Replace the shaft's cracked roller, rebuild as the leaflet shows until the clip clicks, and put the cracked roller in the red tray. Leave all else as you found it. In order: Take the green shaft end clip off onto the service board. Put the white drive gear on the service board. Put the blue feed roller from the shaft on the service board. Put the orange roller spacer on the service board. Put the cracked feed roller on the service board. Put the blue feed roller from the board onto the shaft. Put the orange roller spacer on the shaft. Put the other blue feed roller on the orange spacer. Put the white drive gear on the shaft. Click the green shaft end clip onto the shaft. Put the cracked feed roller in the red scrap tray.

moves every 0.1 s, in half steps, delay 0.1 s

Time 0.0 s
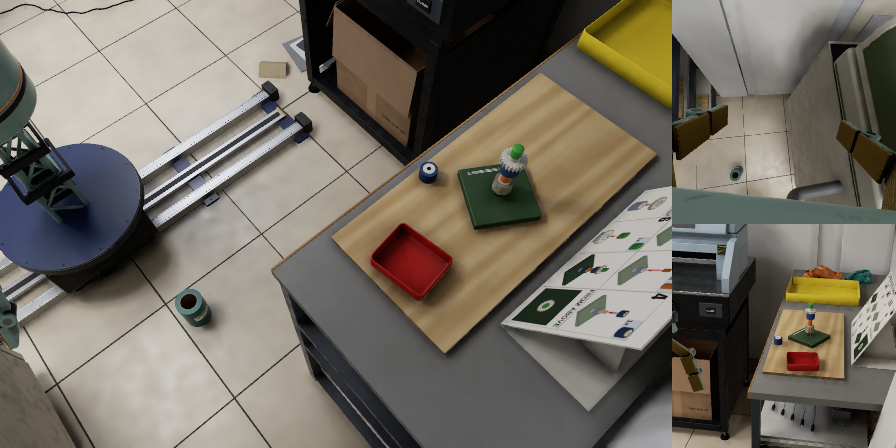C562 R364677291512590458411490455176e317507388

hold
B500503500
B500511500
B500522500
B500533500
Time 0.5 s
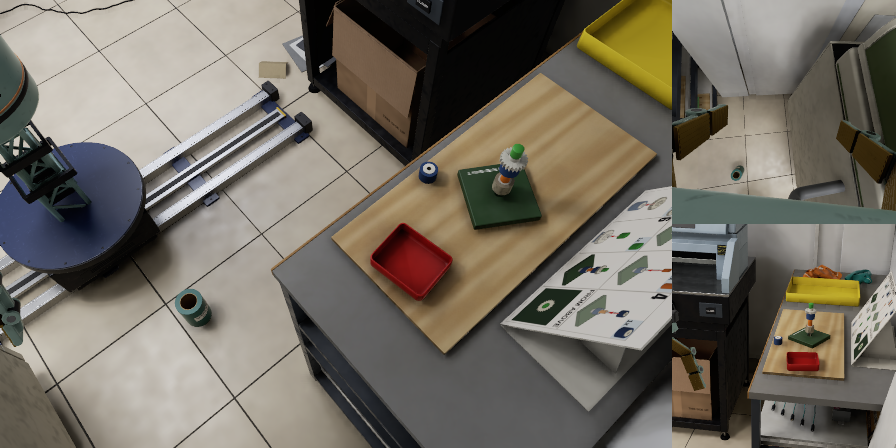C562 R366677292512590458411491455176e319507389

B501542500
B501550499
B500556499
B500561500
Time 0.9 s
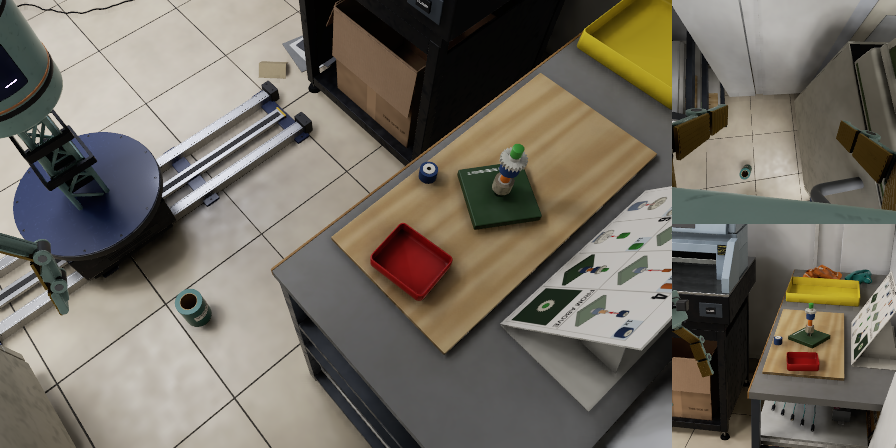C562 R380678305512590458411491455176e331507400

B501563500
B501563500
B500561499
B500558499
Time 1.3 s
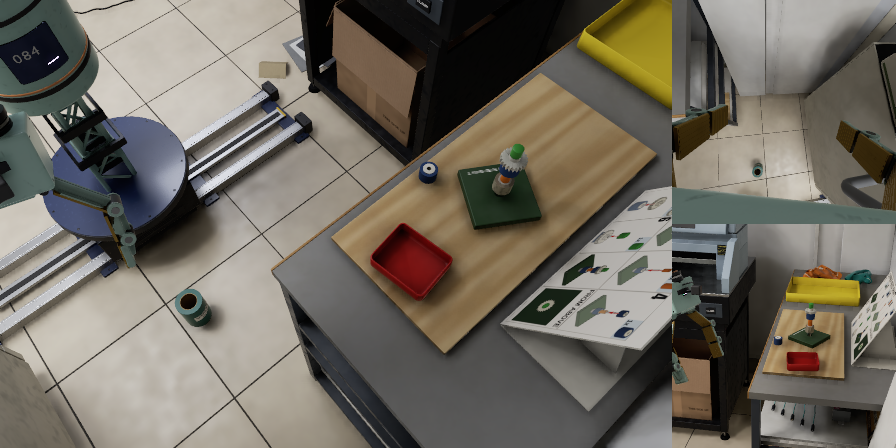C562 R400677322512590458411490455176e352507417

B501553500
B501545500
B500536500
B500526500
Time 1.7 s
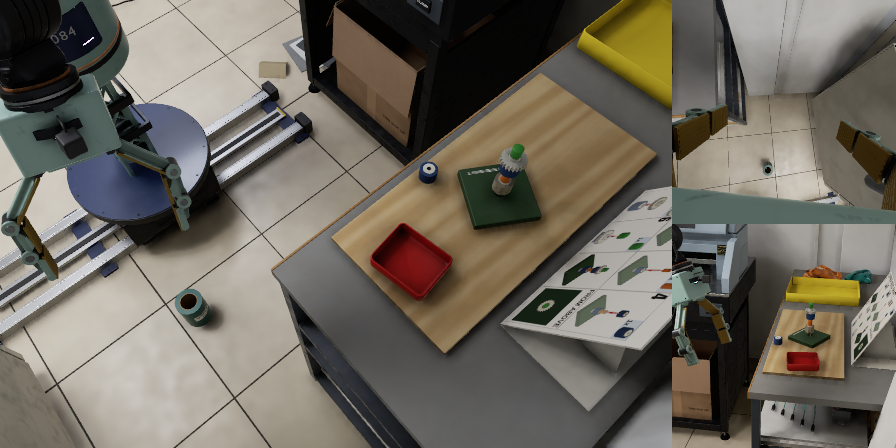C562 R416677334511590458411490455176e369507432

B500516500
hold
hold
hold
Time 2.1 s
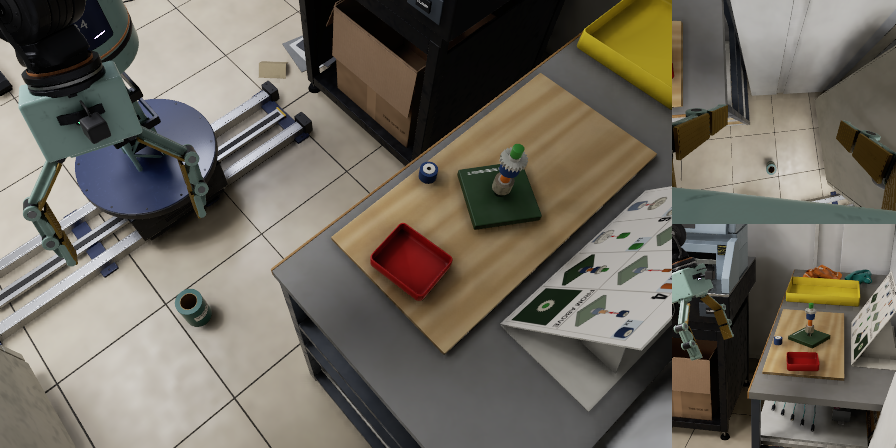C562 R421677339511590458411490455176e375507437

hold
hold
hold
R518498507500498500460
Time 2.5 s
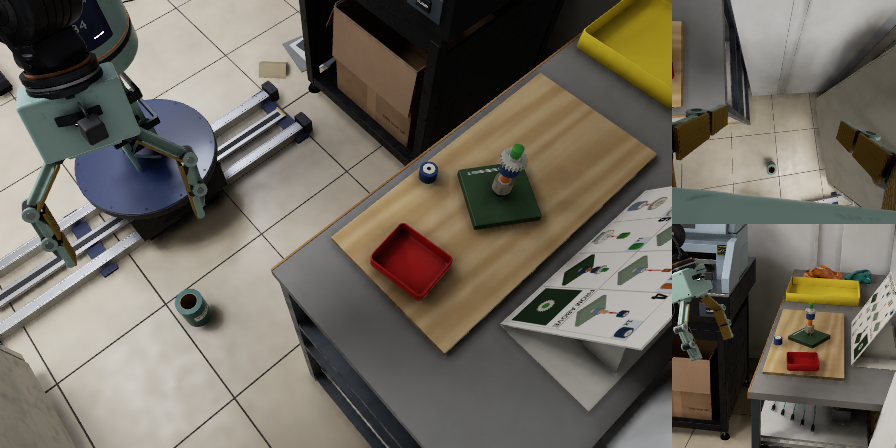C562 R421677339512590458411490455176e375507437

R539496512500496500460
R566494521500494502460
R583494528500494502460
R592492532500492502460
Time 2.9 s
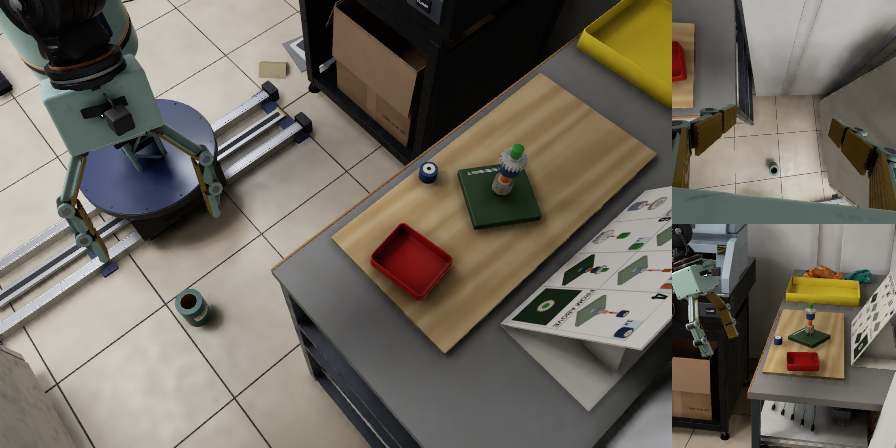C562 R429676342513590458413490453154e379508439

R596490532500492500460
R596488532500492500460
R597490534500492500460
R595490534500492498460
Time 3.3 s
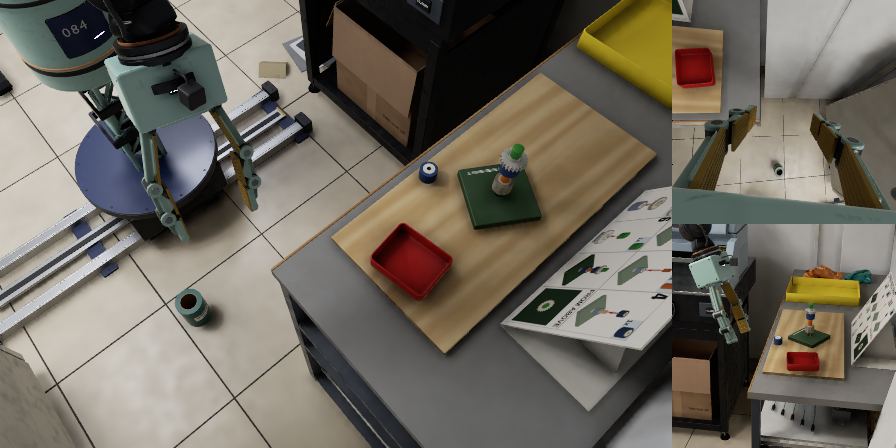C562 R449674349513590459415489448097e389509444

R596490532500492498460
R594492532500492498500
R596492532499492496500
R596490532499492496500
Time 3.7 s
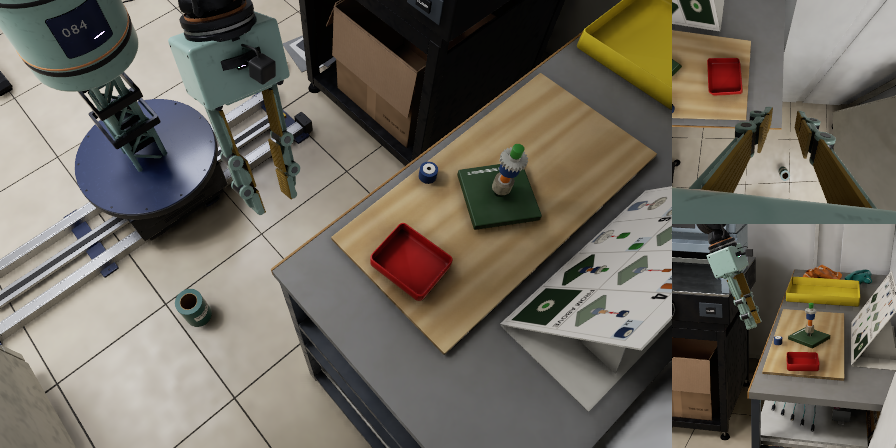C562 R472672357515590459418488444042e399512449

R594490532501492496500
R596494532501492496500
R594494532501494496500
R597494534501494496500
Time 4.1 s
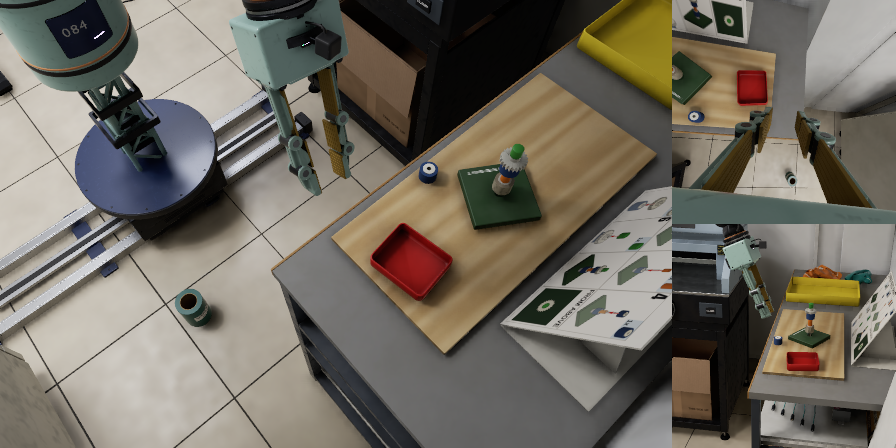C562 R490670363517590460421489440042e408515453

R596494532501494494500
R596498530501494494500
R596498532501494494500
R596498532501494494500
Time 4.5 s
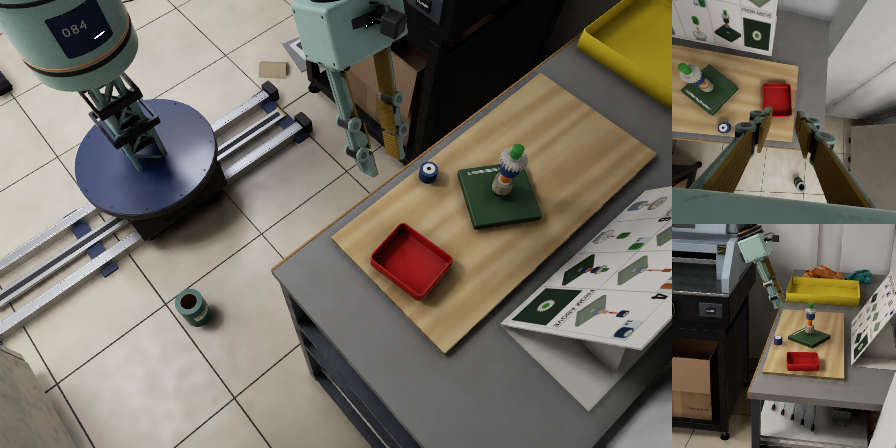C562 R511669370520590462423491437042e418520456

R596502532501494494500
R596504532501494494500
R594508532
R596510530501496494500
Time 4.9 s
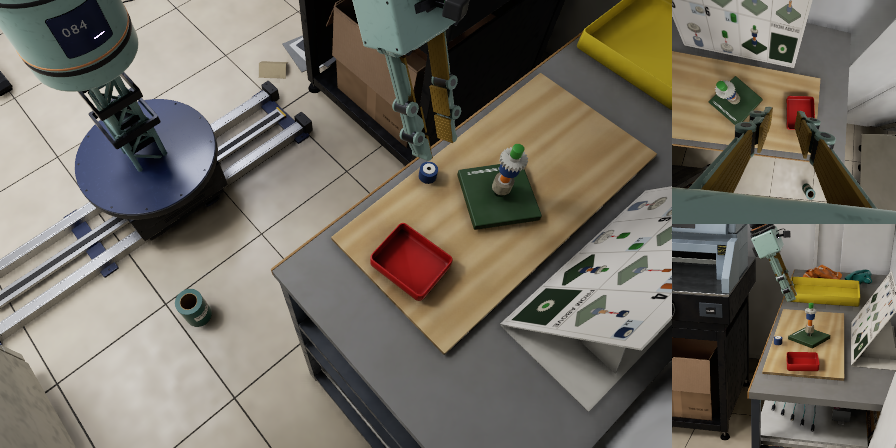C562 R534669378524590464425494434042e428527459

R594514530503494493500
R594518530503494493500
R592522530503496493500
R583526528503496493500
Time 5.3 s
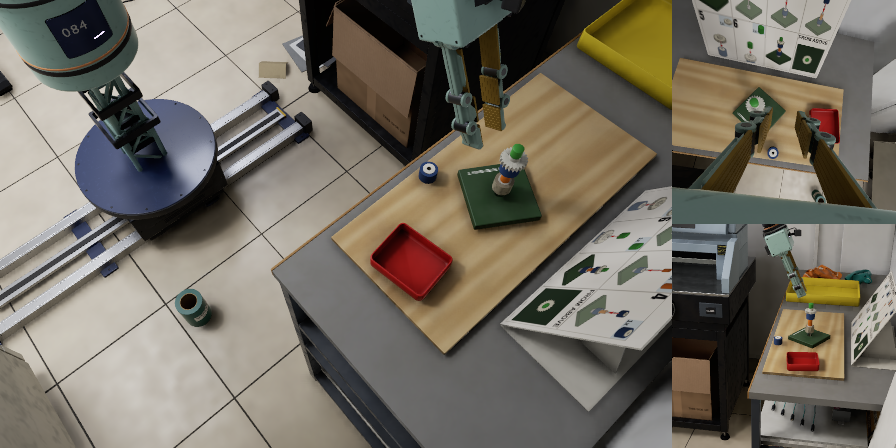C562 R554673384526591467427496432042e439538461

R570526523501496494500
R550520514501496494500
R532516508
R513508504
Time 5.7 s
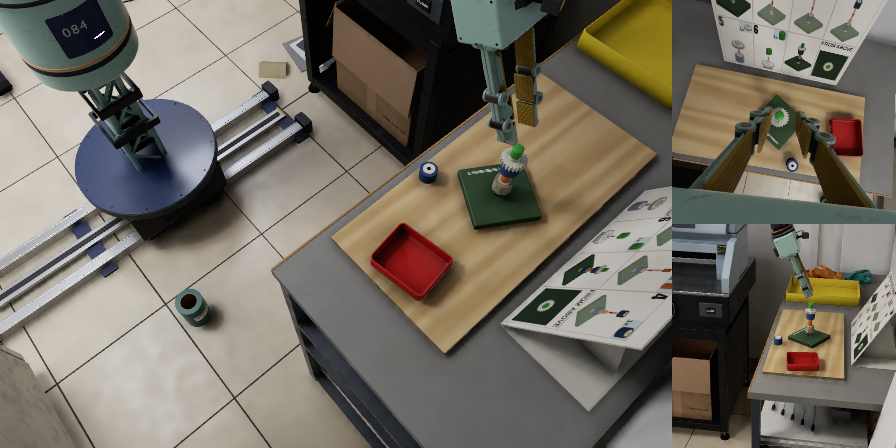C562 R568678389528591469428499431042e448548462

hold
hold
hold
hold
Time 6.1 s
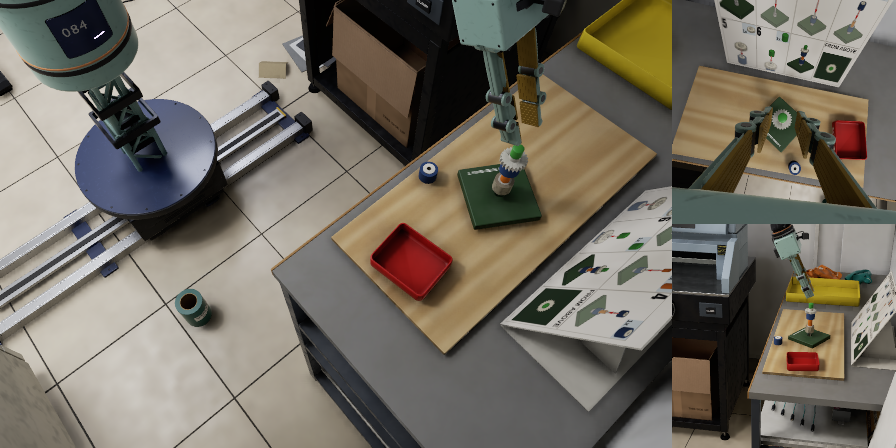C562 R568678389530590469428500431042e449549462

hold
R504512497
R507526494
R509544494
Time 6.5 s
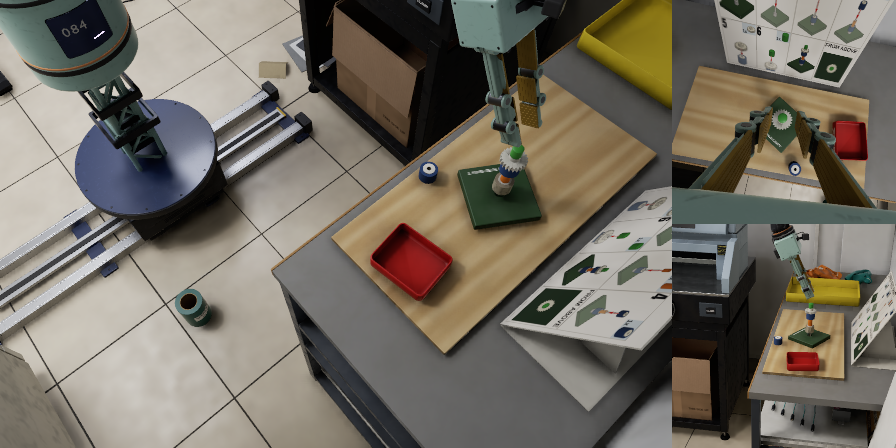C562 R569680389530590469428500430042e449550462

R507548494
R505540495
R504528497500500498460
R502512500500500498460
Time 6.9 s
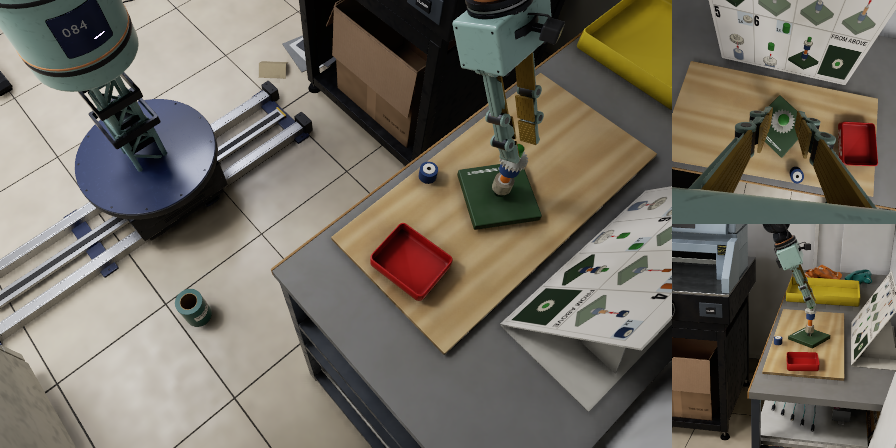C562 R570689388529590469428500430042e452556460

R502506500500500498460
R500504500500500500464
R498502500
hold
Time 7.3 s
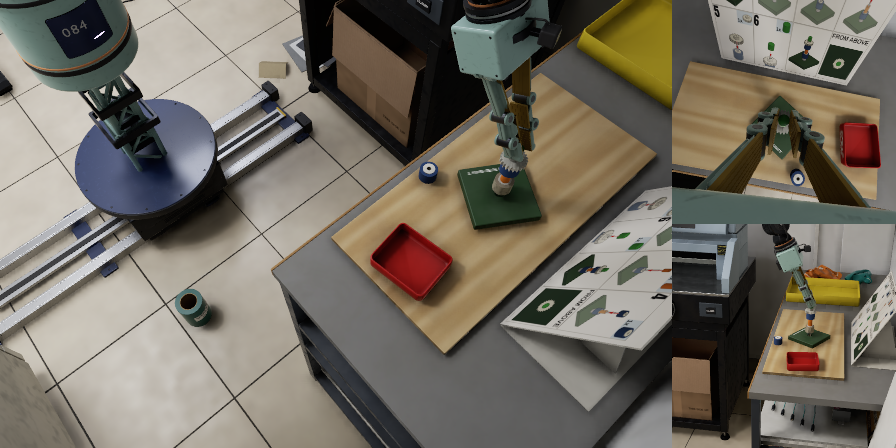C562 R571690388530590469428500430019e452557460

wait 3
R498496502
R498490502
R498480502
R498472502
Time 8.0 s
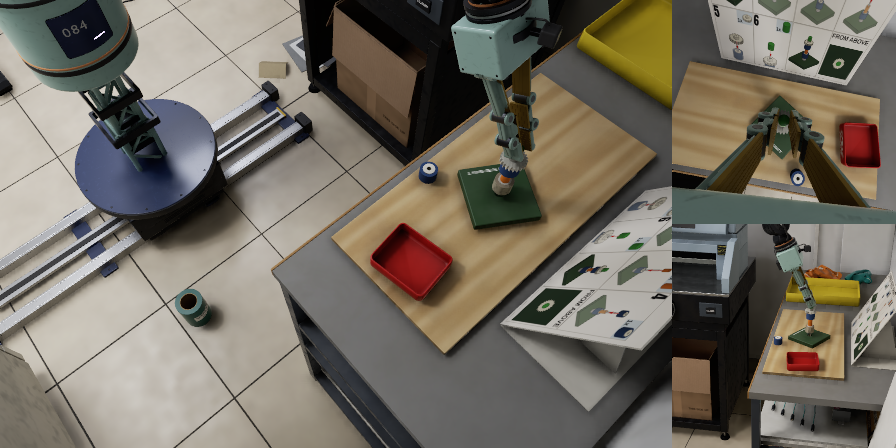C562 R571689388530590469428500431018e452556460

R500474502
R502478498
R502484498
hold
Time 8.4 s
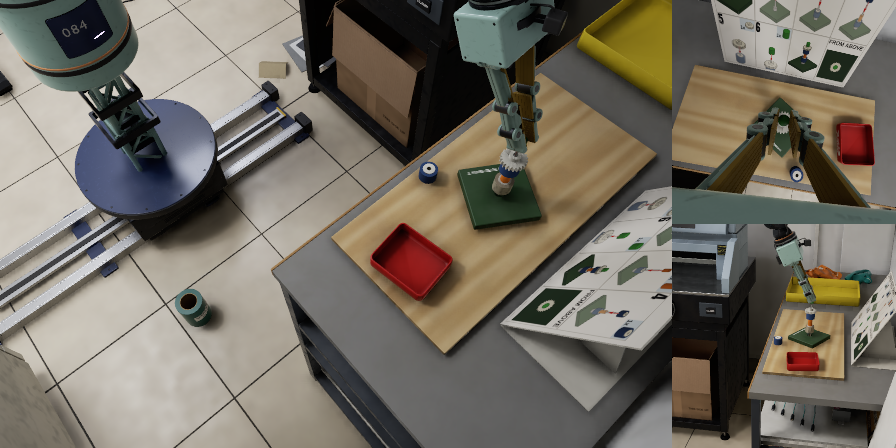C562 R571684388530590469428500430018e451554460

R500502500
hold
hold
hold
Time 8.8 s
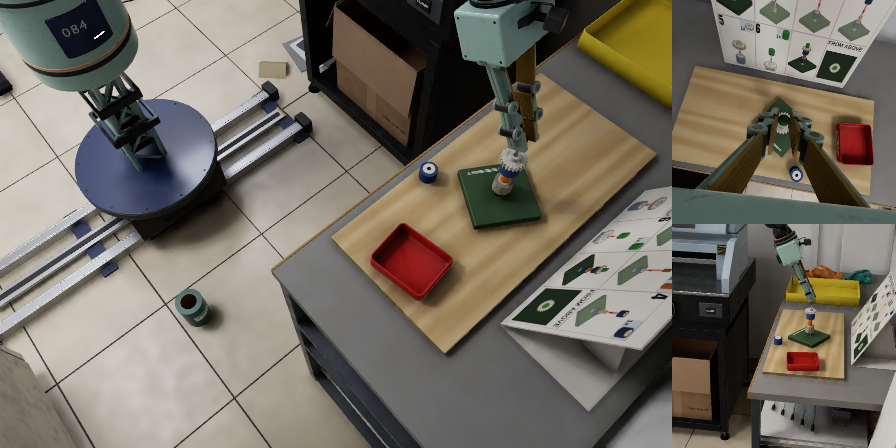C562 R570684388530590469428500431018e451554460

R500502512
R500504529
R500514553
R502532571500498500500
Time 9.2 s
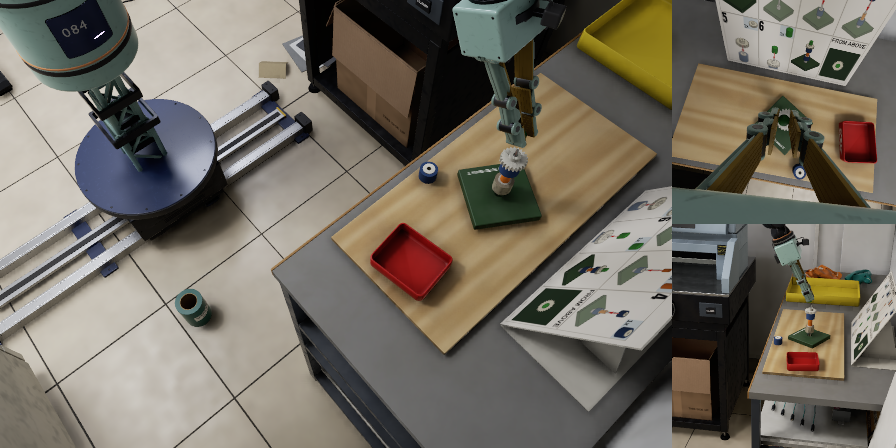C562 R570684392530590469428500430018e451553462

R504554579500496502500
R503570577500492502500
R501584567502490502500
R499592557502490500500
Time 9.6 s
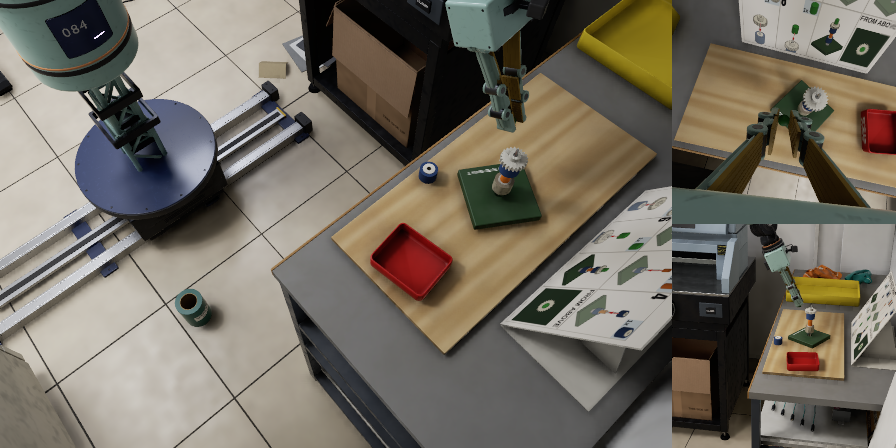C562 R571697408531590470431499428018e454553469

R499596543502492500500
R498592533502494500500
R500580520502496500500
R500562510
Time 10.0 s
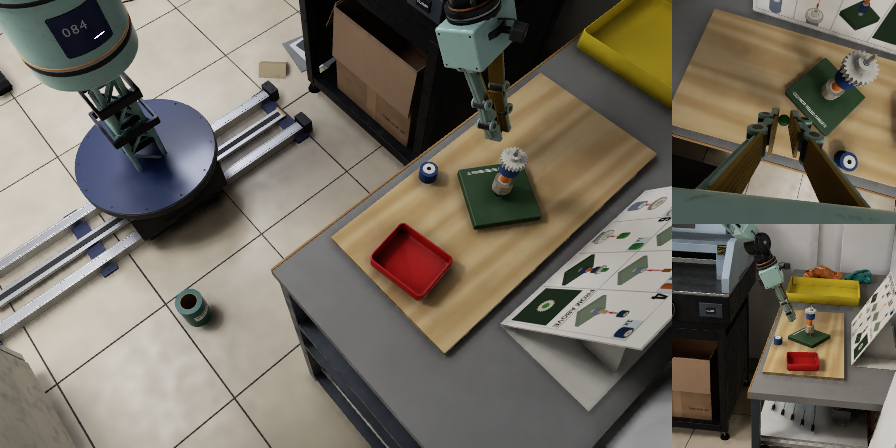C562 R571717417532590472435500424018e460561472

R499542504
R500528502
R500516500
R500508500500500500523
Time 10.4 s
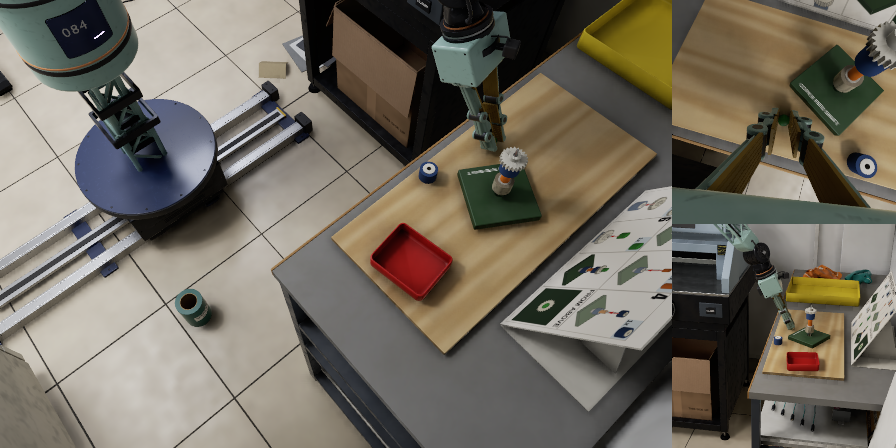C562 R571725418533590472435500424018e463567471

hold
R500502500
hold
hold
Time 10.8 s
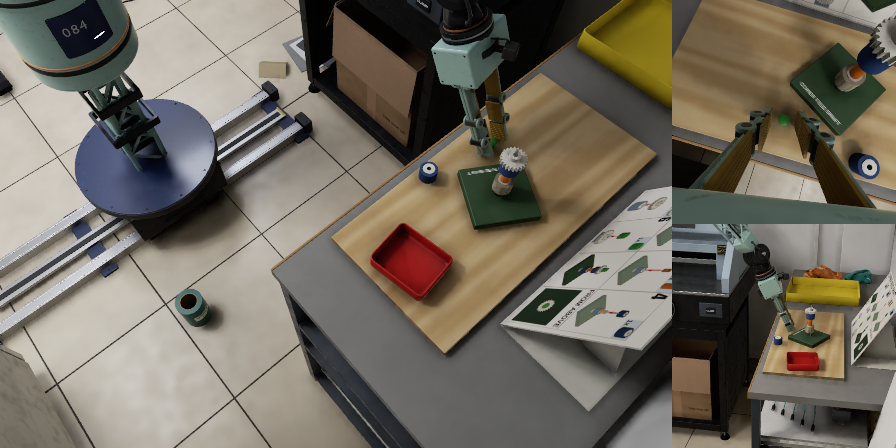C562 R571726418533590472435500424042e464568471

hold
R500490500
R500476500
R499450496
R498432492
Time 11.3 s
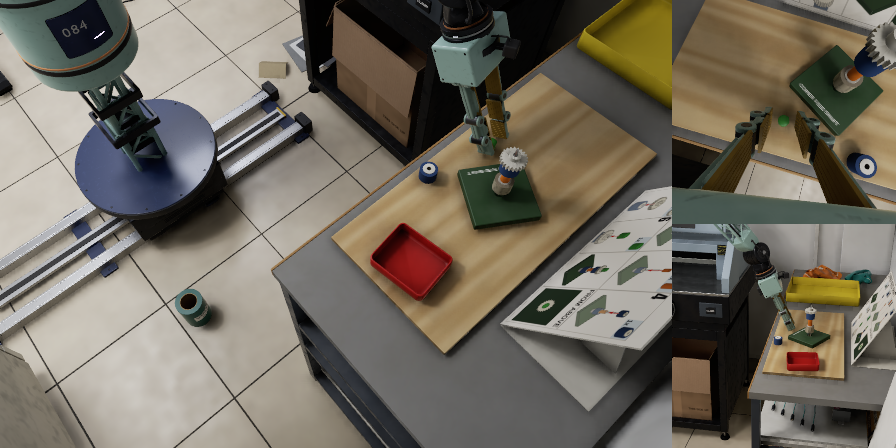C562 R571724418533590472435500424042e463566471

R496418480500504502500
R496412468502508502500
R495414454503510504500
R491420447503510504500
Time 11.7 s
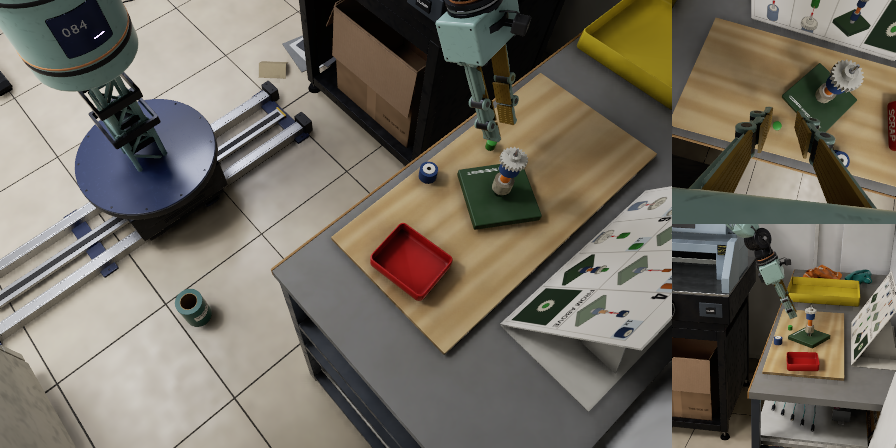C562 R571707414532590471433500426042e457557471

R491430436503508504500
R488438431502506502500
R491452435500504502500
R493466444
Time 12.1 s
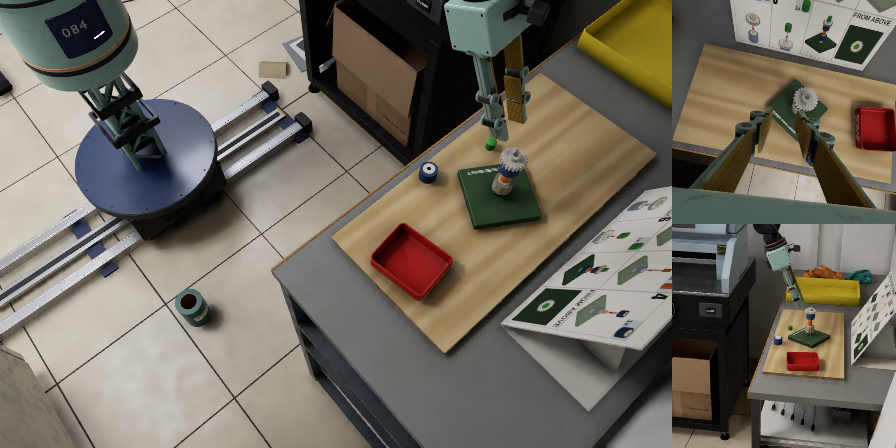C562 R568691401529592472429501430042e452552466

R496482462
R495492475
R497496486
R499498496
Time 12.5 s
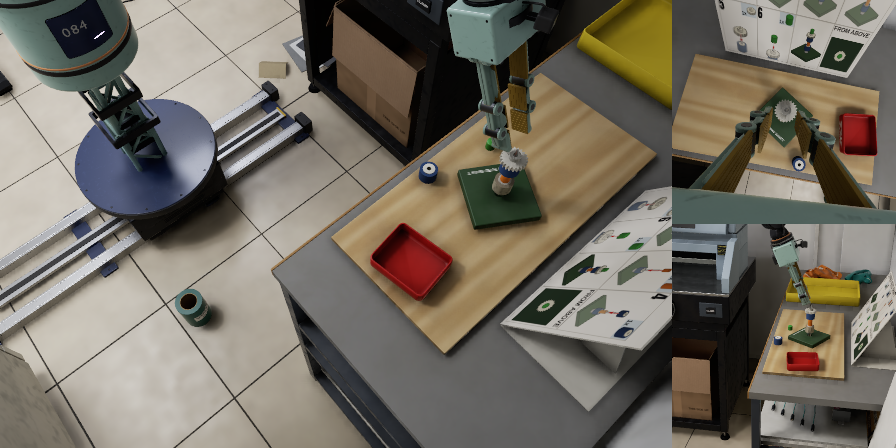C562 R567686392528592472428500430042e450552461

hold
hold
R505508495
R512514489
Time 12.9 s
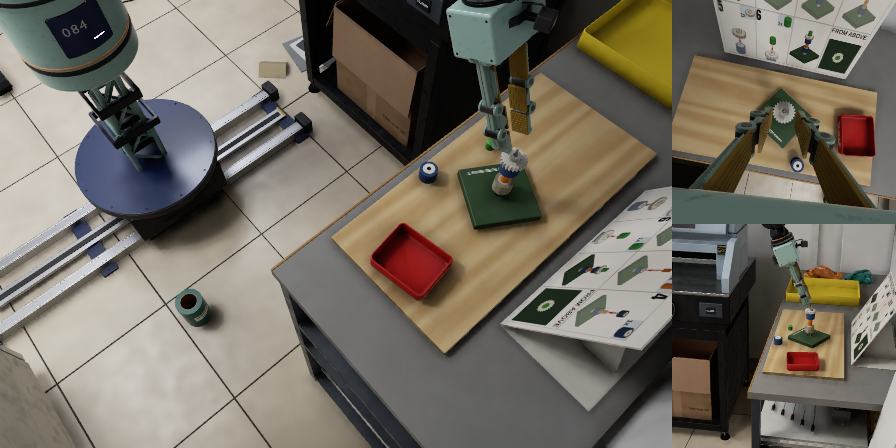C562 R567686391528592471428500430042e450552461

R517524484
R517526482
R514522487
R509518492
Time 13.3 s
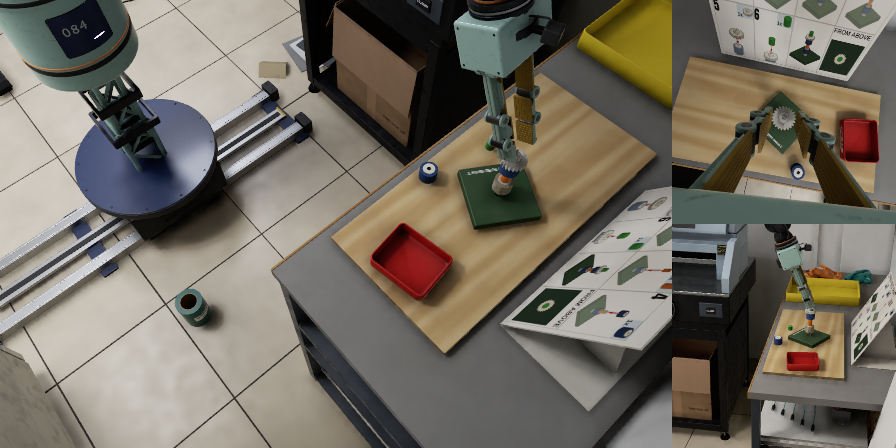C562 R570690388527592471428500430042e453558459

R503508495
R502502498
hold
R500502500
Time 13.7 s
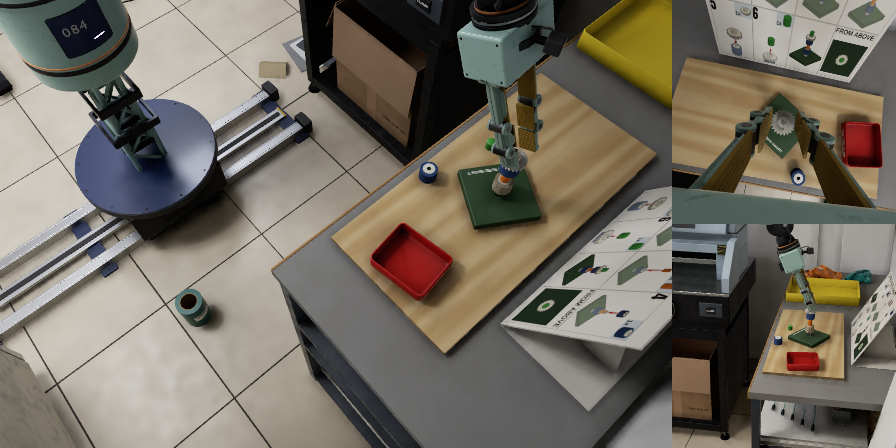C562 R571692387528592471428500430042e454560458

R500502500500500500460
R500502500500500500460
R500500500500500500460
R500500500500500500460
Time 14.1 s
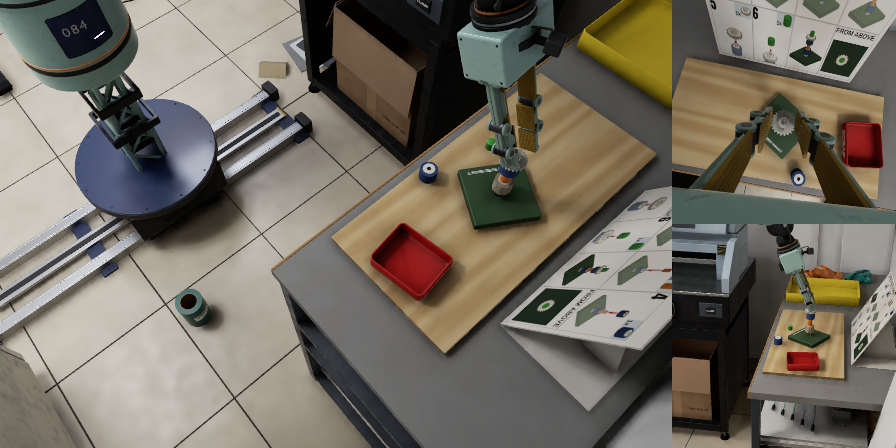C562 R571693387528592471428500430042e454561458

hold
hold
hold
hold
R500490500
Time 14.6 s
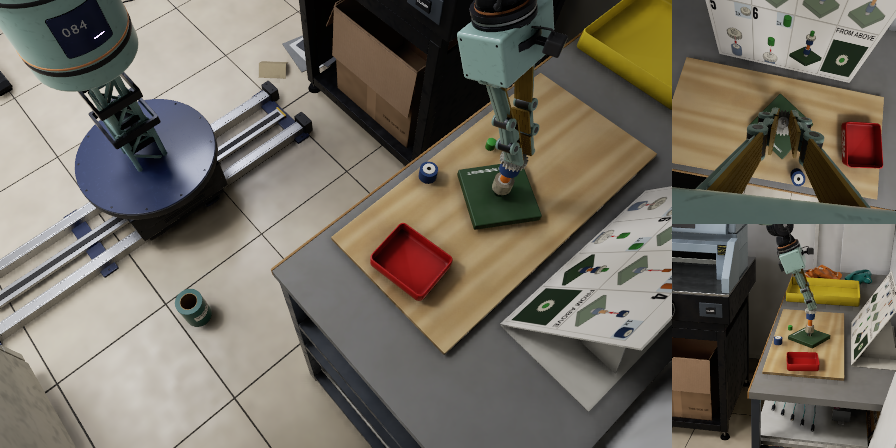C562 R571693387528592471428500430018e454561458

R500478500
R500458500
R500450500
R500456500
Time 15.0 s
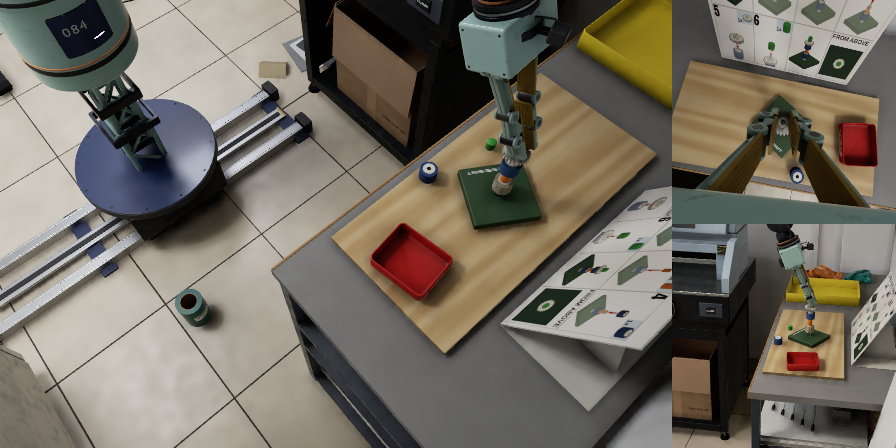C562 R571687387528592471428500430018e453558459

R500474500
hold
R502496500
hold
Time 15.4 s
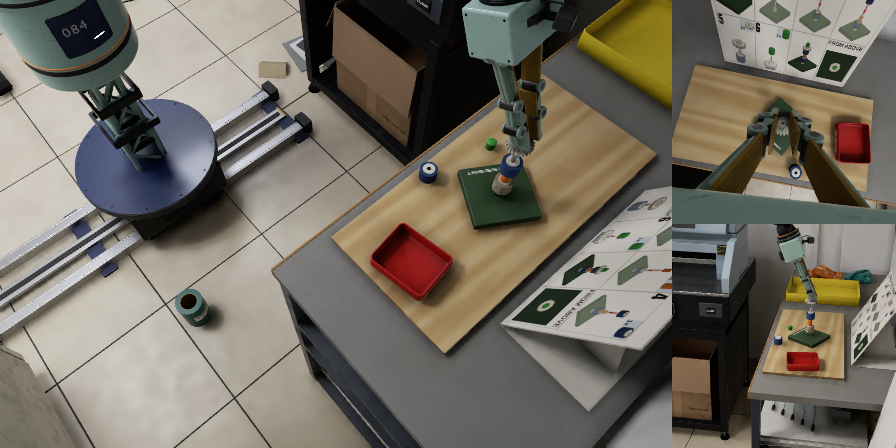C562 R571682387528592471428500430018e452556459

R500500500
hold
hold
R489496498
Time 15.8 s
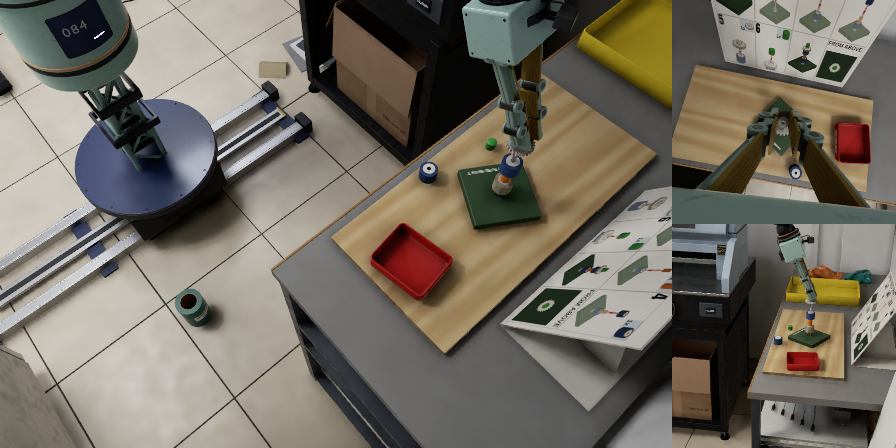C562 R571682387528592471428500430018e451555459

R476492495
R455494491
R438506486
R427530484502502502500
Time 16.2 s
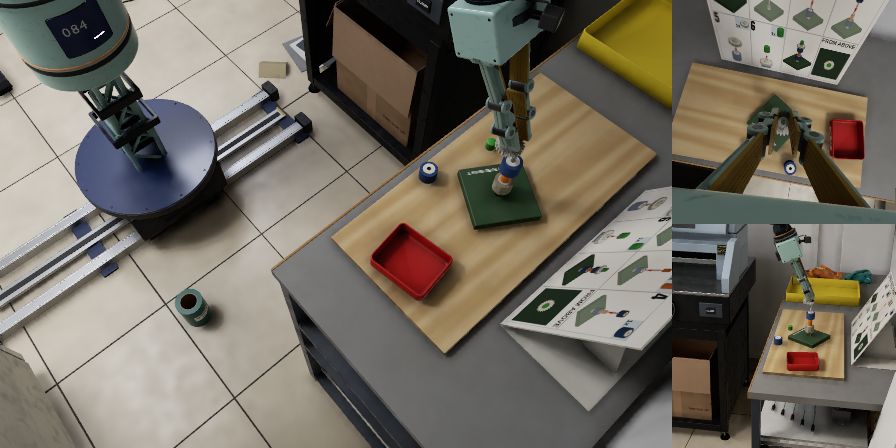C562 R565681386528591471428500430018e448551459

R425550484502504502500
R432572487502506502500
R442580487500508502500
R453586489501508504500
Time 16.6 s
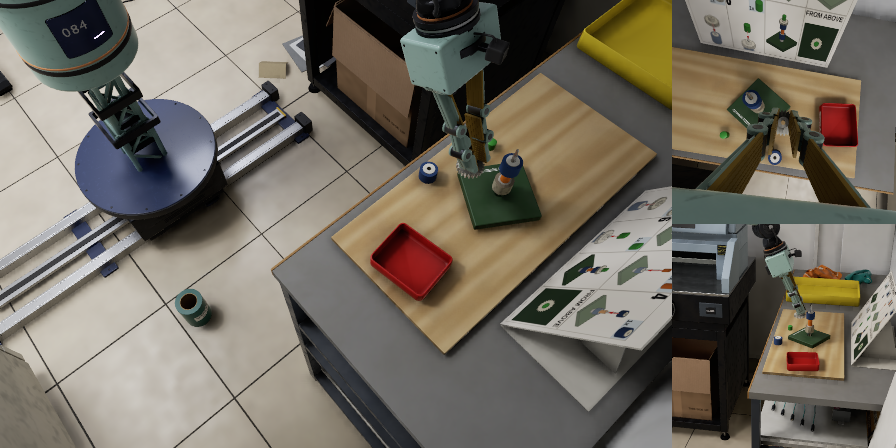C562 R550693382528591471426501433018e443546455

R462590493501506504500
R470590494500506502500
R477584497
R485570499
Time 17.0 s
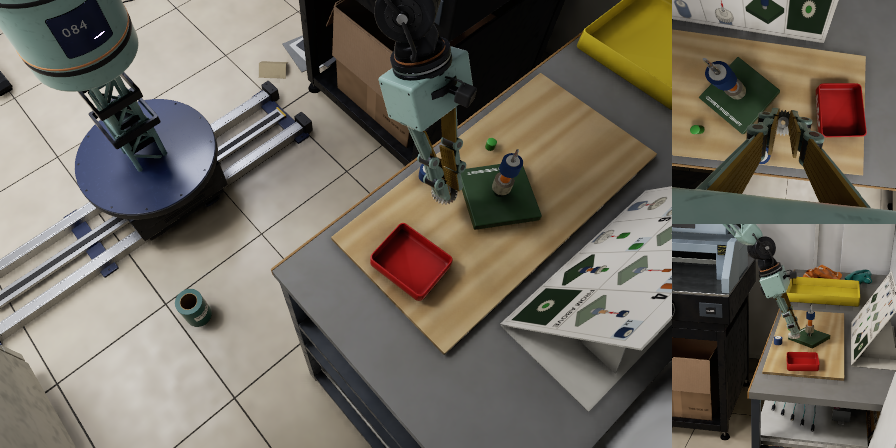C562 R542712381526592470423501436018e445553451

R494552499
R498534498
R500522500
R500512500
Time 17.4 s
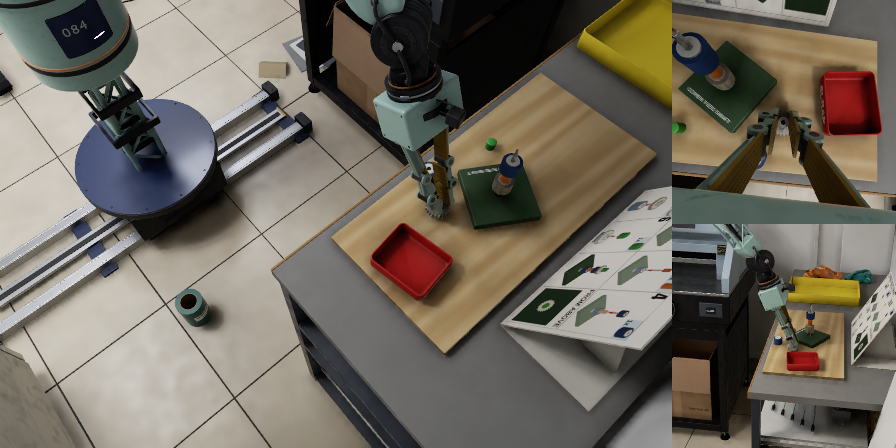C562 R541722380525592470423500436018e448560448

R500506500498500498523
hold
hold
R500500500
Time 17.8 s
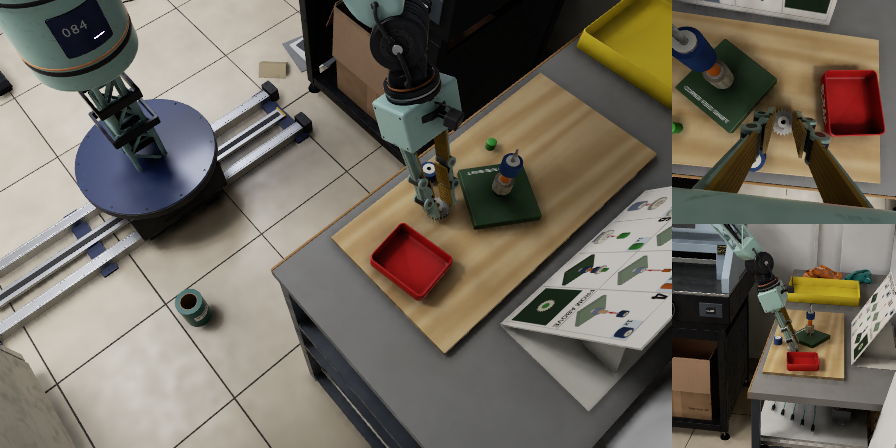C562 R541724380526591469423500436038e449561448

hold
hold
R500488500500500500516
R500470502
R503444505
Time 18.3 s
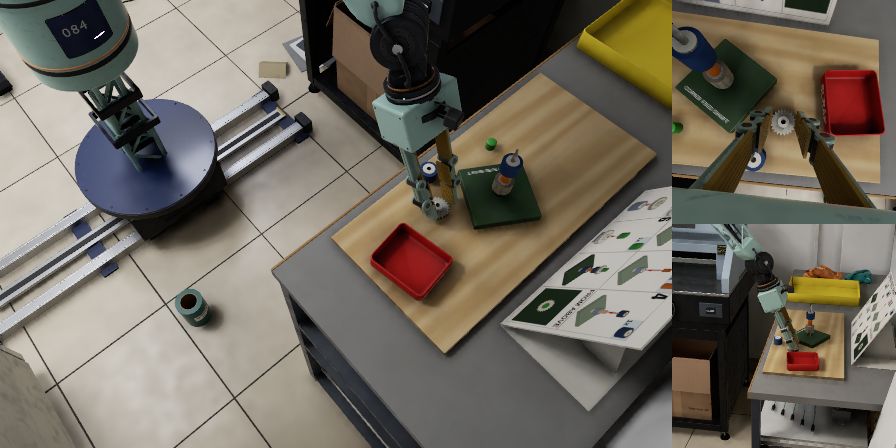C562 R541723380526591469423500436041e449560449

R511426512500498500500
R530422527500494500500
R551424539498492498500
R568434543498492498500
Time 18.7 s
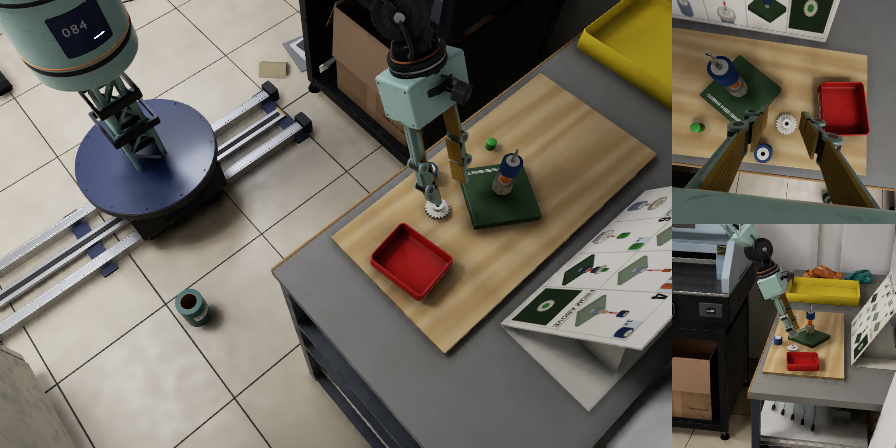C562 R544709383528591469424501435057e445552453

R577442538498492498500
R575456526
R567468517
R549478509500498498500
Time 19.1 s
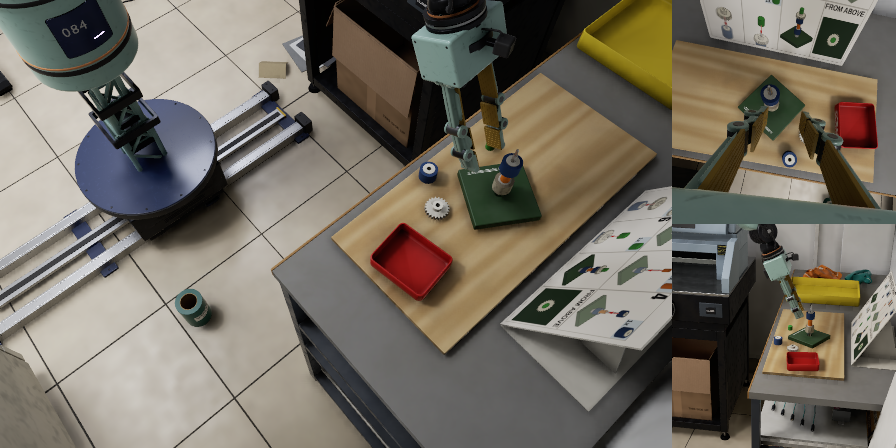C562 R559696391529591469428500431057e448550460

R531486504
hold
R504500499
hold
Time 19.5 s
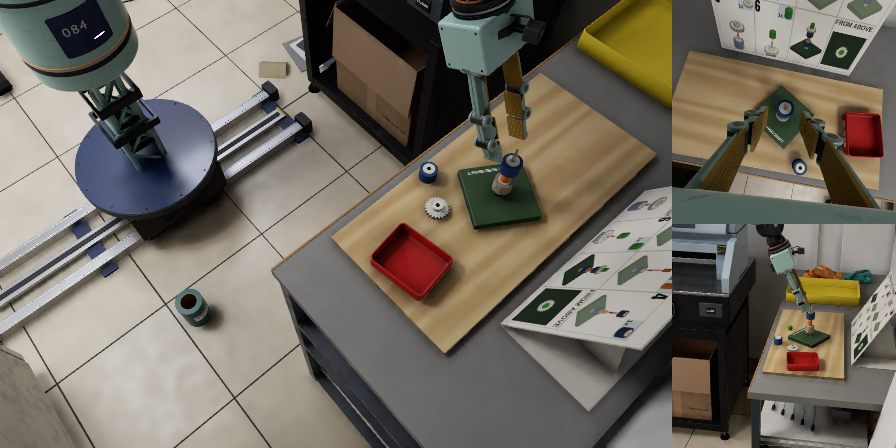C562 R566693393529591469428500431057e451553462

hold
hold
R505508493
R510518488
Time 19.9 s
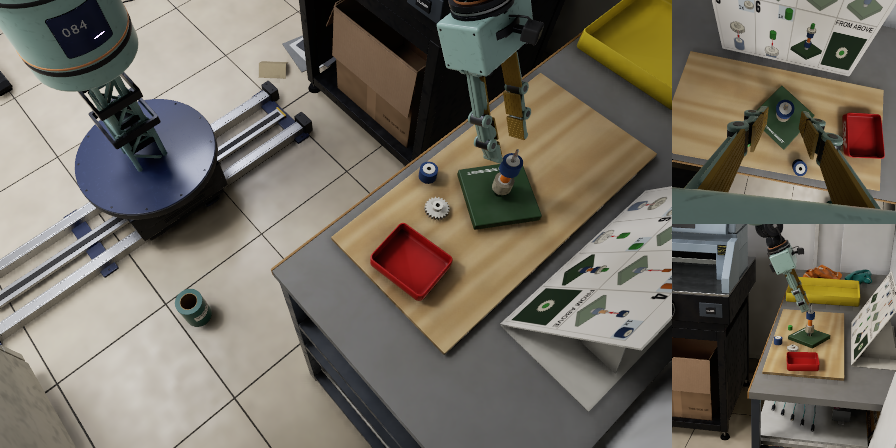C562 R566693393530590469428500430057e451553462

R515530483
R517534482
R515528485
R509522492498500498460
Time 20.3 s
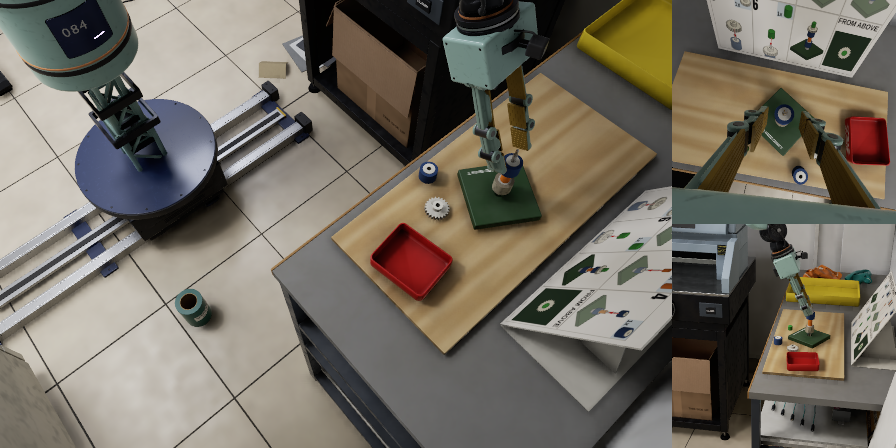C562 R569698389530591470428500430057e454559459

R504510497498500498460
R502508500500500498460
hold
R500500500500500500500
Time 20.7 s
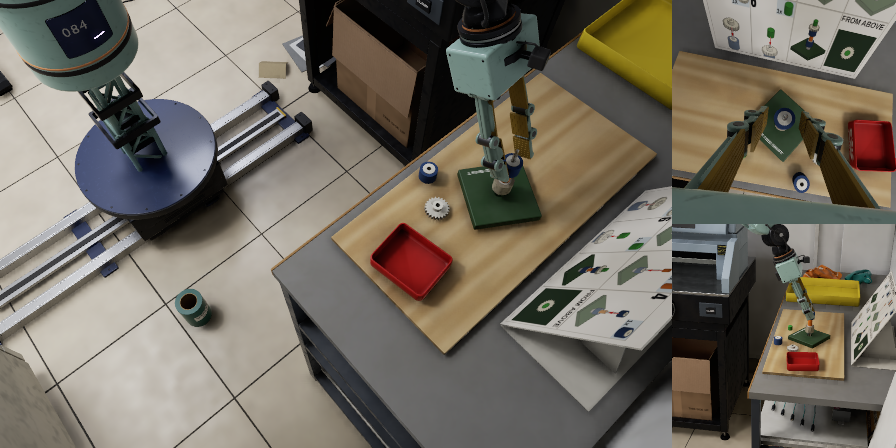C562 R570701388530590469428500430057e455562458

hold
hold
R500500500500500500460
R500498500500500500460
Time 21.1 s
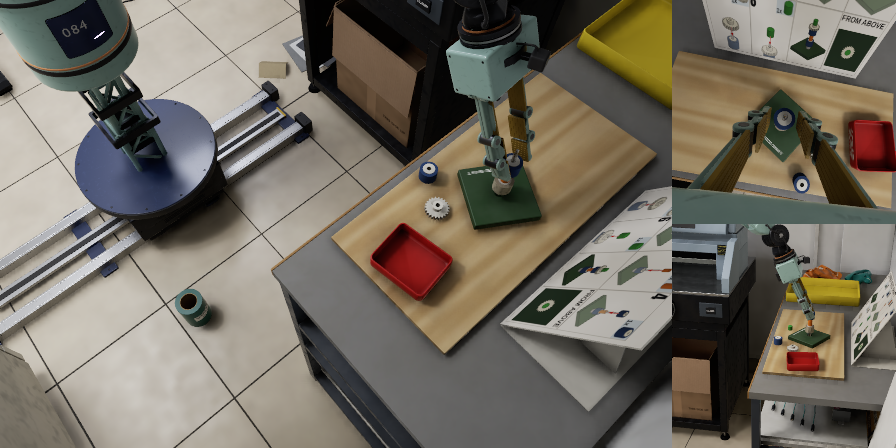C562 R570702388530590469428500431040e455562458

hold
R500500500
hold
R500498500
R500490500
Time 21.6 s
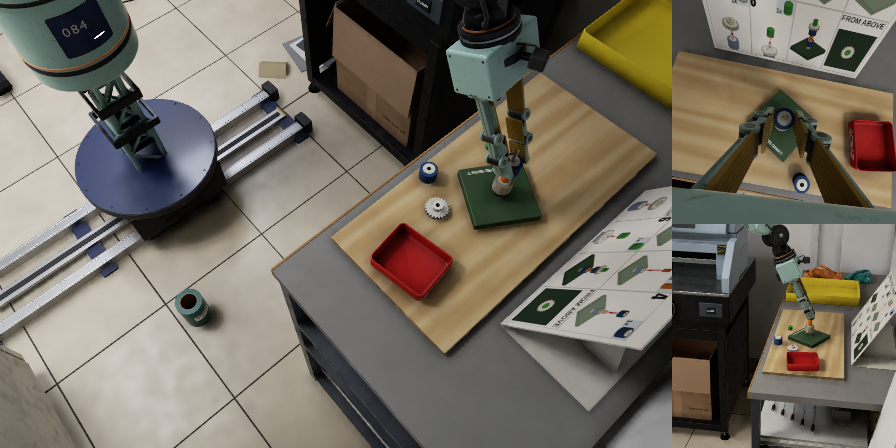C562 R570702388530590469428500431034e455562458

R500476500
R500456500
R500438500
R500434500
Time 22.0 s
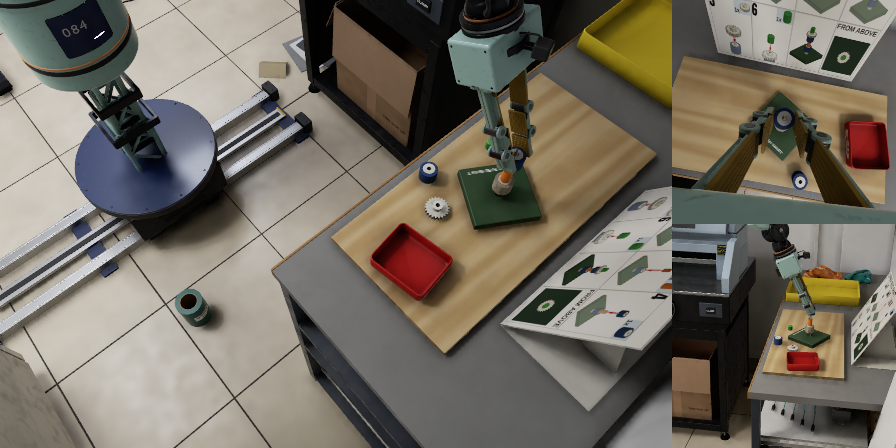C562 R570697388530590469428500431034e454560459

R500442500
R500460500
R500472500
hold
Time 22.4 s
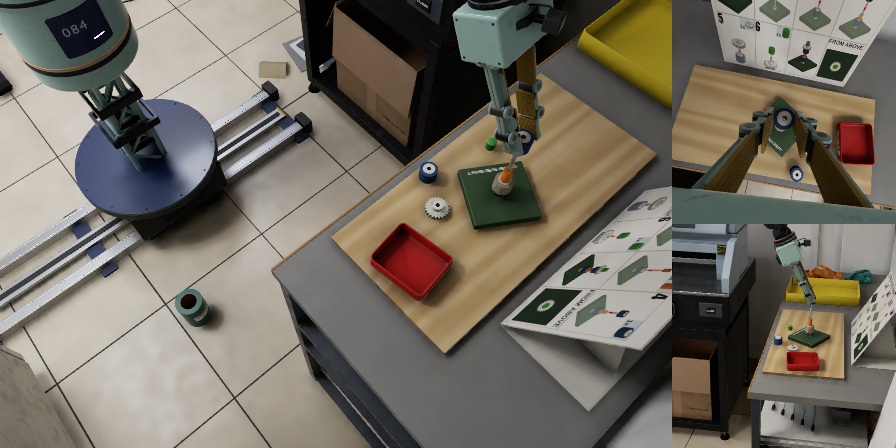C562 R570684388530590469428500431034e451554460

hold
hold
R500498500
hold
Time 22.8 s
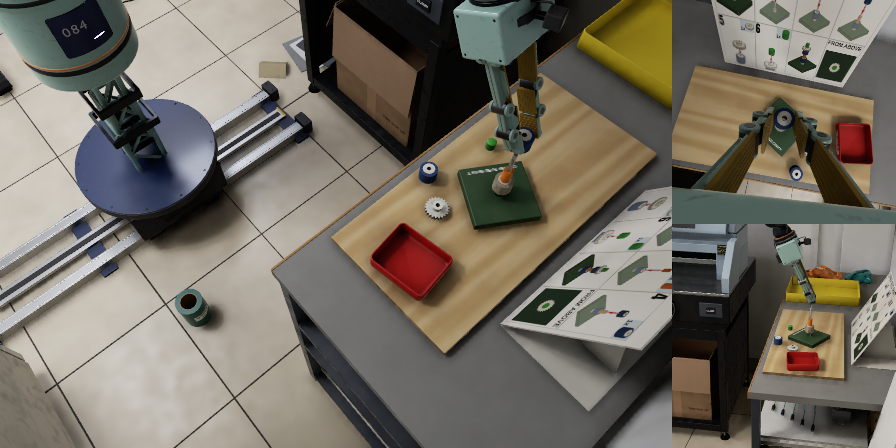C562 R570683388530590469428500431034e450553460

hold
R506500509
R515500524
R528506545
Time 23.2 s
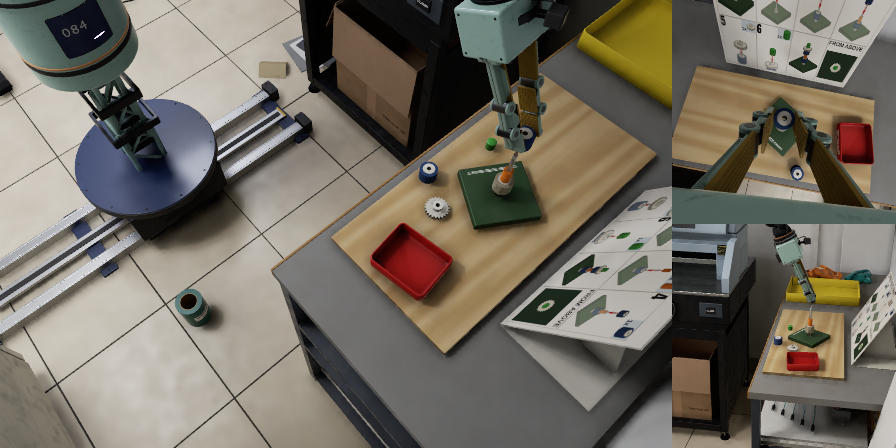C562 R571683389530590469428500430034e451553461

R537516562498498500500
R545532572498496500500
R546544576500494498500
R543558573500490498500
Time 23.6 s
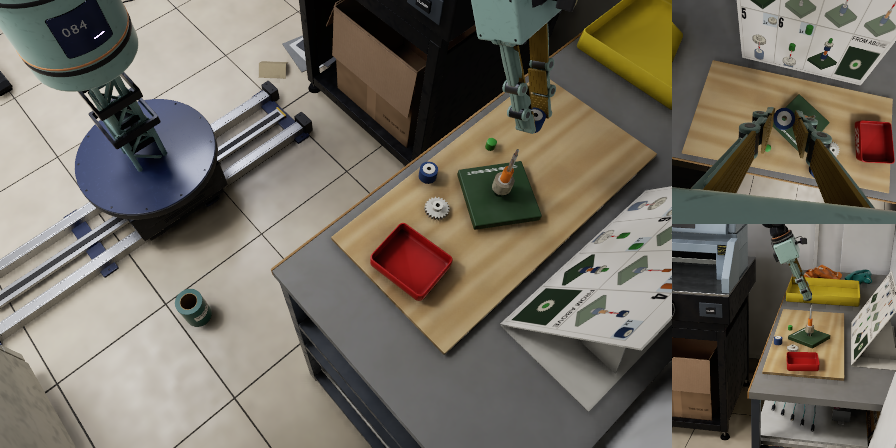C562 R579687403530590469429499429034e456556467

R540568565500488498500
R536578556502488498500
R528584547502488498500
R522588538502490498500
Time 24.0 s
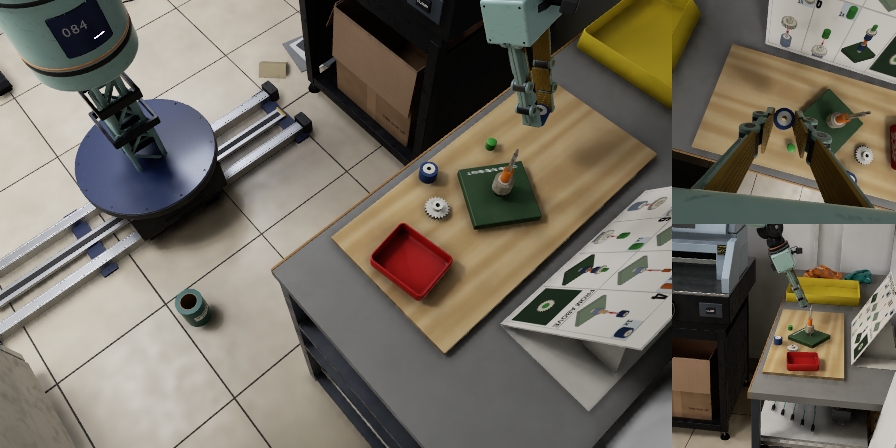C562 R586700415532590471434499425034e463565473

R516586529502492498500
R509576516
R503558505
R498538502
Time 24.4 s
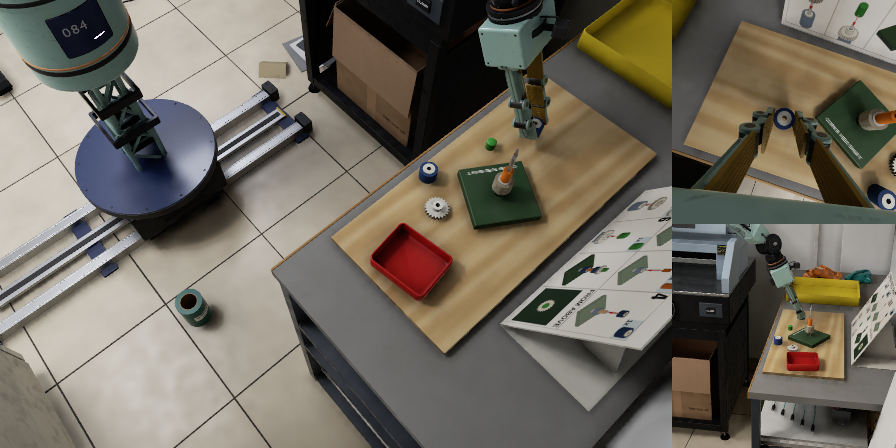C562 R590720422533590473438499421034e469576475

R500524498
R498514498
R500508498500500500523
R500504500
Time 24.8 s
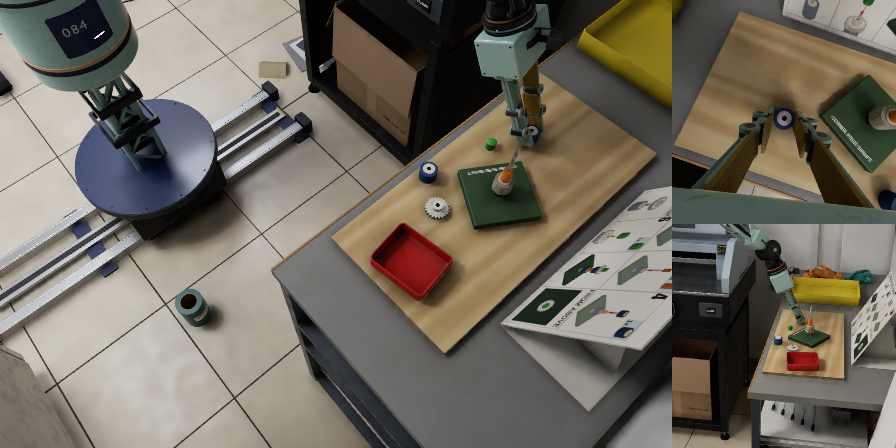C562 R590725422534590474438500421034e470580474

hold
hold
hold
hold
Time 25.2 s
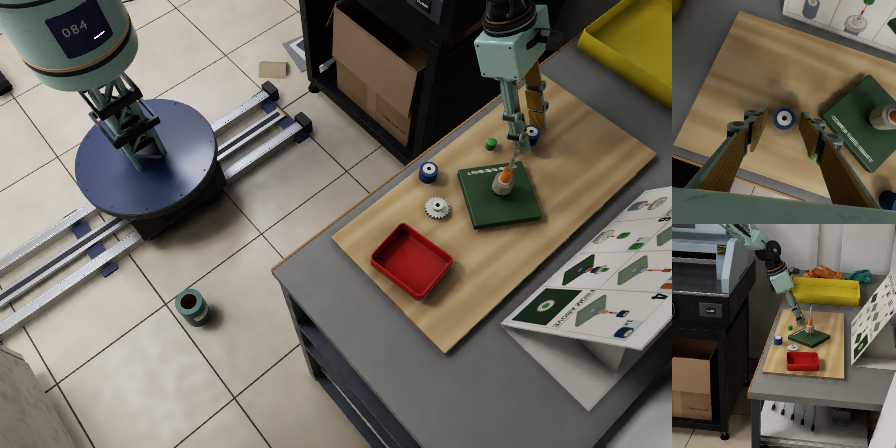C562 R590725422534590473439500421057e470580474

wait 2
R496490503
R491476506
R481454506
R474440501500502500482
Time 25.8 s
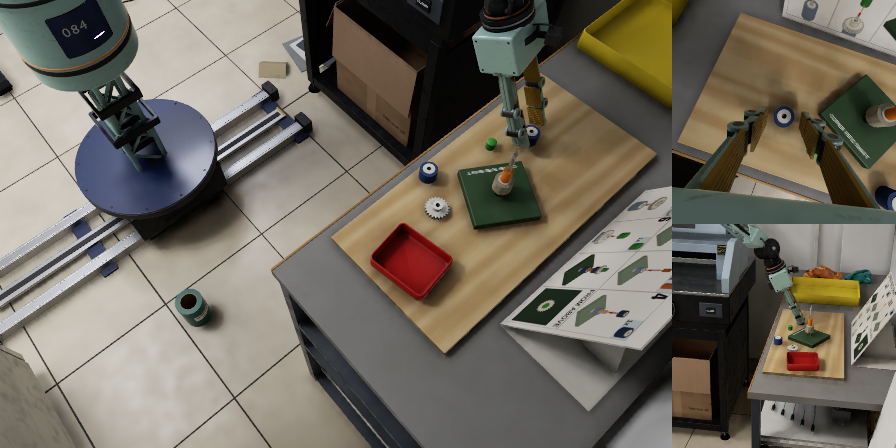C562 R589722423534590473439500421057e469578475

R464436483500506502500
R458442462500510502500
R451454438502512502500
R449460427502514502500
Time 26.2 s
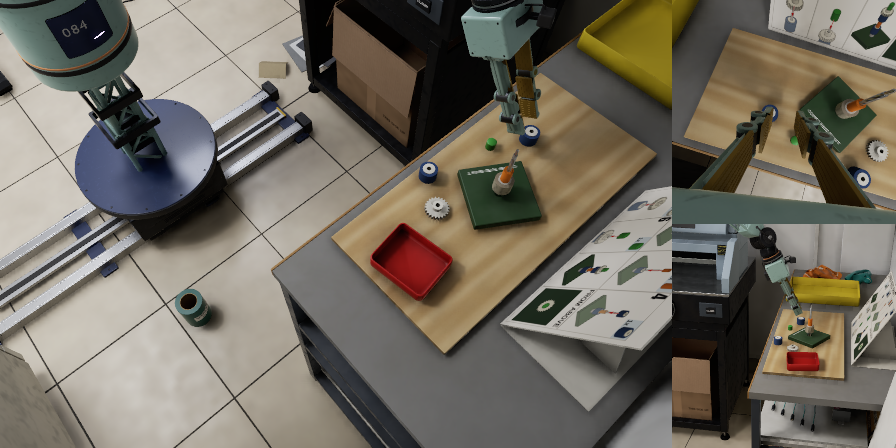C562 R582710419534590471436500424039e463565474

R449468419501512504500
R453476420501510504500
R459480427500508502500
R465484440
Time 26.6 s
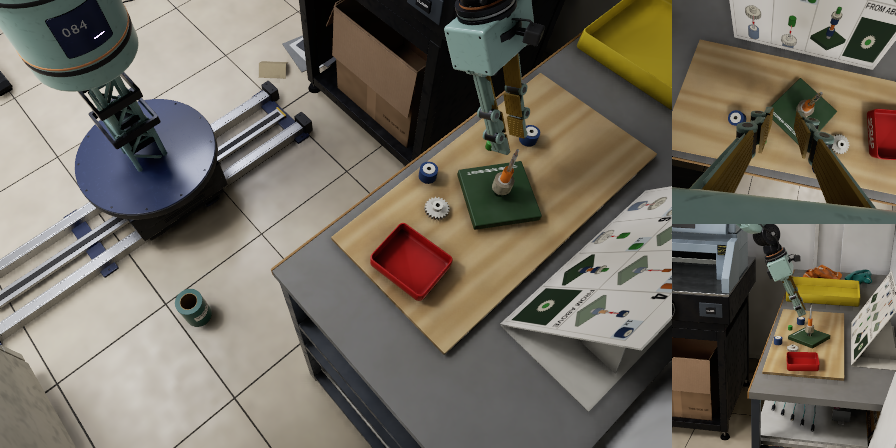C562 R571703400531590470429501430039e457559466

R477488458
R487494474
R494498489
hold
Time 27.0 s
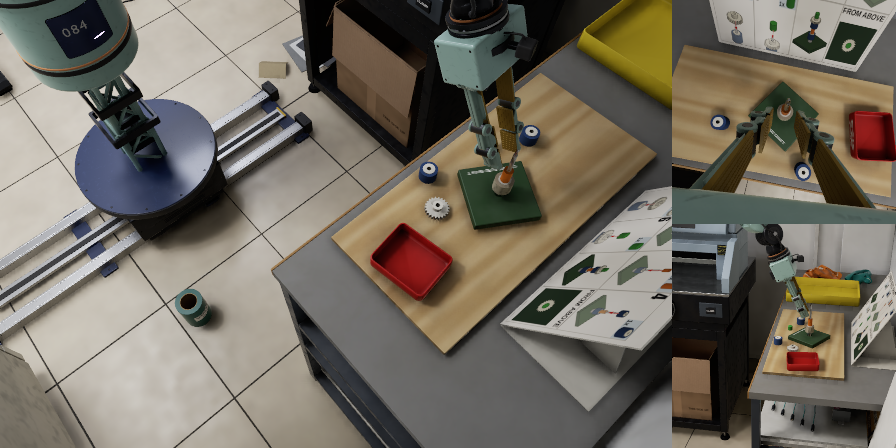C562 R566700393531590470428501430039e453557460

hold
hold
R505510495
R510518488
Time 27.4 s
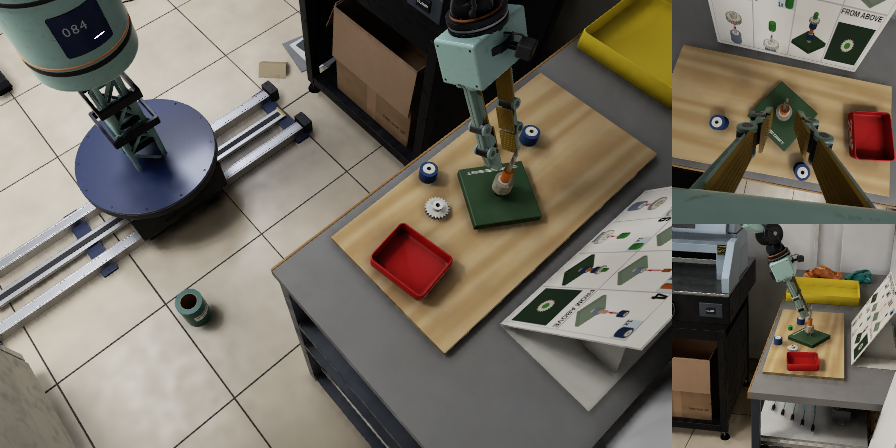C562 R566700392530590469428500430039e453557460

R517530482
R517532482
R514530487
R509522492498500498460
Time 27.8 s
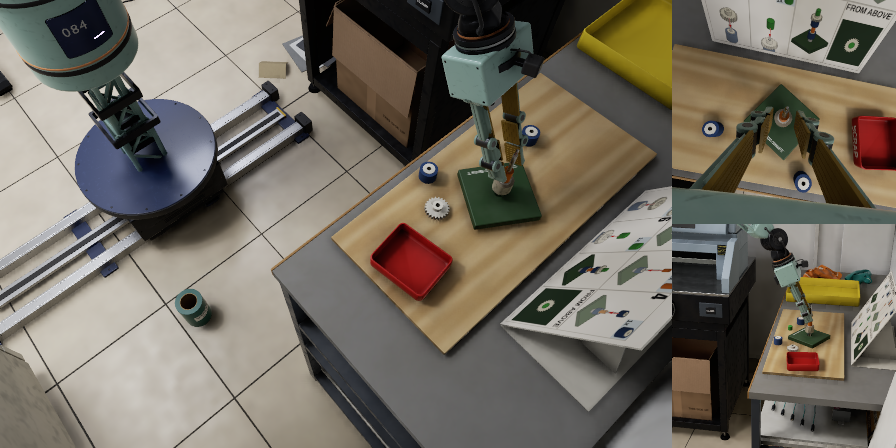C562 R569707389529591470428500431039e456564458

R505508497
R502506500
hold
hold
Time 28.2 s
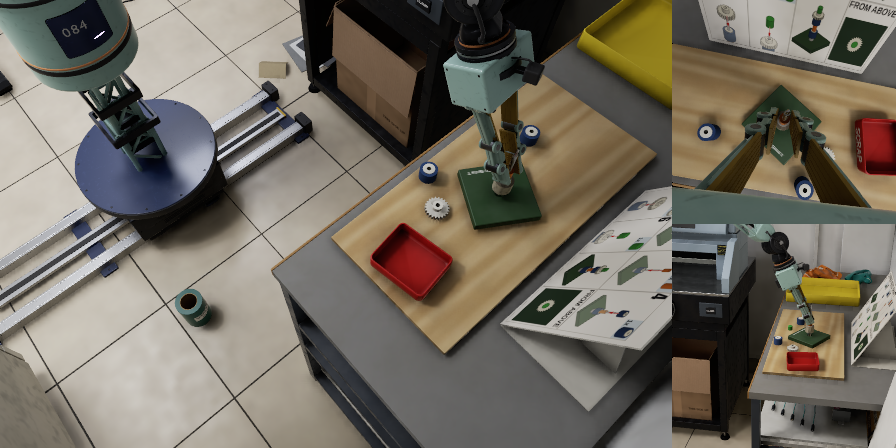C562 R570709388530590469428500431017e457566457

hold
hold
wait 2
R500492500
R500478500
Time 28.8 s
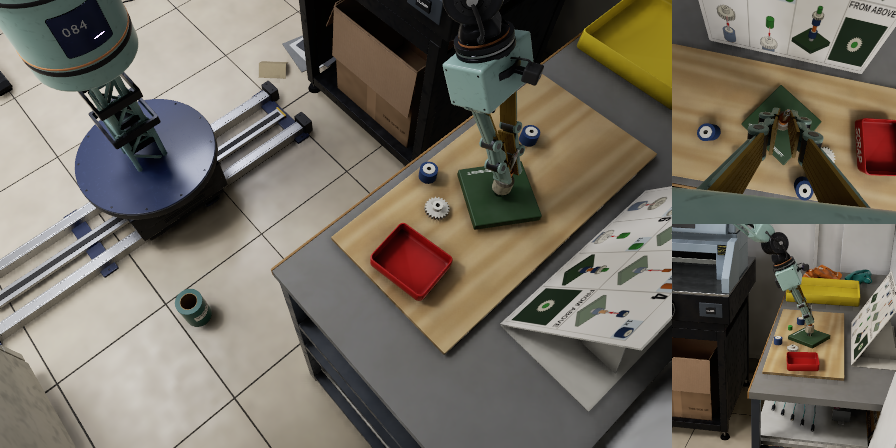C562 R570709388530590469428500431016e457566458

R500456500
R500440500
R500428500
R500426500
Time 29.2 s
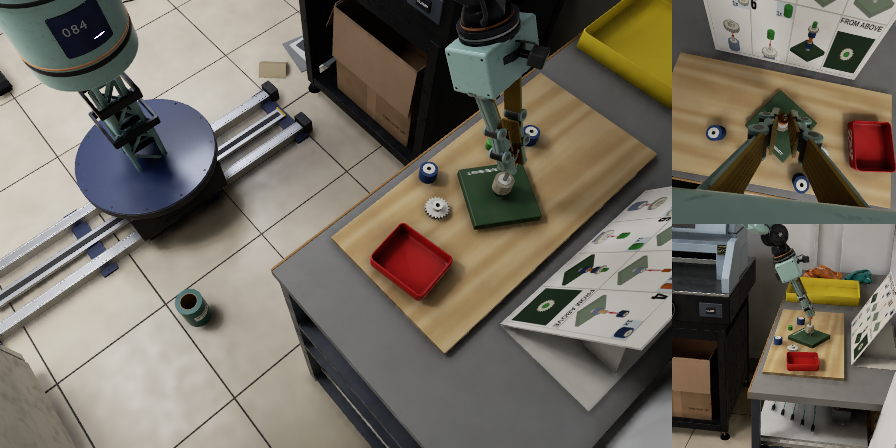C562 R570699388531590468428500430016e455561459

R500432500
R500442500
R500462500
R500476500
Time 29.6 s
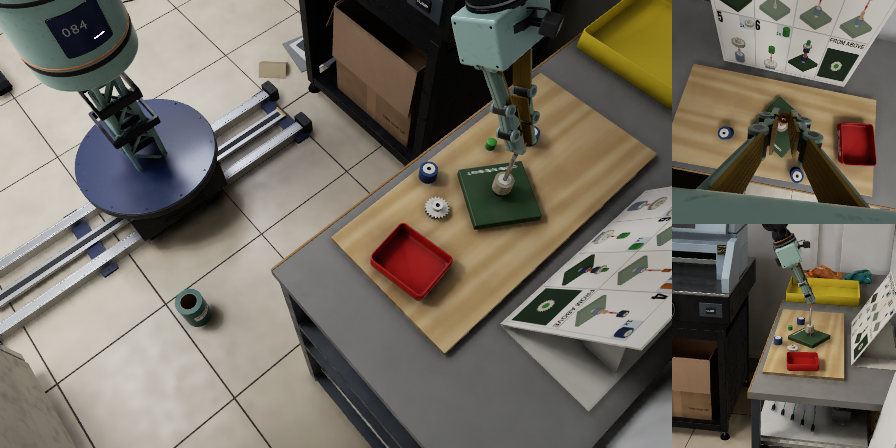C562 R570685388530590469428500430016e451554460

hold
hold
hold
hold
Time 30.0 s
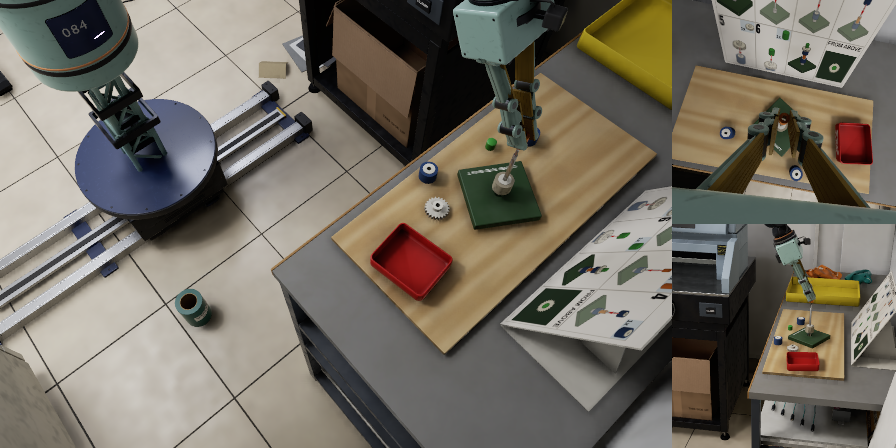C562 R570683388530590469428500431016e450553461

R511498506
R526502515
R549514529
R565530540500498500500
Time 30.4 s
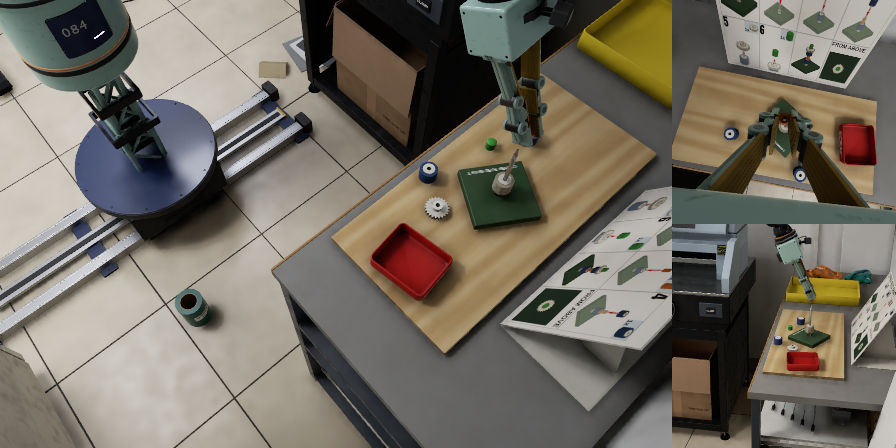C562 R573683390530590469428500430016e452554461

R572550545498496498500
R572568543497494496500
R565582538497490496500
R555592532499490496500
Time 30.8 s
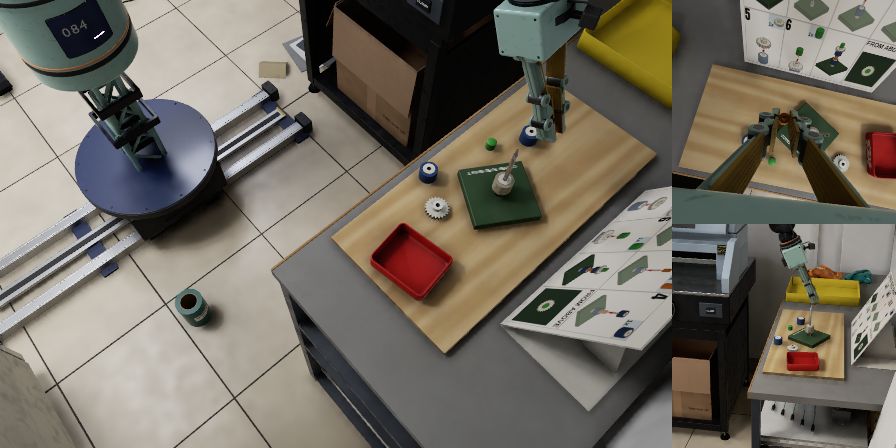C562 R589695400529591470430499428016e462569465

R542598526499490494500
R532598518499492494500
R521586512
R509568506
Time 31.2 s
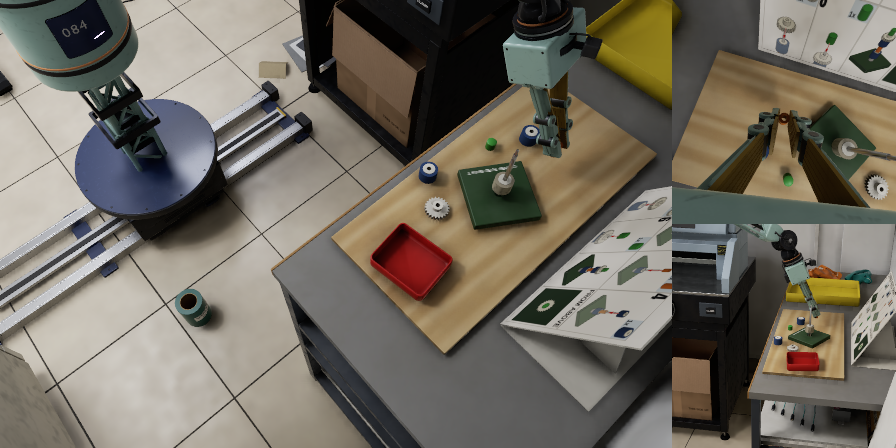C562 R597713404531590471434499425016e470587467

R503544504
R500530500
R500518500
R500510500502498500523
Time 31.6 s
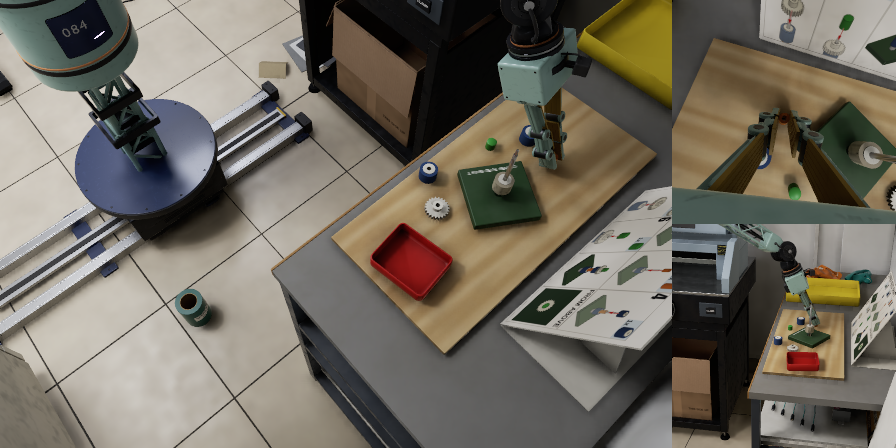C562 R598724405533590471435500424016e472593467

hold
R500502498500500500500
hold
R500500500
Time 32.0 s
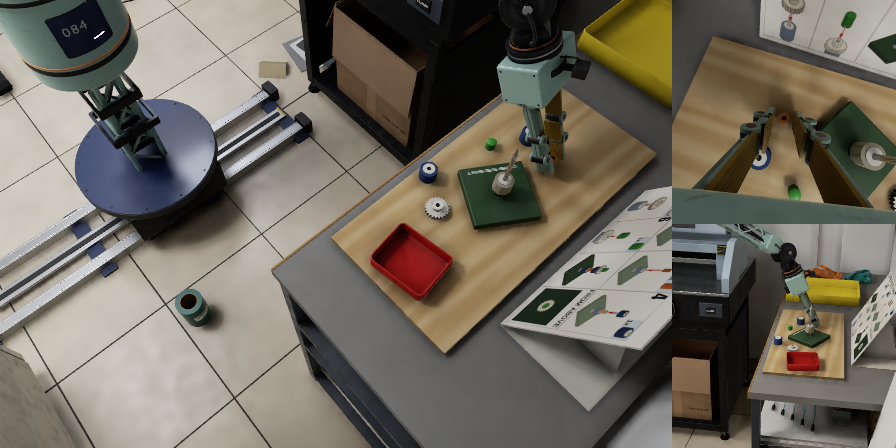C562 R598725405533590472435500424032e472594466

hold
hold
hold
R495488505500500500518
R489474508
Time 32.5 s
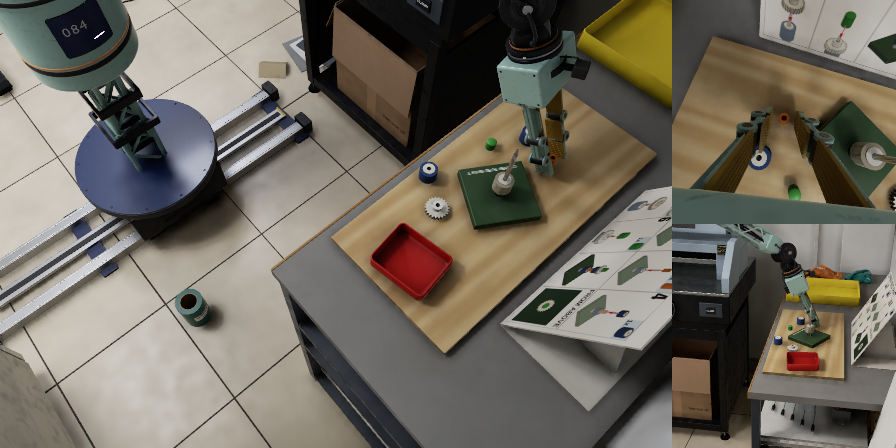C562 R598725405533590472435500424039e472594466

R474452513
R456444515500502502500
R428446508500508502500
R411456495500510502500
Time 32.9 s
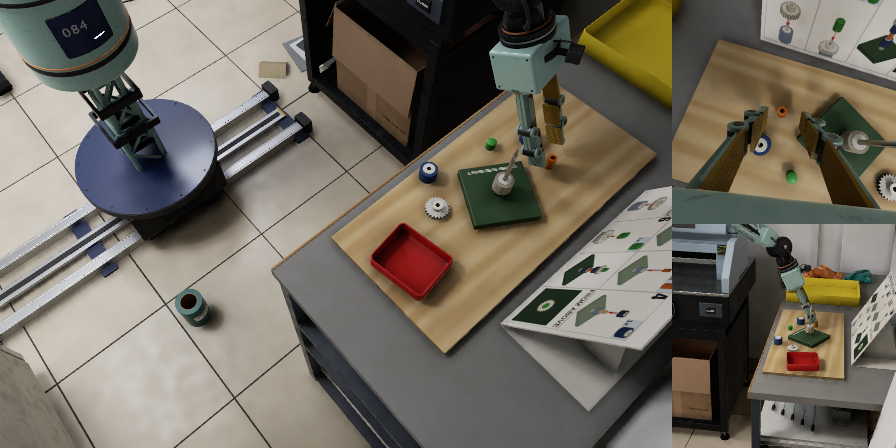C562 R594719407534590471435500424057e469582468

R403468475503510504500
R407476455503510505500
R427486439503508505500
R450492437503506504500
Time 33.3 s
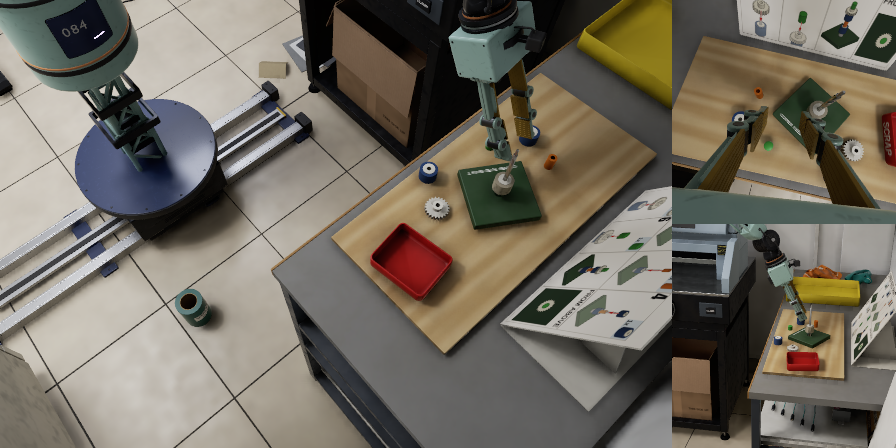C562 R573709403533589469430501429057e459563466

R471498449
R487498466
R495498485
hold
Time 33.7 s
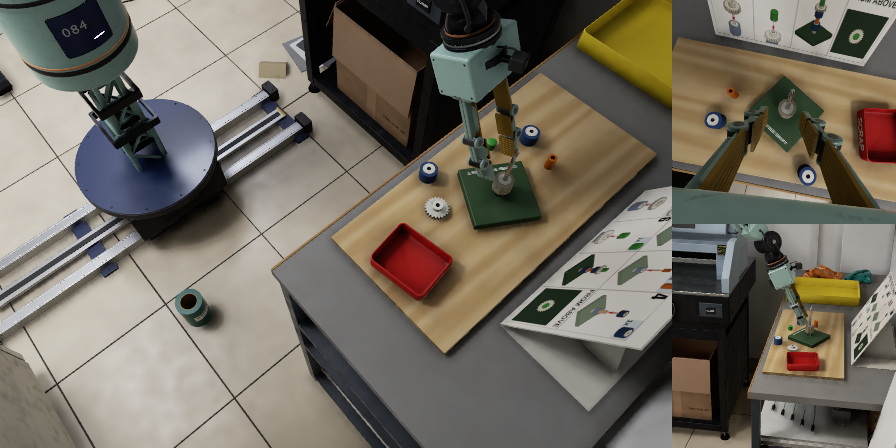C562 R566708393531590469428501430057e455561460

hold
hold
R505510493
R510518488
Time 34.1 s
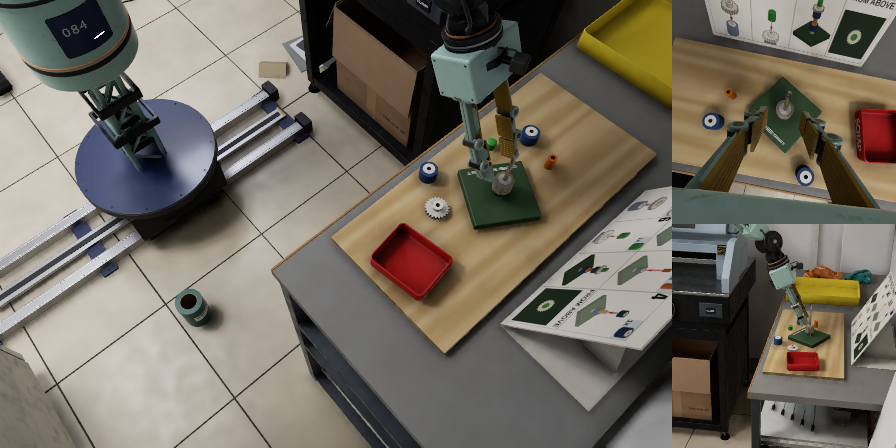C562 R566708392531590469428501430057e455561459

R515530483
R517532484
R516528487
R509522492498500500460
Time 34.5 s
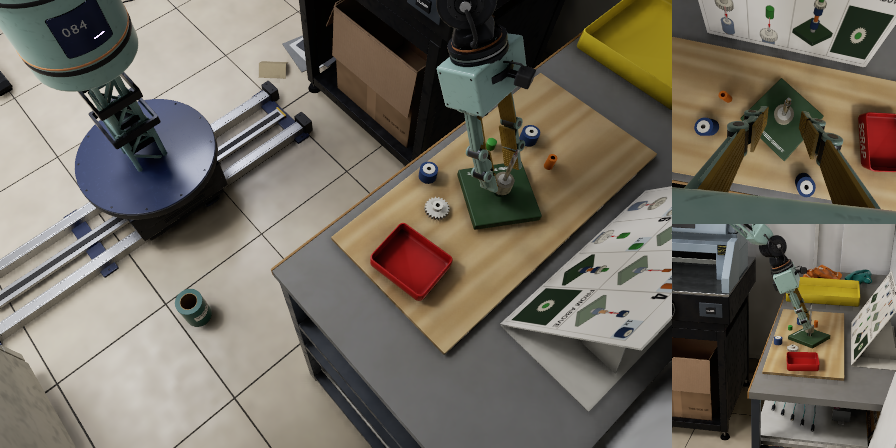C562 R569713389530590470428500431057e458568457

R505510495498500498460
R502506498500500498460
R500506498500500498460
R500502500500500500464
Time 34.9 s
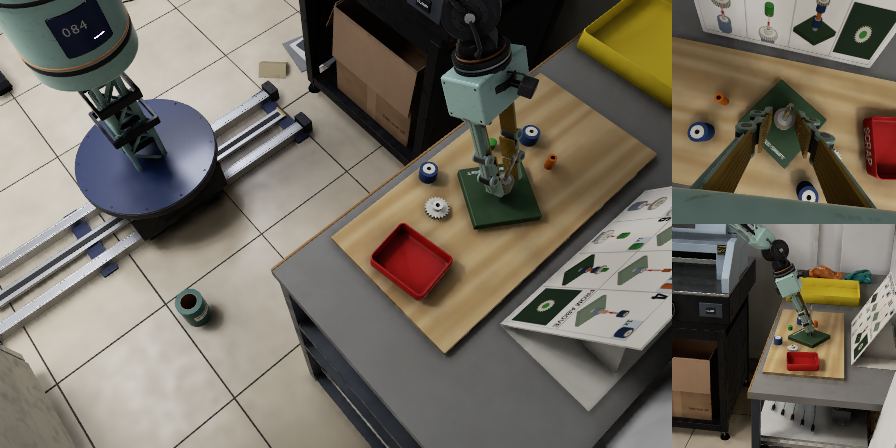C562 R570716388530590469428500431035e459571456

hold
R500502500500500500500
hold
hold
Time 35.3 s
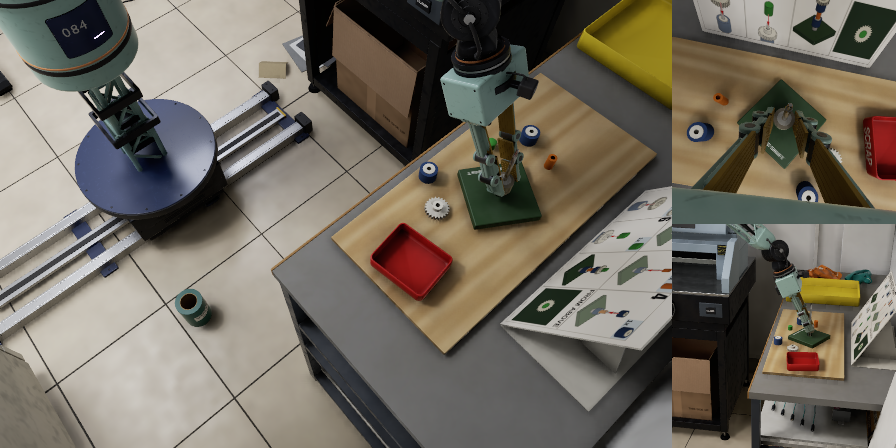C562 R570716388530590469428500431034e459571456

R500488500
R500470500
R500442500
R502422500
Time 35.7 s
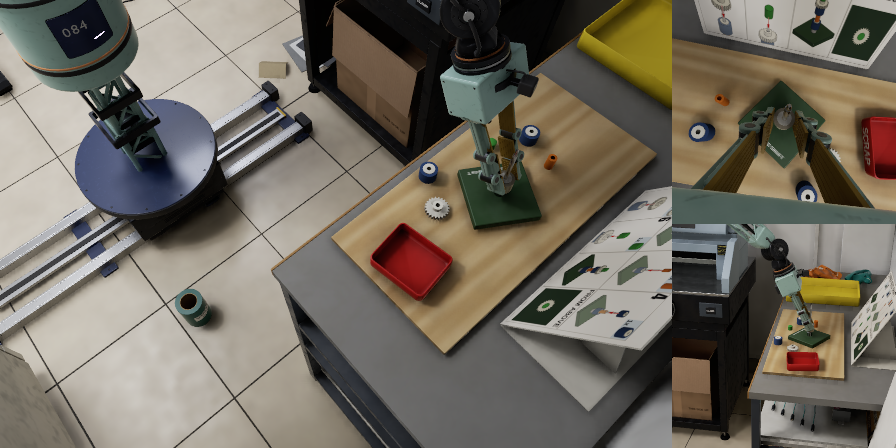C562 R570714388530590469428500431034e458569457

R500410500
R500408500
R500414500
R502424500
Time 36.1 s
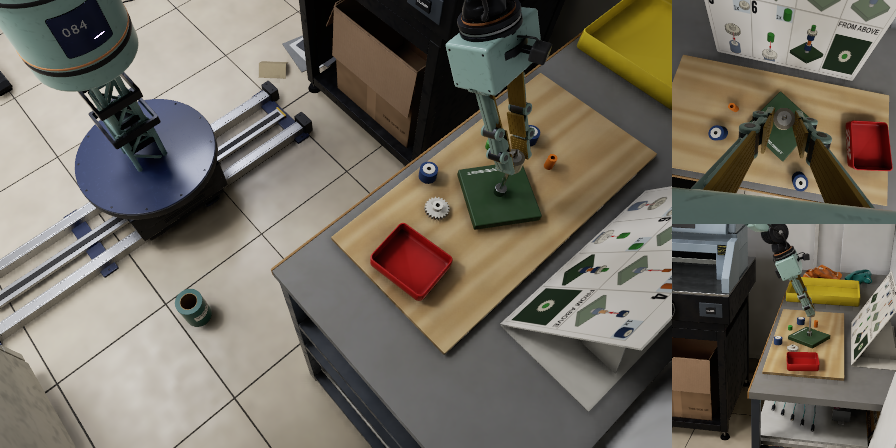C562 R570696388531590469428500431034e453559459

R500446500
R500468500
R502486498
hold
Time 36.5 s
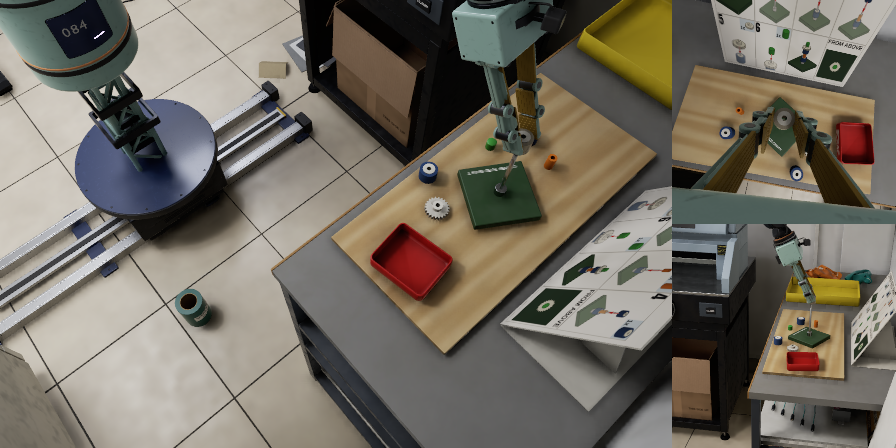C562 R570683388530590469428500431034e450553460

R500500500
hold
R500500500
R500500490
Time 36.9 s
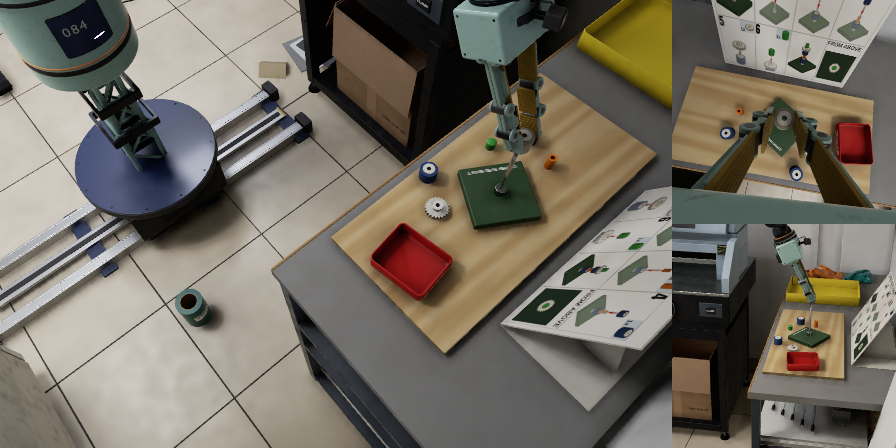C562 R570683388530590469428500431034e450553461

R497502474
R492508453
R489516433
R486532421500502498500
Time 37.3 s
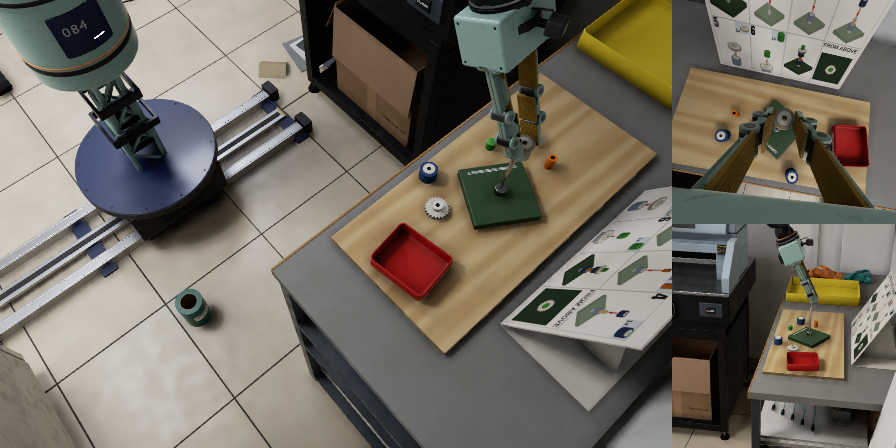C562 R569684383529590469428500431034e450555458

R484552422500506498500
R487568427498508498500
R493576436496508499500
R500580441495510497500
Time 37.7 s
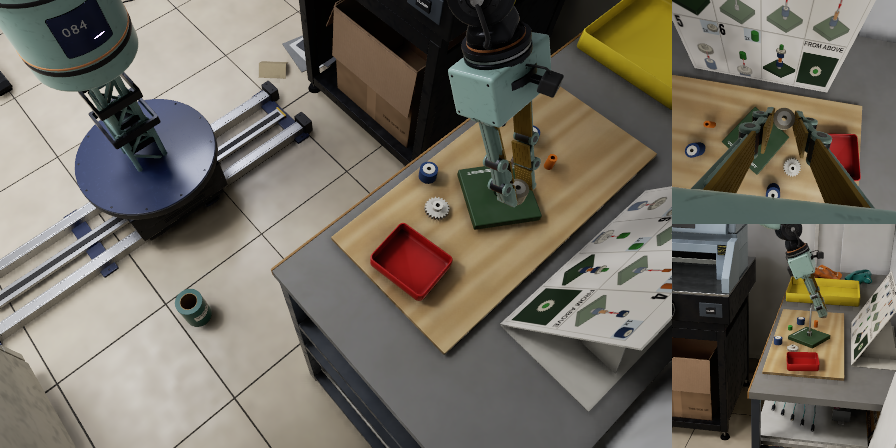C562 R567694366528591469426501433034e451566447

R505584446497510496500
R508584458498506498500
R506580470496504499500
R505568483
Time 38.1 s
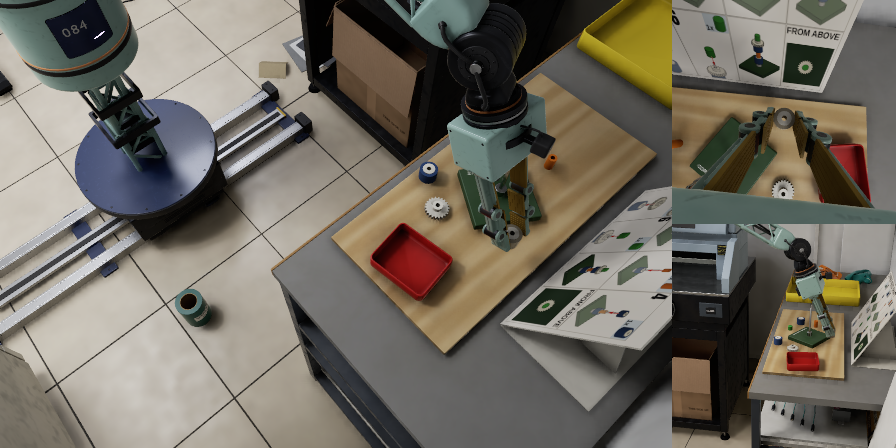C562 R567711355526591468422500438034e455583440

R502554491
R500534500
R500522502
R500510502
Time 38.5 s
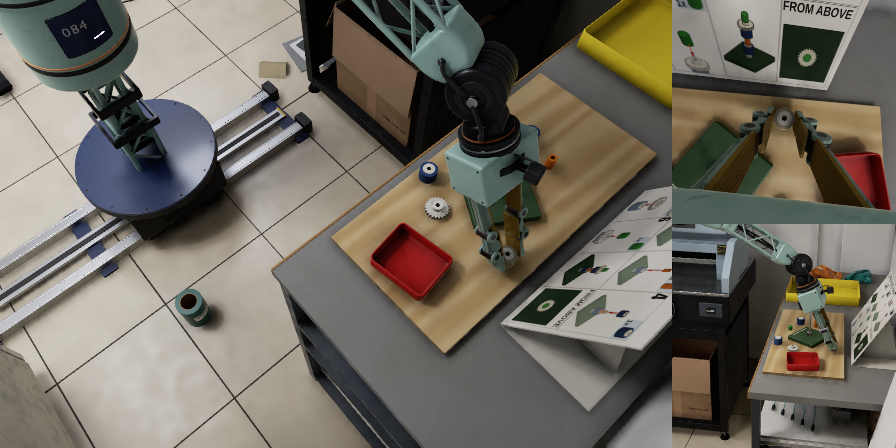C562 R568723353526590466421500439034e457592438

R500506500500500500523
hold
hold
hold
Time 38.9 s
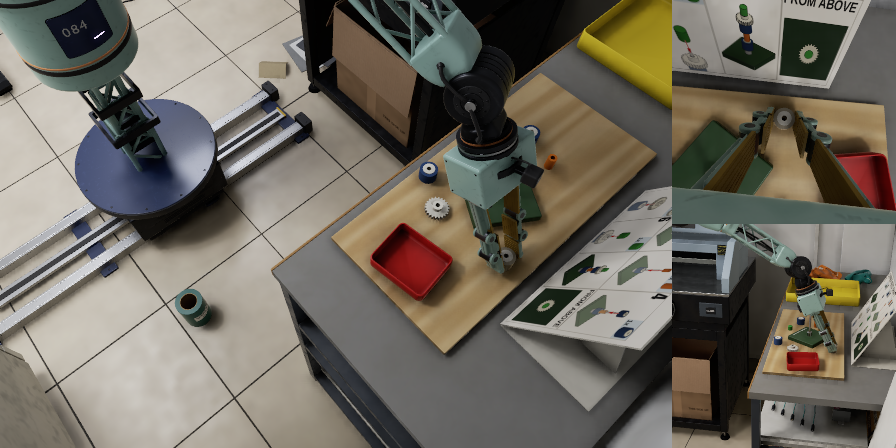C562 R568725353526590466421500439037e458593438

hold
hold
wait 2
R499490504
R494476509
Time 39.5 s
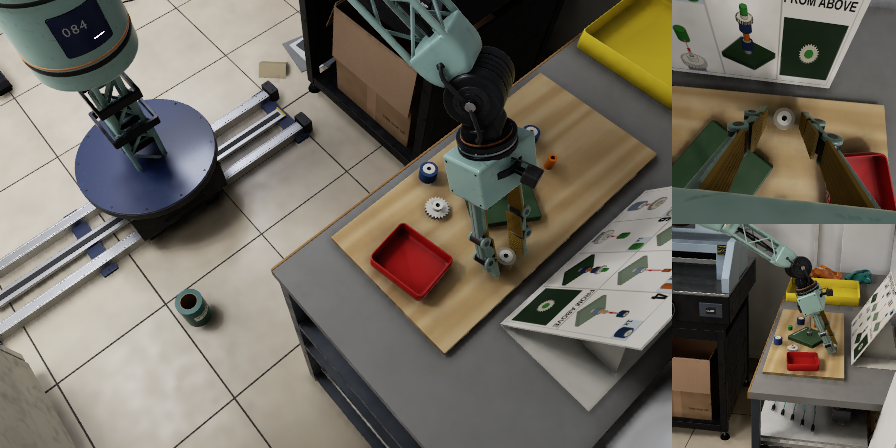C562 R568725353526590466421500439057e458593438

R484454522
R472444534
R460448553502498502500
R451458569503496504500
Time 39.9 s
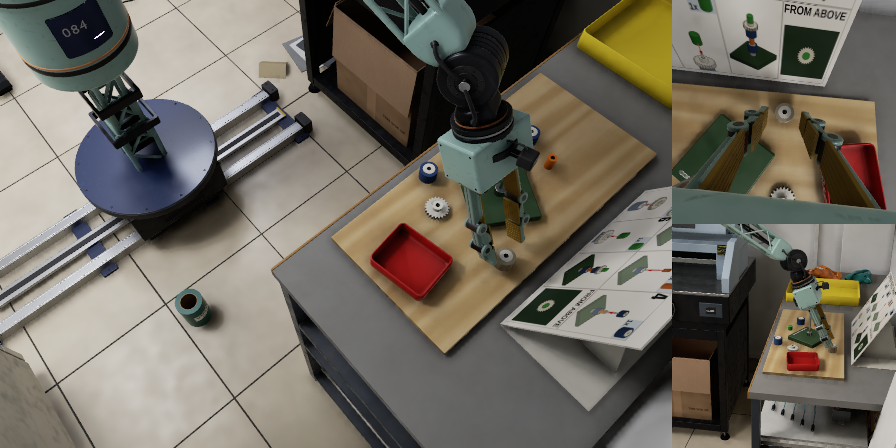C562 R565719356527590465421500438058e455582441

R445474580505496503500
R442486585505494505500
R441500583506494507500
R441508583506494507500
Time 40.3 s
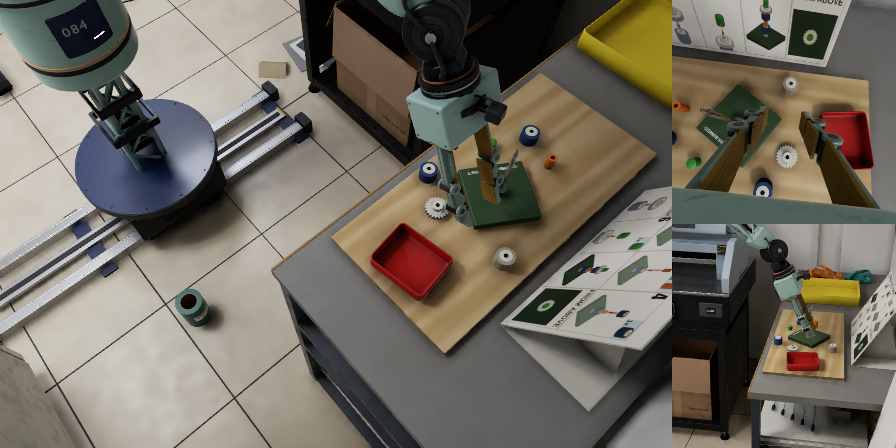C562 R553710373529590467424501435057e449561449

R444514585506494507500
R448520586
R458522574503498505500
R467522560
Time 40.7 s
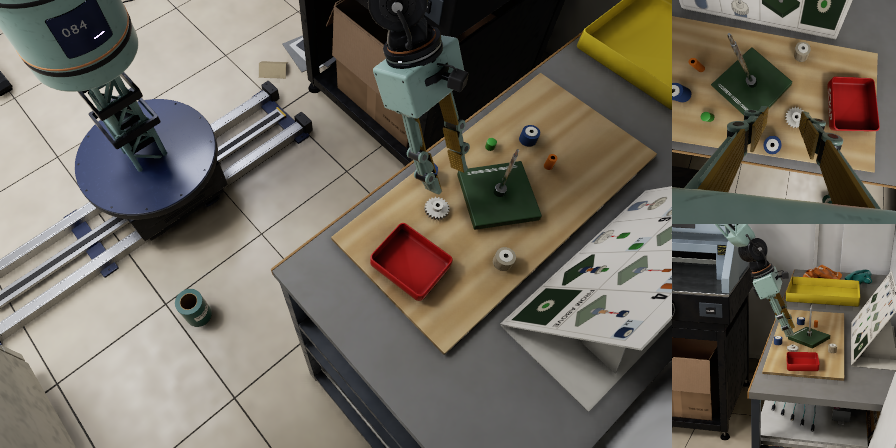C562 R541713391529591469426501432057e446550456

R476518542
R485514527
R494508511
hold
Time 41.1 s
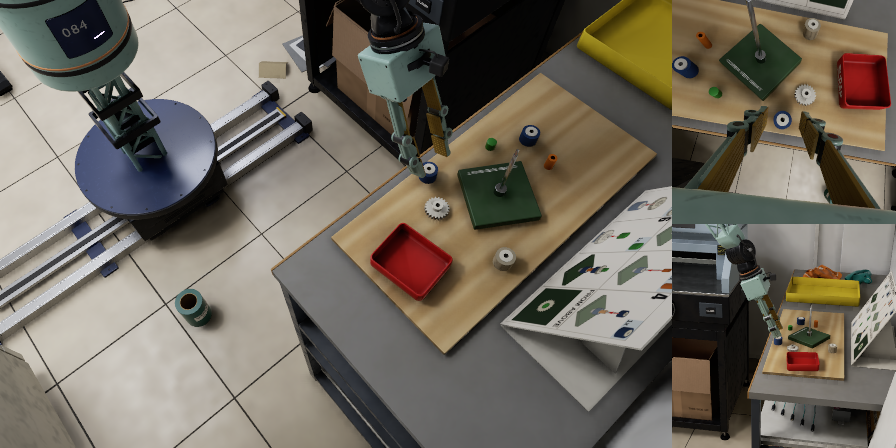C562 R536716401528591469427500432057e446547460

R500502502502500502500
hold
hold
R500510498
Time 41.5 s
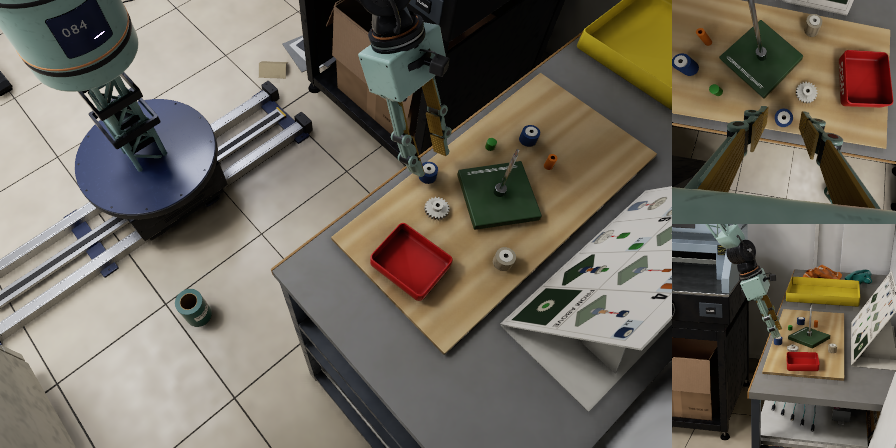C562 R536716402527591470427500432057e446547460

R501522496
R503532495
R505534495
R505526497
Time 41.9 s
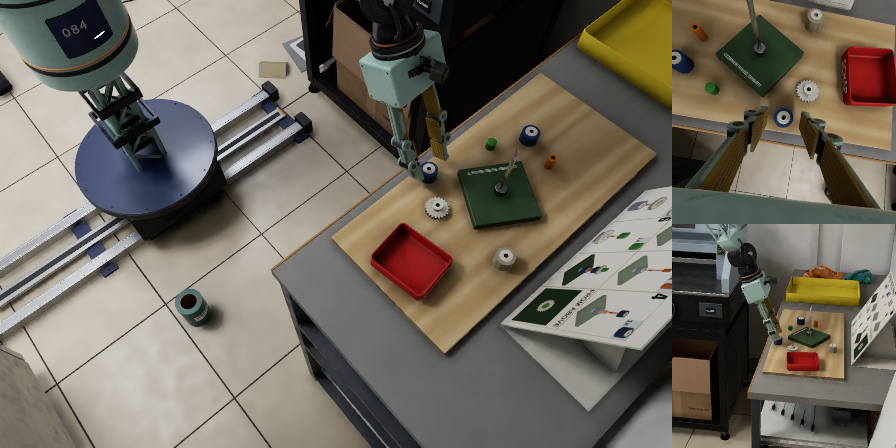C562 R536720401527592471427500432057e448550459

R504518497500500500460
R500510500500500500460
R500506500500500500460
R500504500500500498460
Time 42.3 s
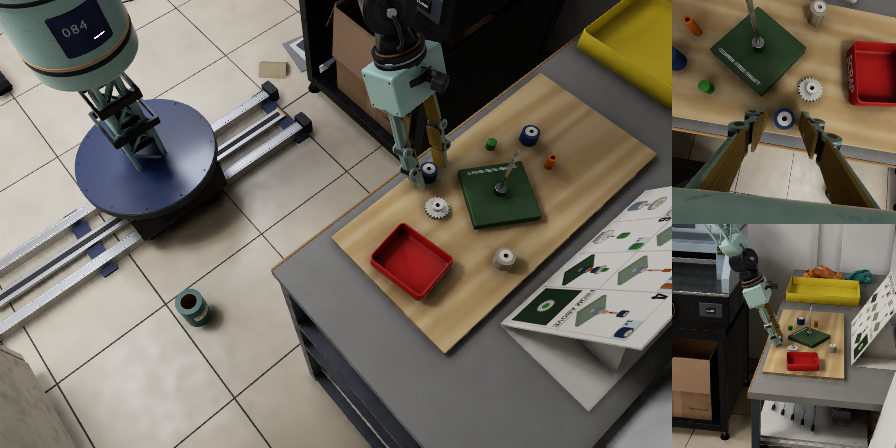C562 R537725401527592471427500432051e450554458

R500500500500500500462
R500500500500500500500
hold
hold
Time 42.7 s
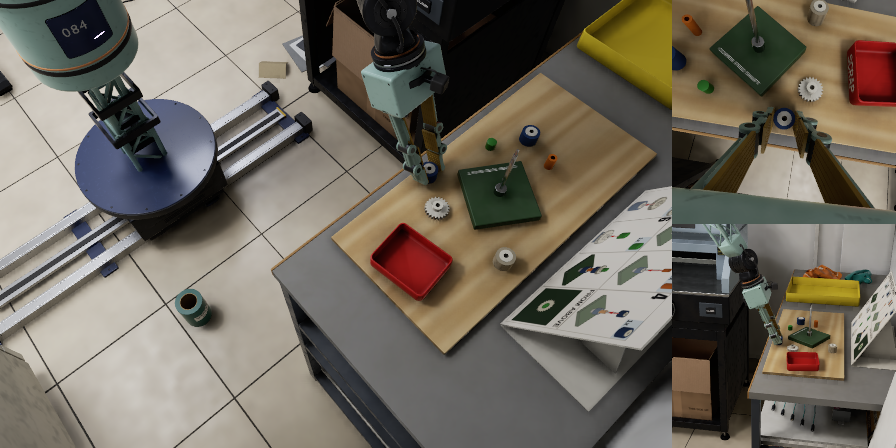C562 R537725401527592471427500432034e450554458

hold
R500490500
R500476498
R502450498
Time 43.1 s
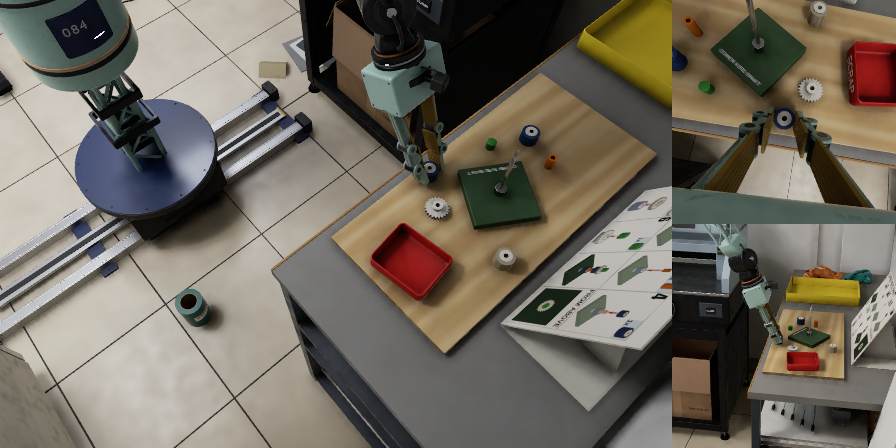C562 R537724400527592471427500432034e450554458

R506432499
R515416495
R527410491
R538410486500498502500
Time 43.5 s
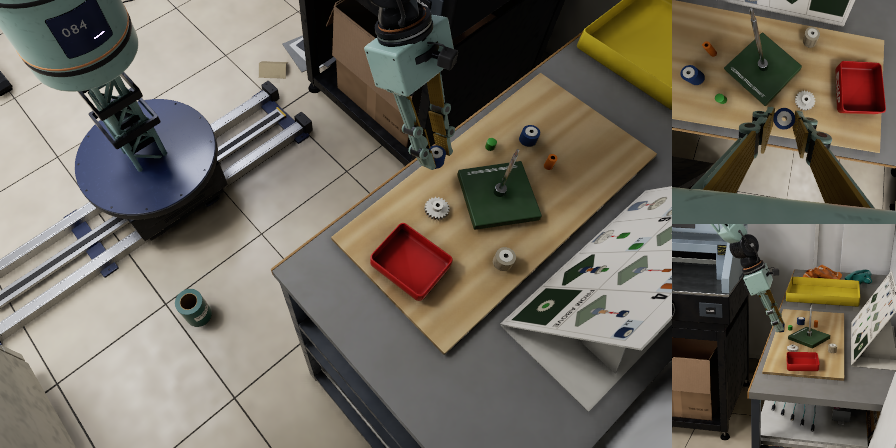C562 R539708400528591470427500432034e445546461

R545414483
R555422479500498500500
R564430475
R574444473
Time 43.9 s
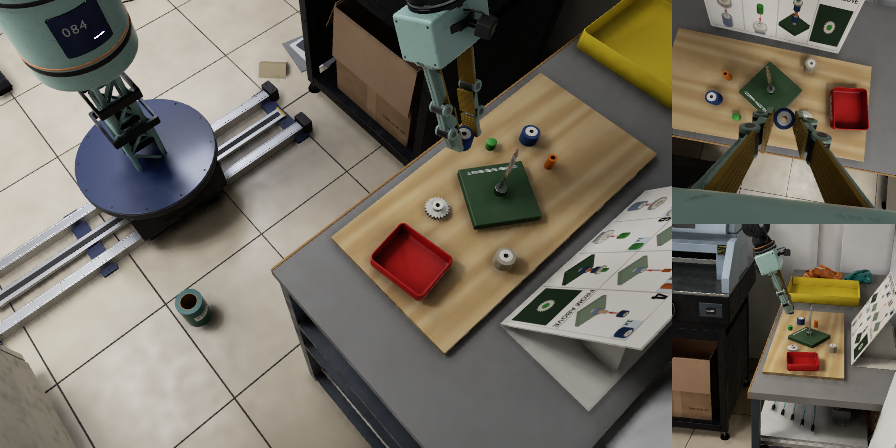C562 R550690396526592472428500431034e443541462

R578462470497498496500
R572484471
R562498475
R544506483
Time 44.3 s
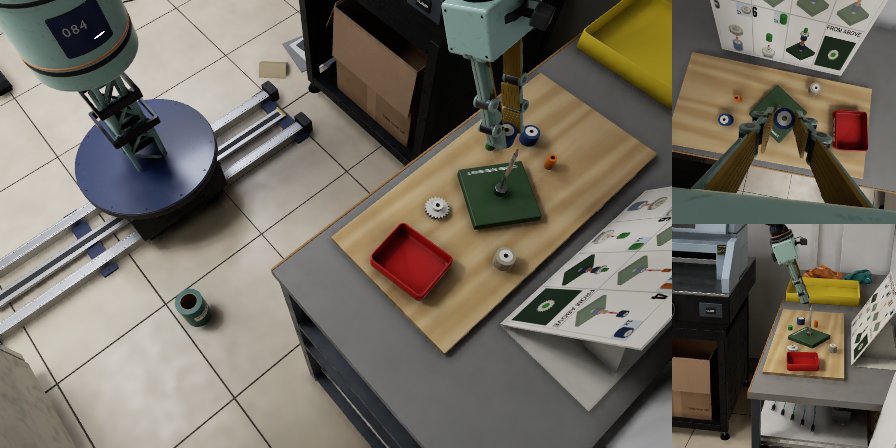C562 R565683390526593473428499430034e448550461

R526506489
R511504496
hold
hold
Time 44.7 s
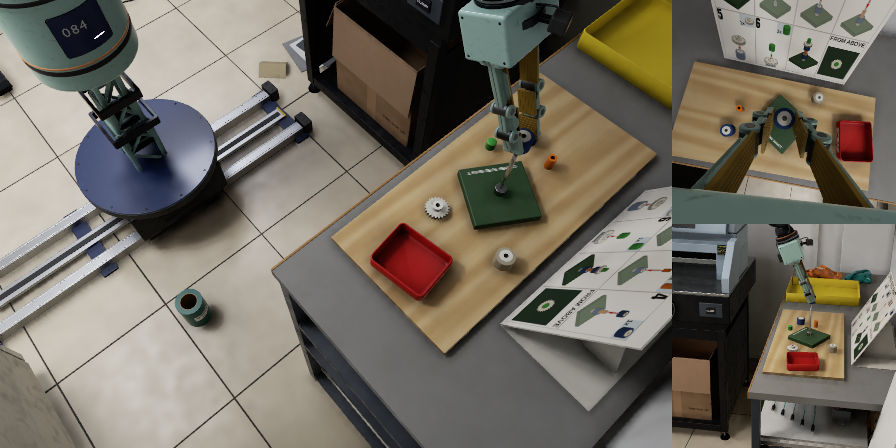C562 R570684388528592471428500430034e452555460

hold
R502506498
R501512496
R501518496
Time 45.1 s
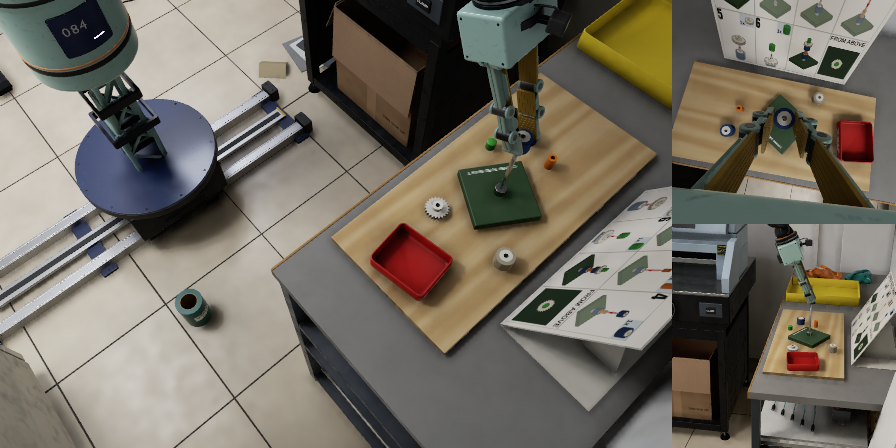C562 R570684388528592471428500430034e452555460

R500518500
R500518500
R500516500
R498514500
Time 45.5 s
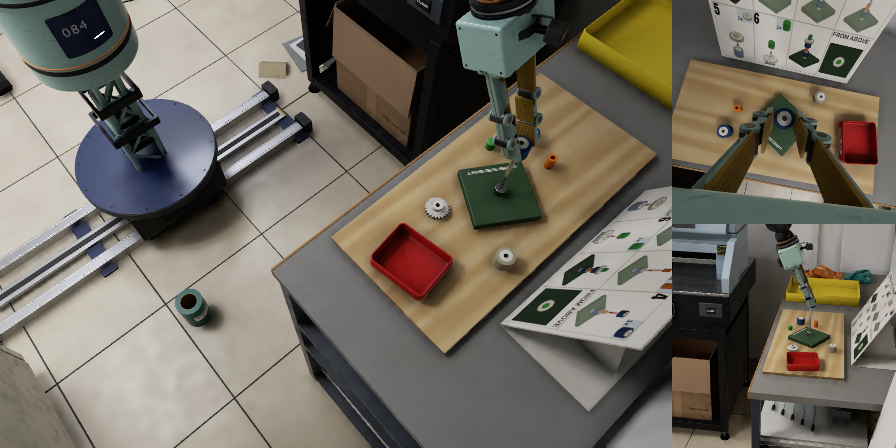C562 R570688388528592471428500430034e452557459

R498510500
R500508500
hold
hold
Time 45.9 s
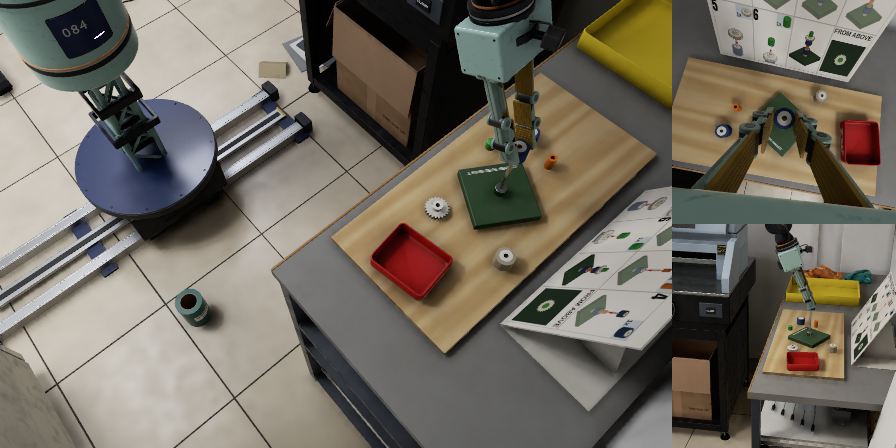C562 R570691388528592471428500430034e453558459

hold
hold
R500510500
R500522500
R500542500
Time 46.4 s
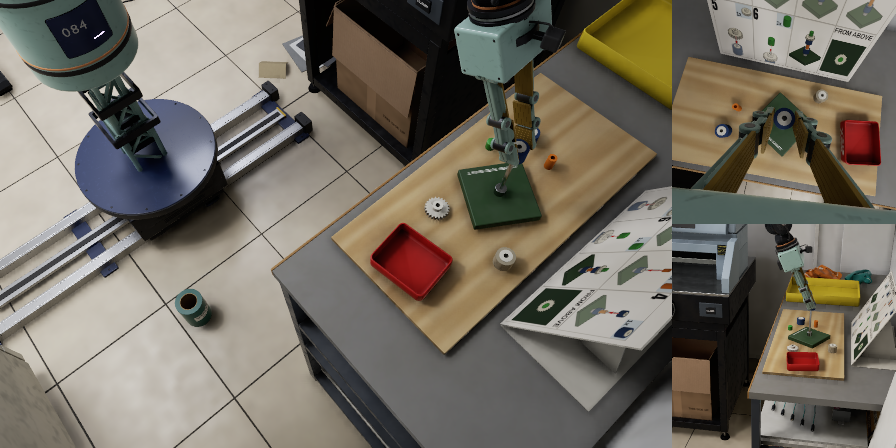C562 R570692388528592471428500430034e453559459

R500558500
R500570500
R500576500
R500564500
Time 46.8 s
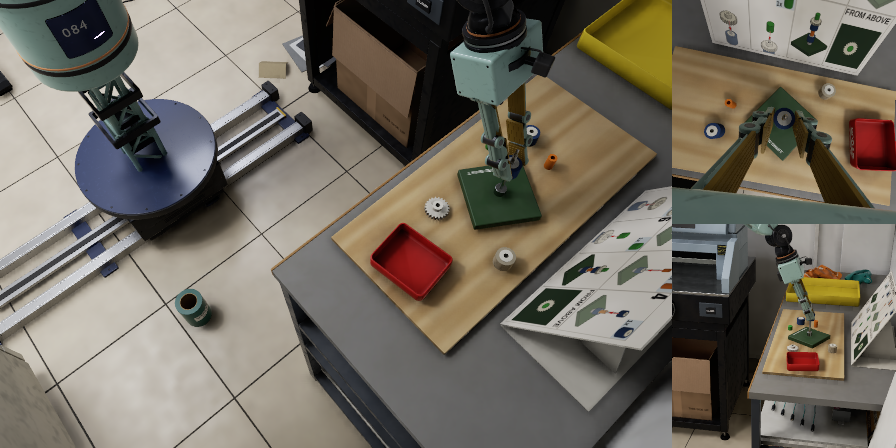C562 R570705388528592471428500430034e456565457

R500554500
R500538500
R500524500
R500514500
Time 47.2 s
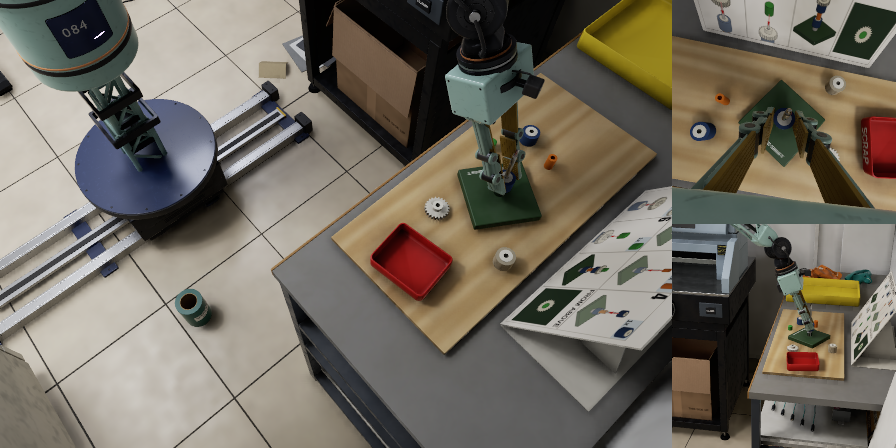C562 R570715388528592471428500430034e459571456

R500510500500500500523
hold
hold
hold
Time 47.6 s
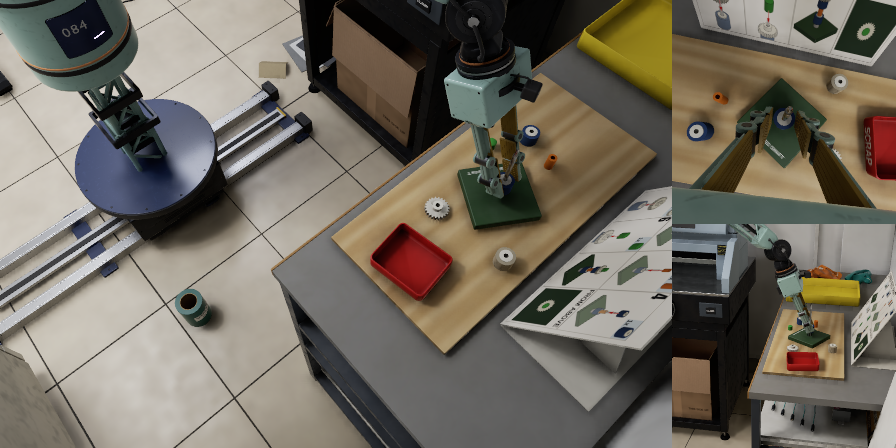C562 R570717388528592471428500430048e459573456

hold
hold
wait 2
R493490506
R487480515
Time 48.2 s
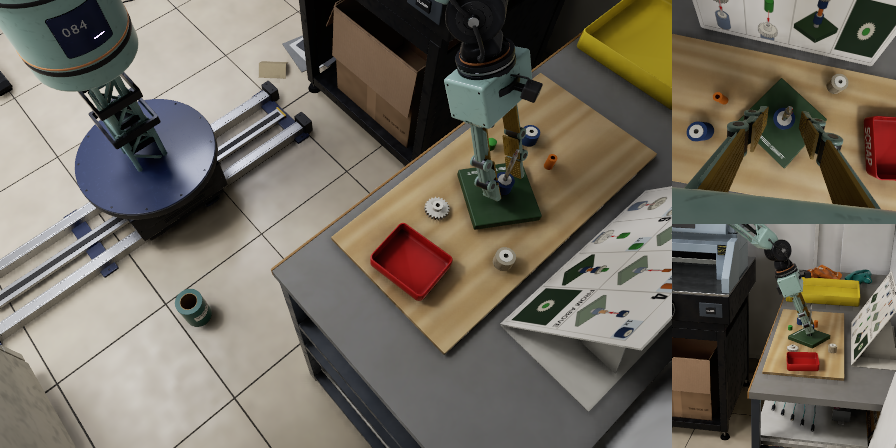C562 R570717388528592471428500430058e459573456

R482464530
R484458544500498500482
R500460551
R519472553500496500500
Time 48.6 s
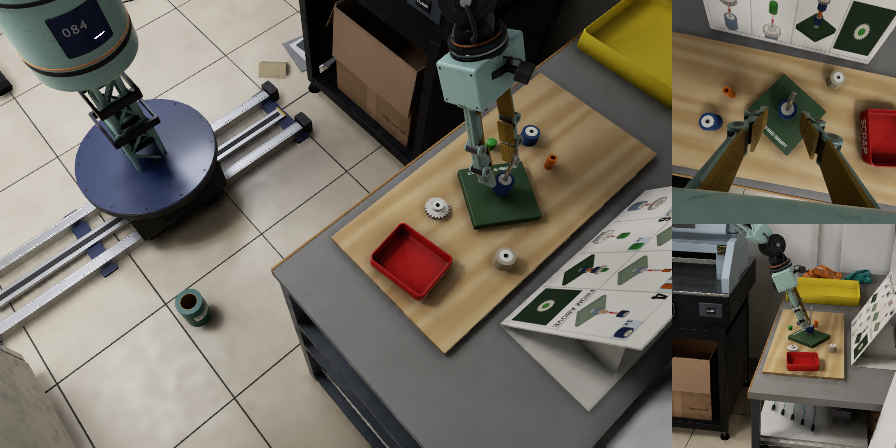C562 R567710394529591471429500430058e456564459

R549494549498494500500
R570508543498492498500
R586524530497490496500
R591534516497490495500
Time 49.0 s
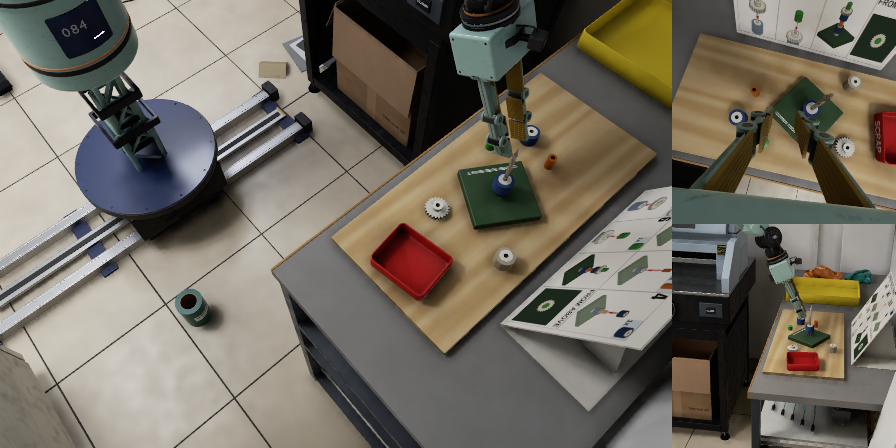C562 R574707403531591471431500428040e460564466

R583536506
R569532500
R548524496
R528516496497498495500
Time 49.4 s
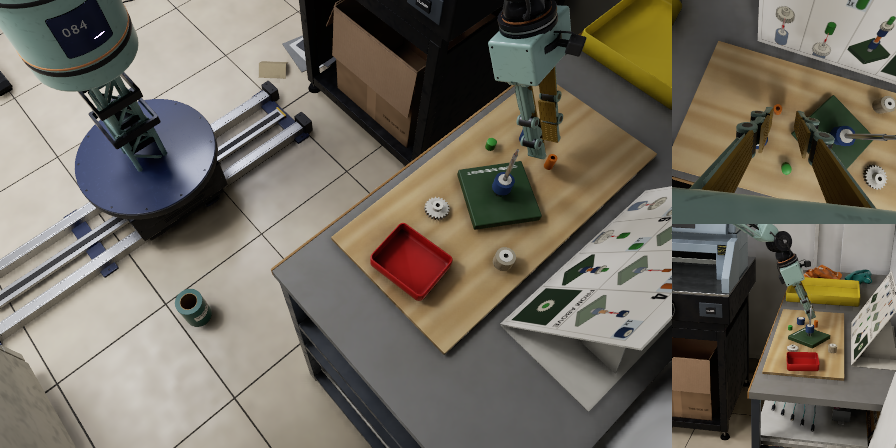C562 R593714407532590472435499424040e469582468

R513506495
hold
hold
hold
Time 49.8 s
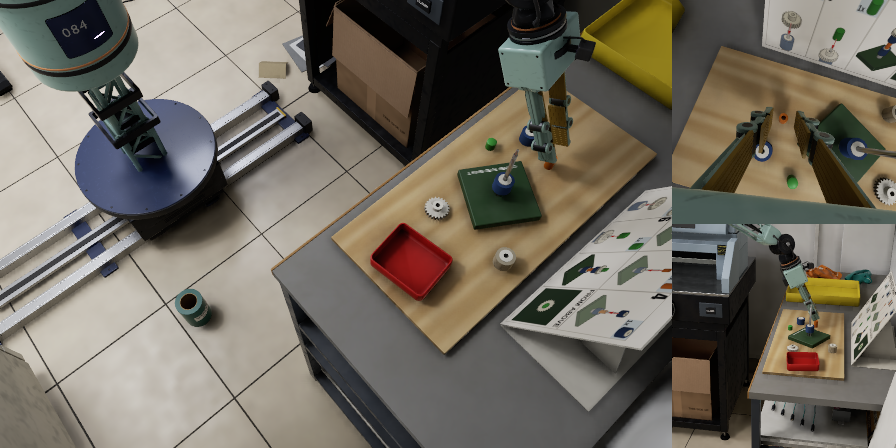C562 R597716406533590471435499424040e470587468

R500500500
hold
R500506500
R504514497
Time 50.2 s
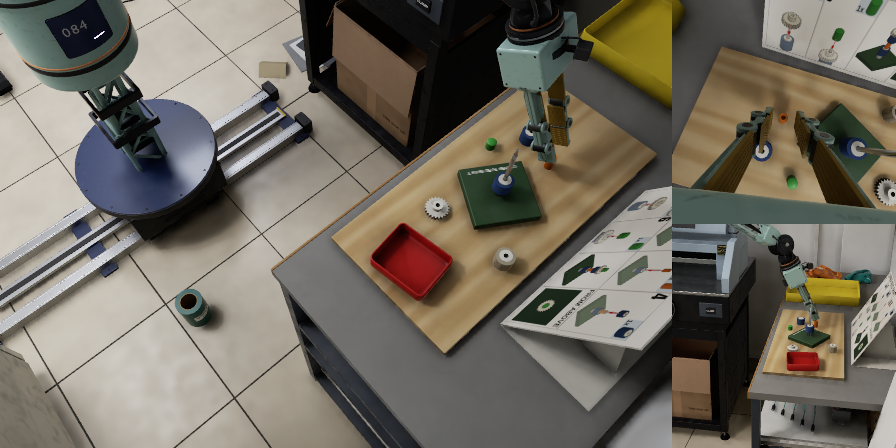C562 R597716406534589471435500424040e470586468

R505526497
R505532495
R504530497
R502524498
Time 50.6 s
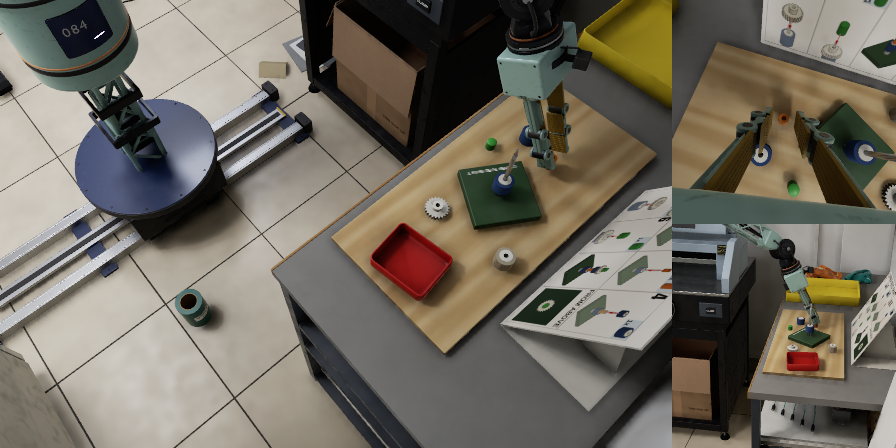C562 R598722405534589471435500424040e471590467

R502516500500500500460
R502508500
hold
hold
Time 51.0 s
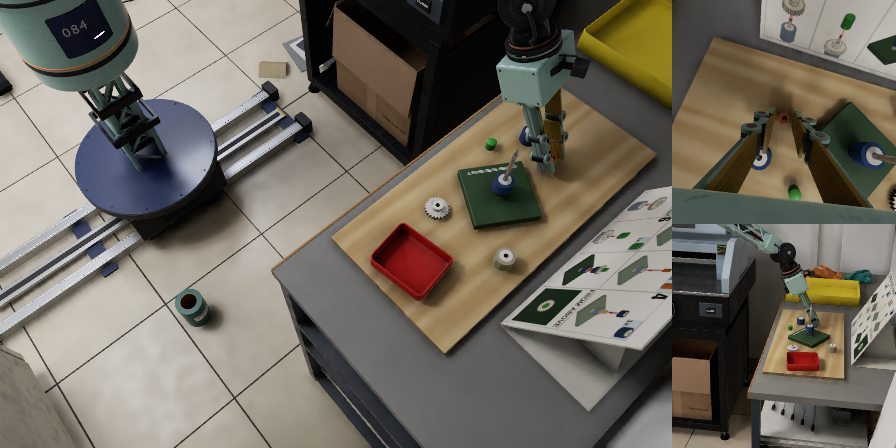C562 R598725405534590471435500424024e472594467

hold
hold
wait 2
R500486500
R498468498
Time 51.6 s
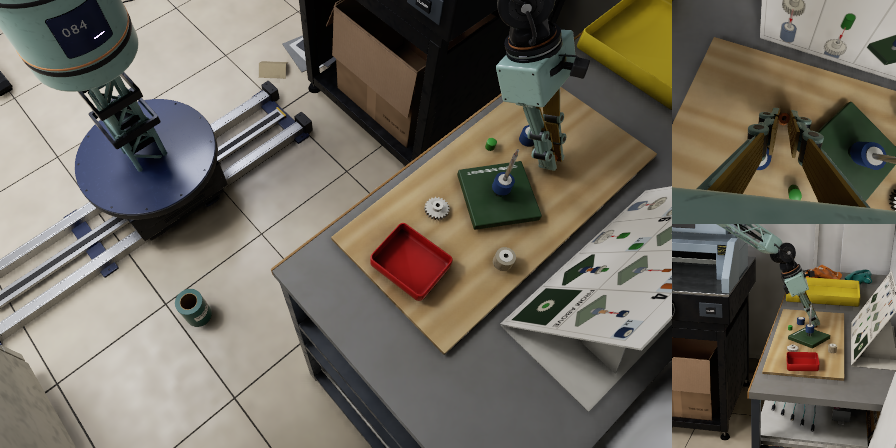C562 R598725405534589471435500424016e472594467

R493438497
R489416494500502500500
R479402488500506502500
R470398482502508502500
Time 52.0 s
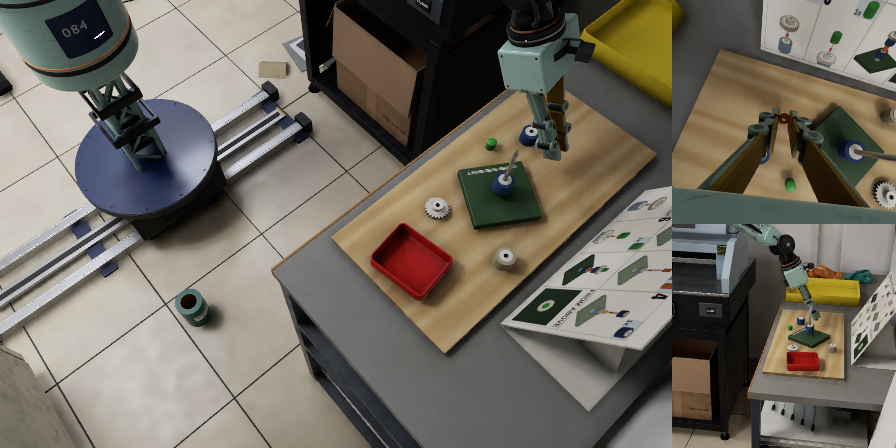C562 R597713405535589470435500424016e469584467

R458402476503508504500
R449408469500508502500
R437420462500508502500
R428438455501508504500
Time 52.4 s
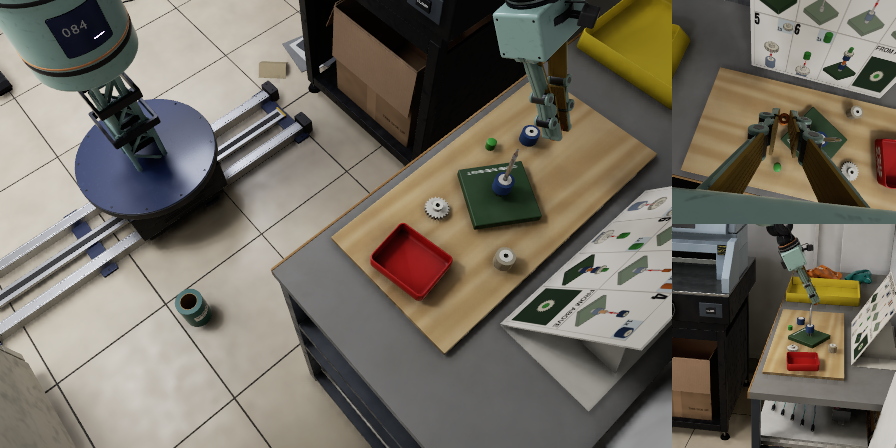C562 R589692400534589469431501428016e461567467

R426464456
R435488460
R453504469
R470506482500502502500
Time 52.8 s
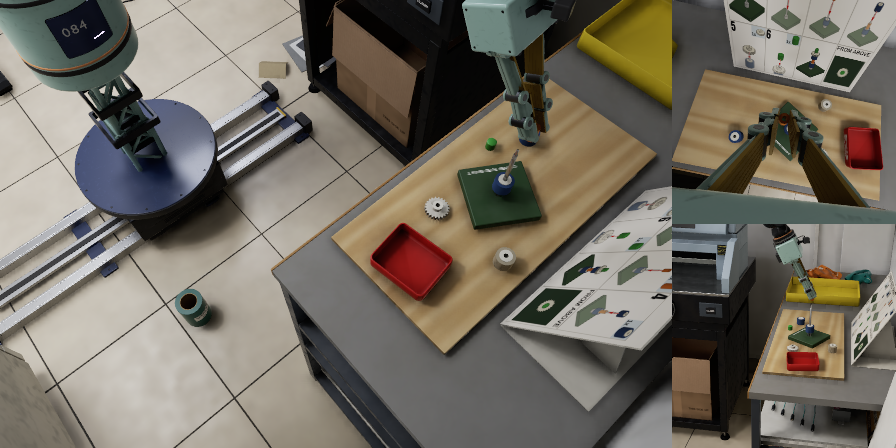C562 R574683391533589468429501430016e452553463

R486504491
hold
hold
hold
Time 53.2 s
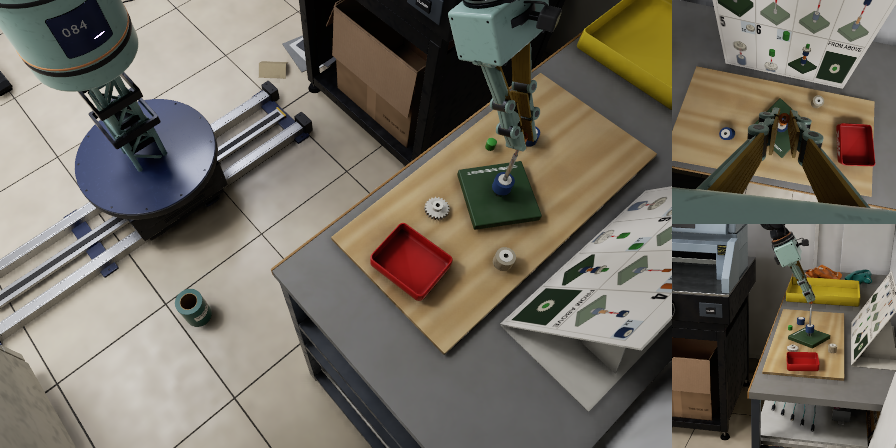C562 R570684388532589468428501430016e450552461

R502506498
R501512496
R502518498
R500518500
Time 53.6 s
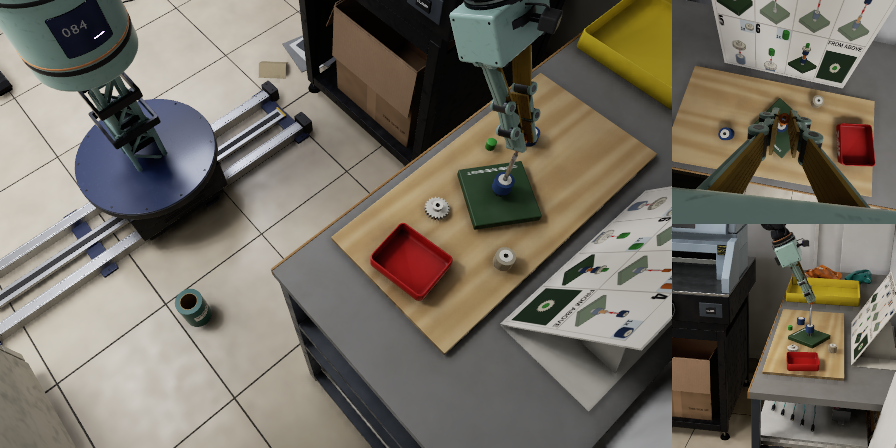C562 R570685388531589468428500431016e451553461

R500516500
R500516500
R500514500
R500510500
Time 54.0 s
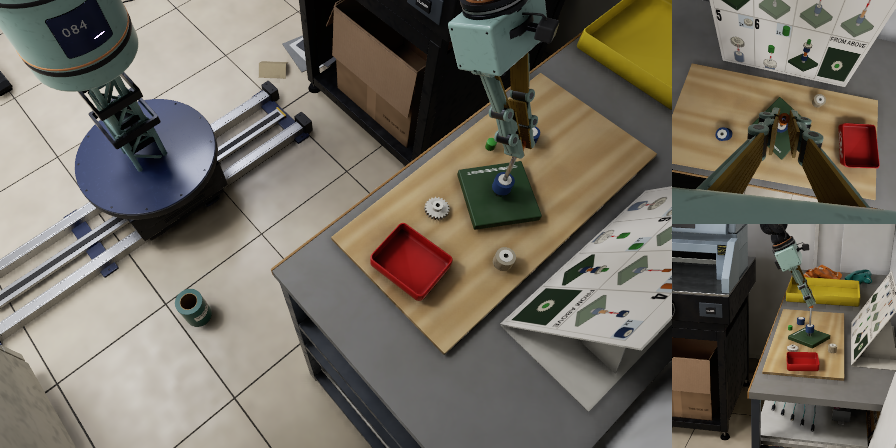C562 R570689388532589468428500430016e452555460

hold
R500502500
hold
hold
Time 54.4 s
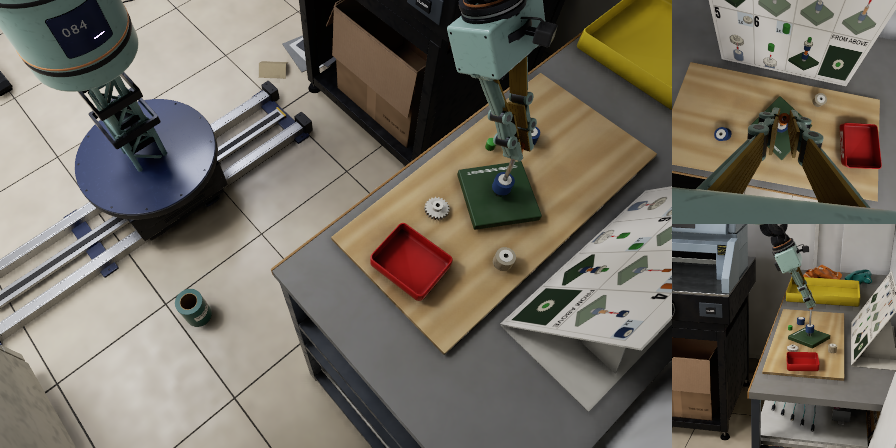C562 R570690388532589468428500430016e452555460

R500508500
R500522500
R500544500
R500560500
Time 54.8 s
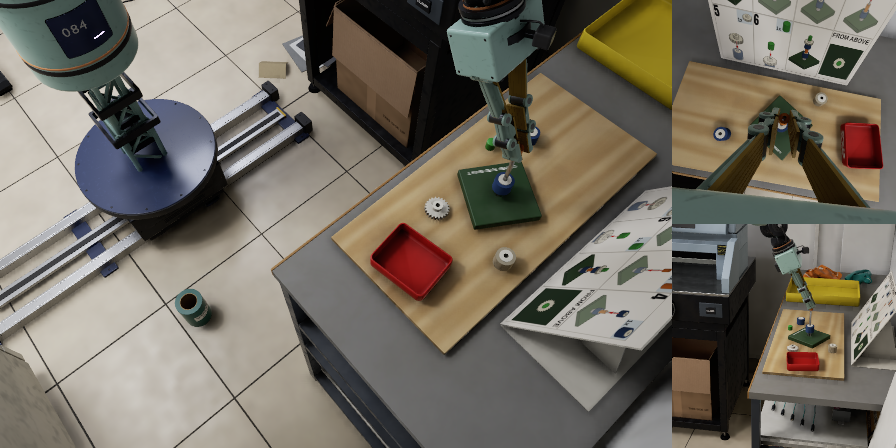C562 R570693388531589468428500430016e452557460

R500564500
R500556500
R500538500
R500528502
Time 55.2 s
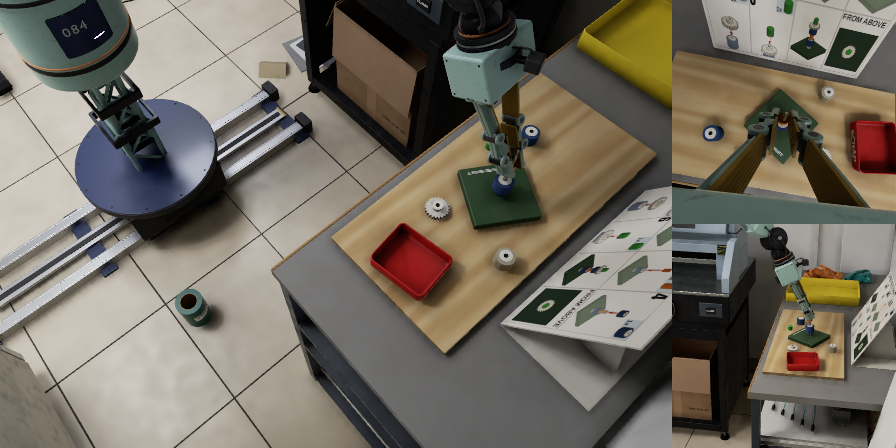C562 R570705388531589467428500431016e456563458

R500516500
R500506500500500500523
R498504500
hold
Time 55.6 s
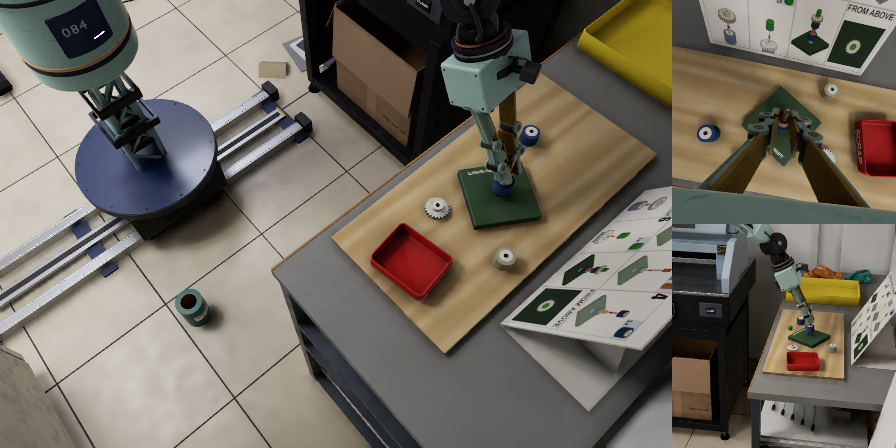C562 R570709388531589467428500431016e457566458

R500500500
hold
hold
hold
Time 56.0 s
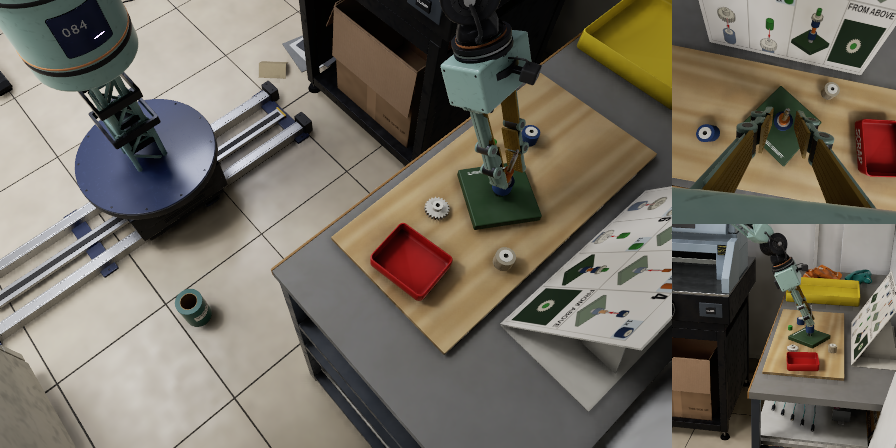C562 R570709388531589467428500431039e457566458

hold
R491496508500500500518
R484492520
R477486535
R475486546500498502500
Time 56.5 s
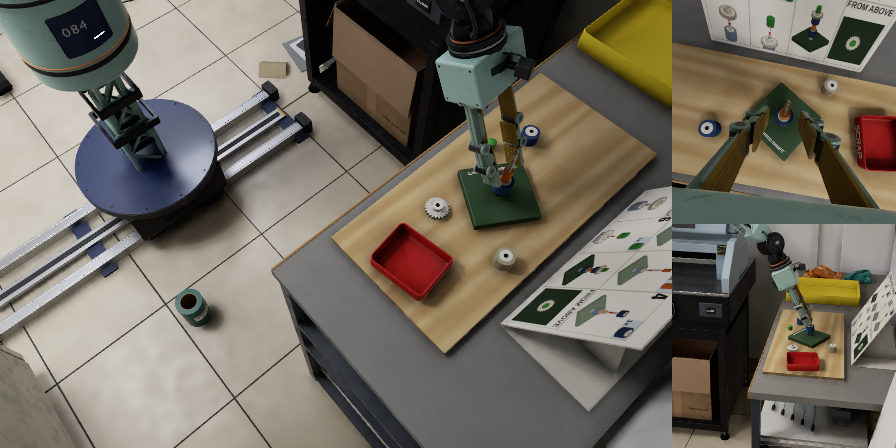C562 R568708391532589467428500430057e456563459

R489494555500496502500
R513502563502494502500
R541516569503490504500
R559524570503486504500
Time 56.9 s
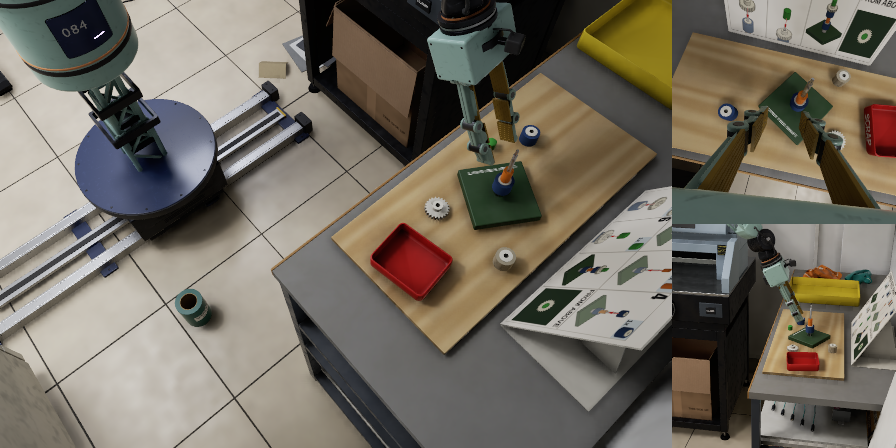C562 R568707403533589469431500428057e455557465

R571530567500486502500
R571530561500488500500
R564526552502492500500
R553522540
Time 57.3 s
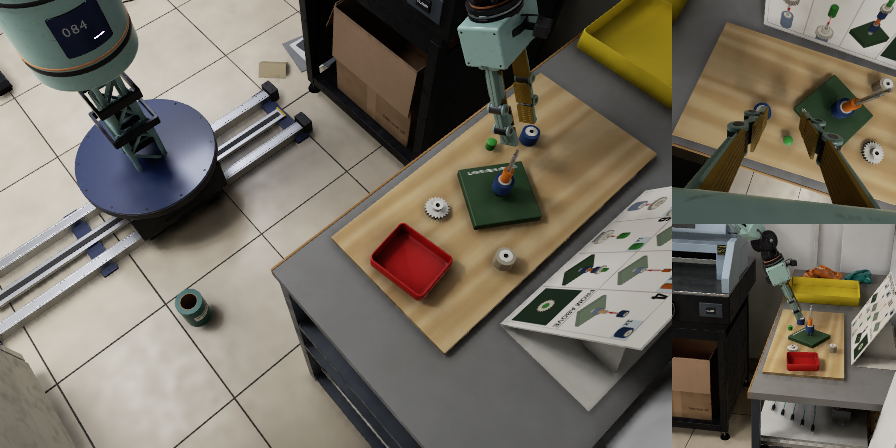C562 R582713417533590472438499422057e463566472

R538514529
R522510518
R509504506
hold
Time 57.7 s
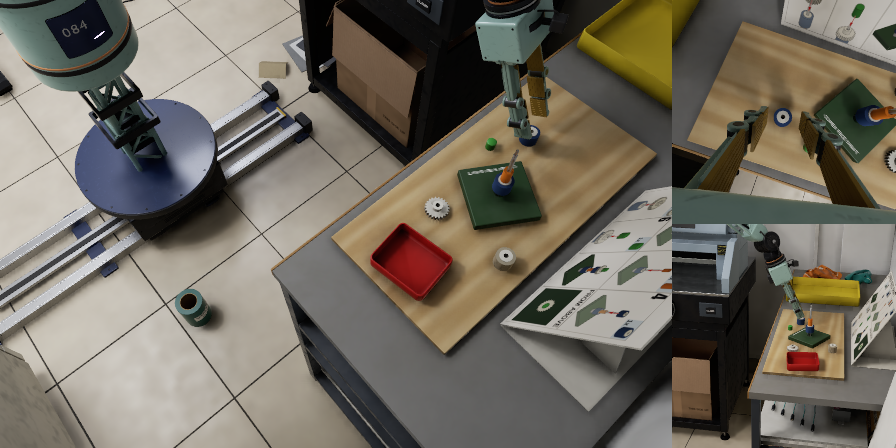C562 R589716423533590473438499422057e468574476

hold
hold
R502510498
R504520497
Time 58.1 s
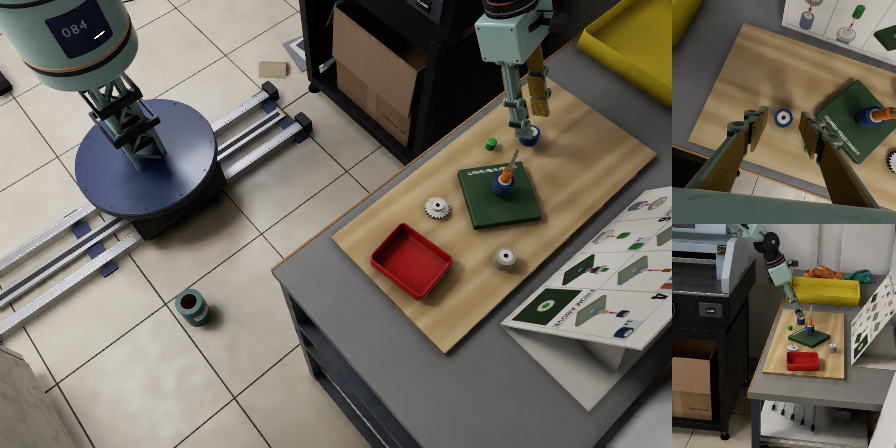C562 R589716423534590473438500421057e468573476

R505532495
R505534495
R504528497
R502518500500500498460
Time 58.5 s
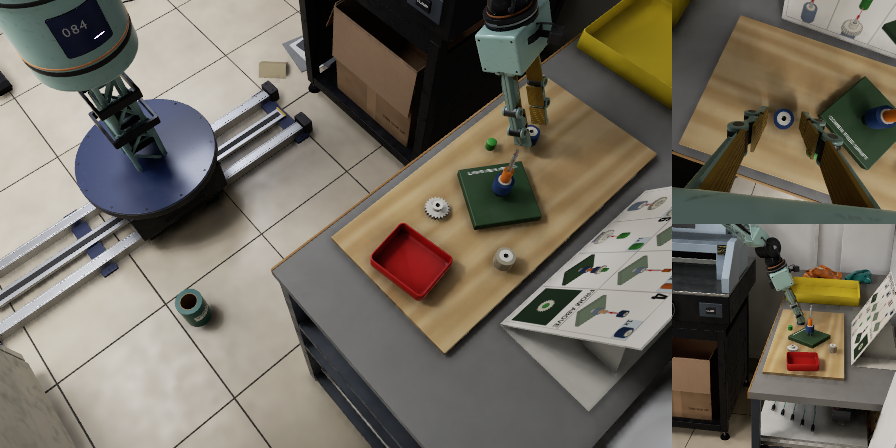C562 R590723422534590473438500421057e469578475

R500510500500500498460
R500508500500500500460
R500504500500500500460
R500500500500500500465
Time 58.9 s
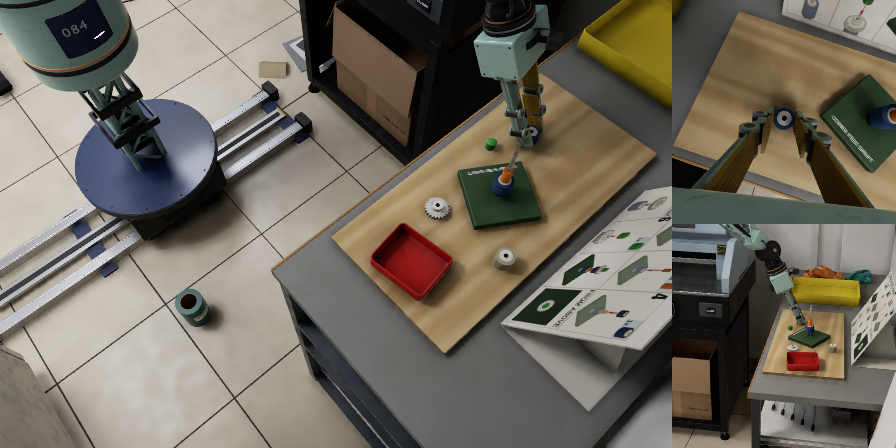C562 R590725422534590473438500421035e470580474

hold
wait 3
R500488500
R500474500
R497448496
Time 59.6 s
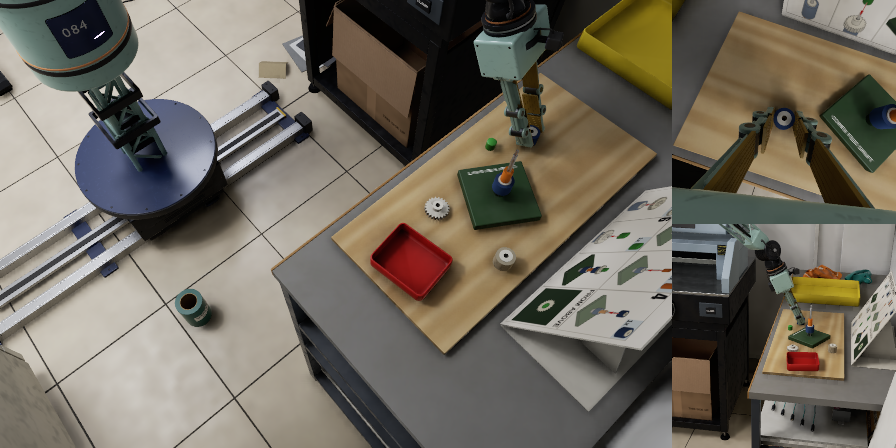C562 R590725422534590473438500421034e470580474

R496426491
R488410482500504502500
R482406473500508502500
R476410462500510502500
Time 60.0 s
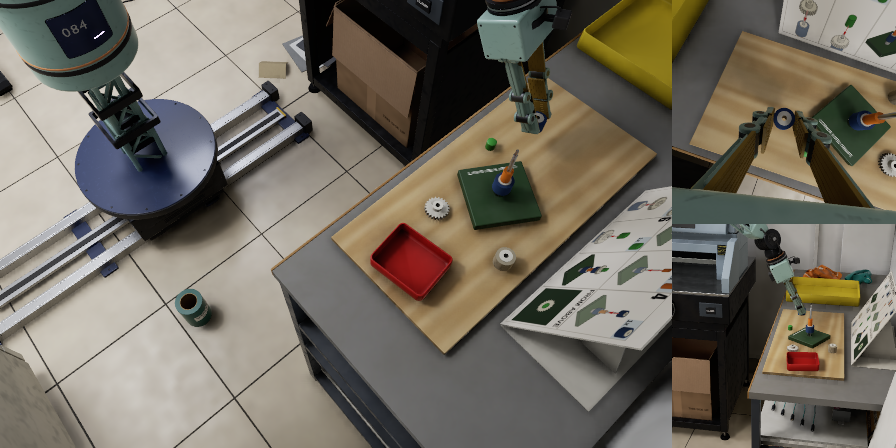C562 R590713420535590473438500422034e466570475

R470414453500510502500
R464424444500510502500
R461432437500512502500
R457448429500510502500
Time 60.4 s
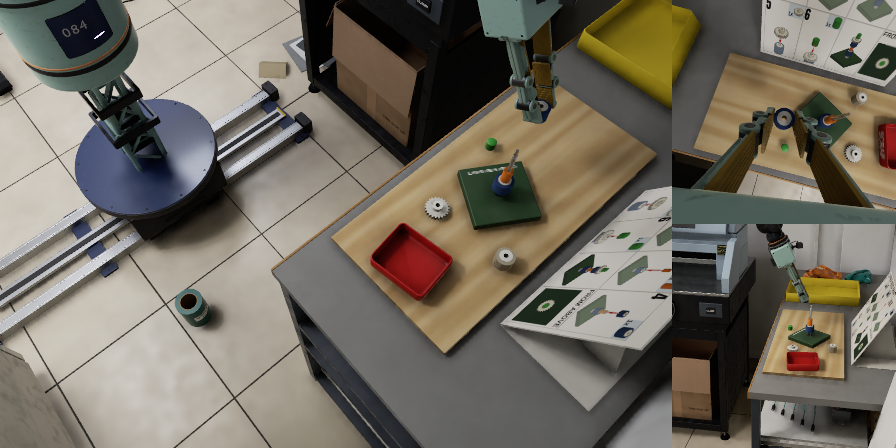C562 R583692410533590470432500427034e459559472

R454464424500508502500
R457484427
R464496442
R476504460
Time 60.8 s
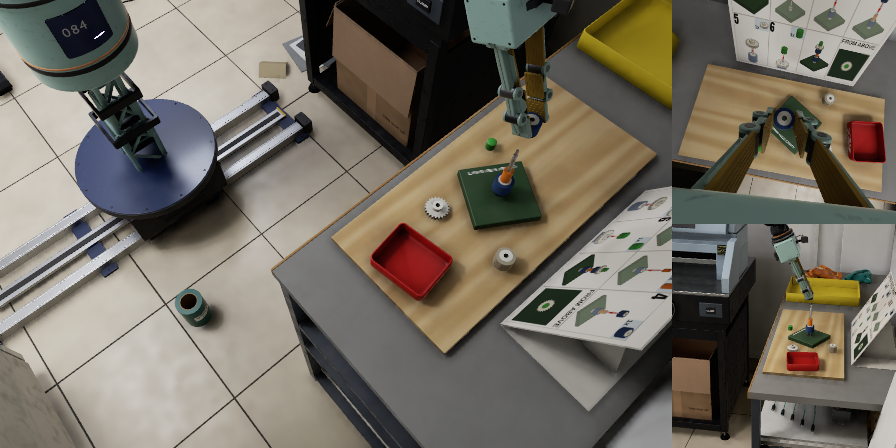C562 R574683395530590470428501430034e452553464

R485506476
R492502489
hold
R500500500498500500500
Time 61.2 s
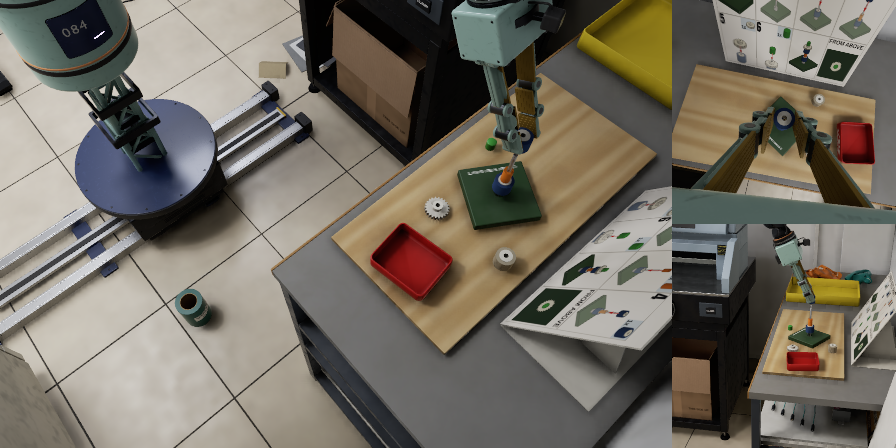C562 R570684389530590469428500430034e450553461

hold
hold
R502506498
R501512496
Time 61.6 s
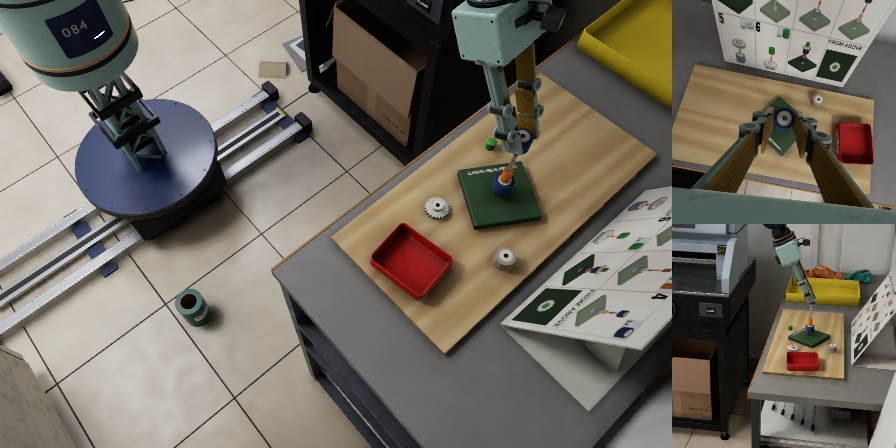C562 R570684388530590469428500430034e451553461

R502518498
R502516500
R502514500
R500516500
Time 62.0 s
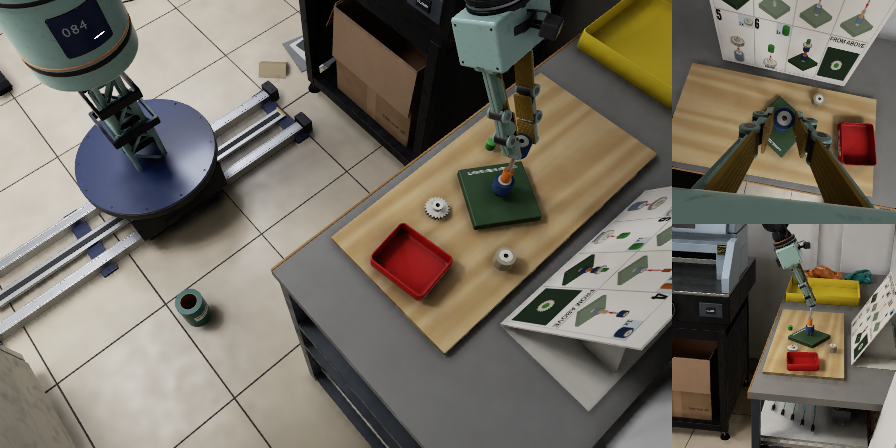C562 R570687388530590469428500430034e452555460

R498514500
R498510500
R500506500
hold
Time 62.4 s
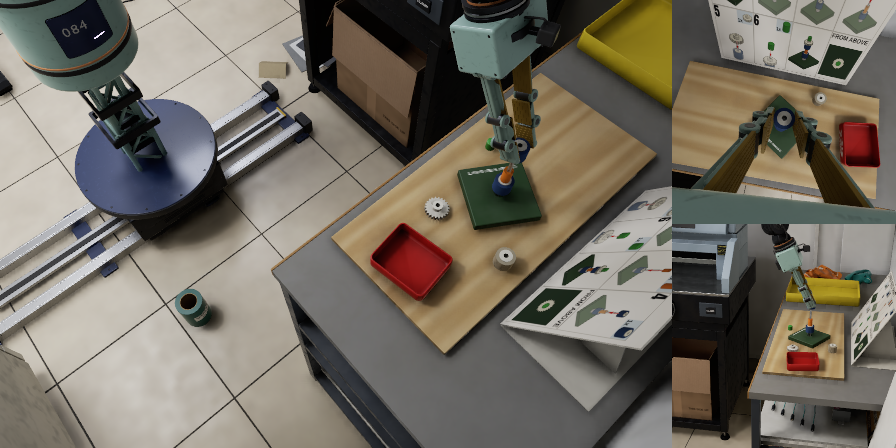C562 R570690388530590468428500430034e452556460

hold
R500510500
R500522500
R500538500
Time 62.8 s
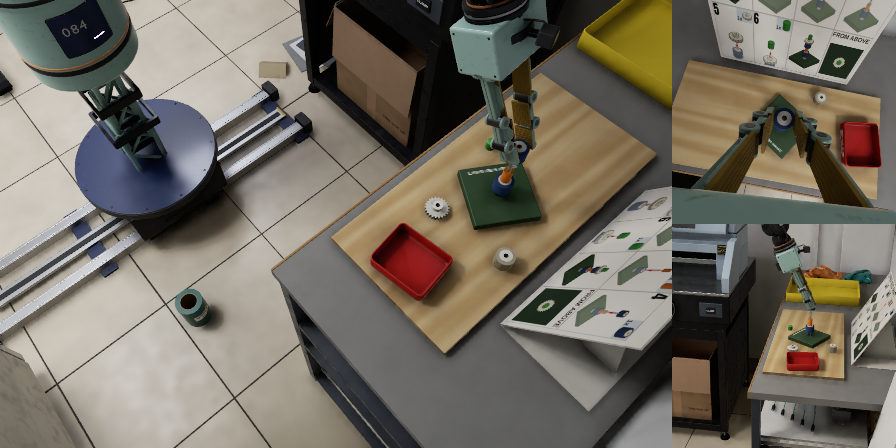C562 R570692388530590469428500430034e452557460

R500546500
R500538500
R500526500
R500514500
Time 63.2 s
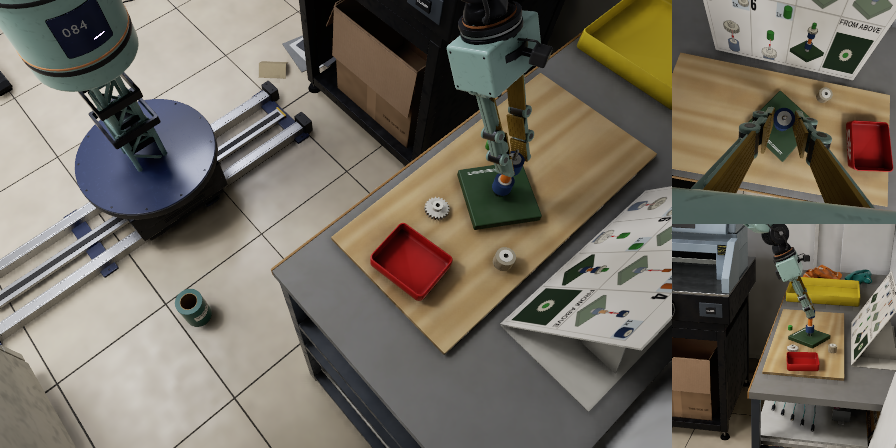C562 R570700388530590468428500430034e455561459

R500510500500500500523
hold
R500502500
hold
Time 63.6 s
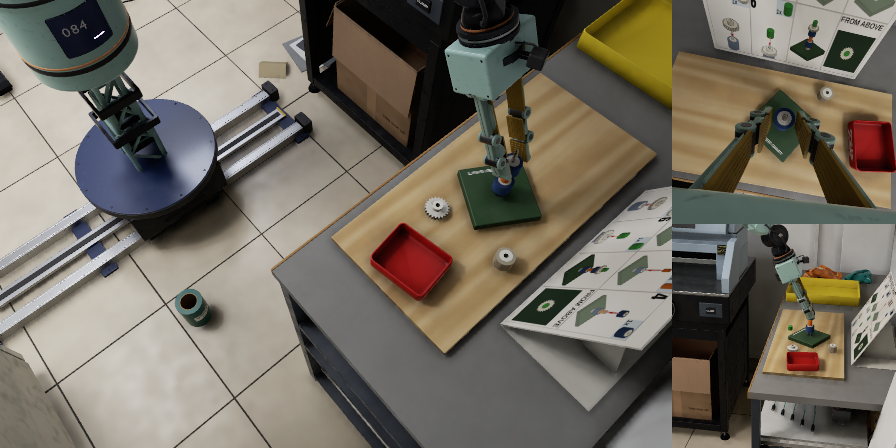C562 R570702388530590468428500430049e455562458

hold
hold
hold
hold
R492496510
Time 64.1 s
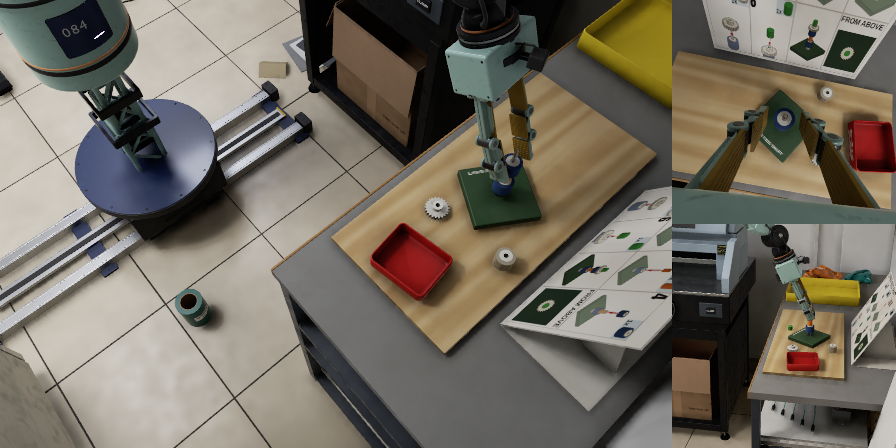C562 R570702388530590468428500430057e455562458

R481492518
R465488528
R453492528502502502484
R439510512505506503500
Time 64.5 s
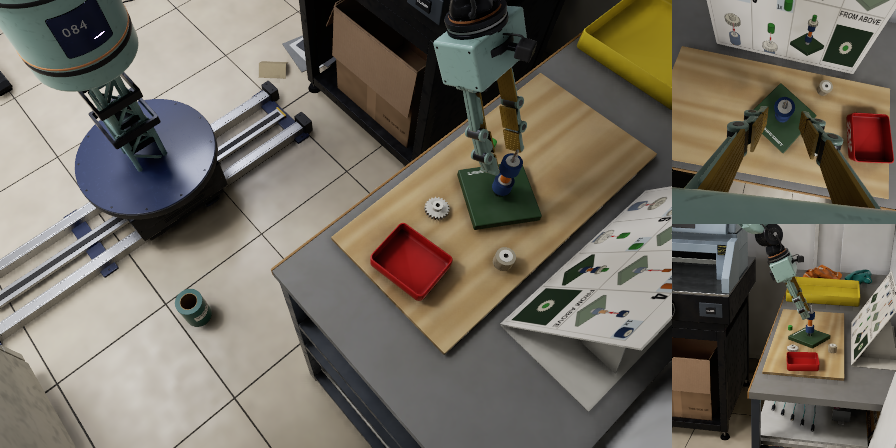C562 R565700392531590468428500430057e453557460

R431528491505508505500
R427550470507508507500
R428558457507508507500
R438556453505506505500
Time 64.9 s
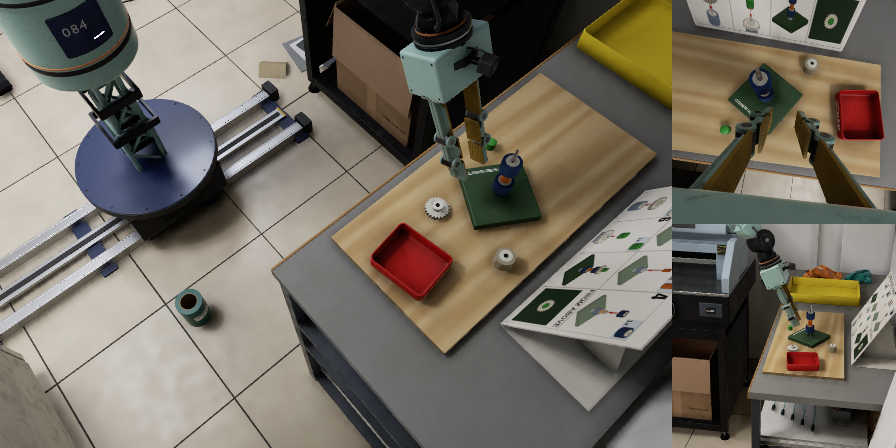C562 R550707389527591469425501434041e449552458

R449548461503504504500
R464530475
R478520484
hold
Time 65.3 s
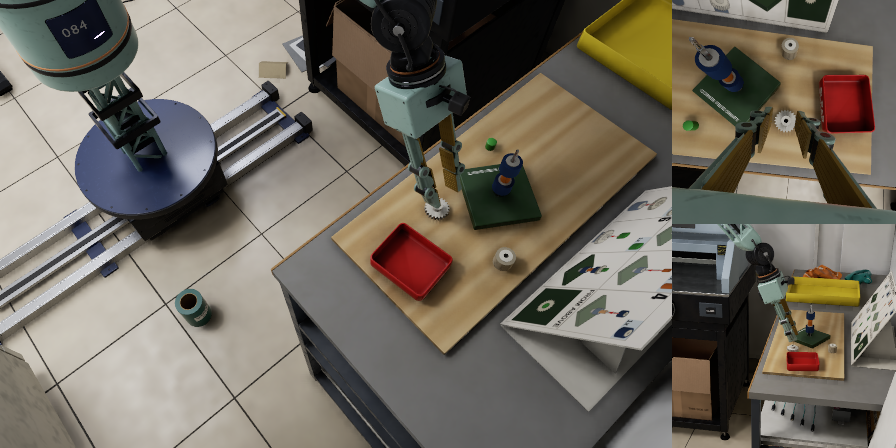C562 R541716382525592471423501436041e447556450

R497502496
hold
hold
hold
R502508500
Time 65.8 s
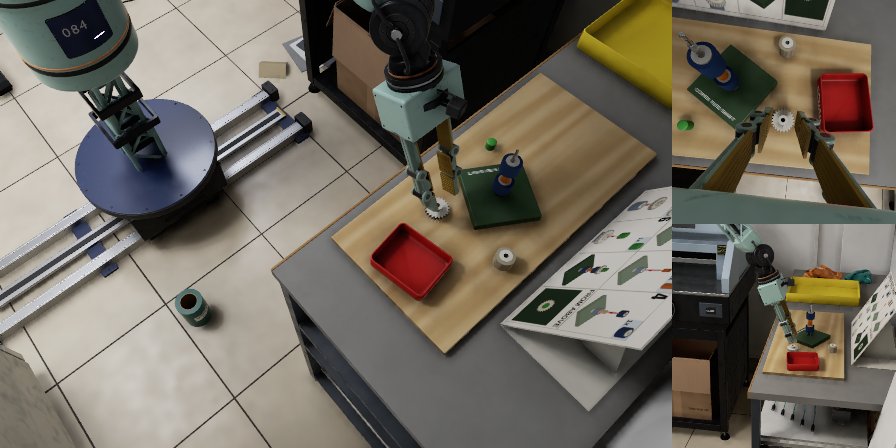C562 R540717381525592471423500436041e447556450

R504516497
R503524495
R503526495
R503522495500500500500
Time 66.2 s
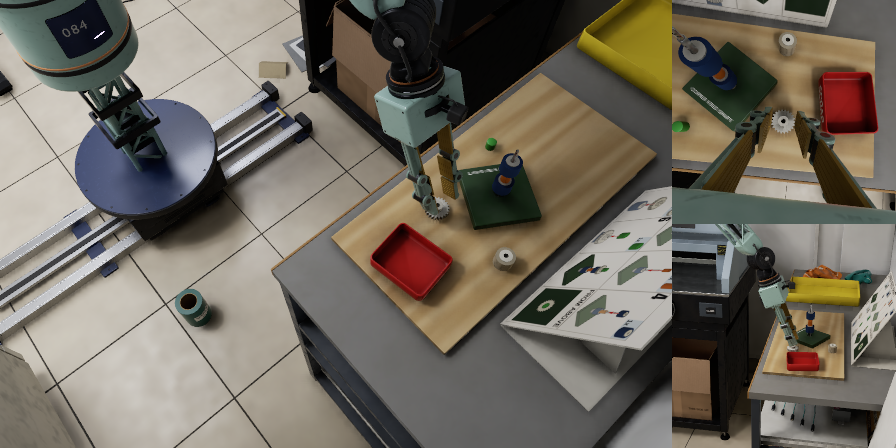C562 R541721381524592471423500436041e448559449

R502516498
R500508498
hold
hold
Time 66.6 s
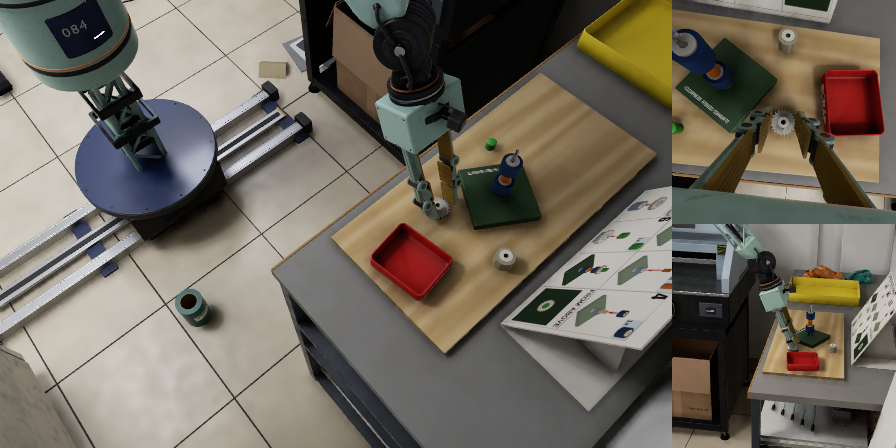C562 R541723380524592471423500436041e449561448

R500500500500500500460
R500502500500500500460
R500502500500500500460
hold
hold
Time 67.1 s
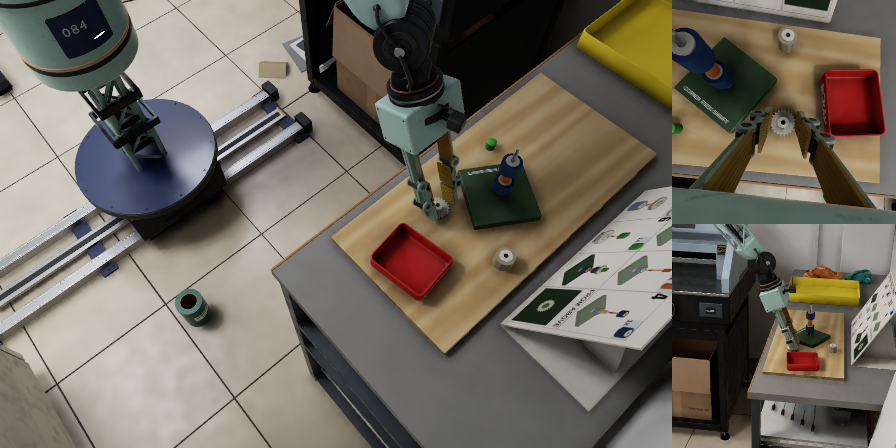C562 R541724380524592471423500436041e449562448

hold
R500500500500500500470
hold
hold
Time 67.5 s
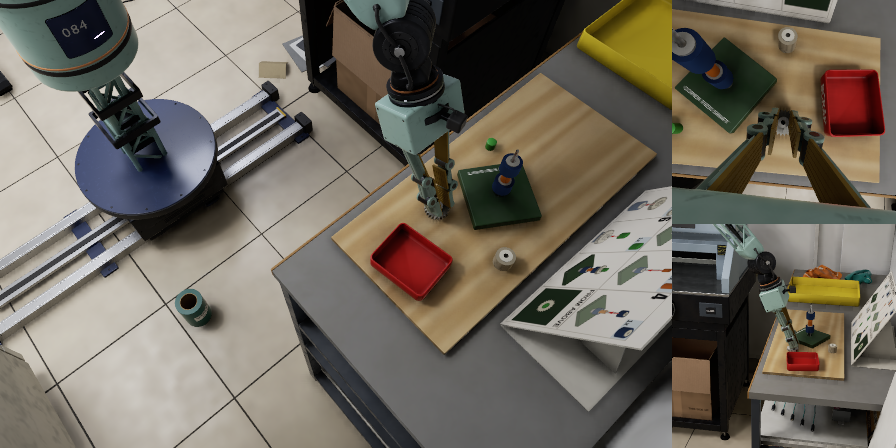C562 R541724380524592471423500436018e449562448

hold
R500490500
R500474500
R502450502
R507430503
R513414504500498502500
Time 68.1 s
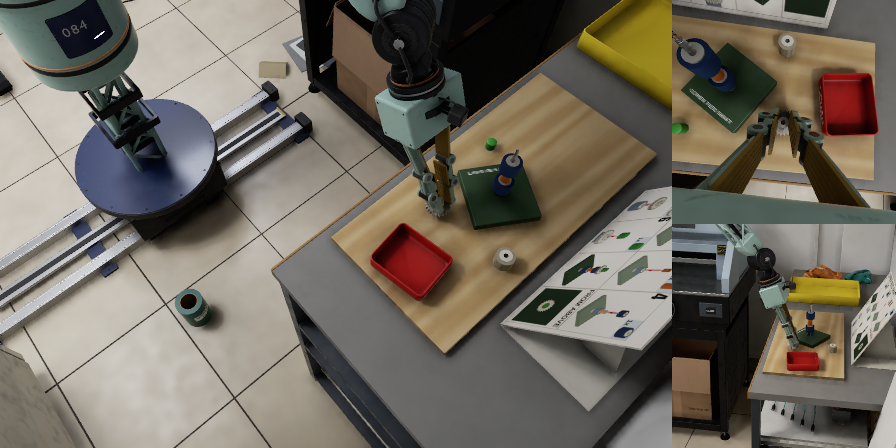C562 R541720380525592470423500436018e447558449

R519406504500496502500
R529404504502494502500
R536408507502494502500
R549418509500494500500
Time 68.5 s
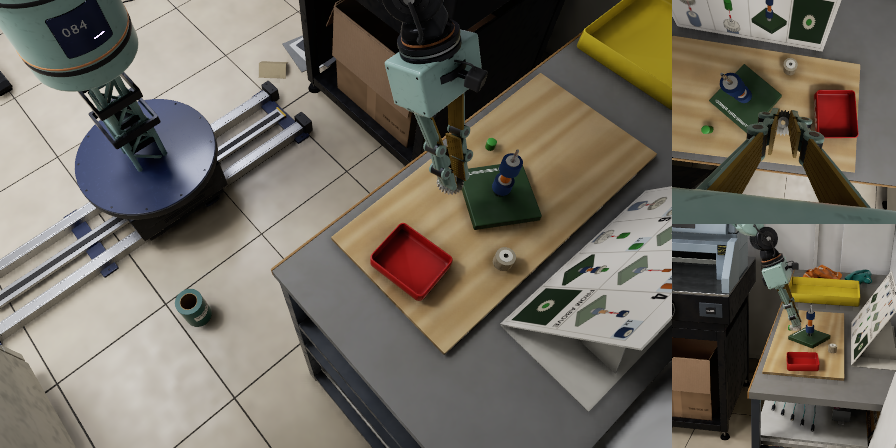C562 R544701381525592471424500435018e443549453

R558428513500494498500
R568446515500496498500
R575468516500496498500
R574492514
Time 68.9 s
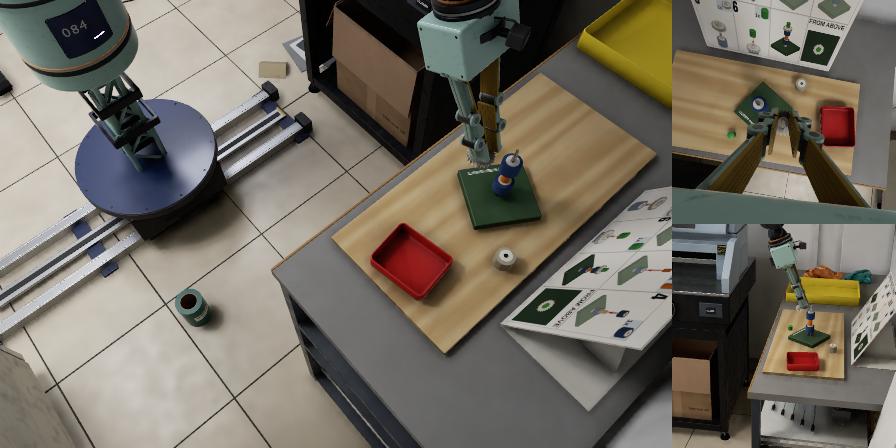C562 R557683384525593473427500431018e445548456

R564506512
R545508509497500496500
R527506505
R511504502
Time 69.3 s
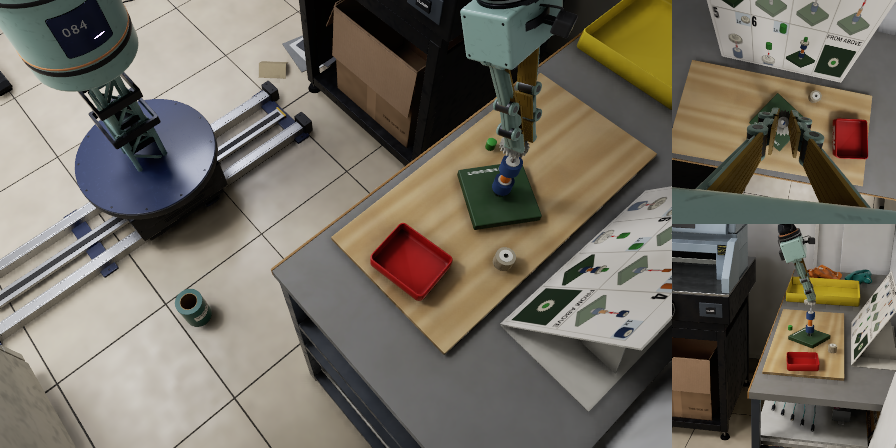C562 R570682387525593473428500431018e452557458

R502502502
hold
hold
R500506498
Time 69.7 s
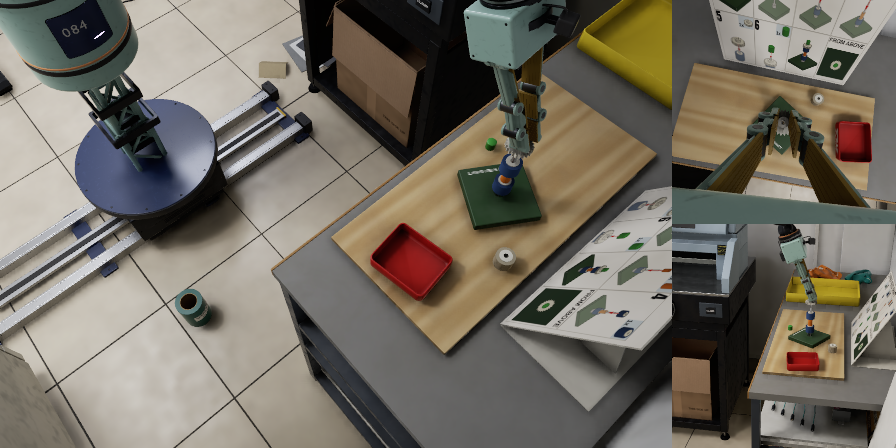C562 R571683387526592473428500431018e452557459

R500512498
R502518500
R500518500
R500518500
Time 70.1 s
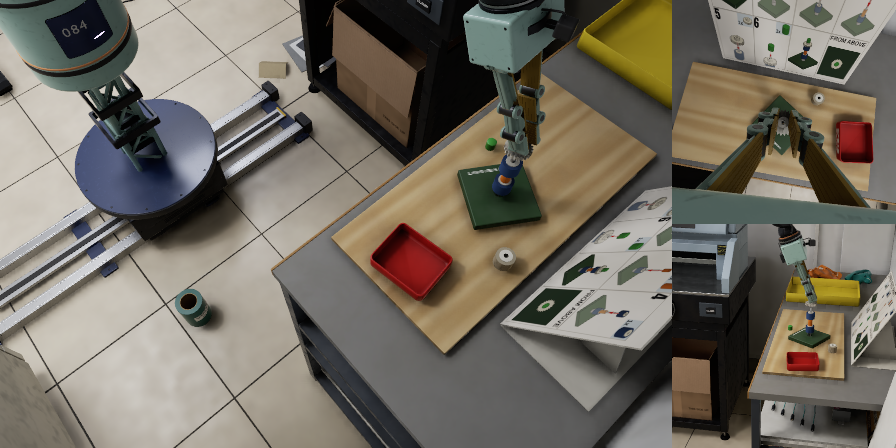C562 R571685387526593473428500431018e453558458

R500514500
R500512500
R500510500
R500506500
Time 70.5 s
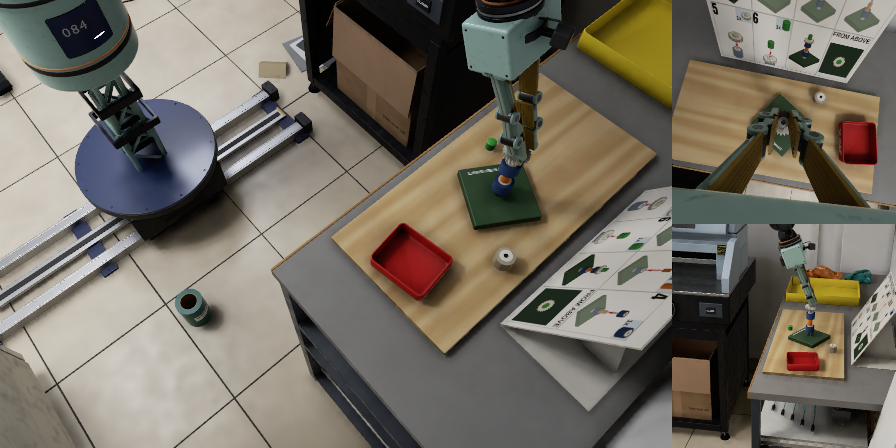C562 R571688387526593473428500431018e453560458

hold
hold
R500506500
R500514500
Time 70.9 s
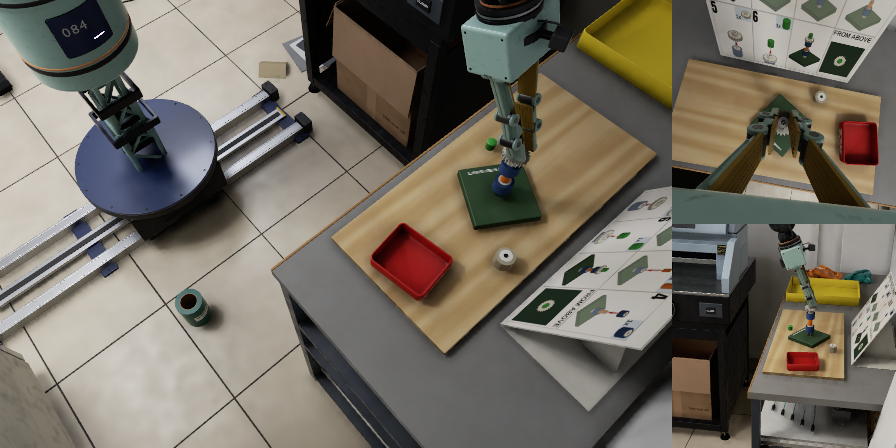C562 R571689387526592473428500431018e454560458

R500516500
R500514500
R500510500
R500508500500500500523
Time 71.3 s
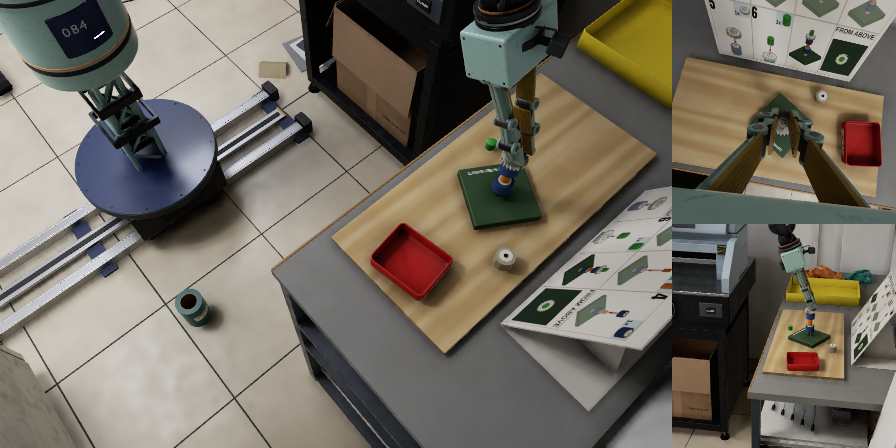C562 R571692387526592473428500431018e454562457

hold
hold
hold
hold
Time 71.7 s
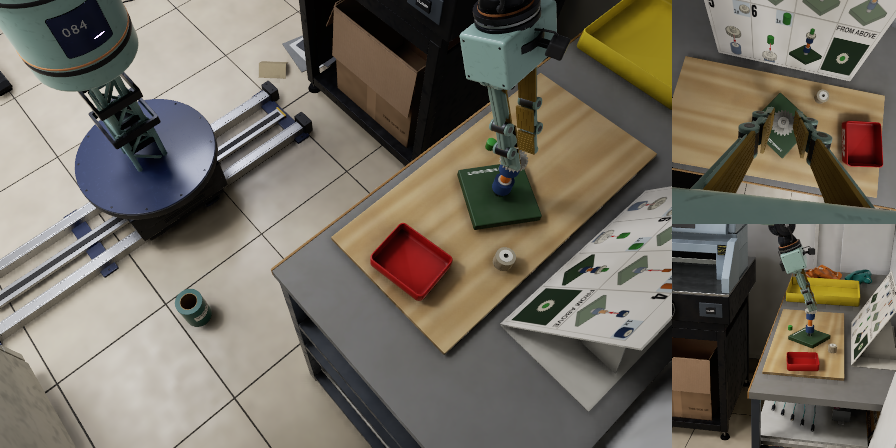C562 R571693387526592473428500431035e454562457

hold
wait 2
R491496508
R483494518
R472488534
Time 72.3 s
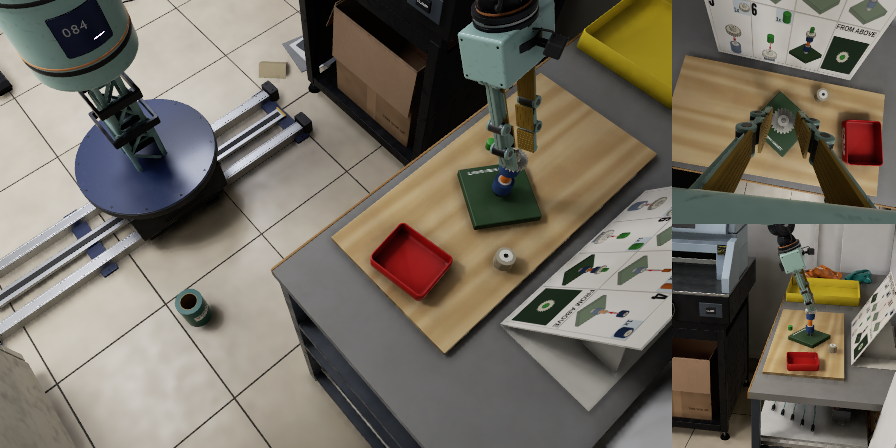C562 R570693388526592473428500431041e454561458

R468492545500498500500
R473506557500496500500
R484528560500496500500
R496556562498492500500
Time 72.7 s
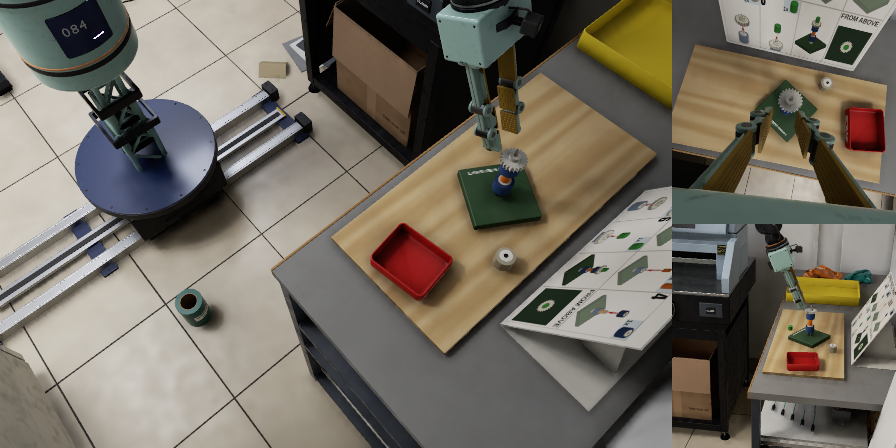C562 R564693398529592472429501429041e451552463

R508570562498490498500
R519576562498490498500
R522578557498492498500
R520568547
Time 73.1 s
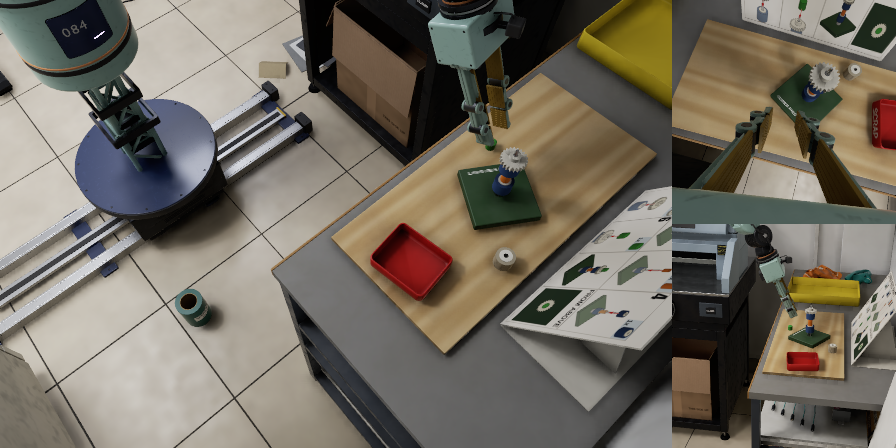C562 R567708411531591472434500425041e455554468

R516554538
R511536524502498500500
R507522517
R502510508
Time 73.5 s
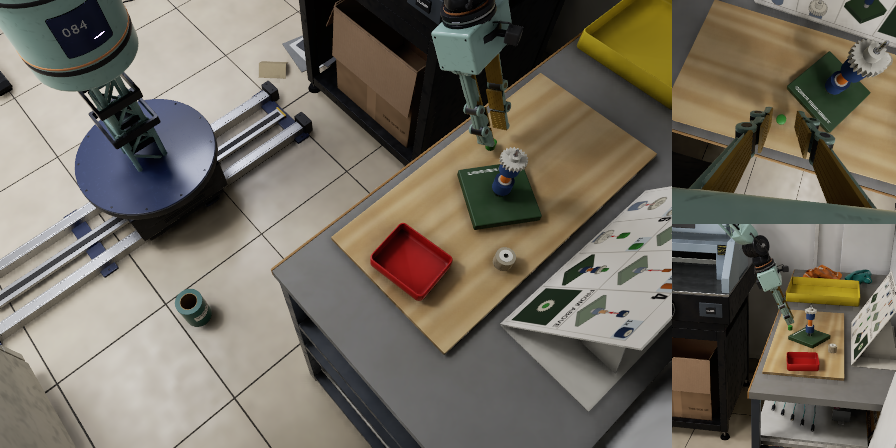C562 R570718418532591472435499424041e461562472

hold
hold
hold
hold
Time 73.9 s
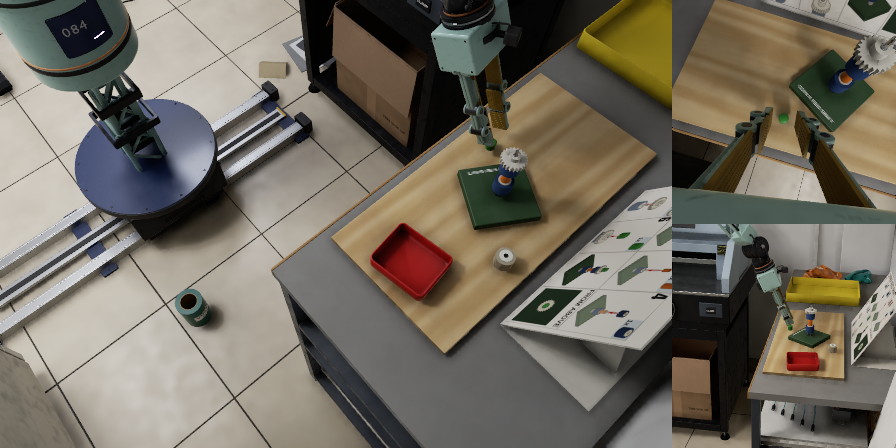C562 R570719419532591473435500424041e461562472

hold
R502508498
R504516497
R505526495
R505526495
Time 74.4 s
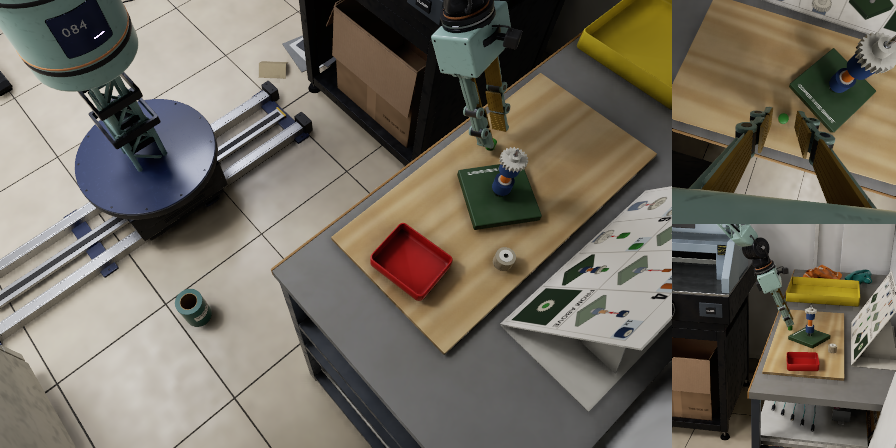C562 R570721419532591473435500424041e462564472

R504520497
R502516500500500500460
R500508500500500500460
R500506500500500500460
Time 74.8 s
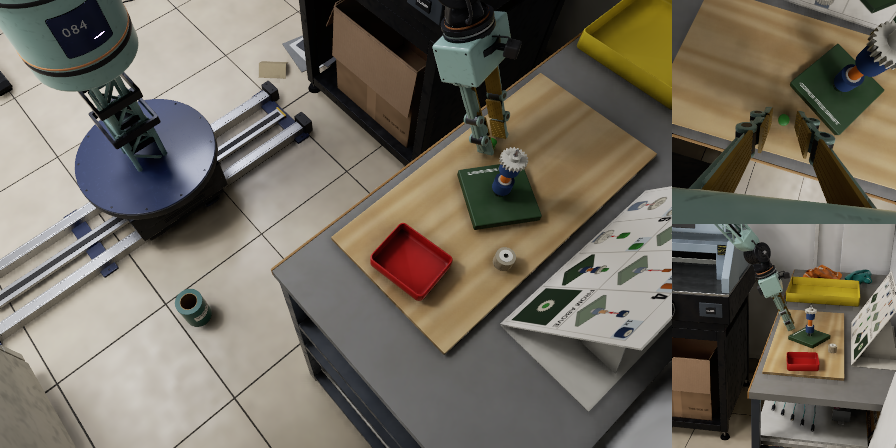C562 R571725418532591473435500424041e463567471

R500502500500500498461
hold
R500500500500500500500
hold
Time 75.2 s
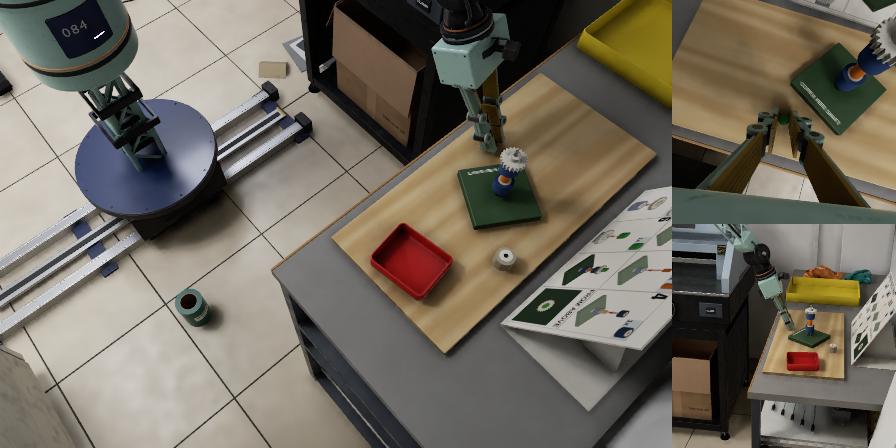C562 R571726418533591473435500424018e463568471

hold
hold
R500488500
R500470498
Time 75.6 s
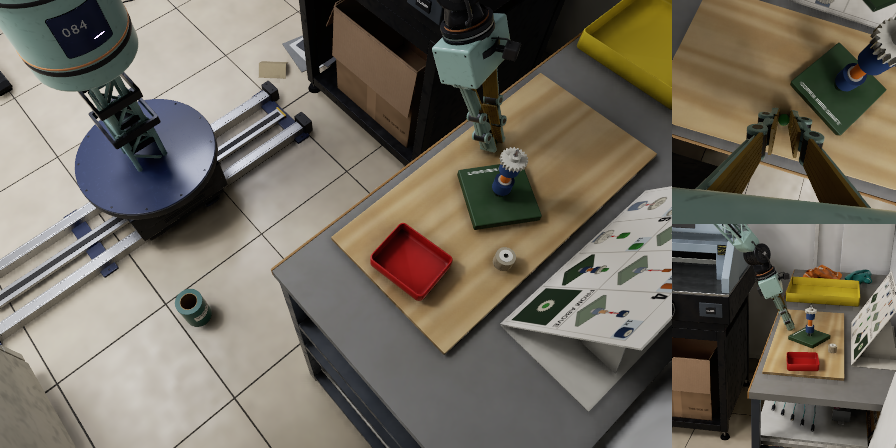C562 R571726418532591473435500424018e463568471

R499440496
R500418490500502502500
R500402480500506502500
R500398469500508502500
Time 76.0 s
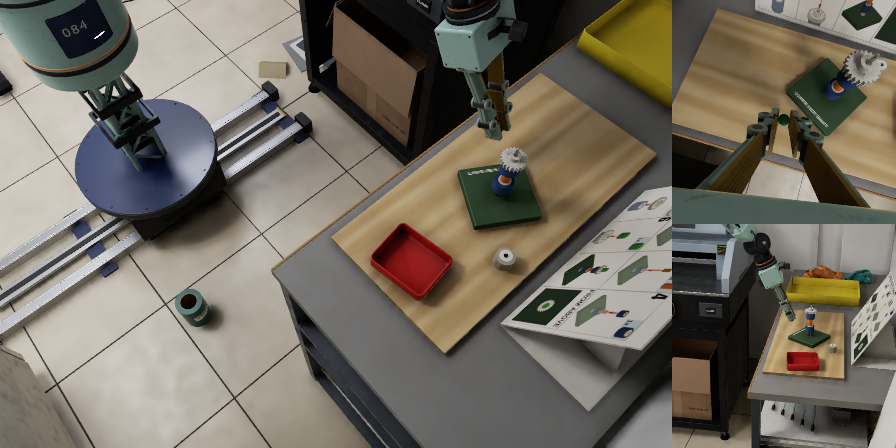C562 R571714417533590472435500424018e460561471

R499402455500508502500
R499408445500510500500
R499420433500510500500
R499438423
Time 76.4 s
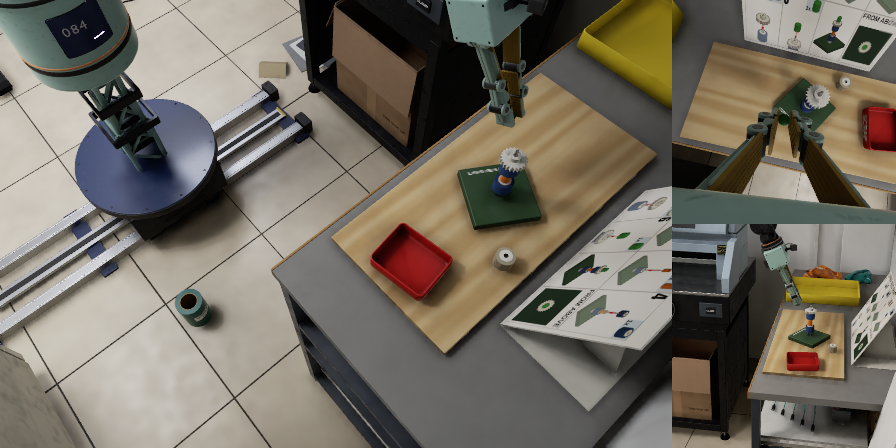C562 R571691406530591471430500429018e454552470

R500464420498504500500
R499488427
R501502445
R499506465
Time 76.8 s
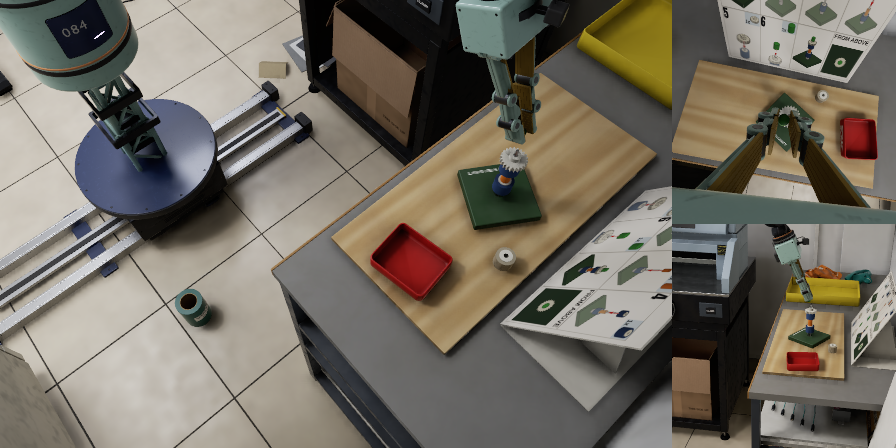C562 R570684391528591471428500430018e451553462

R499502484
hold
hold
hold
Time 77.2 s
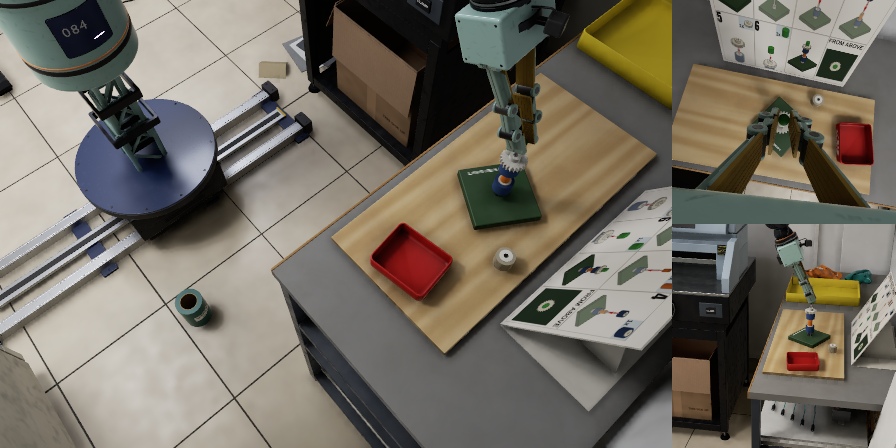C562 R570685387529591470428500430018e451555460

R502508500
R500514500
R500518500
R500516502
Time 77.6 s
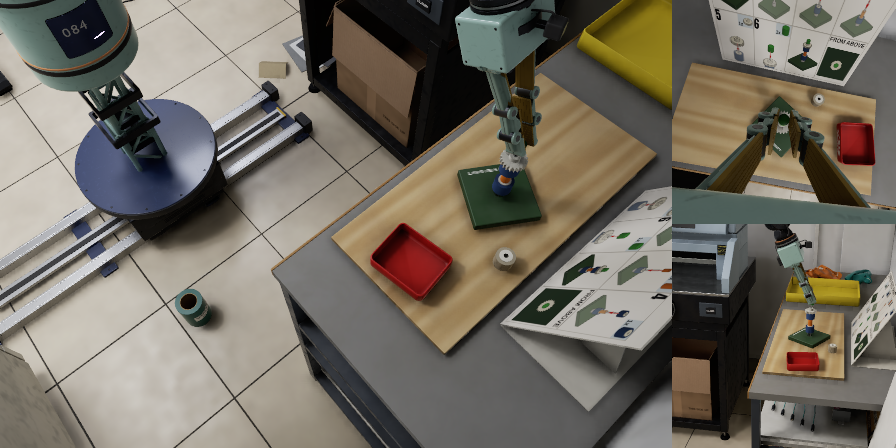C562 R570687387529591469428500431018e452556460

R500518500
R500520500
R502518498
R502518498
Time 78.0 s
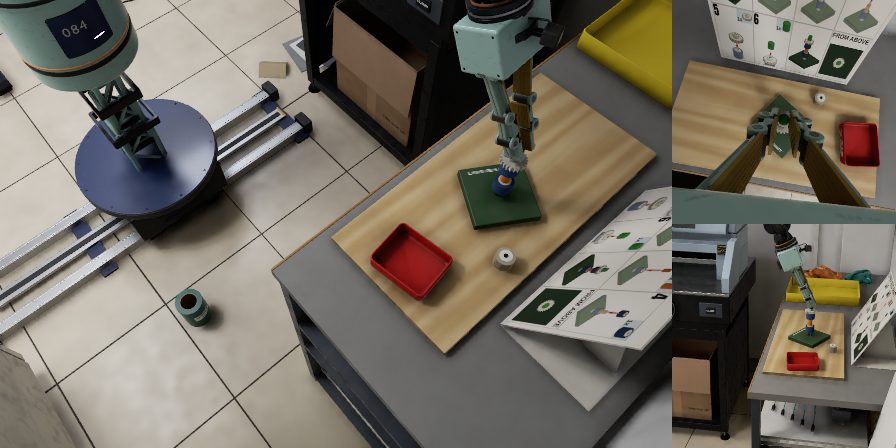C562 R571690388529591469428500431018e453557459

R504524497
R504526497
R503528495
hold
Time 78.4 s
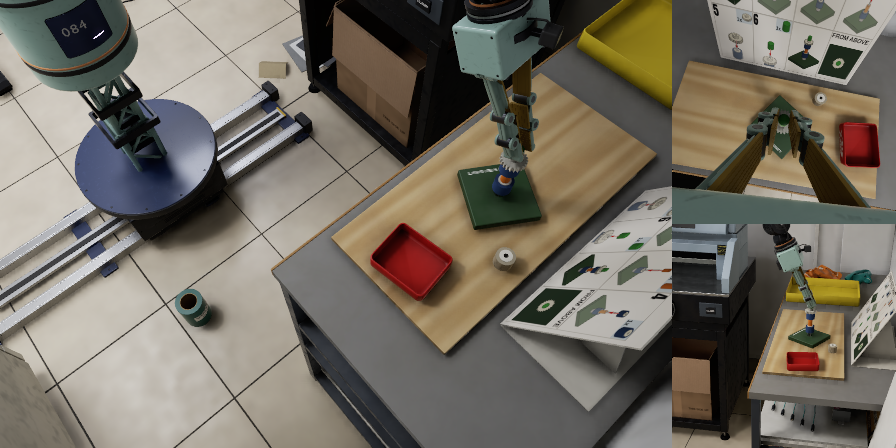C562 R571690388529590469428500431019e453558459

hold
R502516498
R500510500
R500502500
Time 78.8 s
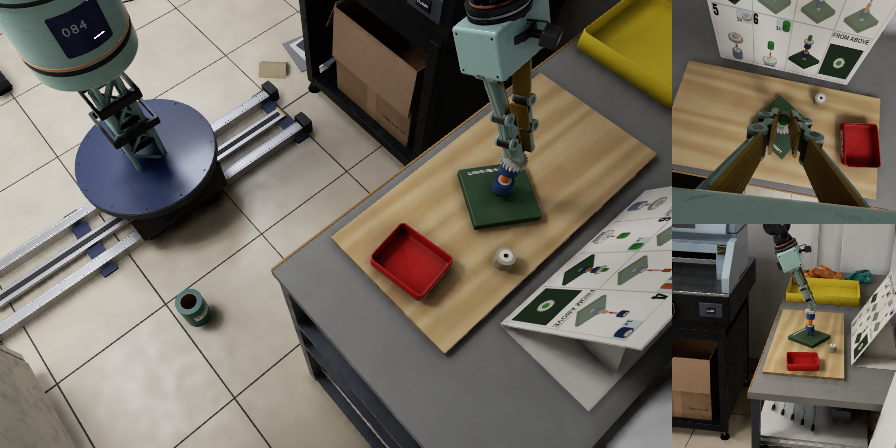C562 R571691387529590469428500431018e453558459

R498496502
hold
R498494502
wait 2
R498494500502500500523
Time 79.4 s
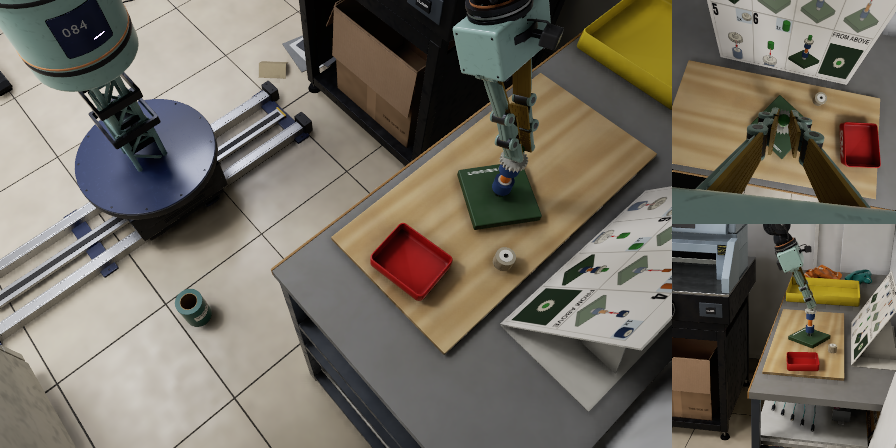C562 R571691387529590469428500431018e453557459

hold
hold
hold
hold
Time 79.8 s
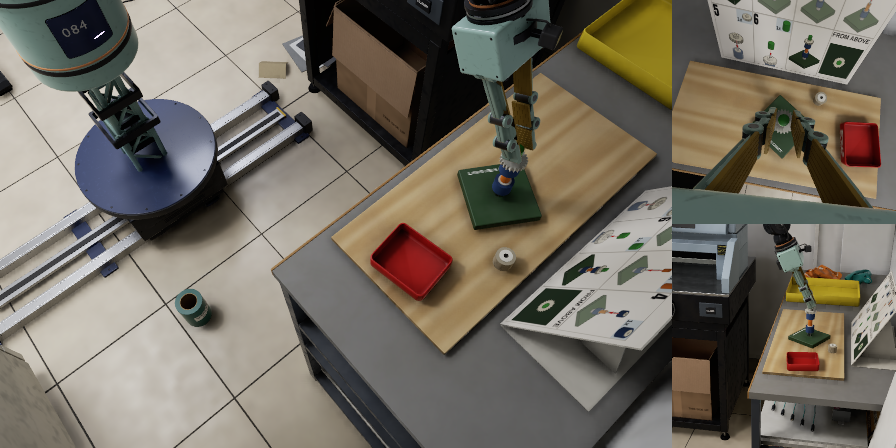C562 R570690388530591470428500431034e452557459

hold
hold
hold
R496490503500500500516
R495478505
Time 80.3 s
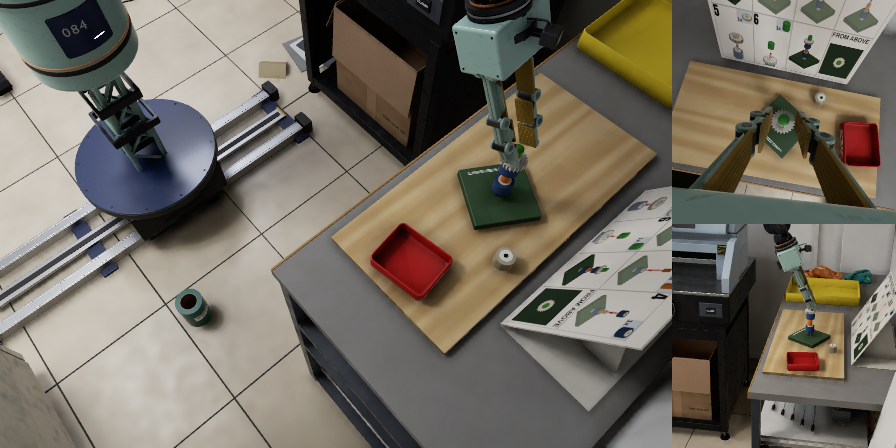C562 R570690388530591470428500431041e452557459

R491458506
R490450500
R487456486
R489478467500502502500
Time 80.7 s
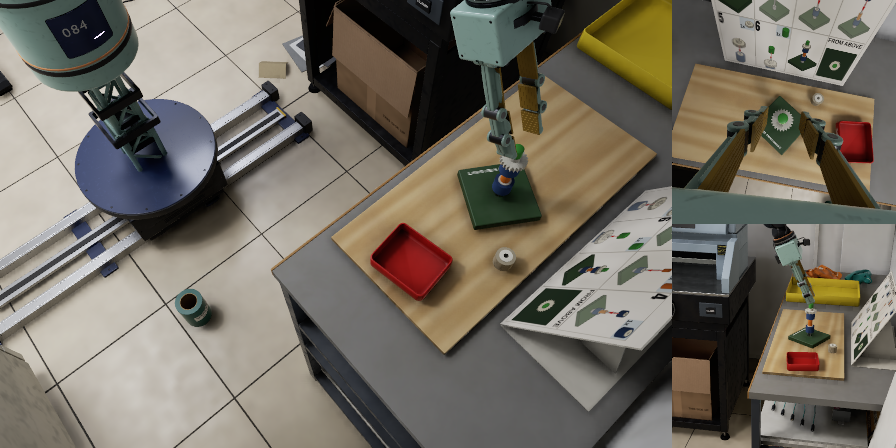C562 R569682388530590470428500430057e449551461

R493506444500504502500
R496526427498506500500
R496548419498506498500
R499562423497508496500
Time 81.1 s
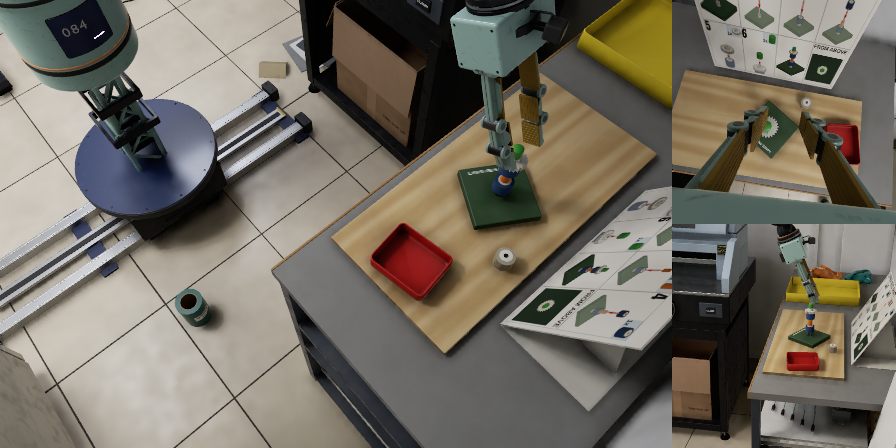C562 R567682378528591469426500432057e449555455

R498570427497508496500
R501578433495508497500
R500584441495508497500
R500586451495506495500
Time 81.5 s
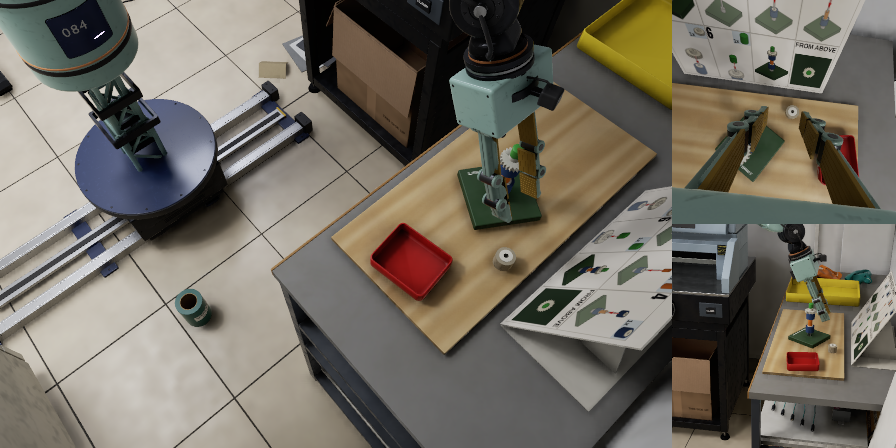C562 R567694364527591468423500436057e452570445

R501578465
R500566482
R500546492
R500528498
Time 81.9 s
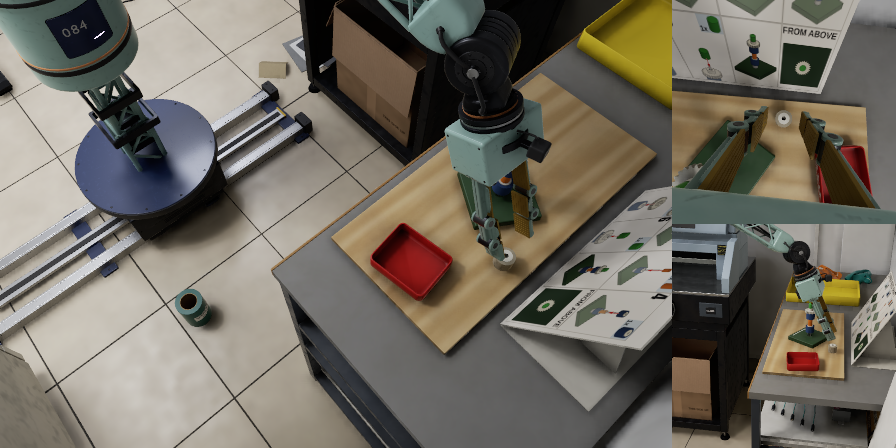C562 R567712354527590466421500439057e455583440

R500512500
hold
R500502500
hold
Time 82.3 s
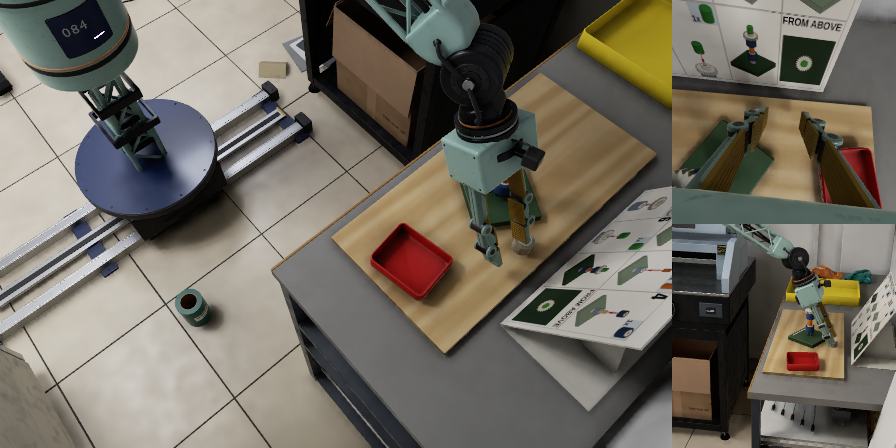C562 R567716354528589465421500439057e455584440

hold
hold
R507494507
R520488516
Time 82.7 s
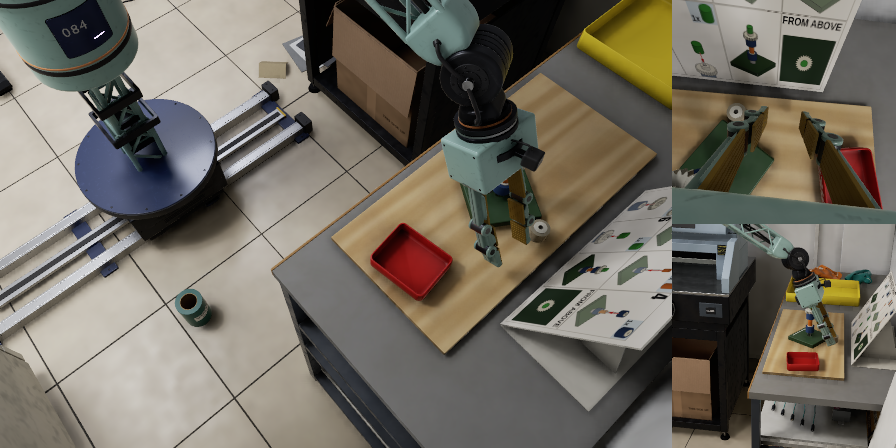C562 R567716354528589465421500439057e455585440

R541484532500496500500
R556488546498492500500
R563500549498490500500
R555510542498492500500
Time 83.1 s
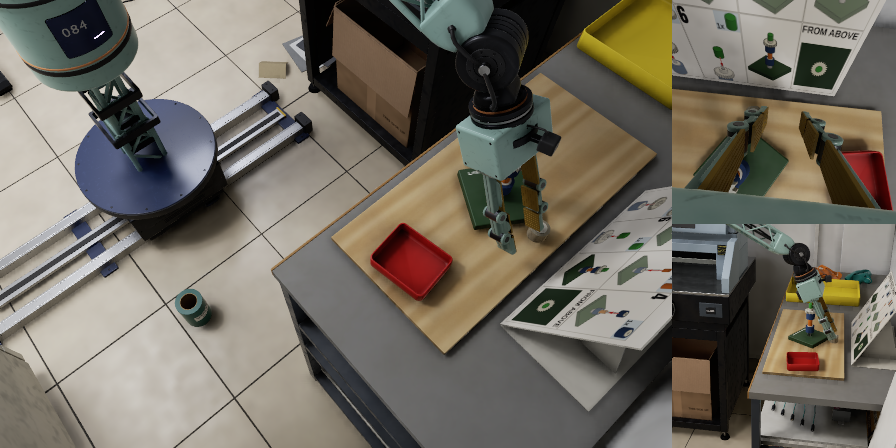C562 R574714360529589465423500436057e459586443

R540516529
R522514518500498498500
R509506506
hold
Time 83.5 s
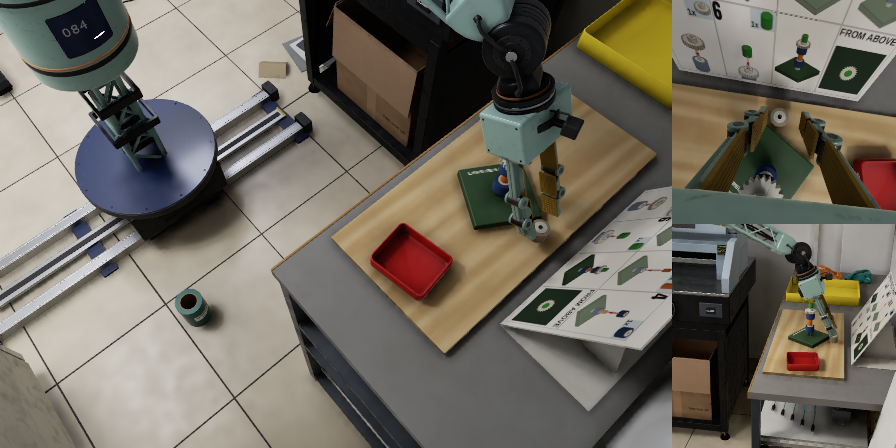C562 R583716367529589466425499434057e463593448

R500500502
hold
hold
hold
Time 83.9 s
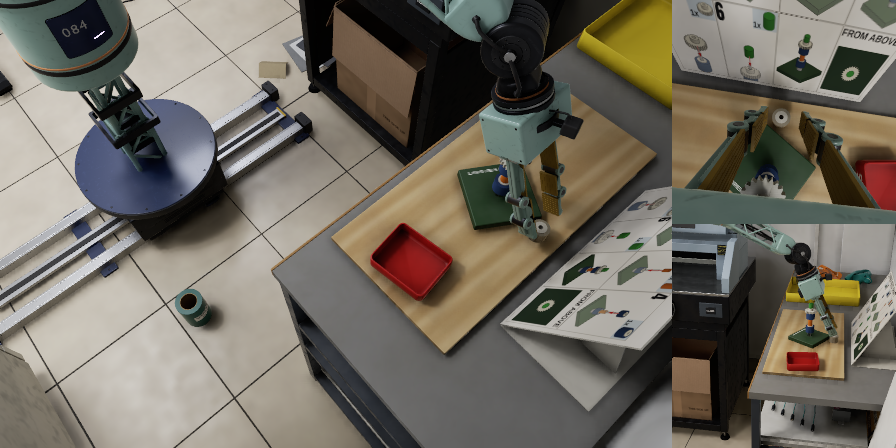C562 R583716368530589466425500433057e463593448

R504504499502504500500
R506510499502508502500
R508516498505516503500
R508516498505522503500
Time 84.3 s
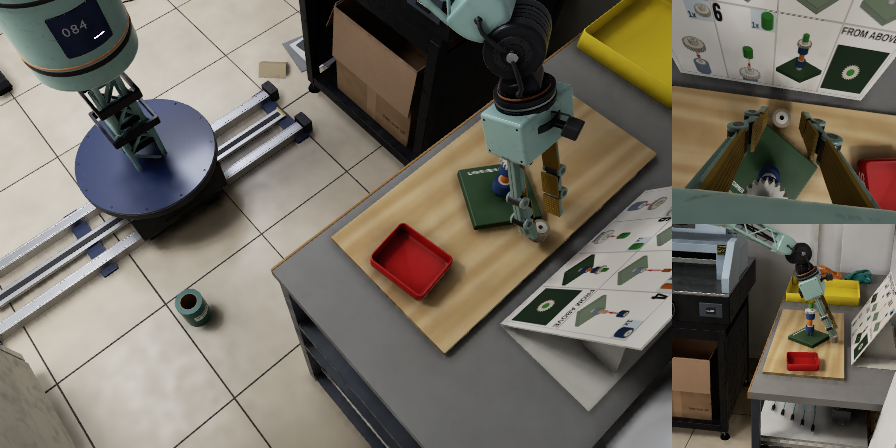C562 R584717367529590466424500436057e464595448

R507514496505526503500
R507516496505528505500
R505516497505524505500
R504516499503518504460
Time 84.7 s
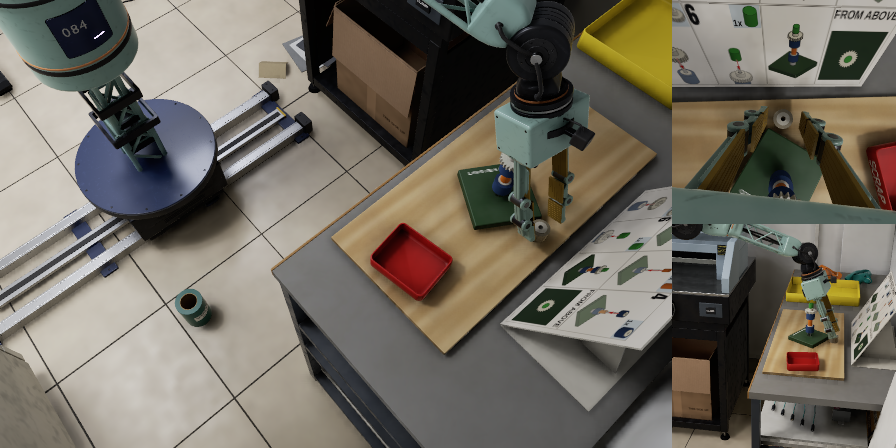C562 R586720367520592466413501450057e468610448

R502510498500510500460
R502508498498504500460
R500504498498502500460
R500502500500500500460
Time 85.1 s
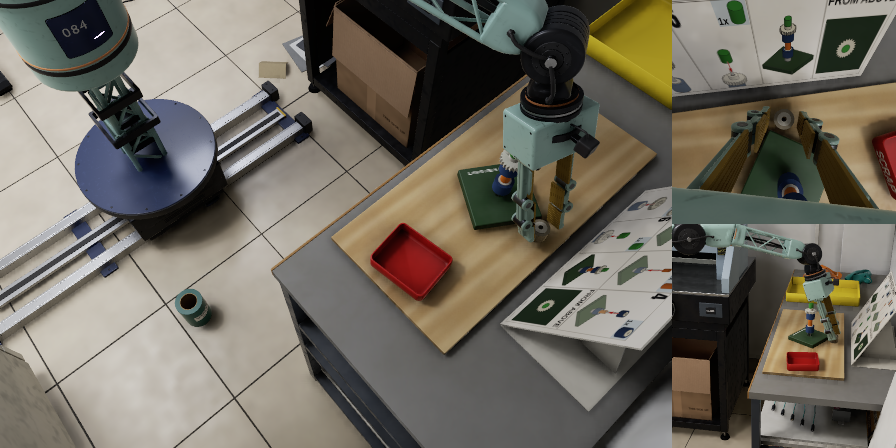C562 R586722367516593466409500458043e470622448

R500500500500500500490
R500502500500500500490
R500500500500500500490
hold
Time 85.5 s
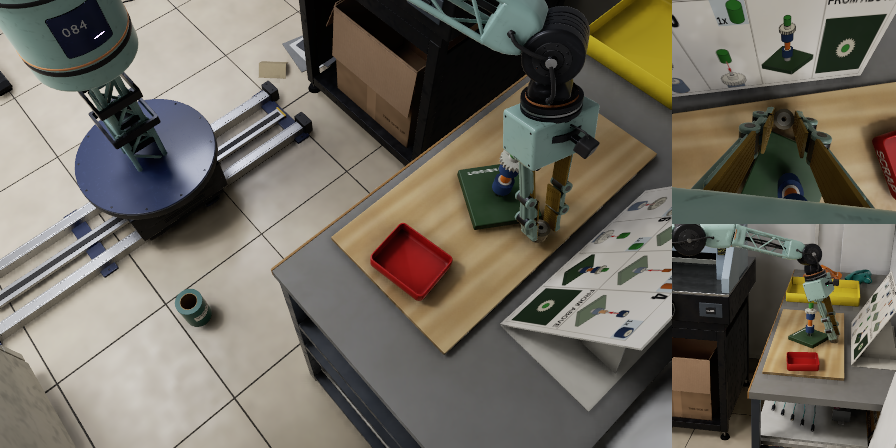C562 R586723367515593466409500459034e470622448

hold
hold
R500488500
R498474498
R483460495
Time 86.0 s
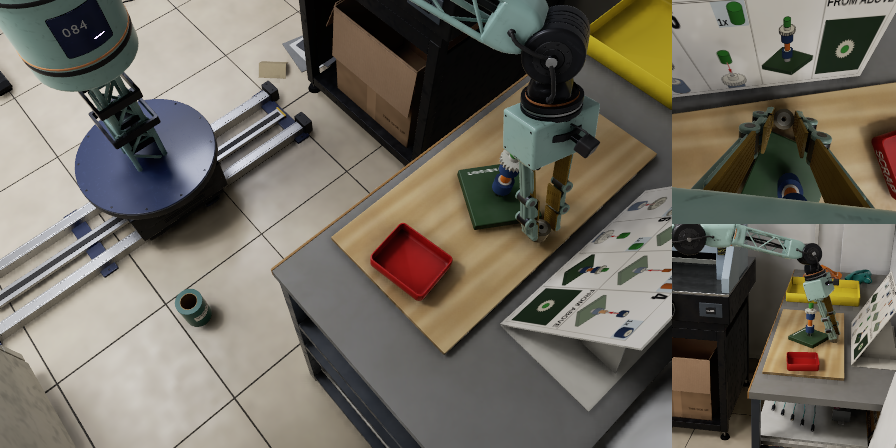C562 R586721367516593466409500459034e470621448

R464460491
R442464485500498500500
R425472482502496500500
R412482479502492502500
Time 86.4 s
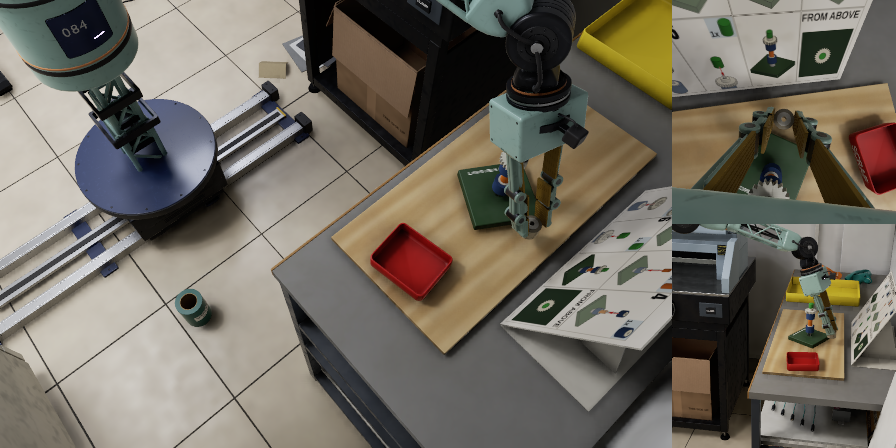C562 R577714364517592465409500458034e466602447

R402486477505490503500
R392492473505490505500
R392496471505490503500
R394498472503492504500
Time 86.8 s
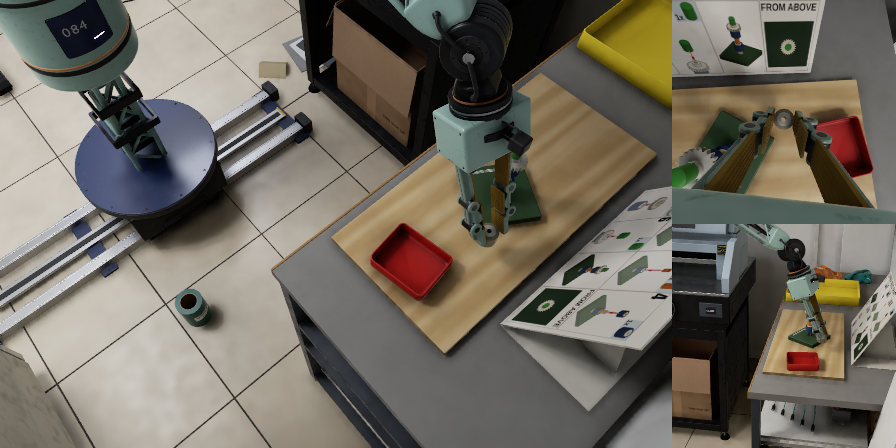C562 R556711359520592466413501451034e454577443

R394500472503494505500
R403498475503496505500
R416500476
R437500482503500504500
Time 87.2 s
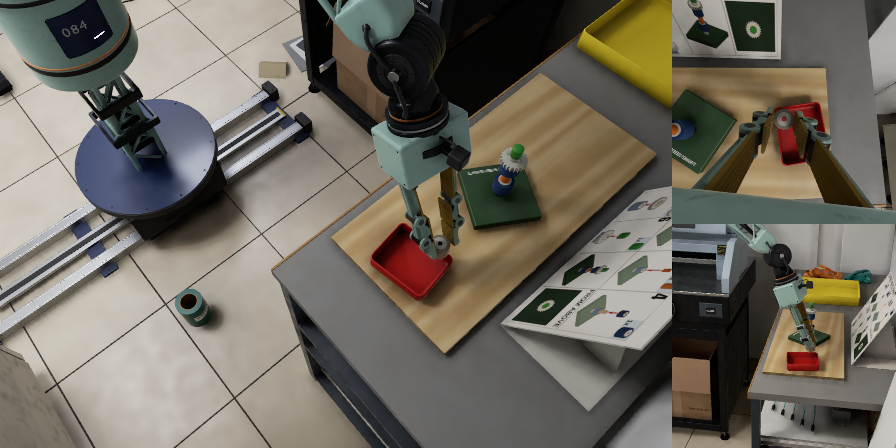C562 R535711353522592467416501446034e442562437

R459502490
R478500494
hold
hold
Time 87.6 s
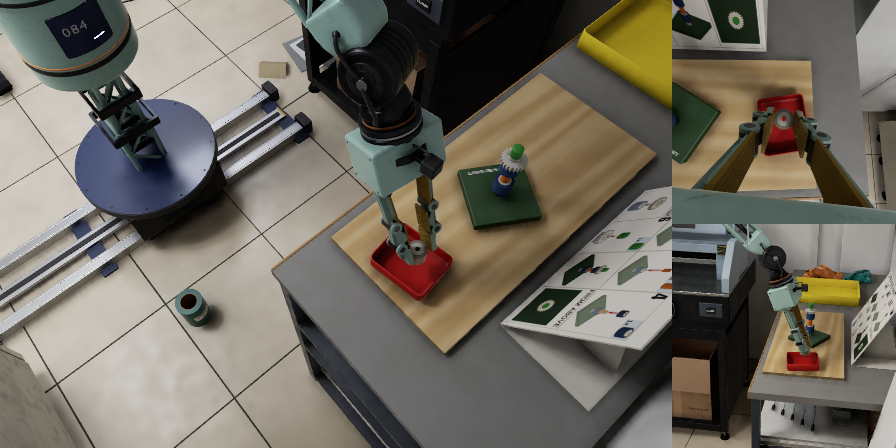C562 R527711351521593469416501446034e437558434

hold
hold
R500512500
R500524500
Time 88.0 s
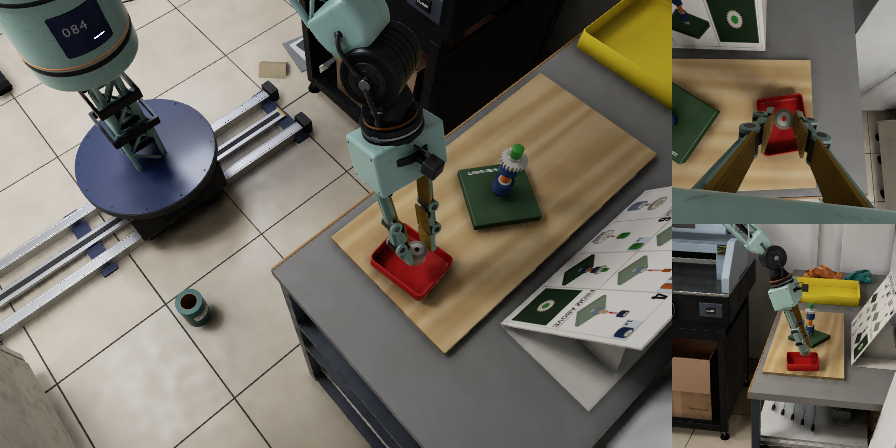C562 R527711351520593469416500446034e438558434

R500538500
R498540500
R500536500
R500526500
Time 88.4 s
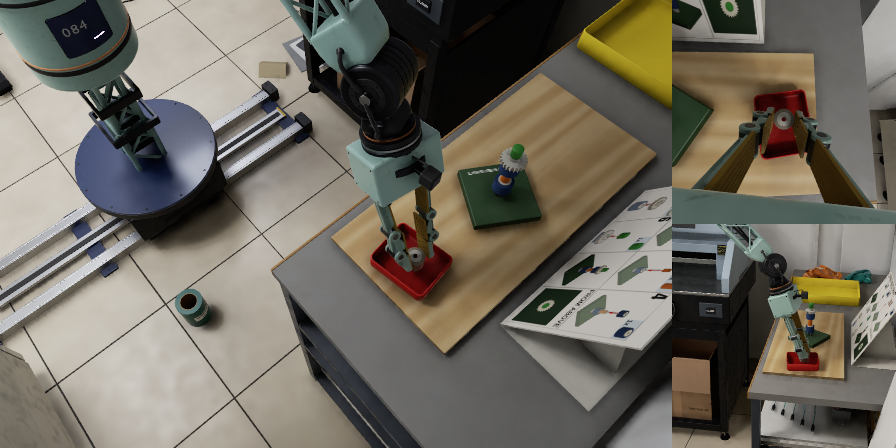C562 R527719351520593469416500447034e439562433

R500512500
R500506500500500500512
hold
hold
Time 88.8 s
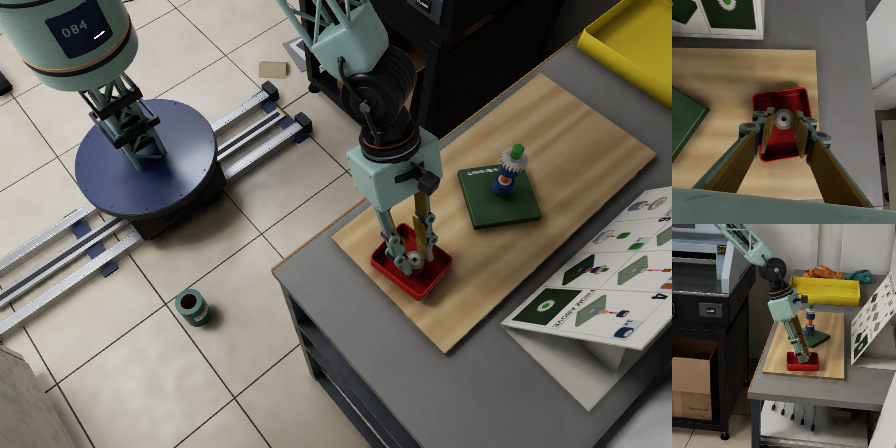C562 R527722351520593468416500446034e440565432

hold
hold
hold
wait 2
R498488500
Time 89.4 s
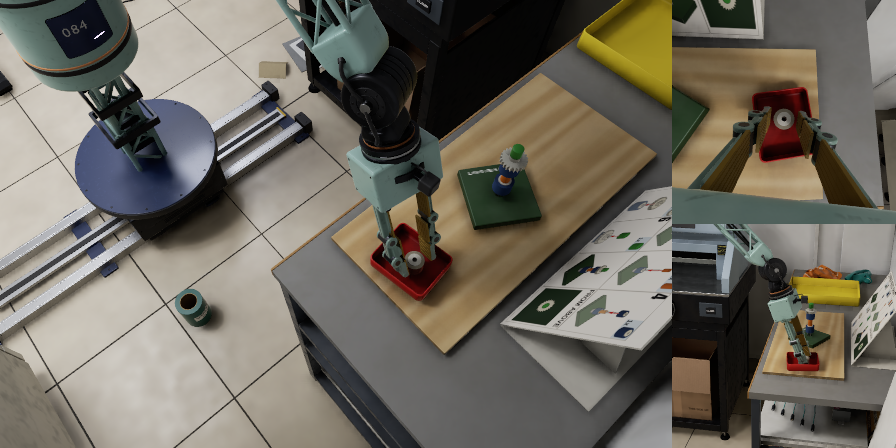C562 R527722351520593469416500446046e440565432

R498476500
R497452505
R494434509500500500533
R488418521
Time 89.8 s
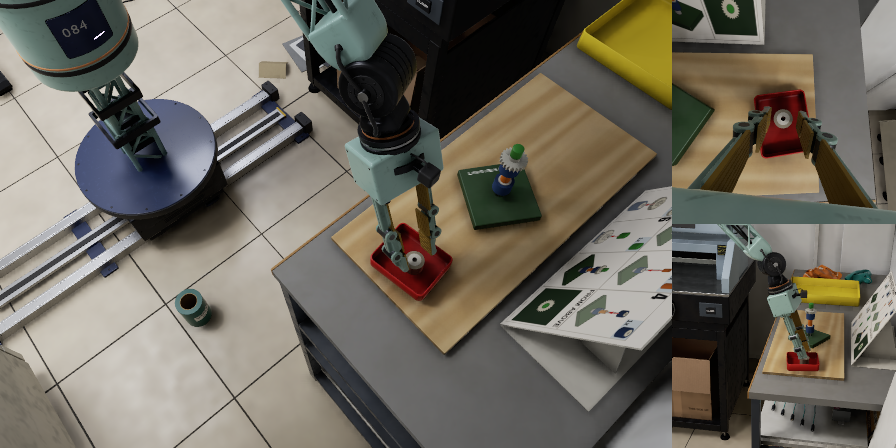C562 R526717351520593468416500446046e439561433

R482412530
R474420542
R469430551
R469446551
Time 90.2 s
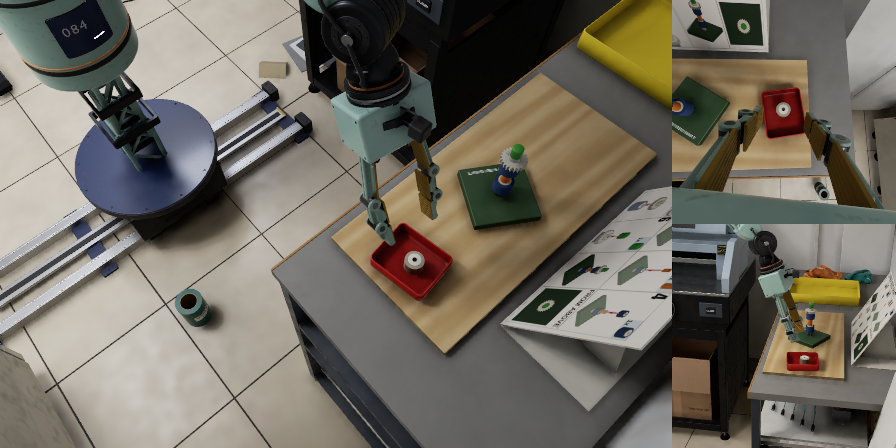C562 R521697359521592468416500446079e432546440

R472462544
R480478533
R488488521
R494496509
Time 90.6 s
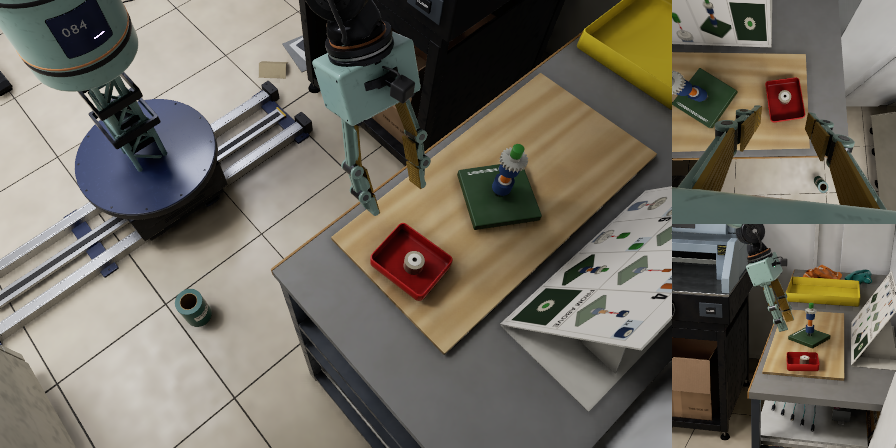C562 R516690367521592467416500446079e427534447

hold
hold
hold
hold
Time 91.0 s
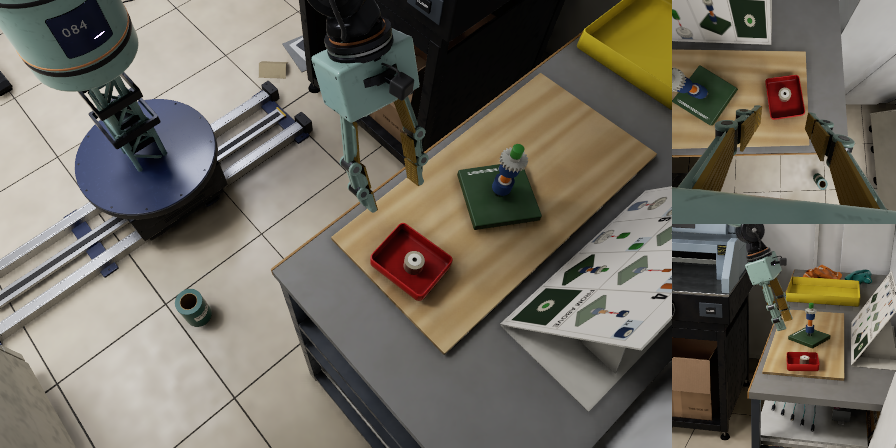C562 R516689368520593468416500446079e427534448

hold
hold
hold
hold
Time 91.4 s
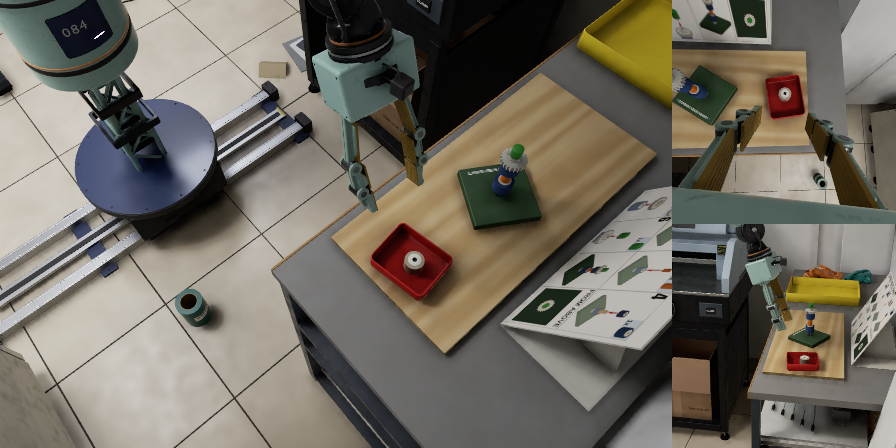C562 R516689368520593468416500446079e427534448

hold
hold
hold
hold
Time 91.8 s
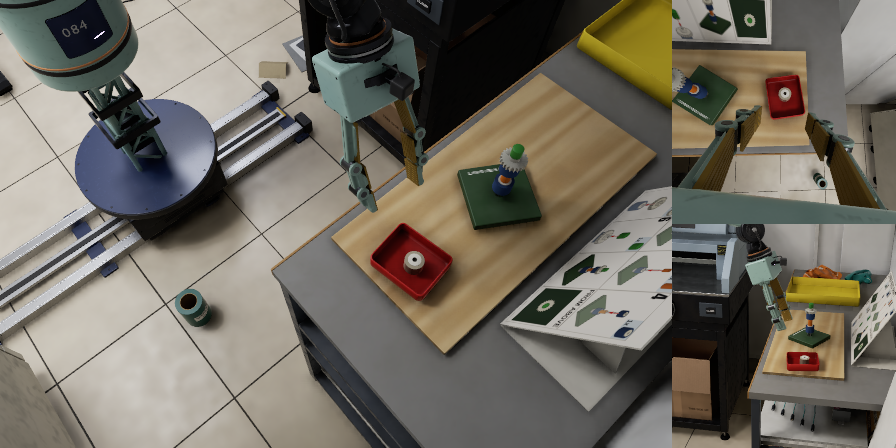C562 R516689368520593468416500446079e427534448

done
